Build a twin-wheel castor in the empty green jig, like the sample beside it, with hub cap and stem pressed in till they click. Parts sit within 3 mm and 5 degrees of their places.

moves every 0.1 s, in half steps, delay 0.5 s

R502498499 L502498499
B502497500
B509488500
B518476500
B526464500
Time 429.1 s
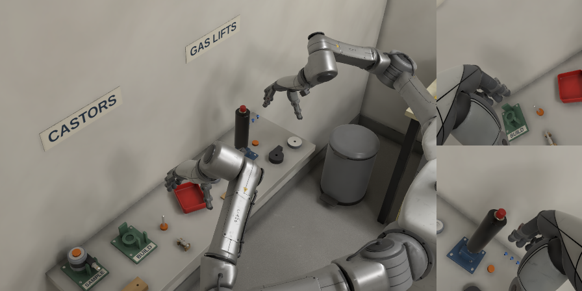C543 R556769580500600500421500561104t509490633i525612635m507613635r489613631e650745603 L487766486500600500579500439104t509510633i525388635m506387635r489387631e505754390

B531455500
B535450500
B536450500
B534452500
B530458500
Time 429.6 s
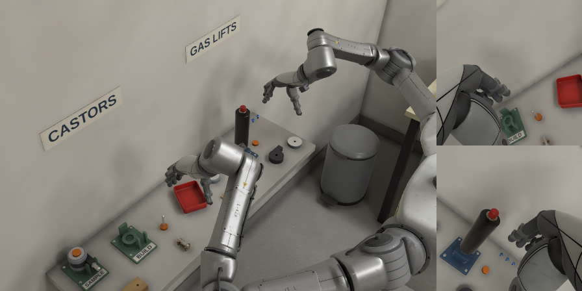C543 R556769587500600501421500561104t509490633i525612635m507613635r489613631e650746608 L487766493500600501579500439104t509510633i525388635m506387635r489387631e505754396

B524466499
B517477499
B508489500
hold
hold
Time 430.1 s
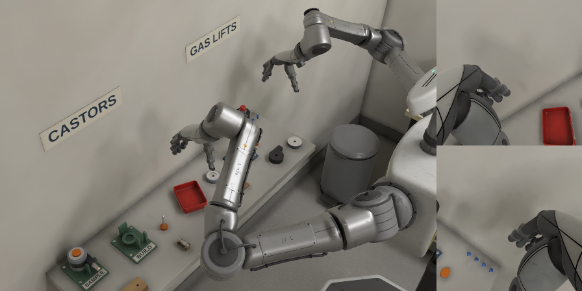C543 R558770619500600500421500561104t509490633i525612635m507613635r489613631e652745638 L488766525500600500579500439104t509510633i525388635m506387635r489387631e507754425

hold
hold
hold
R503500501
hold
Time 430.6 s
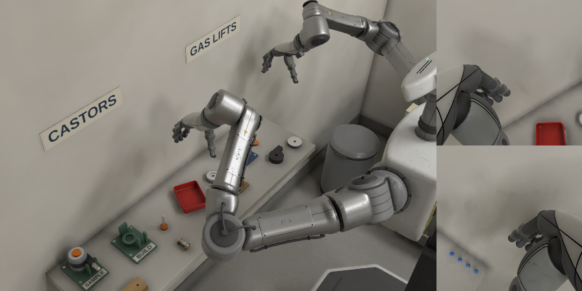C543 R559769628500600500421500561104t509490633i525612635m507613635r489613631e652745651 L489766535500600500579500439104t509510633i525388635m506387635r489387631e507754438

hold
hold
hold
R502496499 L502494499
R502484499e497488499 L502484499e500488504
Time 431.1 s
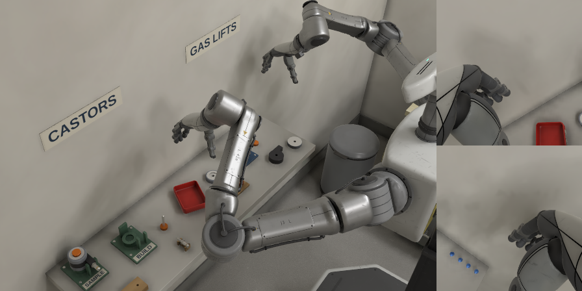C543 R558769629500600500421500561104t509490633i525612635m507613635r489613631e652746651 L489766535500600500579500439104t509510633i525388635m506387635r489387631e507754438

R502466499e497470499 L502466499e500470504
R504450499e497454499 L504452499e500454504
R504444499e497448499 L504444499e500448504
R502440499e496446500 L502438499e498446505
R502442499e496450500 L502440499e498450507
R502450499e496456500 L502450499e500454504
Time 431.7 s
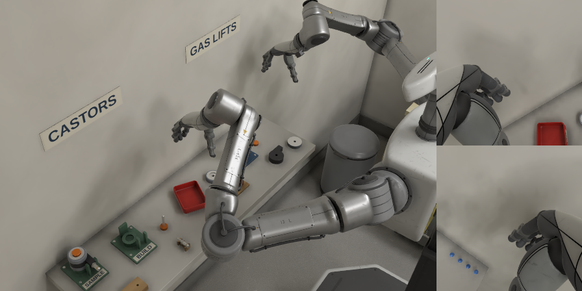C543 R558767628500600500421500561104t509490633i525612635m507613635r489613631e652745651 L489764535500600500579500439104t509510633i525388635m506387635r489387631e507753438

R502462499e498462501 L502462499e501462502
R504480499e500478500 L502478499e500478504
L504492499
R502500499
L502498499
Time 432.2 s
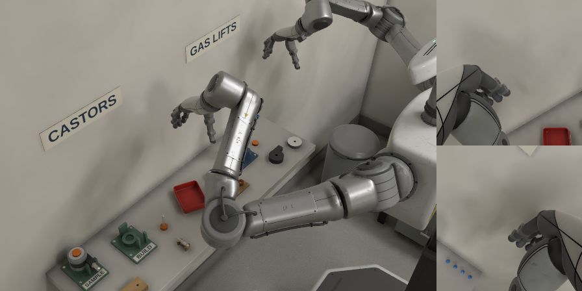C543 R558753628500600500421500561104t509490633i525612635m507613635r489613631e652731651 L489750535500600500579500439104t509510633i525388635m506387635r489387631e507740439

hold
hold
Li499500500m500503500
Li497500500m499521497r499514501
Li494500500m499551481r499542493
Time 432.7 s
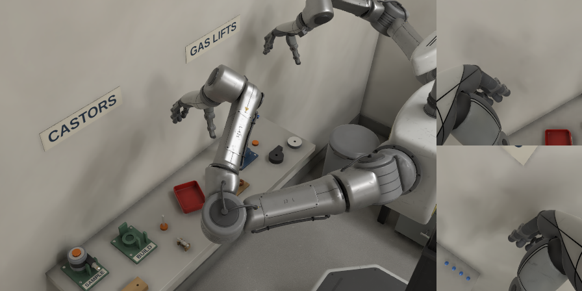C543 R559750628500600500421500561104t509490633i525612635m507613635r489613631e653726651 L489746535500600500579500439104t509510633i525388635m506387635r489387631e507734438

Li493500500m500557455r500564464
Lm501537452r501549446
Lm501513468r502522456
Lr501504480
Lr501501493
Lt500497500i499501500m500500499r500500495
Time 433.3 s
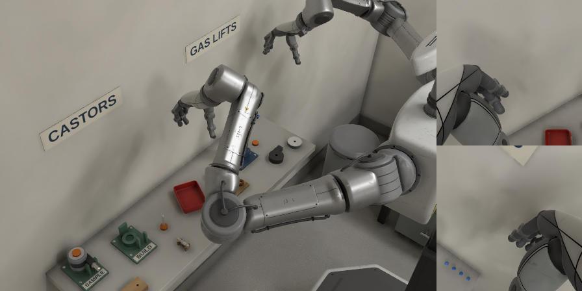C543 R558749628500600500421500561104t509490633i525612635m507613635r489613631e652726651 L489746535500600500579500439085t509510633i520388635m505429623r488420628e507734438

L499504496t501494501i500504501
L495512493t502492500i500507500
L491524488t502491500i500507499
L487532484t502490500i500507499
L482542481501498502500t502490500i500507499
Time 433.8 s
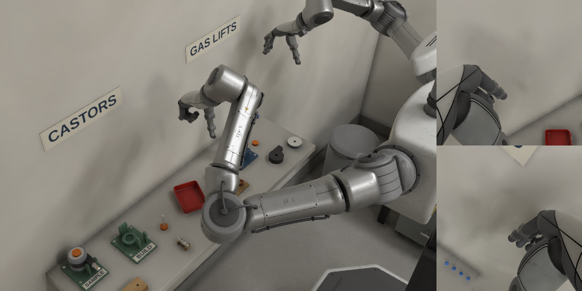C543 R558749628500600500421500561104t509490633i525612635m507613635r489613631e652726651 L489746535500600500579500439072t509510633i517389635m506453581r489457575e507734438

L479548478t502490500i500508500
L478552476t502489500i500510500
L477554475501500502500t502489500i500510500
L477554475t502490500i500511500
L475554475t502491500i500511500
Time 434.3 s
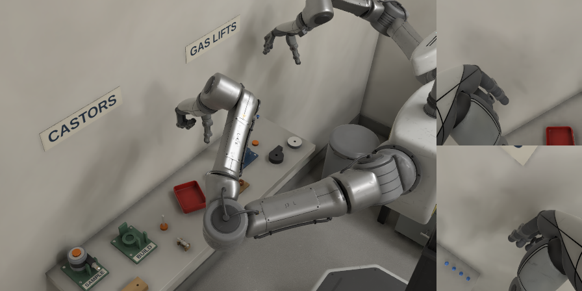C543 R559749628500600500421500561104t509490633i525612635m507613635r489613631e652726651 L487751533500600500579500439054t511497634i516401635m506453580r489457572e508737435

L476554477503498501500t501493500i500511500
L476556477t501494500i500511500
L477556475t501493501i499505500
L477556475t500499501i500503500
L478554476501498502500t501485496i502518495m500500498r500499498
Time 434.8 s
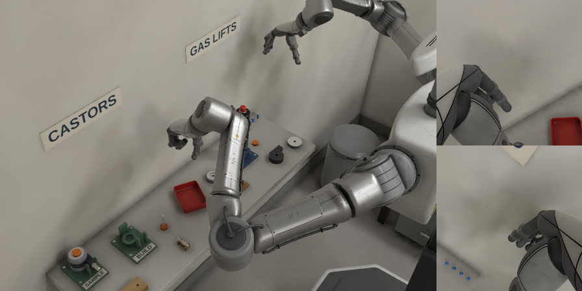C543 R558749628500600500421500561104t509490633i525612635m507613635r489613631e652726651 L480766526499600500579501439028t514479634i517418635m506453580r489457572e512743427

L478554476t500499500i500502500m500499500r500500499
L476554477t500494499i500504499
L476554477501500502500t499504501i499492502m500500501r500500501
L478556476
L477556475501498502500
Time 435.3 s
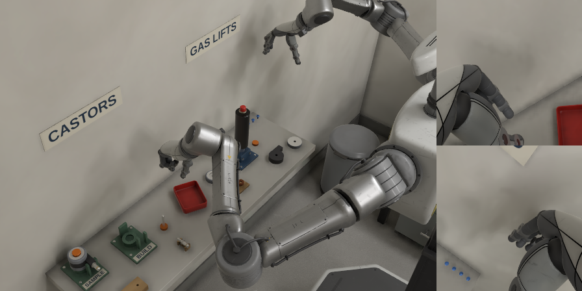C543 R558749628500600500421500561104t509490633i525612635m507613635r489613631e652726651 L473781520499600501580502440013t515471634i517429635m506453580r489457572e516749420

L478554476t500501501
L479550478501498504500e510520494
L483546483
L488540485
L493532492
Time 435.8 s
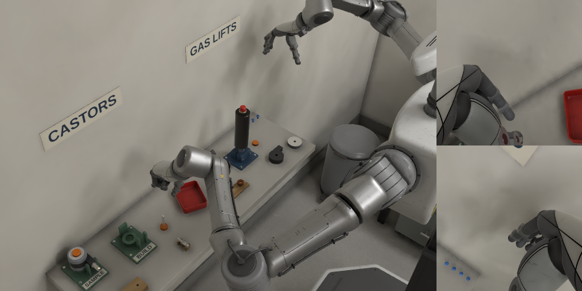C543 R558749628500600500421500561104t509490633i525612635m507613635r489613631e652726651 L467795515498600502580503440008t516467634i517432635m507453580r489456571e520755416

L498522494
L501512497
hold
hold
hold
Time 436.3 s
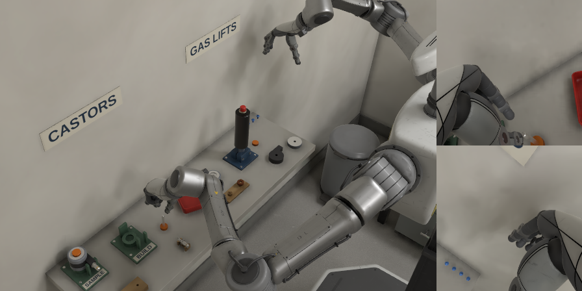C543 R558749628500600500421500561104t509490633i525612635m507613635r489613631e652726651 L461809510497600502581504441010t515468635i517431635m507453580r489456571e523760413

hold
hold
L504494500
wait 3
L500512500
L500524500
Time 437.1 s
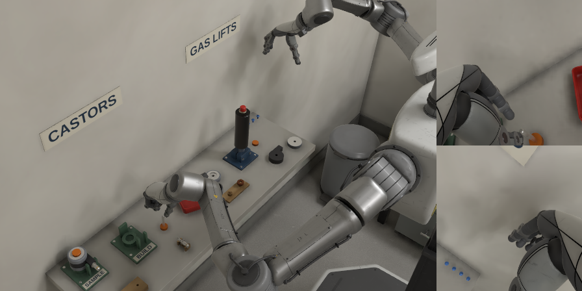C543 R558749628500600500421500561104t509490633i525612635m507613635r489613631e652726651 L461811509497600502581504441010t515468635i517431635m507453580r489456571e524762413

L500532500
L502530499
L502524499
L502516499
L503508501
hold
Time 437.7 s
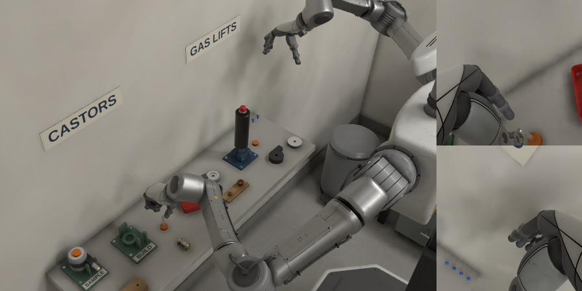C543 R558749628500600500421500561104t509490633i525612635m507613635r489613631e652726651 L461814509497600502581504441010t515468635i517431635m507453580r489456571e524763414

hold
hold
Lt501495500i500502500
Lt501494500i500504500
Lt501494500i500504500
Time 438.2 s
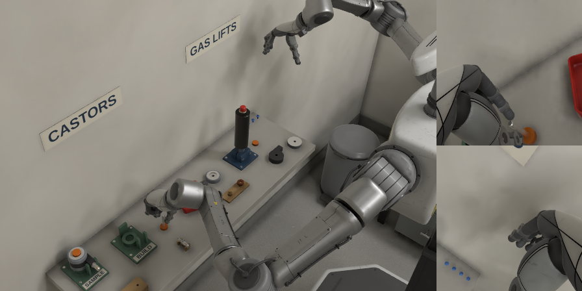C543 R558749628500600500421500561104t509490633i525612635m507613635r489613631e652726651 L460820509497600502581504441010t515468635i517431635m507453580r489456571e525767415

Lt501495500i500504500
Lt501495500i501504500
Lt501495500i501504500
Lt501495500i500505500
Lt500497499i500503499
Lt501494498i501505498m500500497r500500497
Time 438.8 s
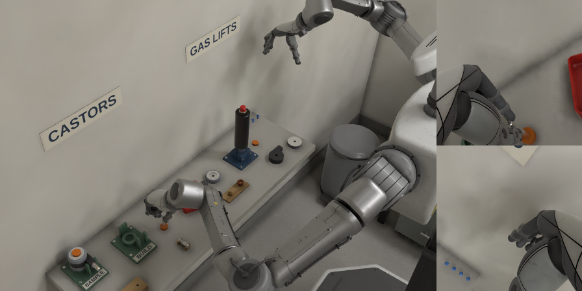C543 R558749628500600500421500561104t509490633i525612635m507613635r489613631e652726651 L460820509497600502581504441002t516462635i517435635m507453580r489456571e525767415

hold
Lt501492498i501507498m500500496r500500497
Lt501492498m500500497r500500497
Lt501493498i501508498m500500497r500500497
Lt501493498m500500497r500500497
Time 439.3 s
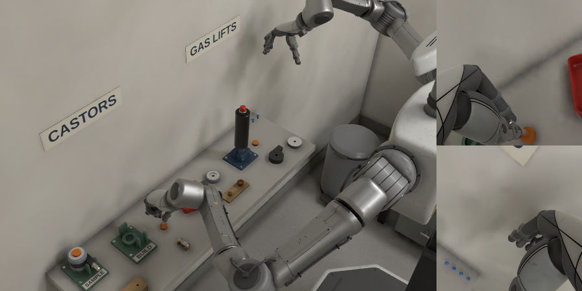C543 R558749628500600500421500561104t509490633i525612635m507613635r489613631e652726651 L460820509497600502581504441000t517459635i517438636m507453580r489456571e525767415

hold
Lt500496499i500504499m500500499
Lt500499500i500499500m500500502r500500501
Lt500501500
Li500499500m500500501
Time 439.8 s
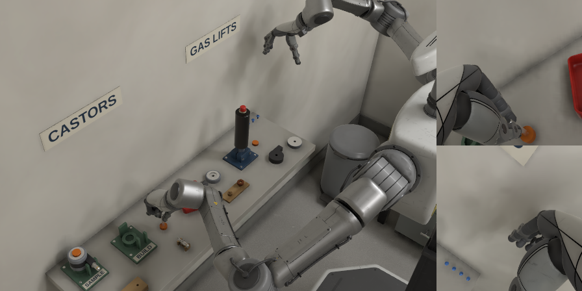C543 R558749628500600500421500561104t509490633i525612635m507613635r489613631e652726651 L460820509497600502581504441000t517458635i517438636m507453574r489456566e525767415

Lt500501500i500499500r500500501
Lt500501500
Lt499505499i499495499
Lt499509499i499492499m500500502r500500503
Lt498510499i499490500m500501503r500500504
Li500494501m500501504
Li500499500m500500502r500500502
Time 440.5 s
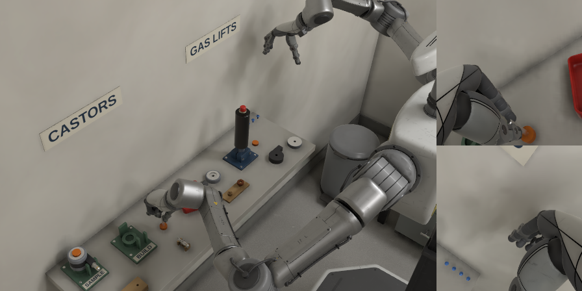C543 R558749628500600500421500561104t509490633i525612635m507613635r489613631e652726651 L460820509497600502581504441000t517460635i517436636m507453575r489456566e525767415

Lm500499502
Lr500500501
Lm500500501
hold
hold
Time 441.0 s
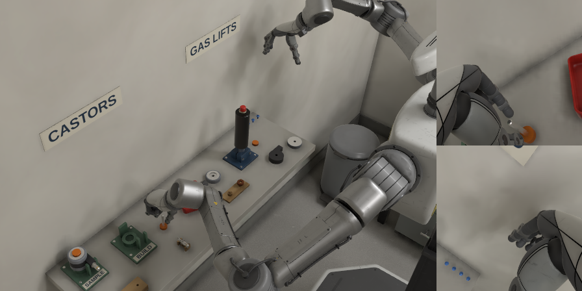C543 R558749628500600500421500561104t509490633i525612635m507613635r489613631e652726651 L460820509497600502581504441014t515470634i517427636m507454579r489456570e525767415

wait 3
L501498502t500499500i499501500
Lt501496500i500504500
hold
Lt500496500i500505500
Lt500497500i500504500
Lt500497500i500505500
Lt501497500i501505500
Lt501497500i501505500
Lt501497500i501505500
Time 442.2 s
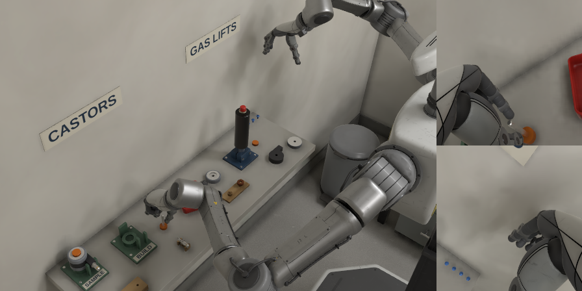C543 R558749628500600500421500561104t509490633i525612635m507613635r489613631e652726651 L460820510497600502581504441010t516468634i517431635m507453580r489456571e525767415

Lt500497500i500505500
Lt500497500i500505500
Lt500499500i500503499
Lt500495498i501506497m500500497r500500498
Lt500495498r500500497
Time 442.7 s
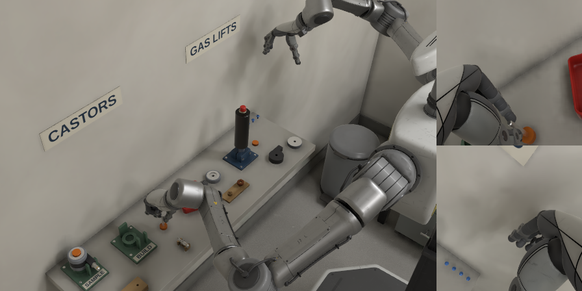C543 R558749628500600500421500561104t509490633i525612635m507613635r489613631e652726651 L460820510497600502581504441001t516463634i517438636m507453580r489456571e525767415

Lt501492498i501507498m500500496r500500497
Lt500493499m500500497r500500497
Lt500493499m500500497r500500497
Lt500494499m500500497r500500497
hold
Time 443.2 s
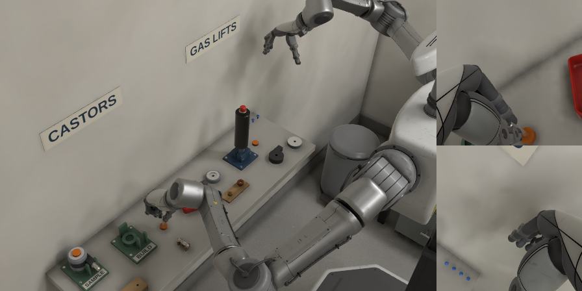C543 R558749628500600500421500561104t509490633i525612635m507613635r489613631e652726651 L460820510497600502581504441000t516462634i518441636m507453579r489456571e525767415

L502496499t500494498m500499498r500499498
L502490499
L502480499
L503464501
L502448499
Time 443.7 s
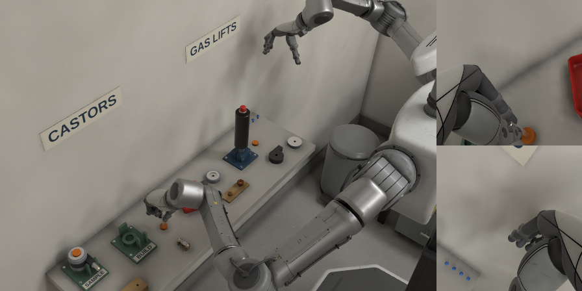C543 R558749628500600500421500561104t509490633i525612635m507613635r489613631e652726651 L460820510497600502581504441000t517461635i517441636m507453574r489456565e525767415

L497430497
L490420491
L479434485
L463458478
L443478464
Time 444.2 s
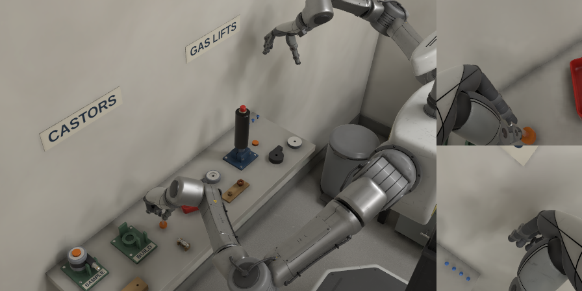C543 R558749628500600500421500561104t509490633i525612635m507613635r489613631e652726651 L460816510497600503581504441000t517461634i518441636m507452572r489455564e525765414

L429484455
L426486454
L434492457
L452512469t500494498
L470536477t500494498
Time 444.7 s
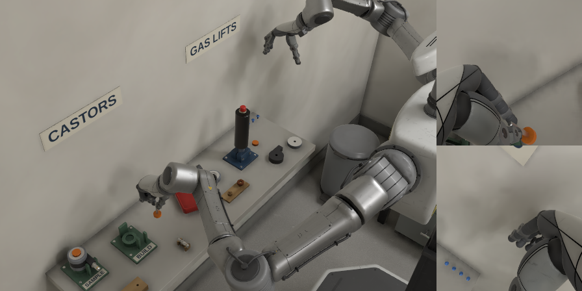C543 R559749628500600500421500561104t509490633i525612635m507613635r489613631e652726651 L455801507497600502581504441000t517461634i518441636m507452572r489455564e522755413

L485552489t500494498e499524513
L493552494t500494498
L502540499t500493498
L504522500t500493498
L503508501t500494498
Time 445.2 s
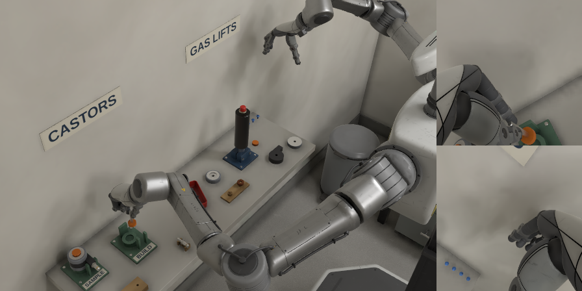C543 R558749628500600500421500561104t509490633i525612635m507613635r489613631e652726651 L438800496497600503581504441000t517461634i518441636m507452572r489455564e520751414

L503500501501500502500t500494498
Lt500494498
Lt500493499
Lt500493499
L502498499t500493498
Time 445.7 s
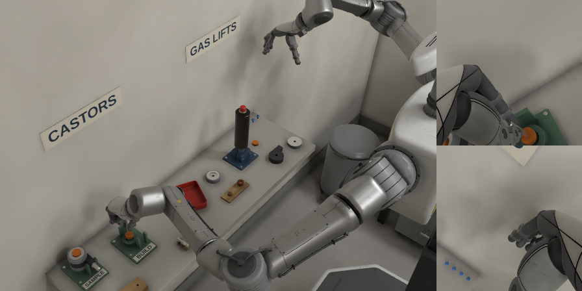C543 R558749628500600500421500561104t509490633i525612635m507613635r489613631e652726651 L435811494497600503581504441000t517461634i518442636m507452572r489455564e521756416

L500500500t500493498
L501504502t499494498
L503508501t499494498
L503510501t499494498
L502508499t499493498
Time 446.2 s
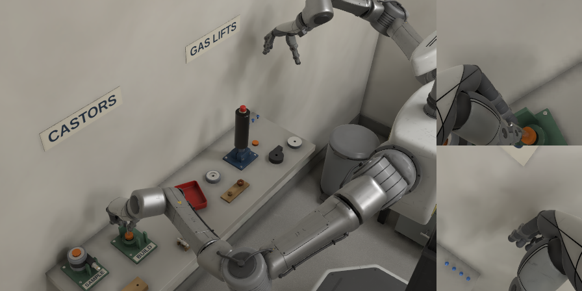C543 R558749628500600500421500561104t509490633i525612635m507613635r489613631e652726651 L435812495496600503581505441000t517461635i518442636m507452572r489455564e521757416

L502504499t499493498
Lt499493498
Lt499493498
Lt499493498
Lt500495499i501505499
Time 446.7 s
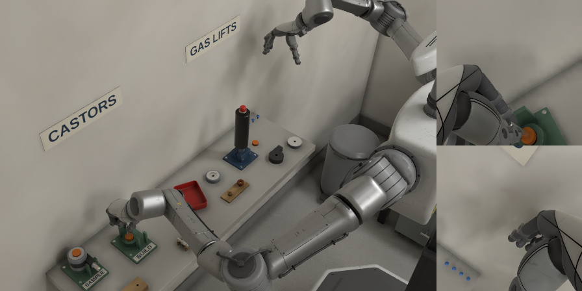C543 R558749628500600500421500561104t509490633i525612635m507613635r489613631e652726651 L435814495496600503581505441000t517461634i518442636m507452572r489455564e521758416

Lt500498500i500502500
Lt500501500i500500499
hold
Lt500501499i500499499
Li500498500
Lt500503500i500496501
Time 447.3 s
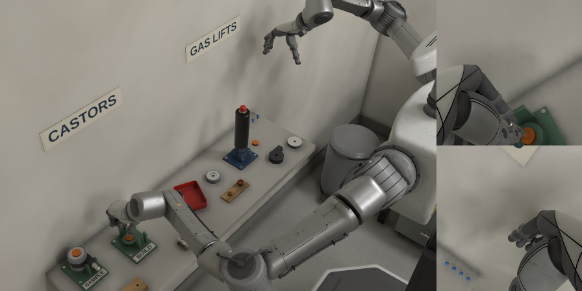C543 R558749628500600500421500561104t509490633i525612635m507613635r489613631e652726651 L435815495496600503581505441000t517461635i518441636m507452572r489455564e521759416

Lt499506500i499492500m500500502r500501502
Lt499506500i499491500r500501505
Lt500503500m500500502r500501506
Li499497500m500500502
Lt500499500m500500502r500500503
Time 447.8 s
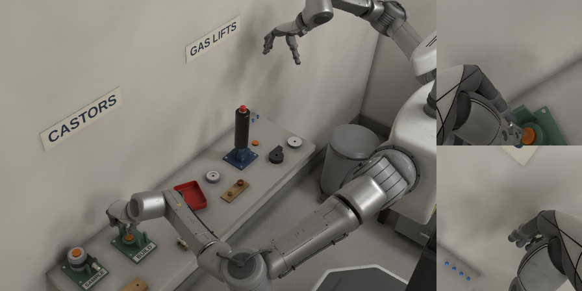C543 R558749628500600500421500561104t509490633i525612635m507613635r489613631e652726651 L435815495496600503581505441001t516463634i518440635m507452572r489455564e521759416

L504494500m500500502
L504484500m500500502
L502472499m500500502
L502468499m499500502
L503470501m499500502
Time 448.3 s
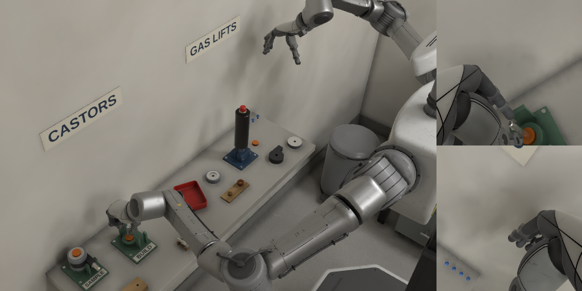C543 R558749628500600500421500561104t509490633i525612635m507613635r489613631e652726651 L435815495496600503581505441012t515469634i516430636m507452575r489457570e521759416

L503480501m500500502
hold
Lm500501501
Lm500501501
hold
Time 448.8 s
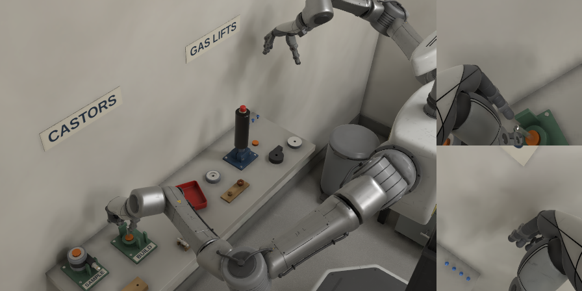C543 R558749628500600500421500561104t509490633i525612635m507613635r489613631e652726651 L435810494496600503581505441011t515468634i516430636m507452578r489456571e521756416

Lt499504501i500494501m500500505
Lt497517503i500480503m499497522
Lt495531501i506468501m498474545
Lt495534498i505469498m498446547
Lt496525496i507479496m501448528
Lt498512497i505490497m502464506
Lm502482500
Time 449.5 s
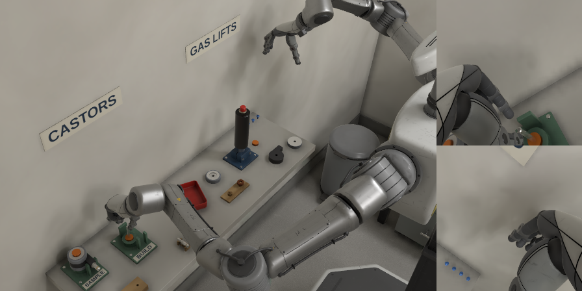C543 R558749628500600500421500561104t509490633i525612635m507613635r489613631e652726651 L435808495496600503581505441015t515471635i516426637m507454584r489456571e520755415

Li502496499
hold
L505496502t501496501i500498499m500503500
L517486511500504500500t501492501i500504500m500507500
L534478521500508500500t502490501i500507500m500510500
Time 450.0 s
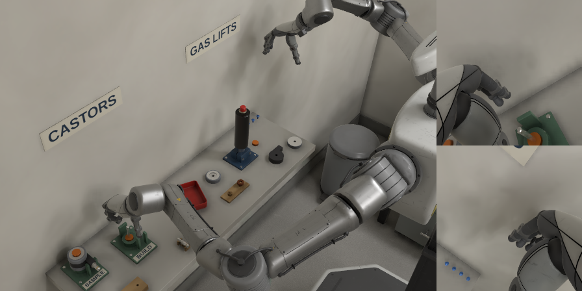C543 R558749628500600500421500561104t509490633i525612635m507613635r489613631e652726651 L435808495496600503581505441100t509509633i524392636m506394635r489456571e520755415

L559480537499512498500t502490500i500509500m500510500
L580490552499516498500t502490500i500509500m500510500
L591498563499520498500t501492500i500510500m500505500
L594504566500520500500t501496500i500505500m500505500
L596510566500522500500t500498500i500505500m500504500
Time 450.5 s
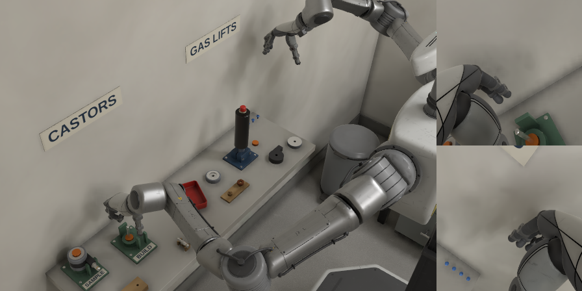C543 R558749628500600500421500561104t509490633i525612635m507613635r489613631e652726651 L437807496496600503580505440094t510504634i525392636m507393635r489456571e520755415

L596510564499522498500t500497500i500501500m500502500
L594510564499522498500t500501500m500501500
L593510563499522498500t500499500i500501500m500501500
L595510562499524498500t500495500i500503500m500504500r500500498e493520526
L595510562499528498500t500499500i500501500m500501500r500500501
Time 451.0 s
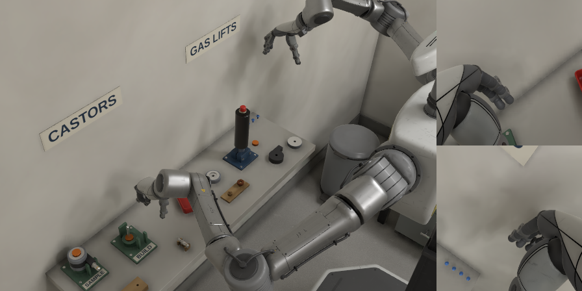C543 R558749628500600500421500561104t509490633i525612635m507613635r489613631e652726651 L458806510497600503570504428070t512491634i525405635m507405635r489456571e522756414

L595510562502530499500t500501500r500500501
L595510562502530499500
L596512559499530498500
L596512559499532498500
L597510561500536500500
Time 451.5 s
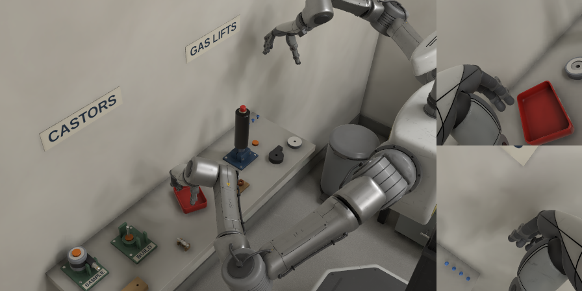C543 R558749628500600500421500561104t509490633i525612635m507613635r489613631e652726651 L479809525498600502555503417065t512489634i525408635m507408635r489456571e521762418

L596510559500538500500
L594510560499538498500
L593510563499536498500
L592508565499532498500
L591506568500528500500
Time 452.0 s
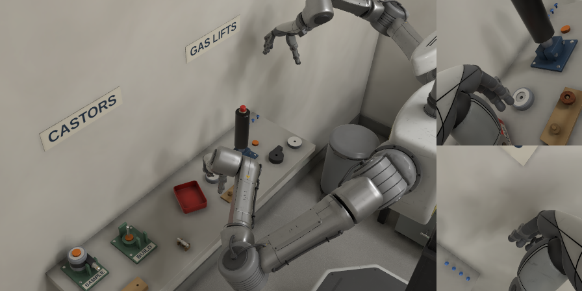C543 R558749628500600500421500561104t509490633i525612635m507613635r489613631e652726651 L506813543499600502528503404065t512490634i525408635m507408635r489456572e520769428

L589504568500526500500
L586502572500522500500
L583500575499518498500
L582500578502514499500
L581498580502510499500
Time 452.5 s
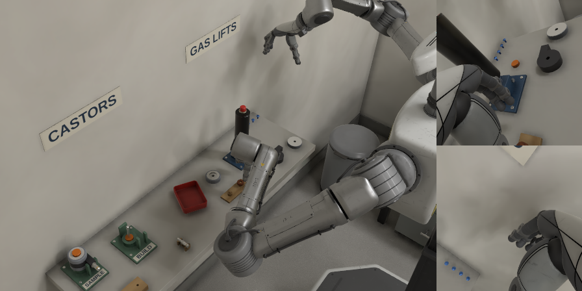C543 R558749628500600500421500561104t509490633i525612635m507613635r489613631e652726651 L530816560500600501496501400065t512490634i525408635m507408635r489456572e517775445

L577498582500508500500
L575498582500506500500
L574500581500506500500
L572500579502506499500
L565504573502504499500
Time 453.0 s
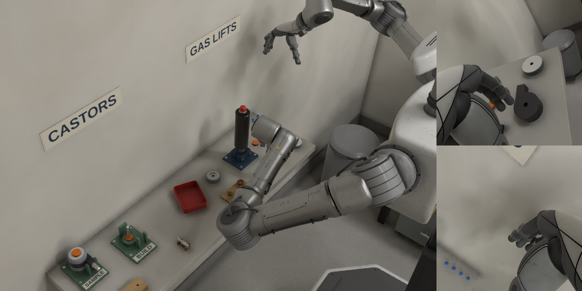C543 R559749629500600500421500561104t509490633i525612635m507613635r489613631e652726651 L552817579500600501479501402065t512490634i525408635m507408635r489456572e519781469

L551510555501502502500
L533514534501502502500
L514508514
hold
hold
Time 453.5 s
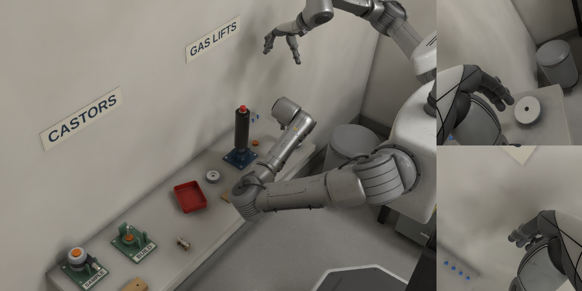C543 R559749629500600500421500561104t509490633i525612635m507613635r489613631e652726651 L571817601500600500473500404065t512490634i525408635m507408635r489456572e528784496

hold
hold
hold
L500500496
hold
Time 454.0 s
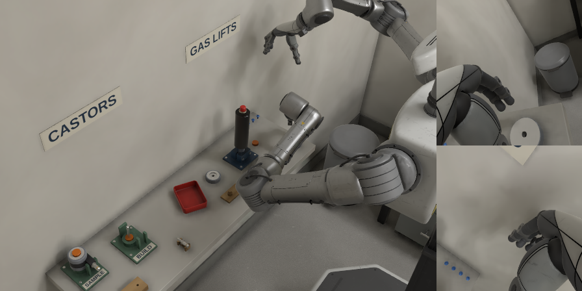C543 R559749629500600500421500561104t509490633i525612635m507613635r489613631e652726651 L577819608499600500472499404065t512490634i525408635m507408635r489456572e533784505

hold
hold
L499514496
L497530497
L499538496
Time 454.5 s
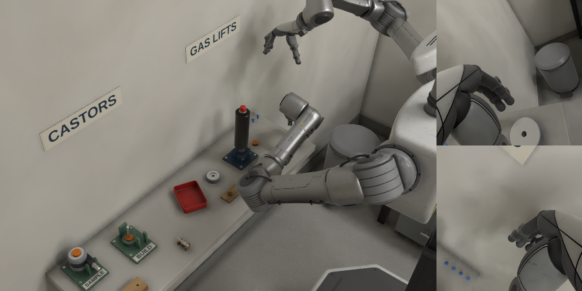C543 R559749629500600500421500561104t509490633i525612635m507613635r489613631e652726651 L577820608499600500472500404065t512490634i525408635m507408635r489456572e533785505

L499536498
L501530497
L501522497
L499510498
hold
hold
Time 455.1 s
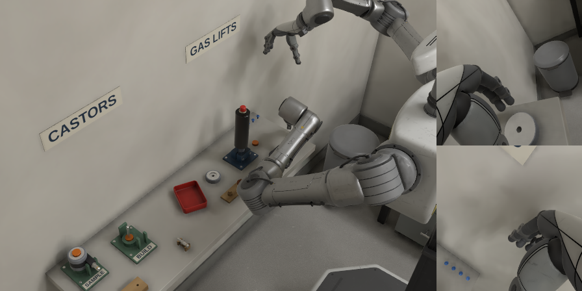C543 R559749629500600500421500561104t509490633i525612635m507613635r489613631e652726651 L576825608499600500472500404065t512490634i525408635m507408635r489456572e534787504

Lt500499500i500502500m500502500
Lt501496500i500505500m500505500
Lm500505500
Lt501496500i500505500m500505500
Lt501496500i500505500m500505500
Lt501496500i500505500m500505500
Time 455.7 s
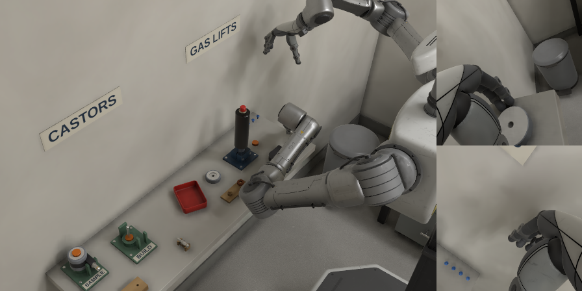C543 R559749629500600500421500561104t509490633i525612635m507613635r489613631e652726651 L576830608499600500472500404065t512490634i525408635m507408635r489456572e536789503

Lt501496500i500505500m500505500
Lt500501500i500505500m500500499
Lt500496499i500501499m500502499r500500499
Lt501488498i500503499m500504499r500500497
Lt501481497i499506499m500508499
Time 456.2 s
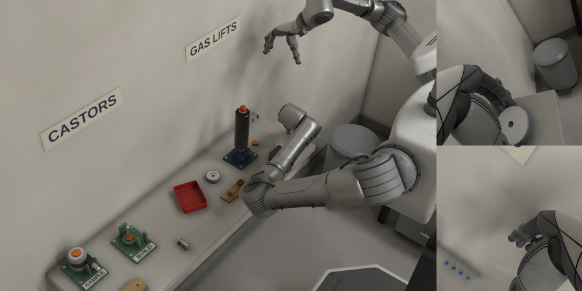C543 R559749629500600500421500561104t509490633i525612635m507613635r489613631e652726651 L576830608499600500472500404052t513484634i525416636m507416635r489456572e536789503

Lt501483498i499508499r500500497
Lt501483498i499510499m500510498r500500497
Lt501483498r500500497
Lt501483498r500500497
Lt501482497i499508499r500499497
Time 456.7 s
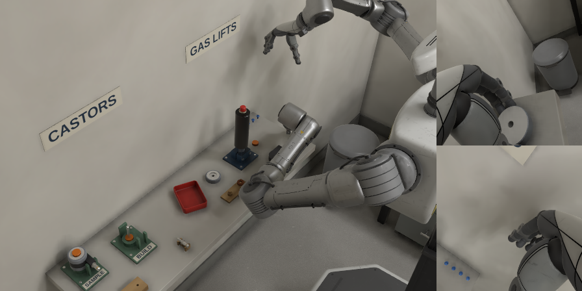C543 R559749629500600500421500561104t509490633i525612635m507613635r489613631e652726651 L576830608499600500472500404050t513483634i526418635m507417635r489456570e536789503

Lt501482497r500499497
L500496496t501482497r500499497
L500490496t501482497
L501480497t501482497r500499498
L499462496t501482497
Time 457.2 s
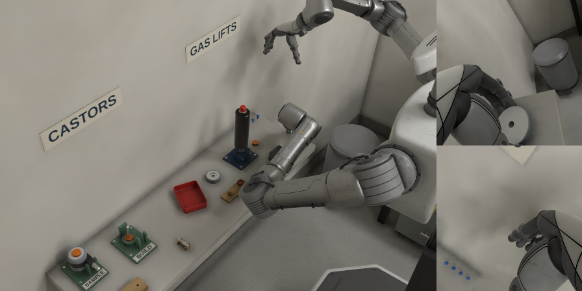C543 R559749629500600500421500561104t509490633i525612635m507613635r489613631e652726651 L576830608499600500472500404048t513483634i526419635m507418635r489456565e536789503

L494446490t501482497r500498499
L477434468t501482497
L458432448t501482497
L441444426t501482497e443466436
L432462415t501482497e445470419
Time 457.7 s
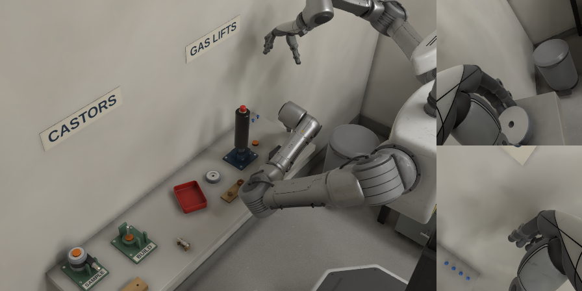C543 R559749629500600500421500561104t509490633i525612635m507613635r489613631e652726651 L576828608500600500472500404048t513483634i526419635m507418635r489455561e535789503

L428480410t501482497e452476405
L428490410t501482497
L427496411t501482497
R501498497 L423498412t501482497
L419500413t501482497
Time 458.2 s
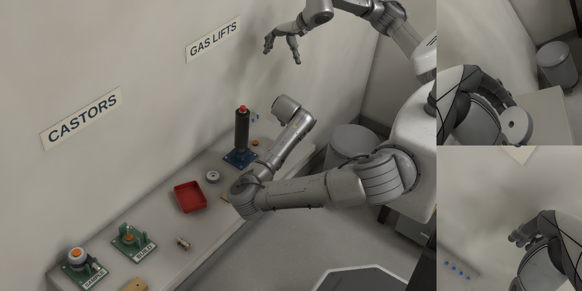C543 R559749629500600500421500561104t509490633i525612635m507613635r489613631e652726651 L567813596499600501472500404048t513483634i526419635m507418635r489453560e526782495

L417498419t501482497
L414498422t501482497
L412498427t501482497
L409496430t501482497
L406496434t501482497
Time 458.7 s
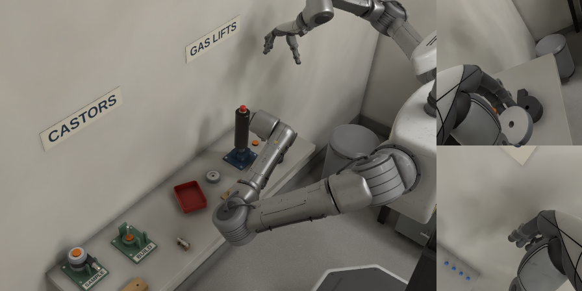C543 R559749629500600500421500561104t509490633i525612635m507613635r489613631e653725651 L547811574499600501472500404048t513483634i526419635m507418635r489453560e516776469

L404496436t501482497
L404496441t501482497
L403494443t501482497
L400494447t501482497
L400494447t501482497
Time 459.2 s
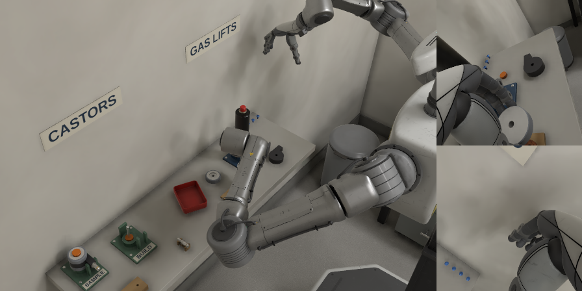C543 R559749628500600500421500561104t509490633i525612635m507613635r489613631e653725651 L527810556499600500472500404048t513483634i526419635m507418635r489453560e513765445

L402492446t501482497
L403490443t501482497
L404490441t501482497
L405490438t501482497
L407488437t501482497m500509497
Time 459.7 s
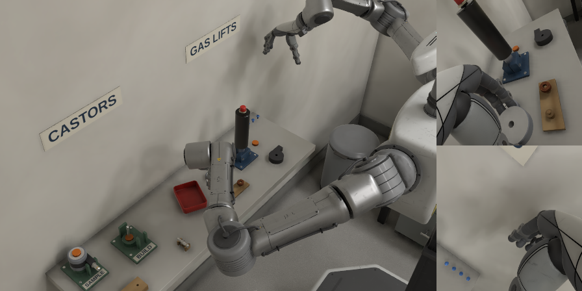C543 R558749628500600500421500561104t509490633i525612635m507613635r489613631e652725651 L498810539500600500472500404048t513483634i526419635m507418635r489453560e513754432

L411486436t501482497
L412486433t501482497
L412486429t501482497
L414486428498500501500t501482497
L414486428t501482497
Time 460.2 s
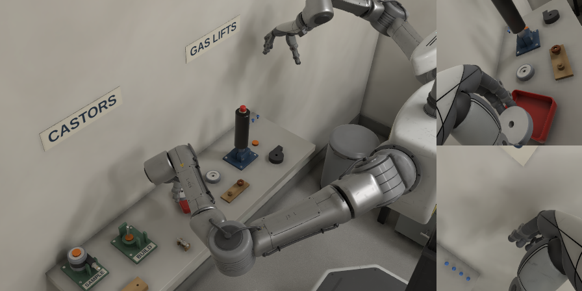C543 R558749628500600500421500561104t509490633i525612635m507613635r489613631e652725651 L475808526500600501472501404048t513483634i526419635m507418635r489453560e512750429

L417492431t501482497
L433502443t501482497
L451510457t501482497
L473514476t501482497
L493514492t501482497
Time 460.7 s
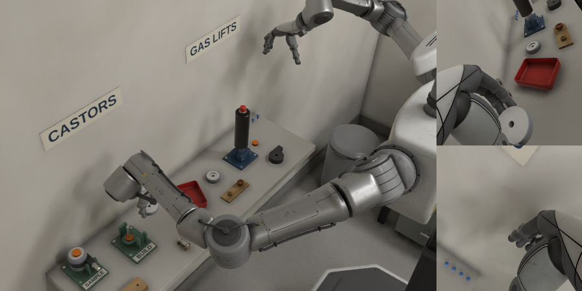C543 R558749628500600500421500561104t509490633i525612635m507613635r489613631e653725651 L451805508500600501472501404048t513483634i526419635m507418635r489453560e511748432

Lt501482497
Lt501482497
Lt501482497
Lt501482497
Lt501482497
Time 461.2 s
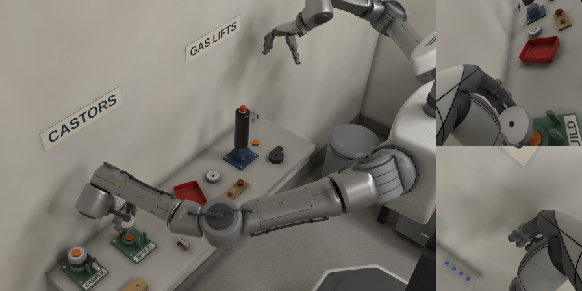C543 R558749628500600500421500561104t509490633i525612635m507613635r489613631e652725651 L435807494500600501472501404048t513483634i526419635m507418635r489453560e507747445

L504498500t501482497
Lt501482497
L507496502t501482497
L508496503t502482497
Lt502482497
Lt502482497
Lt502482497
Lt502482497
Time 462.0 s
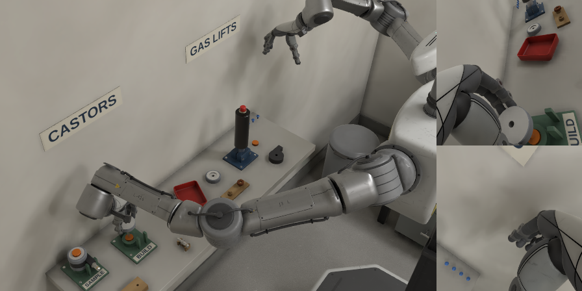C543 R558749628500600500421500561104t509490633i525612635m507613635r489613631e653725651 L435808494500600500472500404048t513483634i526419635m507418635r489453560e507747445

L504498499t502482497
L504500499502500499500t502482497
L504506500t502482497
L504510500t502482497
L504514499t502482497
L504516500t502482497e496502519
L504526500t502482497e496506523
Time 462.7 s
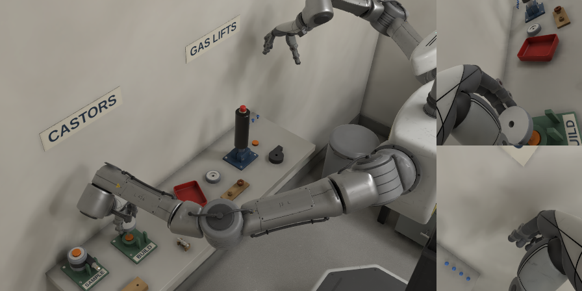C543 R558749628500600500421500561104t509490633i525612635m507613635r489613631e653725651 L436808495500600500472500404048t513483634i526419635m507418635r489453560e507747445

L504534500t502482497
L504540500t502482497
L504538500t502482497
L504532500t502482497
L504522500t502482497
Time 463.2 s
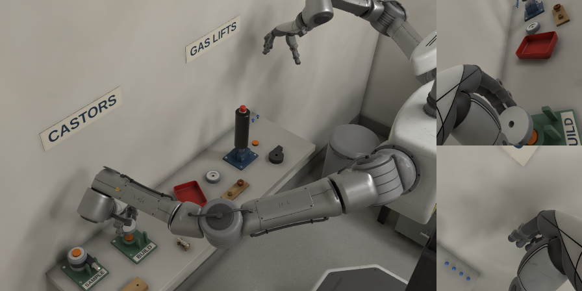C543 R558749628500600500421500561104t509490633i525612635m507613635r489613631e653725651 L436812495500600501472501404048t513483634i526419635m507418635r489453560e507749446

L504508500t502482497
Lt502482497
Lt502482497
Lt502482497
Lt502482497
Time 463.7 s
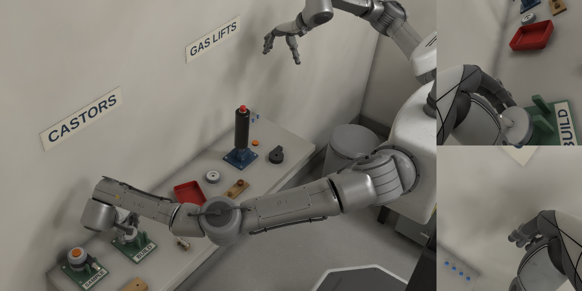C543 R558749628500600500421500561104t509490633i525612635m507613635r489613631e652726651 L436822495501600501472501404048t513483634i526419635m507418635r489453560e507753451

Lt502482497
Lt502482497
Lt502482497
L506494498t502482497
Lt502482497
L504496500t502482497
Lt502485498i499507499m500508498
Lt501494499i499503499m500503499
Lt500501500i500499500m500499500
hold
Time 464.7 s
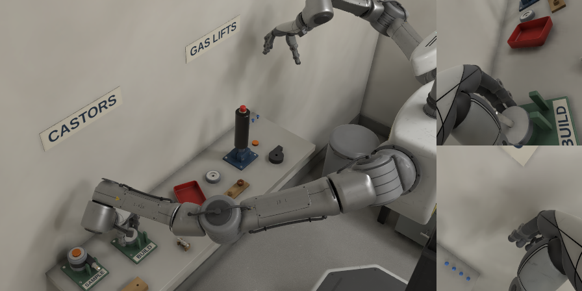C543 R558749628500600500421500561104t509490633i525612635m507613635r489613631e652726651 L435823495500600501472501404048t513483634i526419635m507418635r489453560e507753452

Li500499500m500499500
Lt500501500i500499500
Lt500502500i500498500m500498500
Lt499505500i500494500m500494500r500501502
Lt499504500i500494500m500493500r500503506
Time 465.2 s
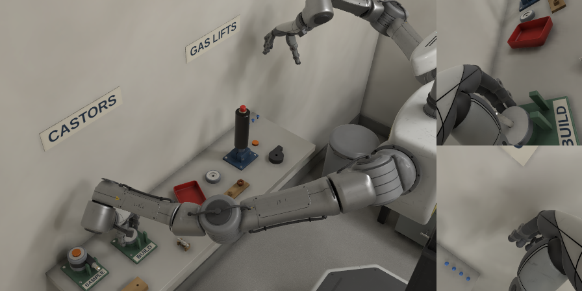C543 R558749628500600500421500561104t509490633i525612635m507613635r489613631e652726651 L435823495500600501472501404050t513484634i526418635m507417635r489453560e507753453

Lt500502500m500496500r500503507
L506494500t500499500r500502507
L506478500t500501500i500497500m499498500r500501505
L506458500
L508438499r500500502
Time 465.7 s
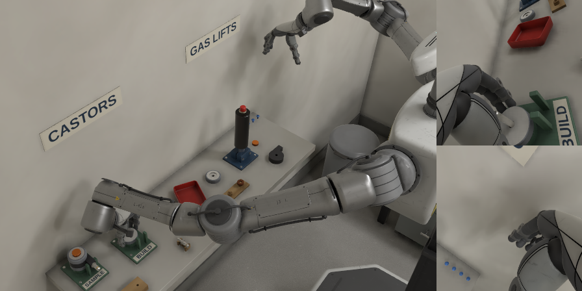C543 R558749628500600500421500561104t509490633i525612635m507613635r489613631e652726651 L435823495500600501472501404057t512487634i526414635m507414635r489453561e507753453

L513426499500498500500t500501500
L531430509500488500500e512472427
L557440519500478500500
L582456528500472500500
L595468540502472499500
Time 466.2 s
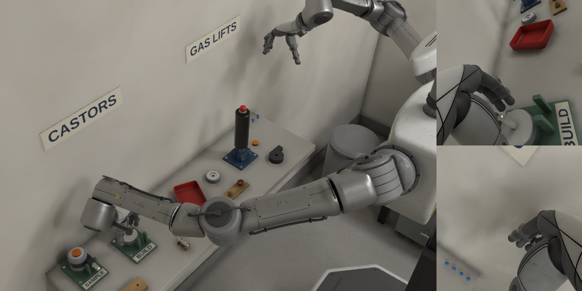C543 R558749628500600500421500561104t509490633i525612635m507613635r489613631e652726651 L435819495500600501472501404065t512489634i526408635m507408635r489457570e507752450

L601480551502472499500
L602486557502474499500
L600488560504474499500
L598488558504476499500
L598488558502478499500
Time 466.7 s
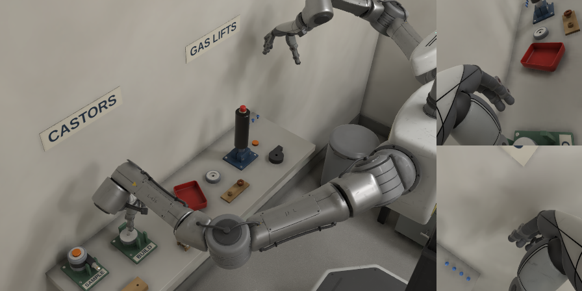C543 R558749628500600500421500561104t509490633i525612635m507613635r489613631e652726651 L443805497500600499483499402066t512490634i526408635m506408635r489457571e512745428

L598490558502478499500
L597488561502478499500
L596490559502478499500
L597490561502478499500
L594492560502476499500
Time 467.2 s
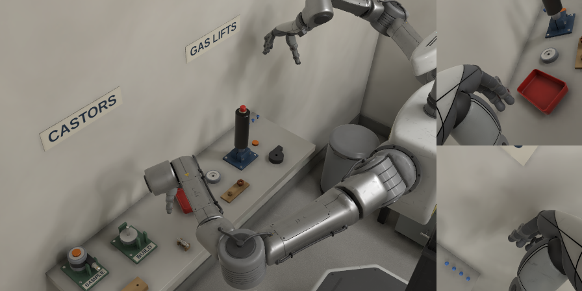C543 R558749628500600500421500561104t509490633i525612635m507613635r489613631e652726651 L470800512499600500509500400066t512490634i526408635m506408635r489457571e518739414

L594492560500476500500
L593494563500476500500
L594494564500478500500
L592498565501476497500e485562600
L590500566502476499500
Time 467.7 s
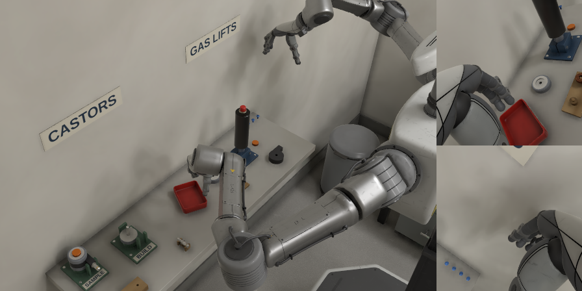C543 R558749628500600500421500561104t509490633i525612635m507613635r489613631e652726651 L495798528499600500528500404066t512490634i526408635m506408635r489457571e517745416

L590504566500474500500
L589510568498474501500
L586514572500472500500
L580520574500470500500
L575528576500470500500e540544637
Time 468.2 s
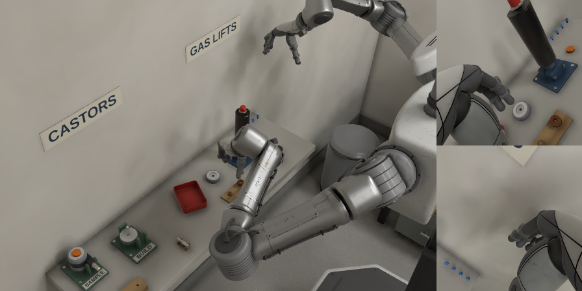C543 R558749628500600500421500561104t509490633i525612635m507613635r489613631e652726651 L518797544500600500548500412066t512490634i526408635m506408635r489457571e514762435

L565538578500468500500e547536627
L556548579500466500500
L549554575500466500500
L545556571500468500500
L534552555500476500500
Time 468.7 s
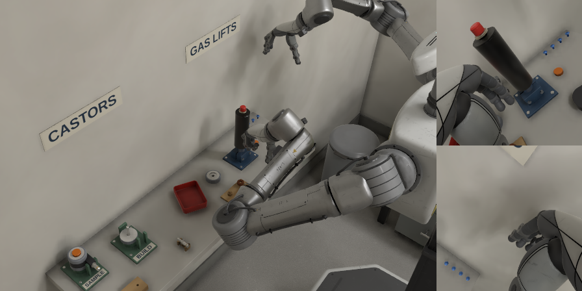C543 R559749628500600500421500561104t509490633i525612635m507613635r489613631e652726651 L538799561500600501567501425066t512490634i526408635m506408635r489457571e517778470

L522544534501484502500
L510528515503492501500
L503512503
hold
L499498496500500500500
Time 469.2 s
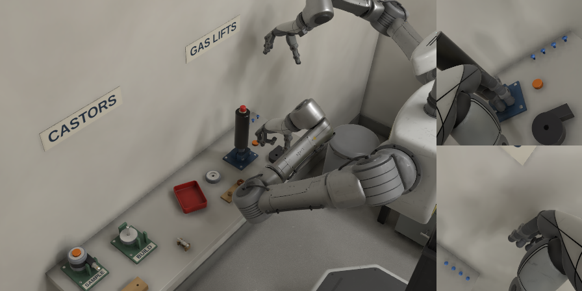C543 R559749629500600500421500561104t509490633i525612635m507613635r489613631e652726651 L553811581500600500586500449066t512490634i526408635m506408635r489457571e532788499

hold
hold
L499508498e495496498
L497524497
L497536497
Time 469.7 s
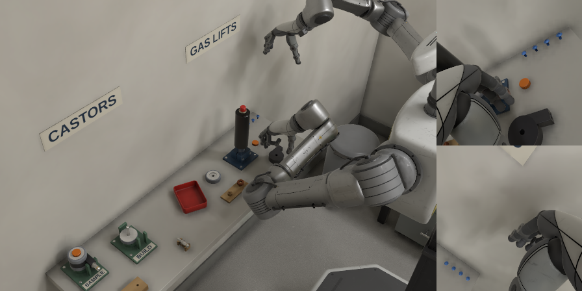C543 R559749628500600500421500561104t509490633i525612635m507613635r489613631e652726651 L558819589500600500591501458066t512490634i526408635m506408635r489457571e538791504

L499538496
L499534496
L501526497
L501514497
L501504497
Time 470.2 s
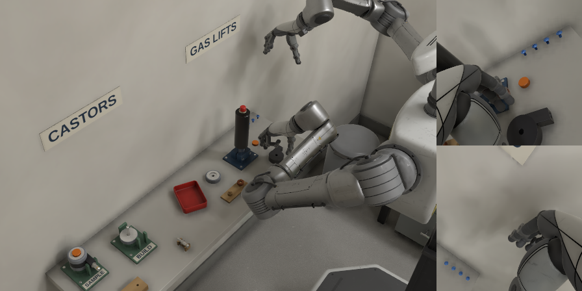C543 R559749629500600500421500561104t509490633i525612635m507613635r489613631e652726651 L557821589499600500591500458066t512490634i526408635m506408635r489457571e538791503

hold
hold
Lt501497500i500504500m500504500
Lt501495500i500505500m500505500
Li500505500m500505500
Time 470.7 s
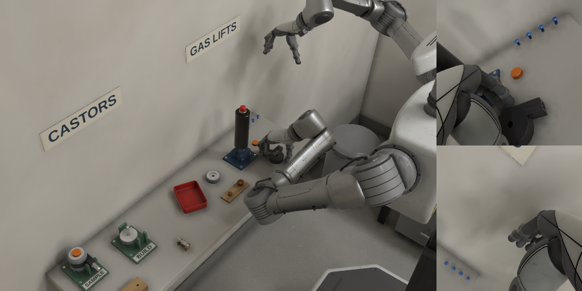C543 R559749629500600500421500561104t509490633i525612635m507613635r489613631e652726651 L557829588499600500591500458066t512490634i526408635m506408635r489457571e539794501

Lt501496500i500505500m500505500
Lt501496500i500505500m500505500
Lt501496500i500505500m500504500
Lt501496500i500505500m501504500
Lt500499500i500501500m501500500
Lt500492499i499503499m500503499r500500498
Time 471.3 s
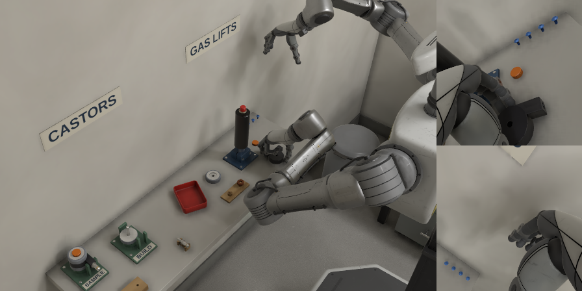C543 R559749629500600500421500561104t509490633i525612635m507613635r489613631e652726651 L557829588500600500591500458057t513486634i526412635m506413635r489457571e539794500

Lt501485498i499506499m499506499r500500497
Lt501482497i499508499m499507498r500500497
Lt501483497m500507498r500500497
Lt501482497i499510499m500509498r500500497
Lt501483497r500500497
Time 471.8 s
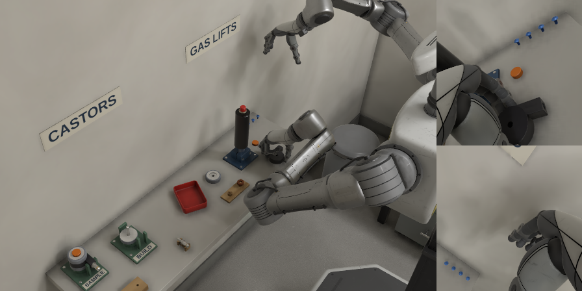C543 R559749629500600500421500561104t509490633i525612635m507613635r489613631e652726651 L557829588500600500591500458050t513484634i526417636m507417635r489457571e539794500

Lt501483497r500499497
Lt501483497r500499497
Lt501483497r500499497
Lt501483497r500499497
Lt501482497
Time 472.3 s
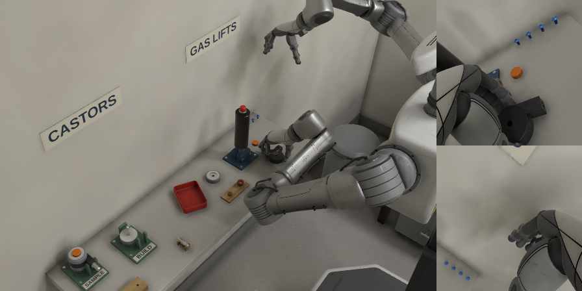C543 R559749629500600500421500561104t509490633i525612635m507613635r489613631e652726651 L557829588500600500591500458047t513481634i526418636m506418635r489457566e539794500

L497500497t501482497r500499499
Lt501482497r500498499
Lt501482497
L500500496t501482497
Lt501482497
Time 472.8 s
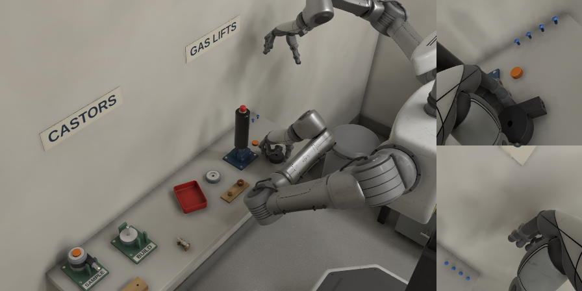C543 R559749629500600500421500561104t509490633i525612635m507613635r489613631e652726651 L557829588500600500591500458047t513482634i526418636m506418635r489455561e539794500

Lt501482497
L499492498t501482497
L499482498t501482497
L499462496t501482497e488484509
L497444493500502500500t501482497e481478507
L484426474500510500500t500482497e465470488
L469418454500520500500t500482497e449466462
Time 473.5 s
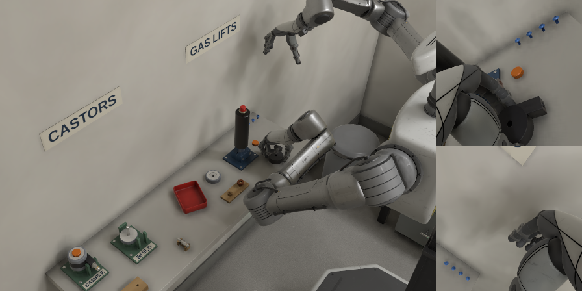C543 R559749629500600500421500561104t509490633i525612635m507613635r489613631e652726651 L557830588499600500591501458047t513482634i526418636m506418635r489453560e539794500

L454428432500528500500t500482497e433462427
L442448417500536500500t500482497
L435468410500538500500t500482497
L433482406499540498500t500482497
L433490406499540498500t500482497e454448344
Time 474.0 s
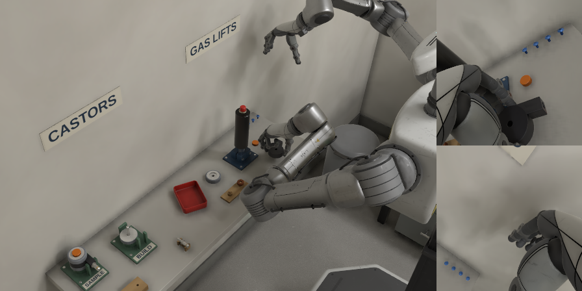C543 R559749629500600500421500561104t509490633i525612635m507613635r489613631e652726651 L555819586499600500590501455047t513482634i526418636m506418635r489453560e535790500

L433498406500540500500t500482497e466436341
L433504406500540500500t500482497e483434339
L433508406500540500500t500482497e496426347
L433512406500540500500t500482497
L434514408500540500500t500482497
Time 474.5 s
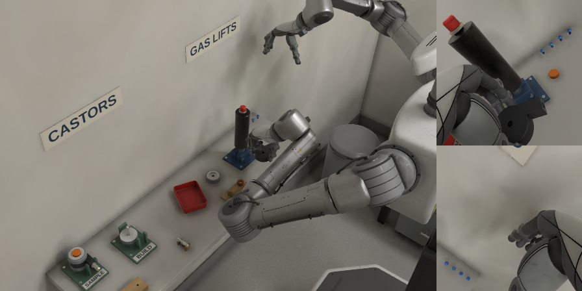C543 R559749628500600500421500561104t509490633i525612635m507613635r489613631e652726651 L541807566500600500572501430047t513482634i526418636m506418635r489453560e519780472

L432516408499540498500t500482497
L430514407499540498500t500482497
L428512408499540498500t500482497
L428512408500538500500t500482497
L424508409500536500500t500482497
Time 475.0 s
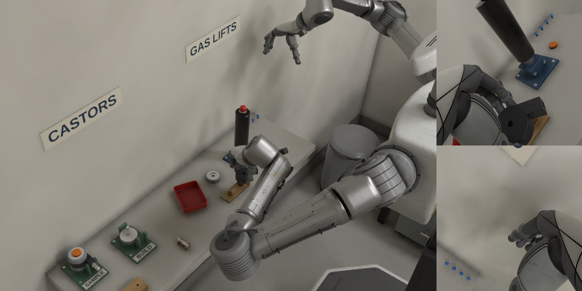C543 R559749628500600500421500561104t509490633i525612635m507613635r489613631e652726651 L523808542499600500542500409047t513482634i526418636m506418635r489453560e515762432

L423506412500536500500t500482497
L419502418500534500500t500482497
L418498422498532501500t500482497
L417486442497524499500t500482497
L417474464499514498500t500482497
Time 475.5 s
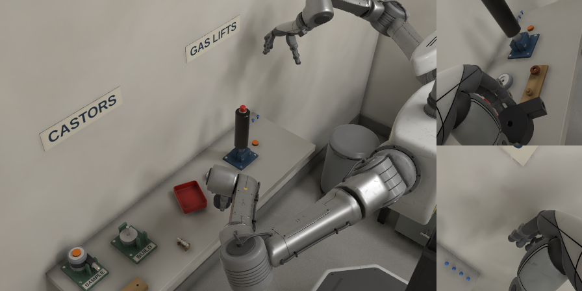C543 R558749628500600500421500561104t509490633i525612635m507613635r489613631e652726651 L505812518500600500506500400047t513482634i526418636m506418635r489453560e520736410

L410466484497508499500t500482497
L402462495498506501500t500482497
L392466499498510501500t500482497
L390470498498514501500t500483497
L392478497498518501500t500482497e450534609
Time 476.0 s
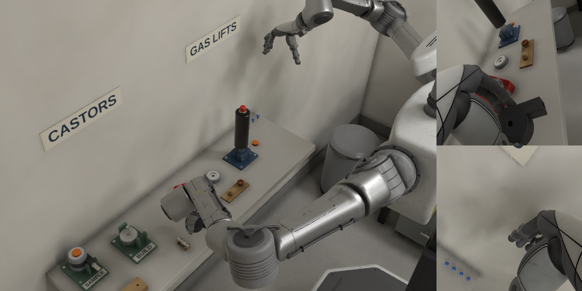C543 R558749628500600500421500561104t509490633i525612635m507613635r489613631e652726651 L484813498499600501479500402047t513482634i526418636m506418635r489453560e522727408

L394484498498522501500t500482497e452528637
L414498499496520501500t499482497
L435512499496514501500t499482497
L463520499496510501500t499482497
L489520500t499482497
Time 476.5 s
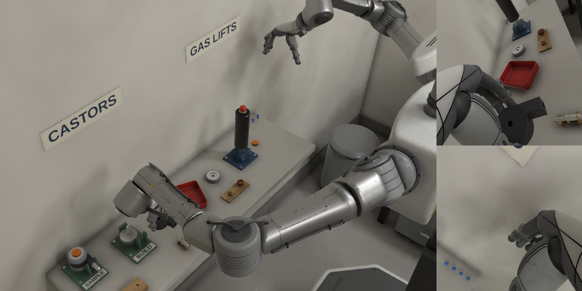C543 R558749628500600500421500561104t509490633i525612635m507613635r489613631e652726651 L457804495500600501471501404047t513482634i526418636m506418635r489453560e514734420

L504514500t499482497e500516534
L508506499t499482497
Lt499482497
Lt499482497
Lt499482497
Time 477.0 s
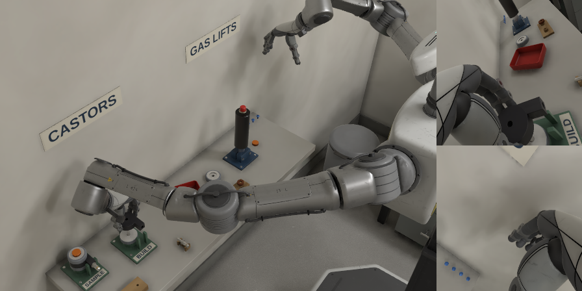C543 R558749628500600500421500561104t509490633i525612635m507613635r489613631e652725651 L436805494500600502457502410047t513482634i526418636m506418635r489453560e504739454

Lt499483497
Lt499483497
L506498500499498498500t499482497
Lt499482497
L508504503t499482497
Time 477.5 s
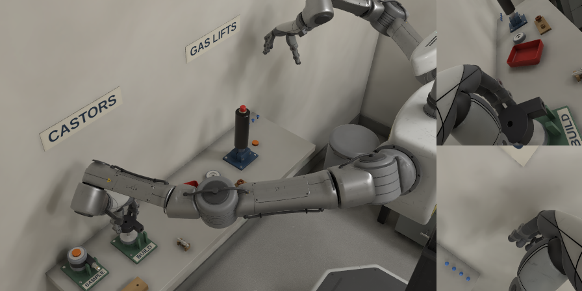C543 R558749628500600500421500561104t509490633i525612635m507613635r489613631e653725651 L435807494500600500456500410047t513482634i526418636m506418635r489453560e504741457

L507508502t499483497
L507510502t499483497e499516548
L509512501t499482497e502528538
L514522499t499482497e504542505
L514520497t499482497e503536490
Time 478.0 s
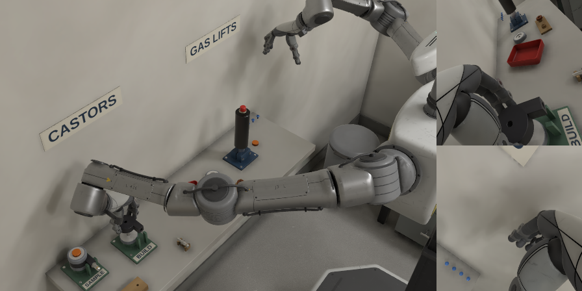C543 R558749628500600500421500561104t509490633i525612635m507613635r489613631e653725651 L435808494501600500457501410047t513482634i526418636m506418635r489453560e504741459

Lt499482497e500520496
Lt499482497m501508498
Lt499482497
Lt499482497
Lt499482497
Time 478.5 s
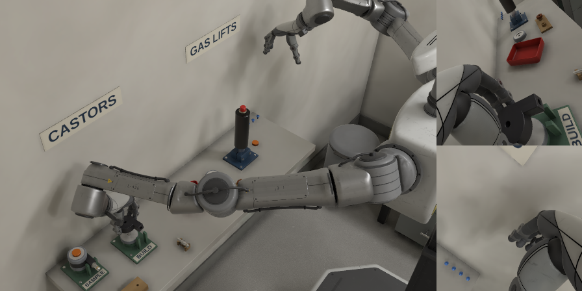C543 R559749628500600500421500561104t509490633i525612635m507613635r489613631e653725651 L435810495501600501457501410047t513482634i526418636m506419635r489453560e505746464

L507500497501500502500t499482497
L507500497502500506500t499482497
L507500497503500507500t499482497
L507500495504500511500t499482497
L505502496505500513500t499482497
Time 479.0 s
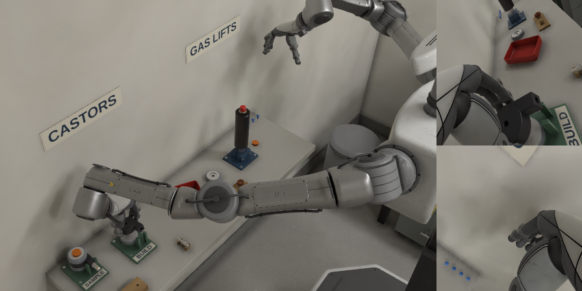C543 R559749628500600500421500561104t509490633i525612635m507613635r489613631e652725651 L436812495501600500457500410047t513482634i526418636m507418635r489453560e505748463

L505502496508500514500t499482497
L506500498508500514500t499482497
L506498498507502517500t499482497
L506498498506502515500t499482497
L507496497507500512500t499482497
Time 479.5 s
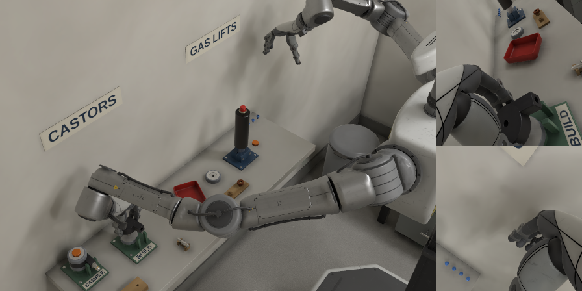C543 R559749628500600500421500561104t509490633i525612635m507613635r489613631e653725651 L436812494496600502457500410047t513482634i526418636m507418635r489453560e507753453

L506496500505500509500t499482497
Lt499482497
Lt499482497
Lt499482497
Lt499482497
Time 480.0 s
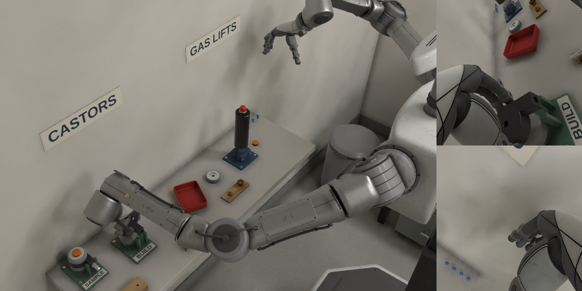C543 R558749628500600500421500561104t509490633i525612635m507613635r489613631e653725651 L435813494483598507456499410047t513482634i526418636m507418635r489453560e511759440

Lt499482497
L506496500t499482497
L507496502t499482497
Lt499482497
Lt499482497m500508499
Lt499482497
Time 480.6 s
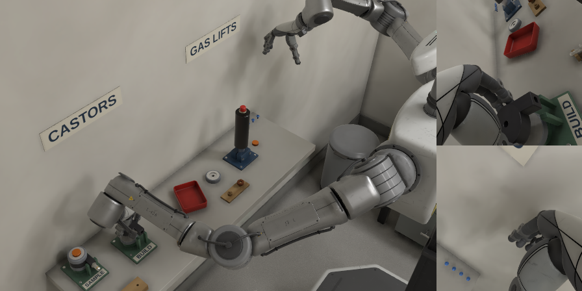C543 R558749628500600500421500561104t509490633i525612635m507613635r489613631e652725651 L436813494479597509456499410047t513482634i526418636m507418635r489453560e513761437

Lt499482497
Lt499482497
L504498499503498503500t499482497i498510498
L504502499t499482497
L504506499501500504500t499482497
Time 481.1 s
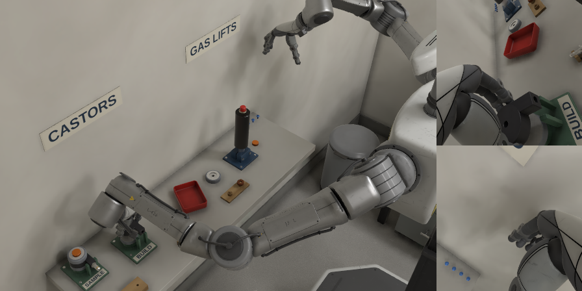C543 R558749628500600500421500561104t509490633i525612635m507613635r489613631e652725651 L436813494479597509456499410048t513482634i526418636m507418635r489453560e513761437

L504510500t499482497
L504512500t499482497
L504512500t499482497
L503514501t499482497
L504518499t499482497
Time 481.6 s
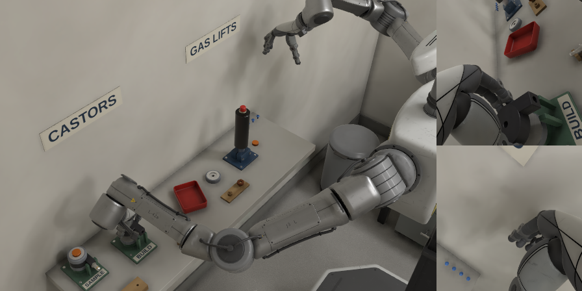C543 R558749628500600500421500561104t509490633i525612635m507613635r489613631e652725651 L436813494478597510457500410047t513482634i526418636m506418635r489453560e514762435

L504518500t499482497
L504512500t499482497
L503504501t499482497
Lt499482497
Lt499482497
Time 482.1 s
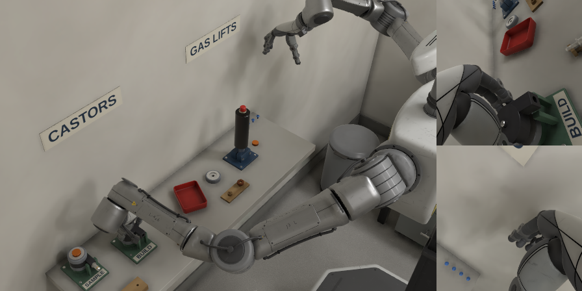C543 R558749628500600500421500561104t509490633i525612635m507613635r489613631e653725651 L436818494477597510456499410047t513482634i526418636m506418635r489453560e514763436

Lt499482497
Lt499491499i499505499m500504499
Lt500501500i500500501m500501500
Li500499500m500499500
hold
Lt500500499i500499500m500499500
Lt500501500i500499500m500499500
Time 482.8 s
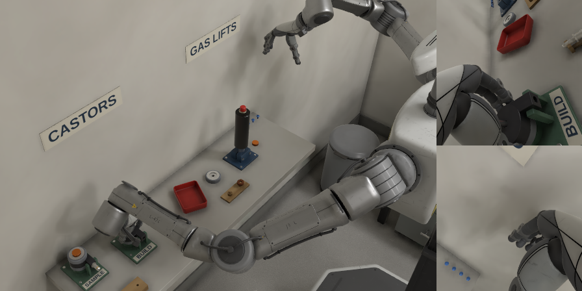C543 R558749628500600500421500561104t509490633i525612635m507613635r489613631e653725651 L436820494477597510456499410048t513482634i526418636m506418635r489453560e514765437

Lt499504500i500495500m500494500
Lt499505501i500494500m500493500r500502505
Lt500503500i499495500r500503507
Lr500503507
L504486499t500501500i500498500m500498500r500501506
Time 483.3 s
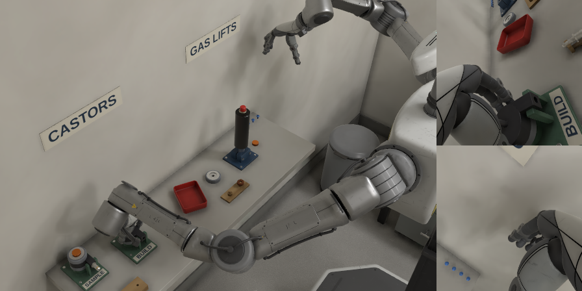C543 R558749628500600500421500561104t509490633i525612635m507613635r489613631e652725651 L436820494477597510456499410052t513484634i526416636m506416636r489453560e514765437

L504466499t500502500i500498500
L508448503499498498500r500500503
L517444511498494494500
L538454522497488493500
L565472535497480493500
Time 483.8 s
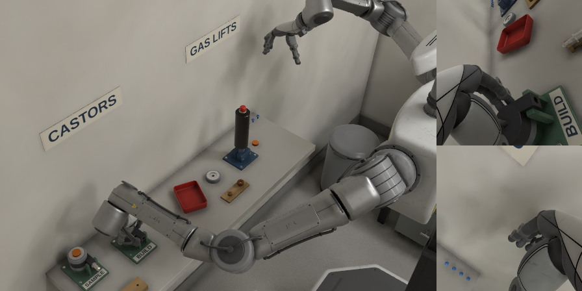C543 R558749628500600500421500561104t509490633i525612635m507613635r489613631e652725651 L436820494477597510456499410063t512489634i525410636m506409636r489456568e514765437

L584490551497474493500
L590500561499474492500
L588506571501478491500
L582508578502480493500e509524501
L574510585500484494500
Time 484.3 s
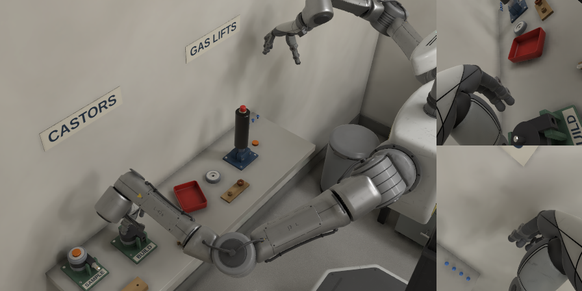C543 R558749628500600500421500561104t509490633i525612635m507613635r489613631e653725651 L440810496480598508461499408066t512490634i526408636m506408636r489456571e515762432

L568510587500488494500
L567510590500490496500
L565512590500490496500
L565510590502490495500
L565508589502490495500
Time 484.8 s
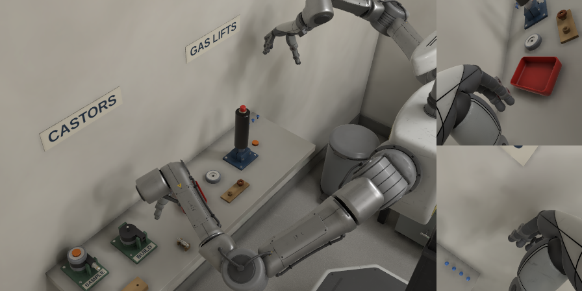C543 R558749628500600500421500561104t509490633i525612635m507613635r489613631e652726651 L463810514485599502483499402066t512490634i526408636m506408636r489456571e521768424

L566508588500488494500
L568508587500486494500
L569508585502486493500
L567510577502486493500
L554514563502488493500
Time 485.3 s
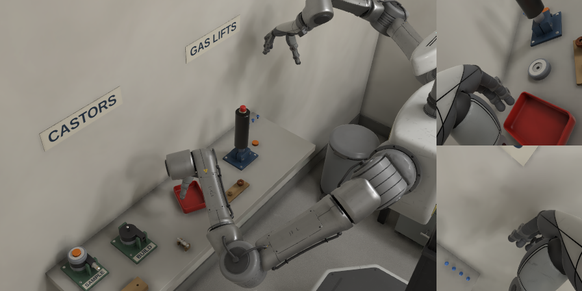C543 R558749628500600500421500561104t509490633i525612635m507613635r489613631e652726651 L479814538490600500492500400066t512490634i526408636m506408636r489456571e520776435

L538520543502492493500
L520518524502496493500
L507508508
hold
hold
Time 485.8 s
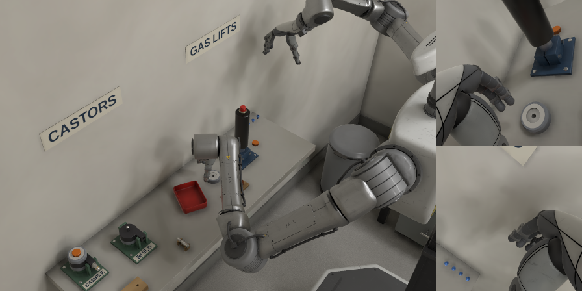C543 R559749628500600500421500561104t509490633i525612635m507613635r489613631e652726651 L496816560497600499505499400066t512490634i526408636m506408636r489456571e522785452

hold
hold
hold
L499500498
hold
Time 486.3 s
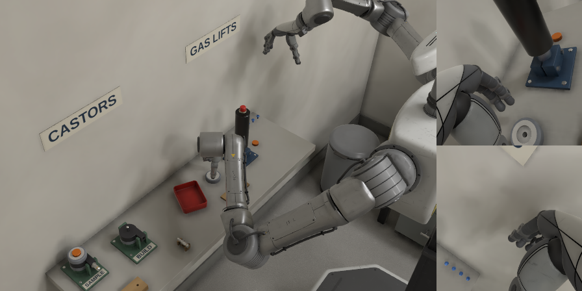C543 R559749628500600500421500561104t509490633i525612635m507613635r489613631e652726651 L500819564500600500507500400066t512490634i526408636m506408636r489456571e524788457

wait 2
Le491488499
Le471458486
Le455430479
Le452418480
Le456416487
Le461416494
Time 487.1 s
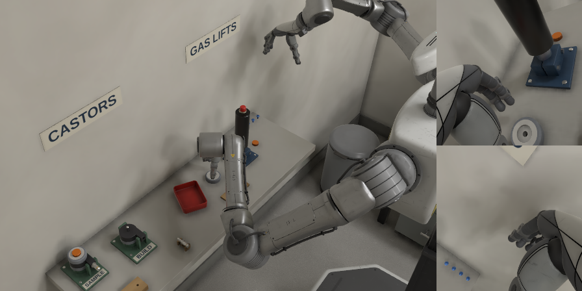C543 R559749628500600500421500561104t509490633i525612635m507613635r489613631e652726651 L500820564500600500507500400066t512490634i526408636m506408636r489456571e524788457

Le465416499
Le470422505
Le481446505
hold
hold
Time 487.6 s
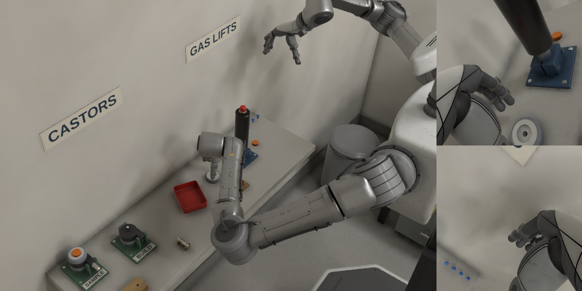C543 R559749628500600500421500561104t509490633i525612635m507613635r489613631e652726651 L500820564500600500507500400066t512490634i526408636m506408636r489456571e514772452

L502500499
L501514497
L503530497
L504538499
L502536499
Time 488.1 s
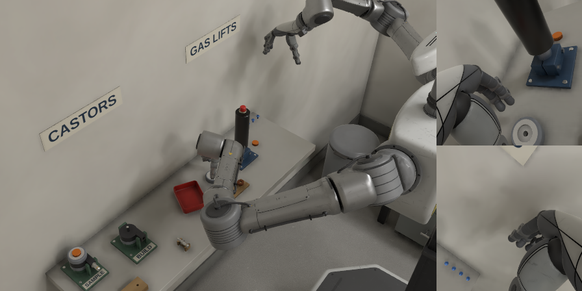C543 R559749628500600500421500561104t509490633i525612635m507613635r489613631e652726651 L500820564500600500507500400066t512490634i526408636m506408636r489456571e508756452

L502528499
L502522499
L502510499
hold
hold
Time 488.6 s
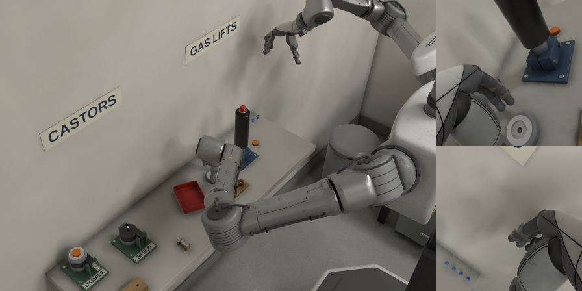C543 R559749628500600500421500561104t509490633i525612635m507613635r489613631e652726651 L500825564501600500507500400066t512490634i526408636m506408636r489456571e509759452

Lt500498500m501502500
Lt501495500i500504500m501505500
Lt501495500m500505500
Lt501495500i500504500m500505500
Lt501496500i500504500m500505500
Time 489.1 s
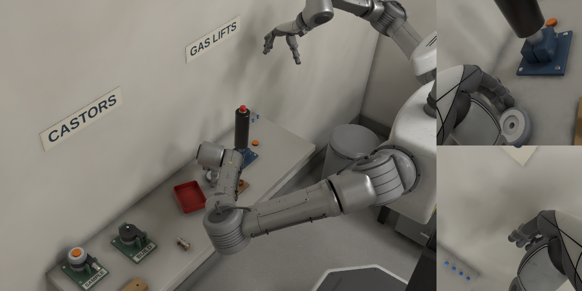C543 R559749628500600500421500561104t509490633i525612635m507613635r489613631e652726651 L500830564500600500507500400066t512490634i526408636m506408636r489456571e510762453

Lt501496500i500505500m500505500
Lt501496500i500505500m500505500
Lt500501500i500506500m500501500
Lt500499500i500501499m500501499
Lt501492499i500503499m500504499r500500499
Lt501484498i499505499m500507498r500500497
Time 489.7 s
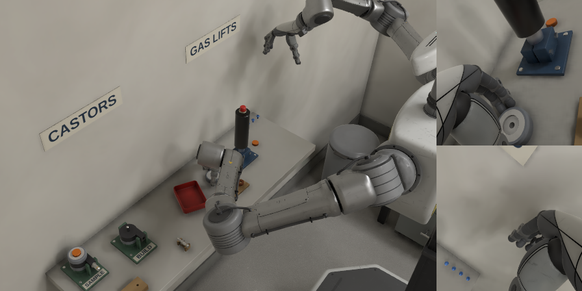C543 R559749628500600500421500561104t509490633i525612635m507613635r489613631e652726651 L500830564500600500507500400053t513484634i526413636m507415636r489456571e510762453

Lt501481497i499508499m500509498
Lt501483497r500500497
Lt501482497i499509499m499510498r500500497
Lt501483498r500500497
Lt501483498r500500497
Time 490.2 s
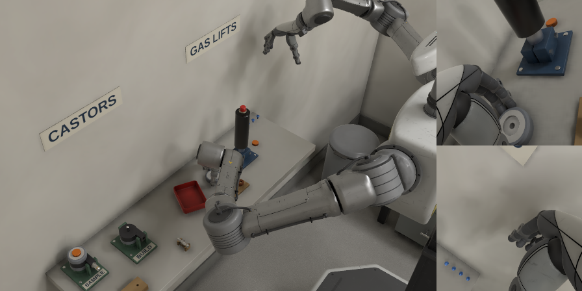C543 R559749628500600500421500561104t509490633i525612635m507613635r489613631e652726651 L500830564500600500507500400050t513484634i526417635m507418635r489456571e510762453

Lt501482497r500499497
Lt501482497r500499497
L502490499t501482497r500499497
L502478499t501482497
L501460497t501482497r500499498
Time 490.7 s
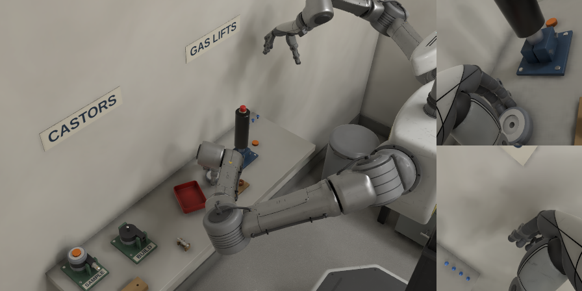C543 R559749628500600500421500561104t509490633i525612635m507613635r489613631e652726651 L500830564500600500507500400048t513482634i526418635m506418635r489456566e510762453

L497446493t501482497r500498499
L483430479t501482497
L466424462t501482497
L447438441500498500500t501482497
L432460425t501482497
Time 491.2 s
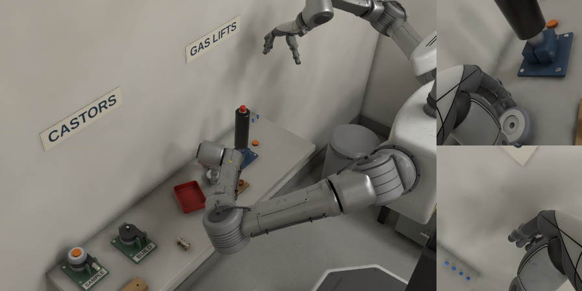C543 R558749628500600500421500561104t509490633i525612635m507613635r489613631e652726651 L500829564500600500507500400048t513482634i526418635m506419635r489455562e510761453

L425478418500496500500t500482497
L424484416t500482497m501509498e505458453
L424488416499496498500t500482497
L424486416t500482497
L425488418498496501500t500482497
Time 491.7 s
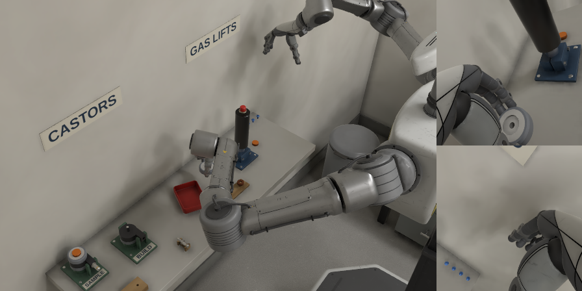C543 R559749628500600500421500561104t509490633i525612635m507613635r489613631e652726651 L493812557500600500508500400048t513482634i526418635m506419635r489453560e508750445

L425488418t500482497
L425486418t500482497
L425486418500496500500t500482497
L424486416t500482497
L425486418t500482497e500496500
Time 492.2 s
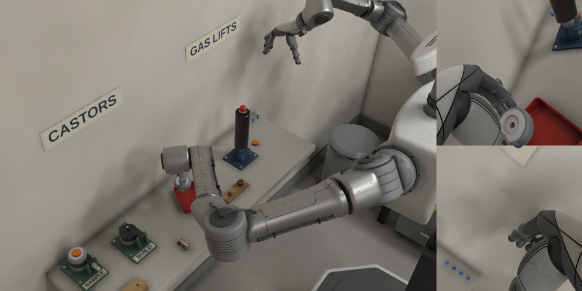C543 R558749628500600500421500561104t509490633i525612635m507613635r489613631e652726651 L473808535501600501511500401048t513482634i526418635m507418636r489453560e510739431

L428490419498496501500t500482497
L429492422t500482497
L442504434t500482497
L458514452t500482497
L479518474498498501500t500482497
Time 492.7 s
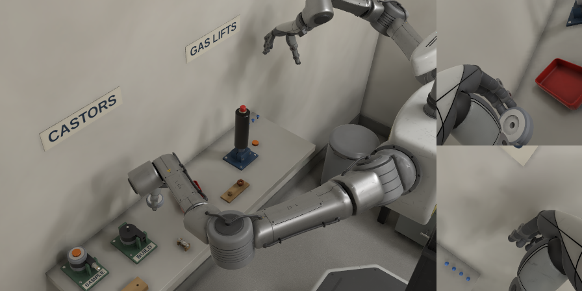C543 R558749628500600500421500561104t509490633i525612635m507613635r489613631e652726651 L453805514500600501513501401048t513482634i526418635m507418636r489453560e512736425

L495516491t500482497
Lt500482497
Lt500482497
Lt500482497
Lt500482497
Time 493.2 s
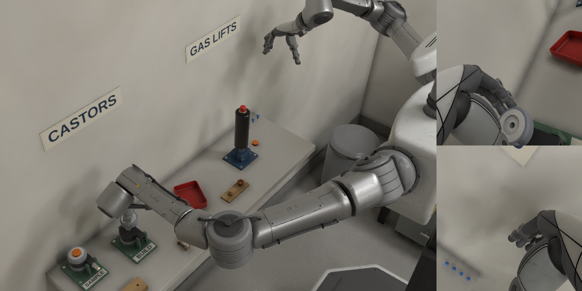C543 R558749628500600500421500561104t509490633i525612635m507613635r489613631e652726651 L437805497501600501515500401048t513482634i526418635m507418636r489453560e511738427

L503498501t500482497
Lt500482497
Lt500482497
L505496502t501482497
Lt501482497
Lt501482497m499509497
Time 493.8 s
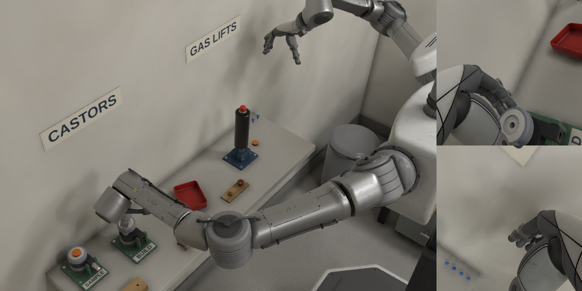C543 R558749628500600500421500561104t509490633i525612635m507613635r489613631e652726651 L435808494500600500516500401048t513482634i526418635m507418636r489453560e511740428

Lt501482497
Lt501482497
Lt501482497
L504498500501500502500t500482497m500509498
L504502500t500482497
L504508499499500503500t500482497
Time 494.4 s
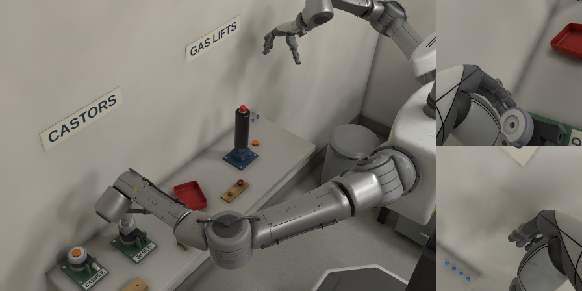C543 R558749628500600500421500561104t509490633i525612635m507613635r489613631e652726651 L435808495500600500516500401048t513482634i526418635m507419635r489453560e511740428

L503512501t500482497
L503512501t500482497
L504514500t500482497
L504518499t500482497
L504516500t500482497
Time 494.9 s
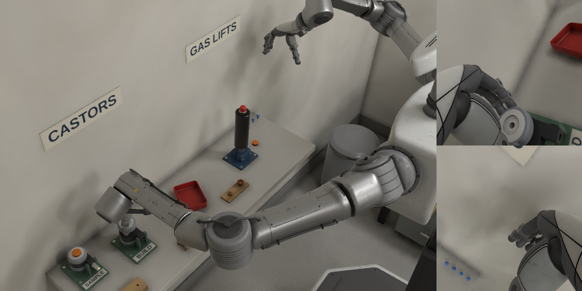C543 R558749628500600500421500561104t509490633i525612635m507613635r489613631e652726651 L436809495500600500516500401048t513482634i526418635m507419635r489453560e511740427

L503506501t500482497
Lt500482497
Lt500482497
Lt500482497
Lt500491499i499504500m500505499
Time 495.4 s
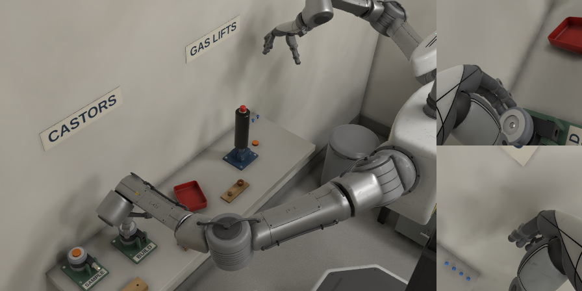C543 R558749628500600500421500561104t509490633i525612635m507613635r489613631e652726651 L436813495499600499516499401048t513482634i526418635m507419635r489453560e511742428

Lt500501500i500501500m500501500
Li500499500m500499500
hold
Lt500499500i500499500m500499500
Lt500501500i500499500m500499500
Lt499504500i500495500m500494500
Lt499506500i500494500m500493500r500502505
Lt499503500r500503507
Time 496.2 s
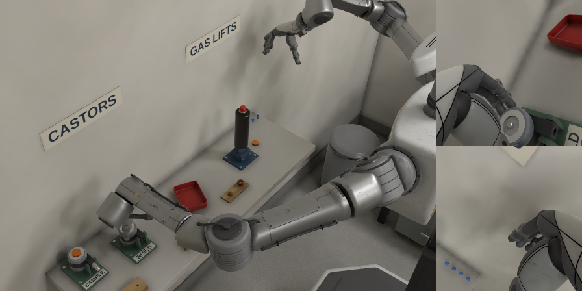C543 R558749628500600500421500561104t509490633i525612635m507613635r489613631e652726651 L435814495499600499516500401051t513484634i526417636m507417635r489453560e511743428

Lr500503507
L504490500t500499500r500501505
L504480500r500500504e496488506
L502472499
L502472499
L502480499
L503488501
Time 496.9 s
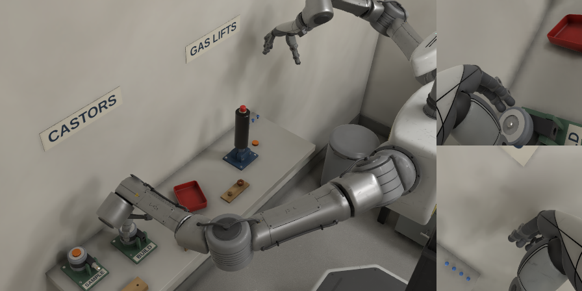C543 R558749628500600500421500561104t509490633i525612635m507613635r489613631e652726651 L435814495499600499516500401063t512489634i526411636m507410635r489456567e511743428

hold
hold
hold
hold
L504496499
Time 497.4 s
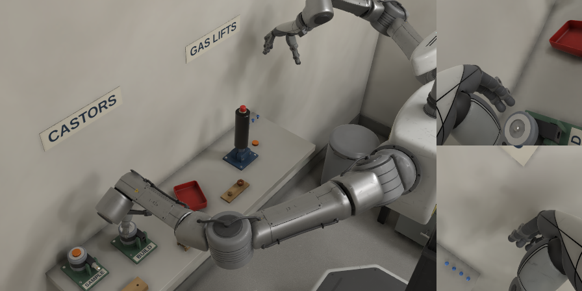C543 R558749628500600500421500561104t509490633i525612635m507613635r489613631e652726651 L435810495499600499516500401062t512488634i526410636m507410635r489456571e511739427

hold
hold
L504496500
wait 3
Lt500502500i499496500m500505498
Lt498509501i496489501m499520488
Lt497516500i493482500m499539466
Lt497518498i493483498m500534458
Lt498512498i495490498m501518462
hold
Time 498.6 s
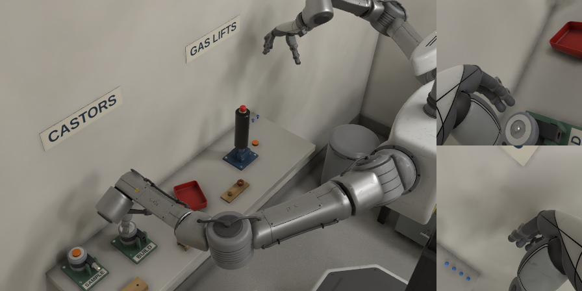C543 R558749628500600500421500561104t509490633i525612635m507613635r489613631e652725651 L436809495499600499516500401062t512488634i526410636m507410635r489456571e511739427

Lm501501491
Lm500500497
L505496502t501496501i500502501m500500499
L520490512t501492501i499505501
L537484524t502490500i500508500
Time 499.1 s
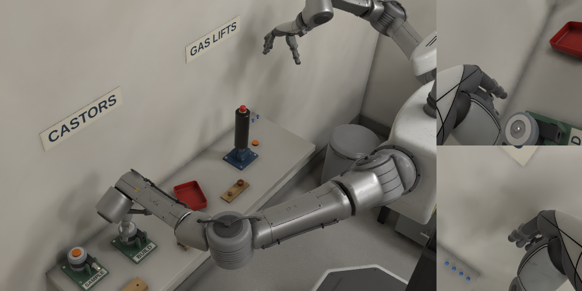C543 R558749628500600500421500561104t509490633i525612635m507613635r489613631e652725651 L436809495499600499516500401073t509509633i517388634m506453585r489456571e511739427

L565486539502498499500t502490500i500509500
L585494553502496499500t502490499i500510499
L597502561t502490496i500510497e509482479
L598506565502498499500t503490493i500510493
L598510565502498499500t503490491i500509491
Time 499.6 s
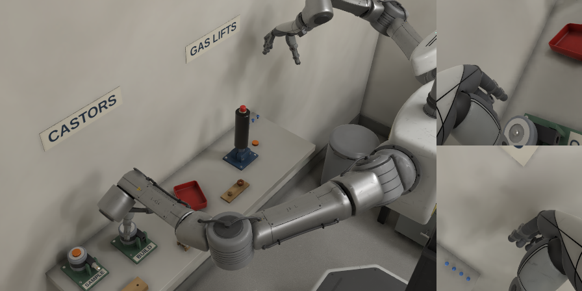C543 R558749628500600500421500561104t509490633i525612635m507613635r489613631e652726651 L438808496499600499516500401064t510504634i516394636m507453580r489456571e512739426

L600514564502498499500t502491492i500509491
L600512564502496499500t502491495i500509495
L600514564t500501502i500501500
L600514564500498500500t499498501i500504499m500500498r500500499
L597514563500498500500t499504500i500503499m500500499r500500501
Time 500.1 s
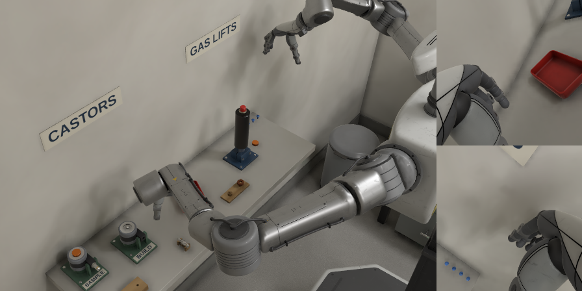C543 R558749628500600500421500561104t509490633i525612635m507613635r489613631e653725651 L460808511499600500518500402038t513486628i517412630m507453580r489456571e514734419

L596514566502496499500t500499497m500500501r500500501
L596516564502496499500t500498498i500501500m500500501
L596514566502496499500t501496499e492562546
L598512565t501496500
L596510566501496502500i500503500r500500499
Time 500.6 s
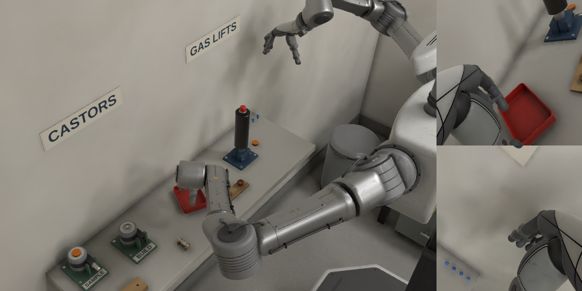C543 R558749628500600500421500561104t509490633i525612635m507613635r489613631e652725651 L485812528499600500521500402026t515480624i517421624m507453579r489456571e514739420

L596510566t500494499i501508498m500500497r500500497
L595510568500496500500t500500501i500500501m501500500r500501500
L596510570502496499500t500500501i500497501m500500501r500500501
L592508571502496499500
L592504571502494499500e515554599
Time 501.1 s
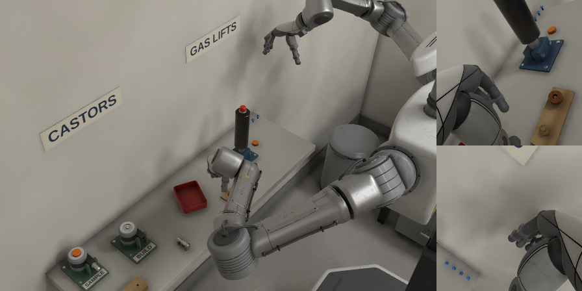C543 R558749628500600500421500561104t509490633i525612635m507613635r489613631e652726651 L509816545499600501524501403022t515476622i517423623m507453580r489456572e513754430

L589500575500494500500
L586500578500494500500
L573498588503492501500
L556498594503488501500
L520498602502486499500
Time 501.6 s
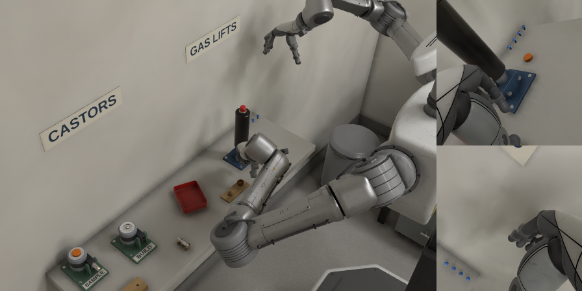C543 R559749628500600500421500561104t509490633i525612635m507613635r489613631e652726651 L533819563499600501528501404020t515475623i517424624m507453580r489456571e515773450

L486502602502484499500e524494596
L455504595503484501500e517484577
L441508581503484501500e515486561
L449514556504488500500e513494540
L466518535504492500500
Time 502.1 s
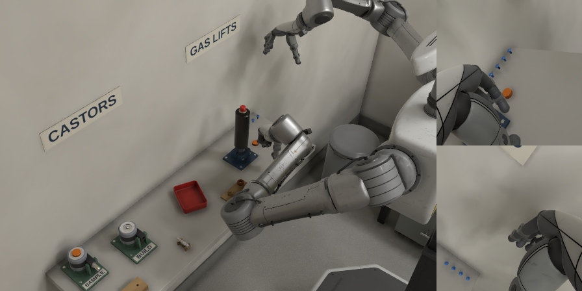C543 R559749629500600500421500561104t509490633i525612635m507613635r489613631e652726651 L552819586499600502536502407020t515475623i518424624m507453580r489456571e522783479

L482512514
L492504501
L497500497
hold
L499500498
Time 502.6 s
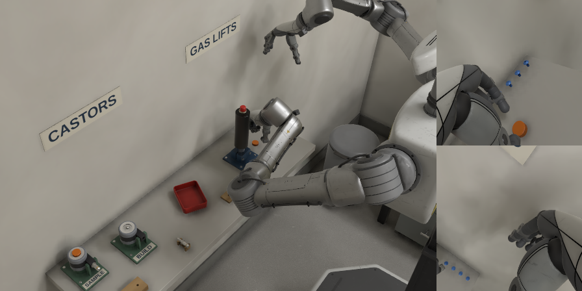C543 R559749629500600500421500561104t509490633i525612635m507613635r489613631e652726651 L542821606499600502547502412020t515475623i518424624m507453580r489456571e527781498

L499512496
L499528496
L499538496
L499538496
L499530496
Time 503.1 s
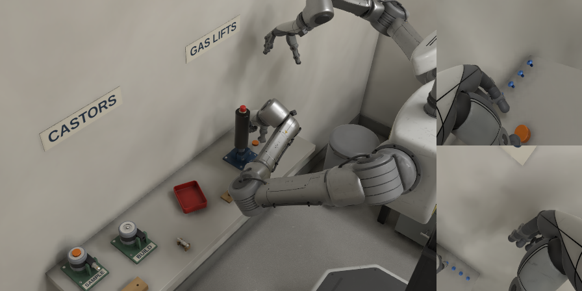C543 R559749629500600500421500561104t509490633i525612635m507613635r489613631e652725651 L540823609499600503548503412020t515475623i518424624m507453580r489456571e528782499

L500520496
L501510497
L501502497
Lt500501500
Lt500498500i500502500
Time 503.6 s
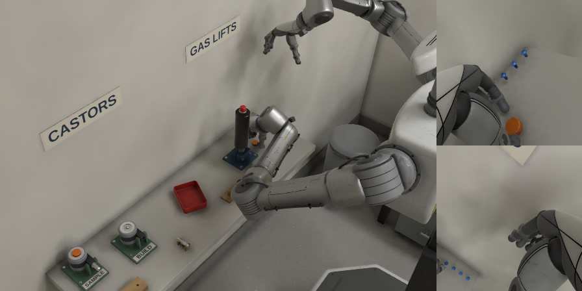C543 R559749629500600500421500561104t509490633i525612635m507613635r489613631e652725651 L539831608499600503548503412020t515475623i518424624m507453580r489456571e530785498

Lt501495500i500505500
Li500505500
Lt501496500i501505500
Lt501496500i501505500
Lt501496500i501505500
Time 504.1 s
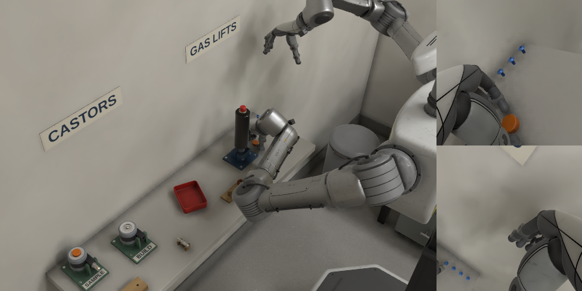C543 R559749628500600500421500561104t509490633i525612635m507613635r489613631e652726651 L539833608499600503548503412020t516474622i518424624m507453580r489456571e530786498

Lt500501500i499500500
Lt500498500i500503499m500500499r500500499
Lt500497499i500504498m500500496r500500497
Lr500500497
Lt500496499m500500497r500500497
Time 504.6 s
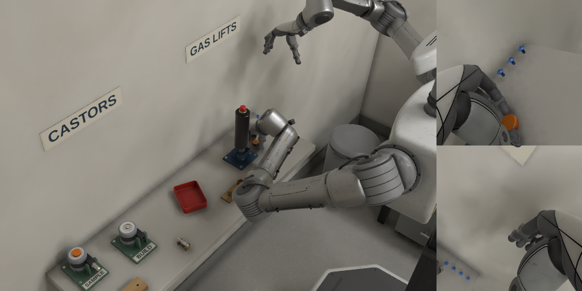C543 R559749629500600500421500561104t509490633i525612635m507613635r489613631e652726651 L539833608499600503548503412011t517469622i518430624m507453580r489456571e530786497

Lm500500497r500500497
Lt500497500m500500497r500500497
L499498498
L499490498t500497500m500499498r500499498
L499480498
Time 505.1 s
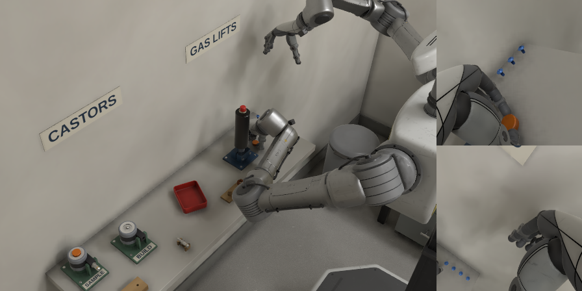C543 R559749629500600500421500561104t509490633i525612635m507613635r489613631e652726651 L539833608499600503548503412010t517468622i518431623m507453576r489456569e531786497

L501462497
L505446492e483474507
L514430480e477470501
L527426464500502500500
L544448442500504500500
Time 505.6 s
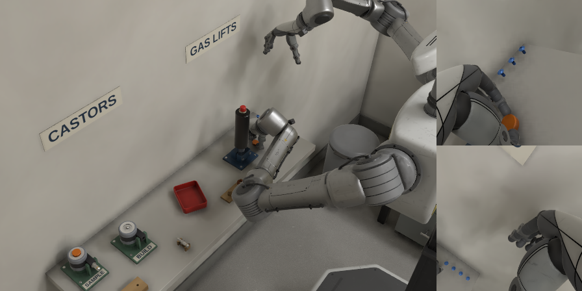C543 R559749629500600500421500561104t509490633i525612635m507613635r489613631e652726651 L539832608499600503548503412010t517468622i518431623m507452572r489456565e530786498

L554474423498504501500t500496499
L545498405498500501500
L525506394498496501500e490520425
L492504391499488498500e486512413
L462498397499480498500e484502410
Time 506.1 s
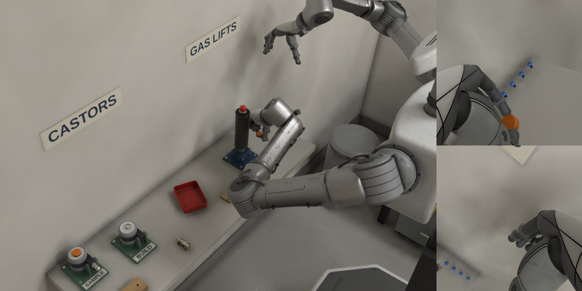C543 R559749629500600500421500561104t509490633i525612635m507613635r489613631e652726651 L543817603499600504547504412010t517468622i518431623m507452572r489455564e526781496

L440494405497476499500
L427492412497474499500
L419492418498472501500
L416490423498472501500e487478422
L413490426498472501500e486472426
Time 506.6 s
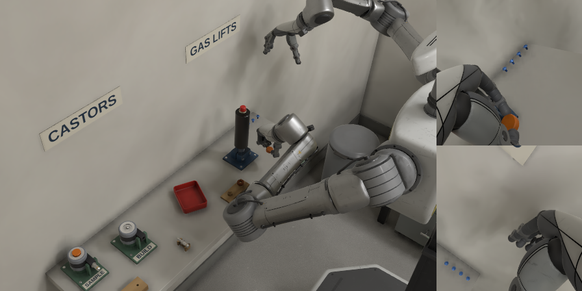C543 R559749629500600500421500561104t509490633i525612635m507613635r489613631e652726651 L548816579498600504552504414010t517468622i518431623m507452572r489455564e524786480

L410490428498470501500e490472429
L411490432500470500500e494474436
L412490433500470500500e496472439
L410490434498470501500
L408490435498470501500
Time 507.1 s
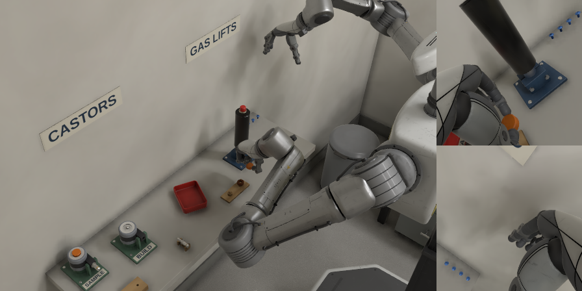C543 R559749628500600500421500561104t509490633i525612635m507613635r489613631e652726651 L531815560498600503568504427010t517468622i518431623m507452572r489455564e520783457

L408488435499470503500
L408490435499470503500
L407490437501470502500t499496499i500503500e498470467
L408490439500470500500t499496499
L408488439499470503500t500496499
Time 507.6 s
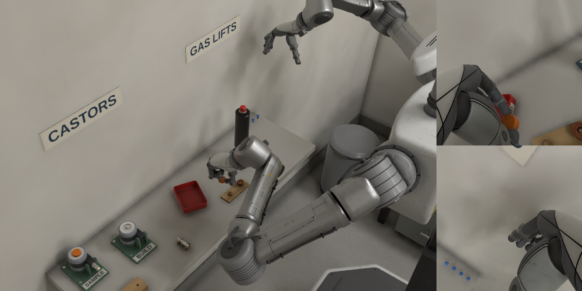C543 R559749628500600500421500561104t509490633i525612635m507613635r489613631e652726651 L507812542498600502585503448010t517468622i518431623m507452572r489455564e519776439

L408490439499470503500t500496499i501504499
L408492439499470503500t500496499
L408492439500470500500t500496499e494480496
L408492439500470500500t499496499e492482501
L408492439499470503500t499496499e490486508
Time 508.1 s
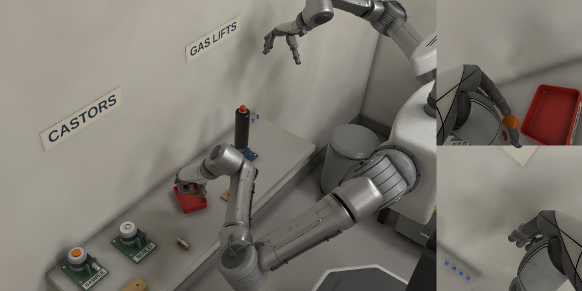C543 R558749628500600500421500561104t509490633i525612635m507613635r489613631e652726651 L480810524498600501597502475010t517468622i518431624m507452572r489455564e519768429

L410498439499470503500t499496499e491494514
L413500442499470503500t499496499e490496519
L425504452499476503500t499496499
L446510465499482503500t499496499
L471514481499490503500t499496499
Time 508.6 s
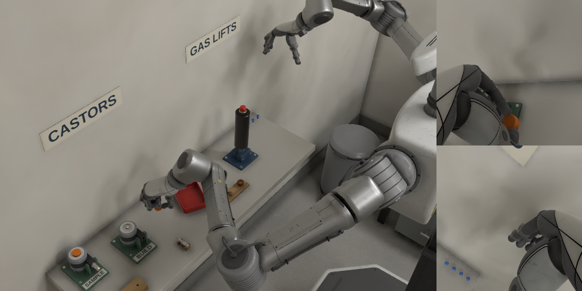C543 R558749628500600500421500561104t509490633i525612635m507613635r489613631e652726651 L456808508498600500600502502010t517468622i518431624m507452572r489455564e518763425

L491514493t499496499
Lt499496499
Lt499496499
Lt499496499
Lt499496499
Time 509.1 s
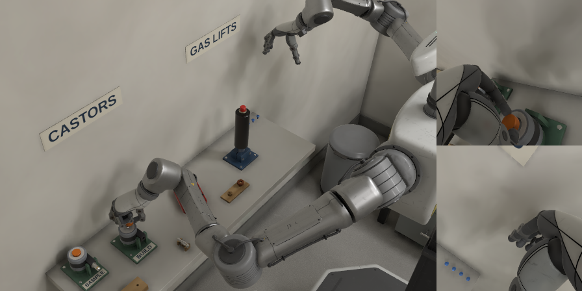C543 R558749628500600500421500561104t509490633i525612635m507613635r489613631e652726651 L436810495498600499597502523010t517468622i518431624m507452572r489455564e516762428

L503500501t499496499
L503500501499500503500t499496499
L502500499497498503500t499496499
L504504499t499496499
L502508499t499496499
Lt499496499
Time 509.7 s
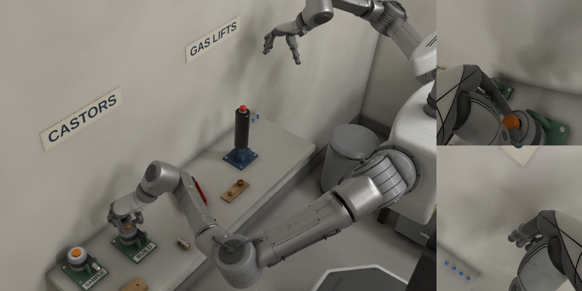C543 R558749628500600500421500561104t509490633i525612635m507613635r489613631e652726651 L436812495497600499597503524010t517468622i518431624m507452572r489455564e516763429

Lt499496499
Lt499496499
Lt499496499
Lt499497499i500503499
Lt500499500i500501500
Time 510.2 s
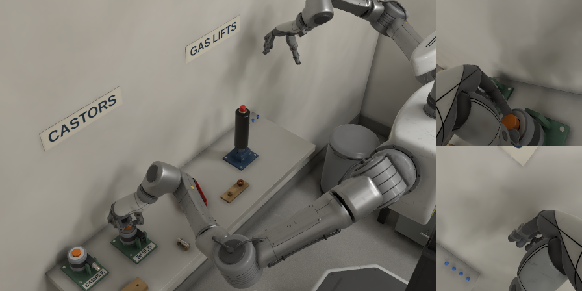C543 R558749628500600500421500561104t509490633i525612635m507613635r489613631e652726651 L436813495495600498597505524010t517468622i518431624m507452572r489455564e517764429

Lt500501500i500499500
hold
Lt500501500i500499500
Lt500501500i500499500
Lt500504500i500496500
Lt499505500i499495500
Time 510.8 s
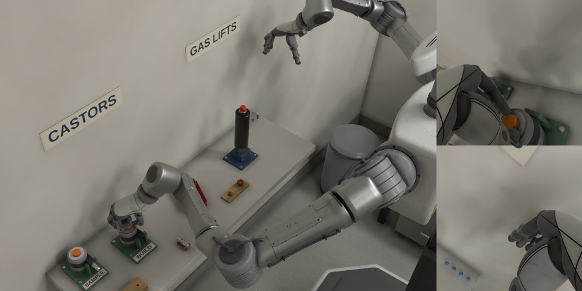C543 R558749628500600500421500561104t509490633i525612635m507613635r489613631e652726651 L435813495495600498597505524010t517468622i518431624m507452572r489455564e517764430

Lt499505500i499495500
Lt499504500
L504496499i500498500
L503488497t500501501i500500499m500501508r500501507
L502480495t500497500i500504499
L502482495t501493499i501508498m500500503r500500502
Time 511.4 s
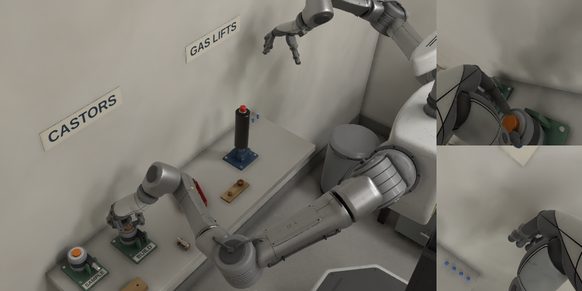C543 R558749628500600500421500561104t509490633i525612635m507613635r489613631e652726651 L435813495495600498597505524017t516472622i518426624m507452572r489455564e517764430

Lt500499500i500500501m500500502r500500502
hold
Lt500500501i500500501
L503496501t501495500i501506500
Lt501491500i501510500
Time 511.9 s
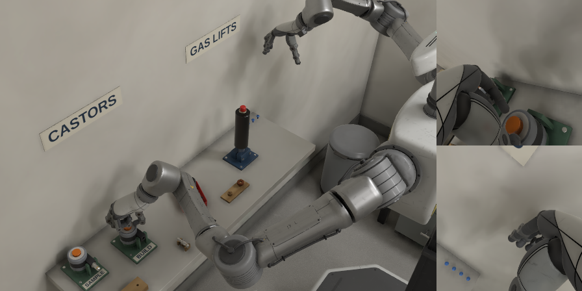C543 R558749628500600500421500561104t509490633i525612635m507613635r489613631e652726651 L435811494495600498597505524017t516473622i517426623m507453579r489456570e517763429

Lt502490500i501510500
Lt501496500i501505500
Lt500496500i500504500
Lt500497499i500504498m500500499r500500499
Lt500499500i500502500m500499500r500501500
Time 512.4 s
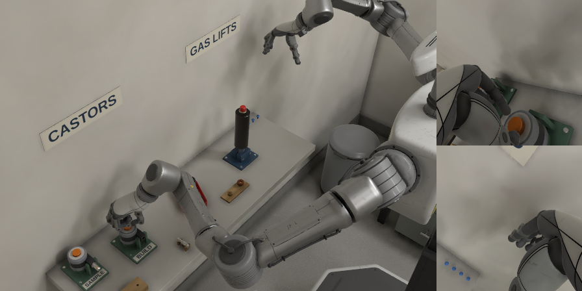C543 R558749628500600500421500561104t509490633i525612635m507613635r489613631e652726651 L436811494495600498597505524013t516470622i518429624m507453580r489456572e517763429

Lt500499500i500501500r500501500
Lt500496499i501504498m500500499r500500499
Lt500499500i500501499m500500501r500499500
Li500499501m500500501
hold
L502500499
L502506499
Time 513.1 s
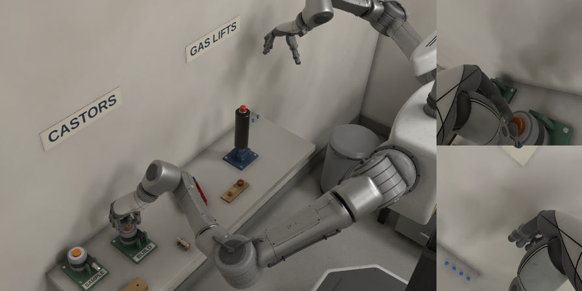C543 R558749628500600500421500561104t509490633i525612635m507613635r489613631e652726651 L436811494495600498597505524000t518460622i519439624m507453580r489457571e516763429

L503514501
L504518500
L504526500
L504534499t500501501i499499501
L504540499i499500501
L503548497t500494499i500506498m500500498r500500498
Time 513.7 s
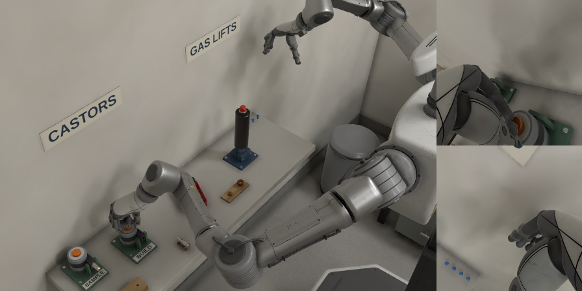C543 R558749628500600500421500561104t509490633i525612635m507613635r489613631e652726651 L435812494495600498597505524000t518459622i520440624m507453580r489456571e517763429

L503556497t501488496i502512495m500500496r500500497
Lt501483495i503516493r500500497
Lt501486497i502511495m500500497r500500497
Lt501486498i502510496m500500497r500500497
Lt501486498m500500497r500500497
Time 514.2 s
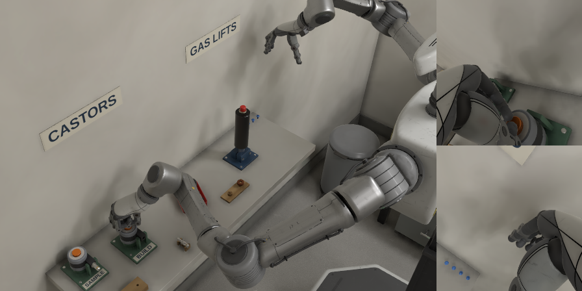C543 R559749628500600500421500561104t509490633i525612635m507613635r489613631e652726651 L435812494494600498597507524000t518460620i519440622m507453580r489456571e517765429

L499546496t501486498
L499526496t500492500i501504500m499500500r500500501e501500502
L499504496t499502503i499493504m500501503r500500504
L503476497t498510504i498486505m500500506r500500506
L513448495498496501500t498512504i497485504m500500506
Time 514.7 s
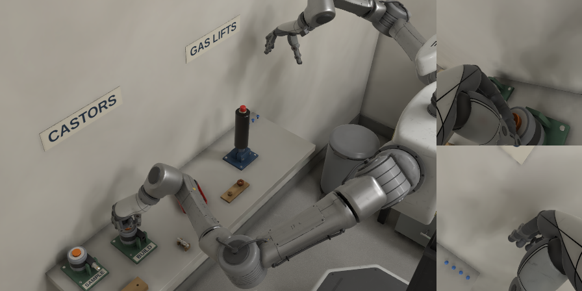C543 R560749628500600500421500561104t509490633i525612635m507613635r489613631e652726651 L436813494494600499597506524000t519457617i521446618m507453575r489456567e517765430

L545436493501486502500t498510503i498489503m500500502
L580446490500474500500t499504501i499497501m500500501
L603468488499466498500e506504489
L605484489499464498500e507514495
L593496490499466498500e507520502
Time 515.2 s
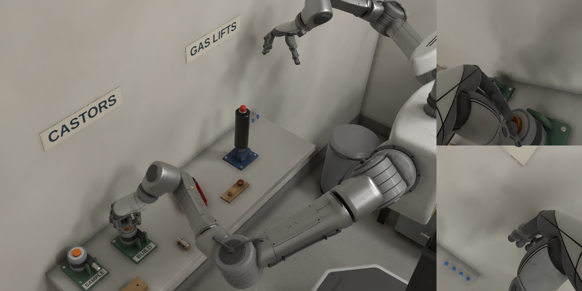C543 R558750629500600500421501561104t509490633i525612635m507613635r489613631e652726651 L436811494496600498597505524001t518462620i519436623m507453578r489456570e517763429

L573500489499472498500e503508501
L545508489499482496500e499496498
L526516490499488496500e497492499
L530534495501484497500e497494503
L547550499501478497500e495496508
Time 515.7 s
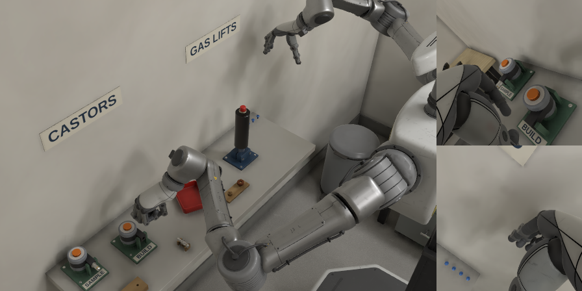C543 R559749628500600500421500561104t509490633i525612635m507613635r489613631e652726651 L457801492495600498588506548011t517469622i518430624m507453580r489456571e518762424

L561564502501472497500e492498514
L562568504500470500500e489498521
L546560502500478500500e490496519
L526546501499488498500e491494514
L511524500e495496508
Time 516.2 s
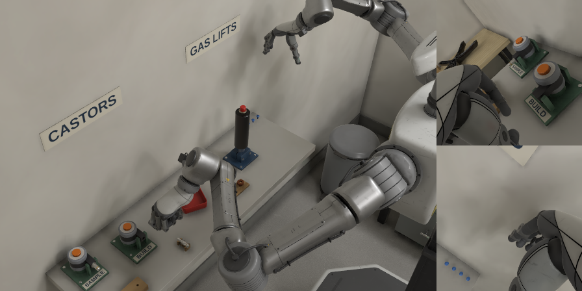C543 R558749628500600500421500561104t509490633i525612635m507613635r489613631e652725651 L468807490497600498578504562011t517469622i518430624m507453580r489456571e519762423

Le498500505
L502498499502500499500
hold
L502500499
L502512499
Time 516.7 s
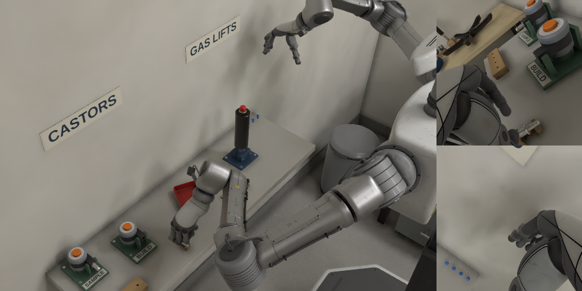C543 R558749628500600500421500561104t509490633i525612635m507613635r489613631e652726651 L478821490497600497566504575011t517469622i518430624m507453580r489456571e517761425

L502524499
L502530499
L502532499
L503526501
L503518501
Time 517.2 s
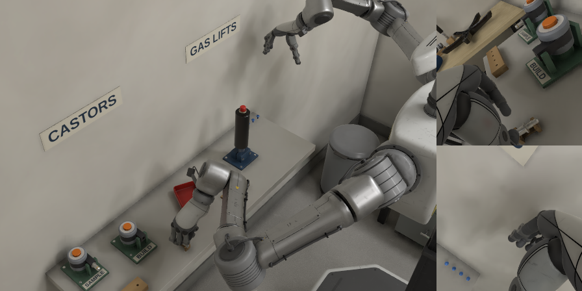C543 R558749628500600500421500561104t509490633i525612635m507613635r489613631e652725651 L479822490498600498566503575011t517469622i518430624m507453580r489456571e517761425

L502508499
hold
hold
Lt500498500i500502500
Lt501495500i501506500
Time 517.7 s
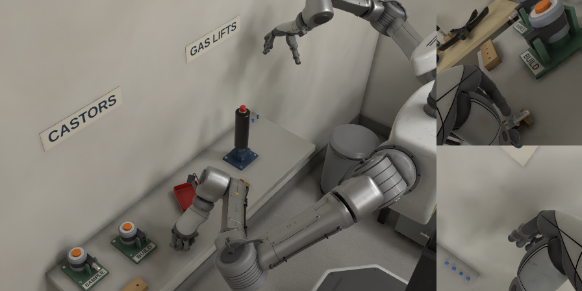C543 R558749628500600500421500561104t509490633i525612635m507613635r489613631e652726651 L479830491498600498566503575011t517469622i518430624m507453580r489456571e518765426

hold
Lt501495500i501506499
Lt501495500i501506500
Lt501495500
Lt500499499i500501499
Lt500496498i500505496m500500499r500500499
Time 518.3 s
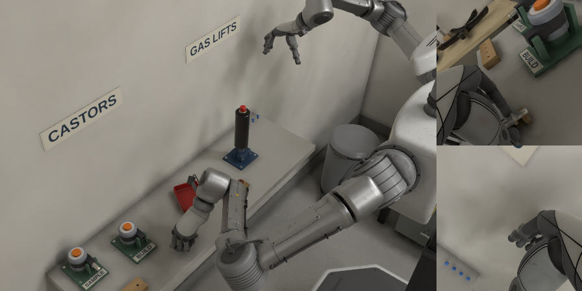C543 R558749628500600500421500561104t509490633i525612635m507613635r489613631e652726651 L479831490498600498566503575008t517467622i518432624m507453580r489456571e518765427

Lt501492497i501508495m500500496r500500497
Lt501491497i502509496
Lt501491497m500500496r500500497
Lt500491497m500500497r500500497
Lt501491497m500500497r500500497
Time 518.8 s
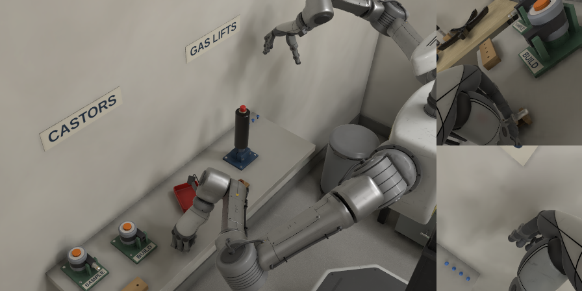C543 R558749628500600500421500561104t509490633i525612635m507613635r489613631e652726651 L479831490498600498566503575000t518462623i519438625m507453580r489456571e518765427

Lt501492497m500500497r500500497
hold
L502496499t501492497m500500497r500499497
L502488499
L502480499t501492498m500499497r500499497
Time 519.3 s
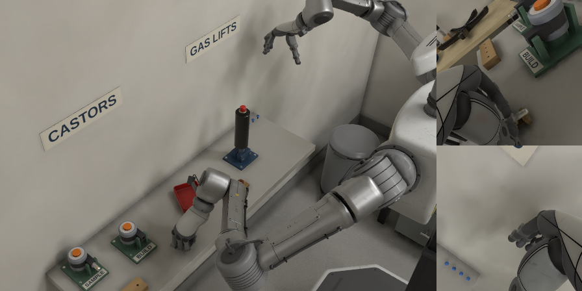C543 R558749628500600500421500561104t509490633i525612635m507613635r489613631e652726651 L479831490498600498566503575000t518461622i520439623m507453574r489456566e518765427

L502466499
L499456496e490474497
L483448485500502500500t501491497m500499499r500499499
L464450469500504500500
L446466455500506500500
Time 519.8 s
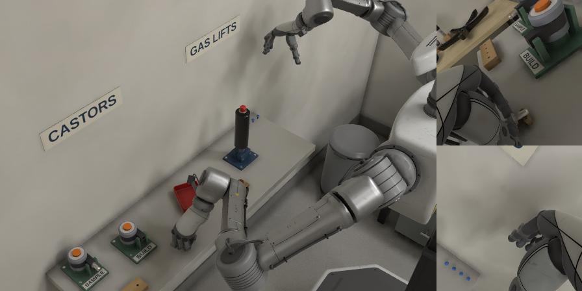C543 R558749628500600500421500561104t509490633i525612635m507613635r489613631e652726651 L479830490498600498566503575000t518461622i520439623m507453570r489455562e518765426

L437486447500508500500
L445498459
L459498477
L471498496501498502500
L472498506499494503500
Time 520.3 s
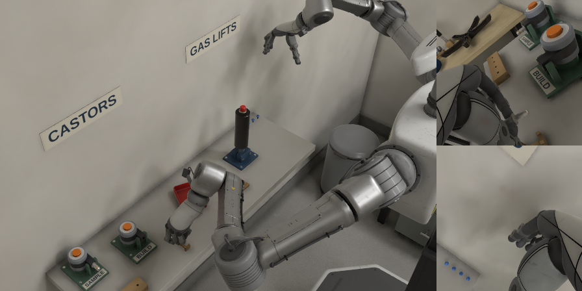C543 R558749628500600500421500561104t509490633i525612635m507613635r489613631e652726651 L473819486498600498567503574000t518461622i520439623m507451568r489454560e517757423

L473510515498494501500e486514536
L472522517500496500500e486516540
L479520517
L487508511501498502500
L496500506
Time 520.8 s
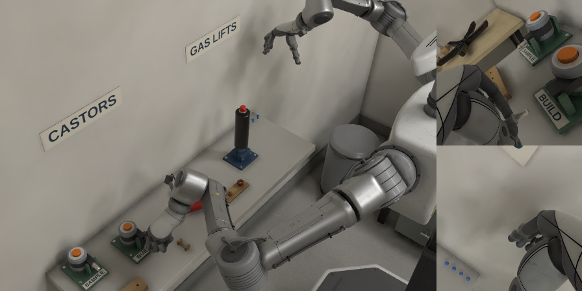C543 R558749628500600500421500561104t509490633i525612635m507613635r489613631e652726651 L461818479498600498569503573000t518461622i520439623m507451568r489454560e518753419

hold
hold
hold
L502498499501496502500
L500498500501494502500
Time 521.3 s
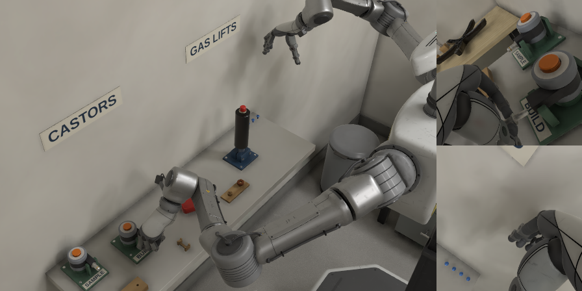C543 R558749628500600500421500561104t509490633i525612635m507613635r489613631e652726651 L455822483499600497566503575000t518461622i520439623m507451568r489454560e515756426

L500498500500492500500
L500498500500492500500
L497498503
L494498507
L493498509
L493498509
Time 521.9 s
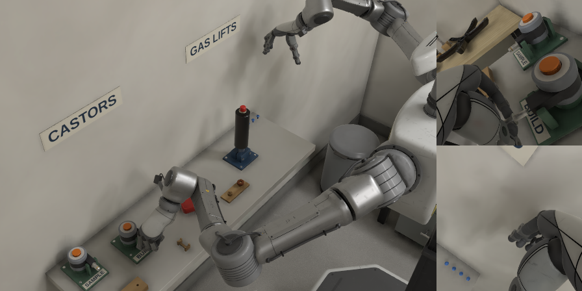C543 R558749628500600500421500561104t509490633i525612635m507613635r489613631e652726651 L455822483498600498564503577000t518461622i520439623m507451568r489454560e515757427

hold
hold
hold
L497496503
L493498509
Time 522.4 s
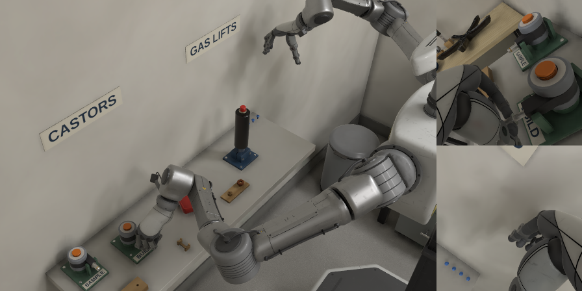C543 R558749628500600500421500561104t509490633i525612635m507613635r489613631e652726651 L453823485498600498562503579000t518461622i520439623m507451568r489454560e514758429

L492498512
L493498509t501493497i500506497
L495496504t500498499i500502499
Lt500501500i501500500
Li501500500
Lt500501500i500499500
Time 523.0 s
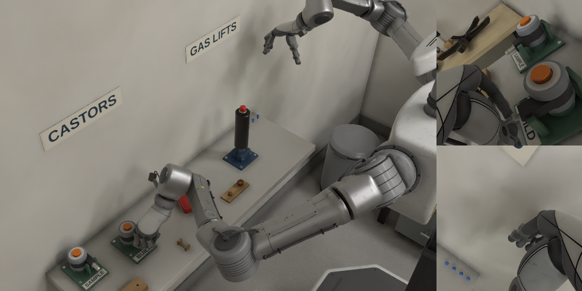C543 R558749628500600500421500561104t509490633i525612635m507613635r489613631e652726651 L452822485498600498562503579000t518461622i520439623m507451568r489454560e514758431

hold
Lt500503500i500497500
Lt499504500i499495500m500501504r500501503
Lm500502507r500502506
Lm500502508r500503507
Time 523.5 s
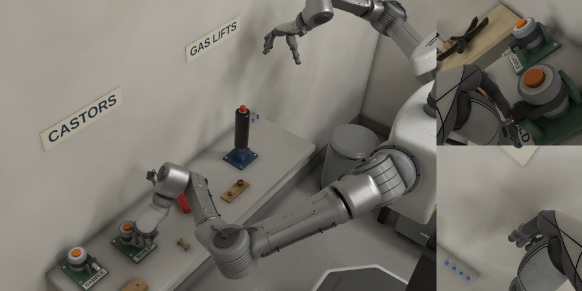C543 R558749628500600500421500561104t509490633i525612635m507613635r489613631e652726651 L450823487498600498562503579001t518462622i520438624m507451568r489454560e513758433

L504496499i499499500m500500507r500501506
L513496490m500500505r500500505
L523496482
L526496479r500500502
L524496480m500500501
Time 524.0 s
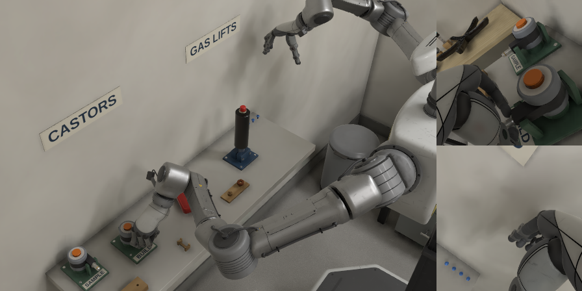C543 R558749628500600500421500561104t509490633i525612635m507613635r489613631e652726651 L450823487498600498562503579007t517466622i519433624m507453572r489455563e513758433

L516498487
hold
hold
Lt500498500i500502500
Lt501495500i501505500
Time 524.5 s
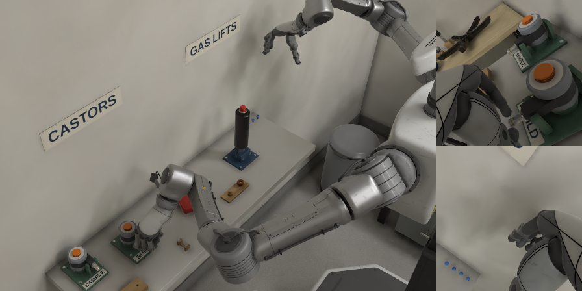C543 R558749628500600500421500561104t509490633i525612635m507613635r489613631e652726651 L453822484498600498562503579008t517467622i518432624m507453579r489456571e515758429

Lt501495500
Lt501495500i501505500
Lt501495500i500505500
Lt501495500i500505500
Lt501495500i500505500
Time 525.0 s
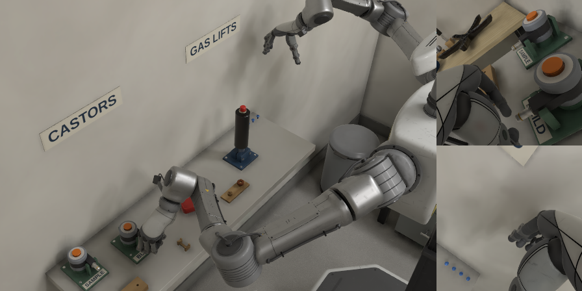C543 R558749628500600500421500561104t509490633i525612635m507613635r489613631e652726651 L455822483498600498562503579007t517467622i518432624m507454580r489456571e515757427

Lt500499500i500501500
Lt501496499i501504498m499499499
Lt501493497i502508496m500500497r500500497
Lt501490496i502510495m500500496
Lt500496498i500504498r500500497
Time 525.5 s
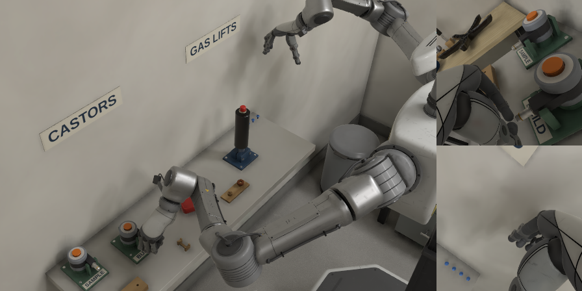C543 R558749628500600500421500561104t509490633i525612635m507613635r489613631e652726651 L455822483498600498562503579000t518458622i519440624m507454580r489456571e515757427

Lt500499499i499501499m500500497r500500497
Li500501499m500500497r500500497
Lr500499498
L501496502m500499499
L496496506
L491496510
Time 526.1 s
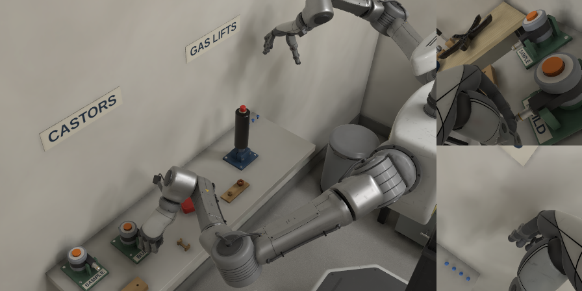C543 R558749628500600500421500561104t509490633i525612635m507613635r489613631e652726651 L455822483498600498562503579000t519455622i520444623m507453576r489456568e515757427

L488496513
L486496514t502489496i502510495
L482496515t504480490i504519488
L482498515t507470483i506526481m500500498r500499498
Lt504467481i506527479m500500497r500499497
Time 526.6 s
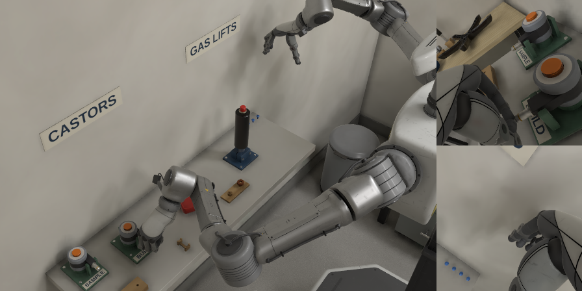C543 R558749628500600500421500561104t509490633i525612635m507613635r489613631e652726651 L455822483498600498562503579000t519456622i520443623m507452573r489455565e515758428

Lt504467481m500500497
Lt504469482m500499497r500499498
Lt504469482
L489500511t503472485i505522483m499500500e495494508
L499500503t501486493i502510492m500501505r500502504
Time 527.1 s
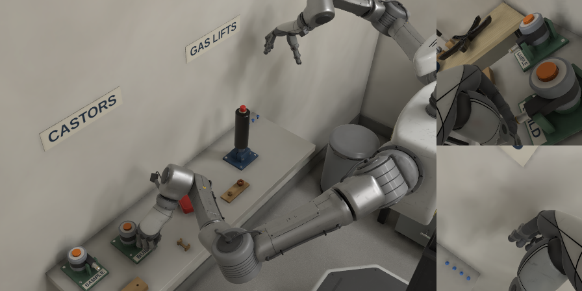C543 R559749628500600500421500561104t509490633i525612635m507613635r489613631e652726651 L453822484498600497562503579000t518457622i520445622m507452572r489455564e514759430

L510498492t500499499i500498500m500503507r500501506
L521494483t499508501i498490502m500501505r500503508
L531478475t498511501i498488502m500500507r500501506
L534454472t498513501i498487501m500498504r500501504
L528438474t498512500i498488500m500500502
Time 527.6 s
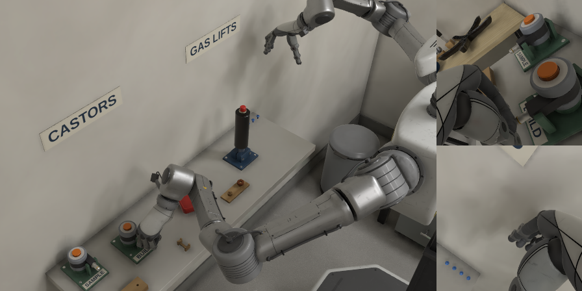C543 R559749628500600500421500561104t509490633i525612635m507613635r489613631e652726651 L454822484498600497562504579000t519455621i520446622m507451569r489454561e514758430

L519432484t498511500i498489500m500500501
L510436492t498511500i498489500e496464491
L505444496t498511503i499490503
L504460499t498511506i500490506
L506480498t498509507i500491507
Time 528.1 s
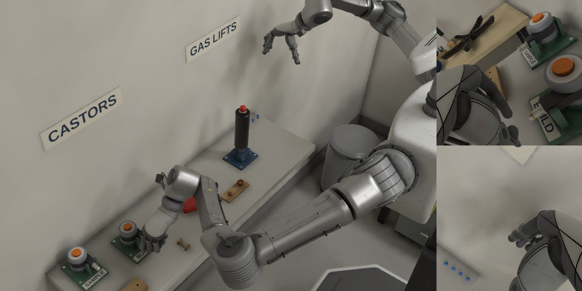C543 R558749629500600500421500562104t509490633i525612635m507613635r489613631e653726651 L458818480497600498562503578007t517466622i519433624m507453579r489457571e516754423

hold
hold
hold
hold
Lt500501500
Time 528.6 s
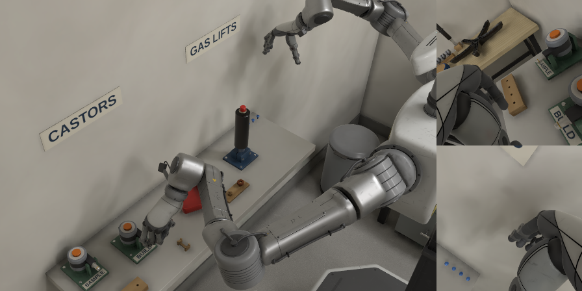C543 R558749628500600500421500561104t509490633i525612635m507613635r489613631e652725651 L461804478497600498562503579031t514482624i516416626m507453580r489457571e516746418

hold
hold
hold
hold
hold
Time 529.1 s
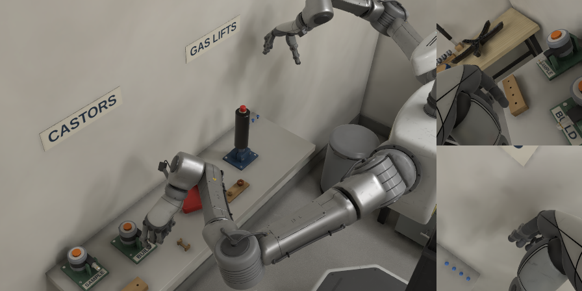C543 R558749628500600500421500561104t509490633i525612635m507613635r489613631e652725651 L461803477498600498562503579041t513489630i516409631m507453580r489457571e516746418

hold
hold
hold
hold
hold
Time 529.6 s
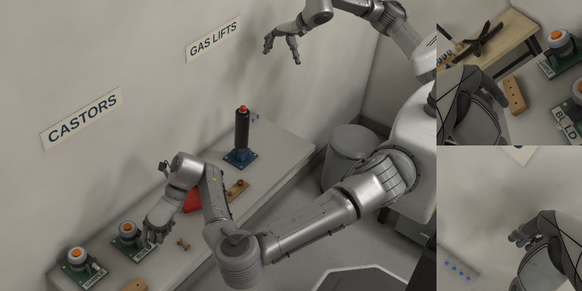C543 R558749628500600500421500561104t509490633i525612635m507613635r489613631e652725651 L461803477498600498562503579042t512489630i516409631m507453580r489457571e516746418

hold
hold
hold
hold
hold
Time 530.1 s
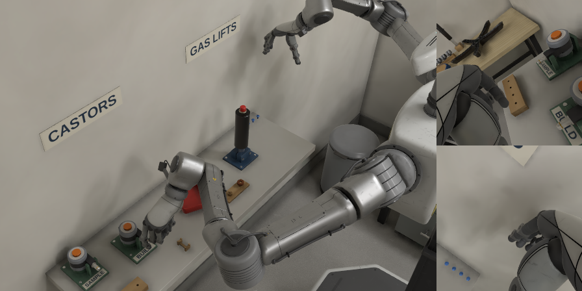C543 R558749628500600500421500561104t509490633i525612635m507613635r489613631e652725651 L461803477498600498562503579042t512489630i516409631m507453580r489457571e516746418

done
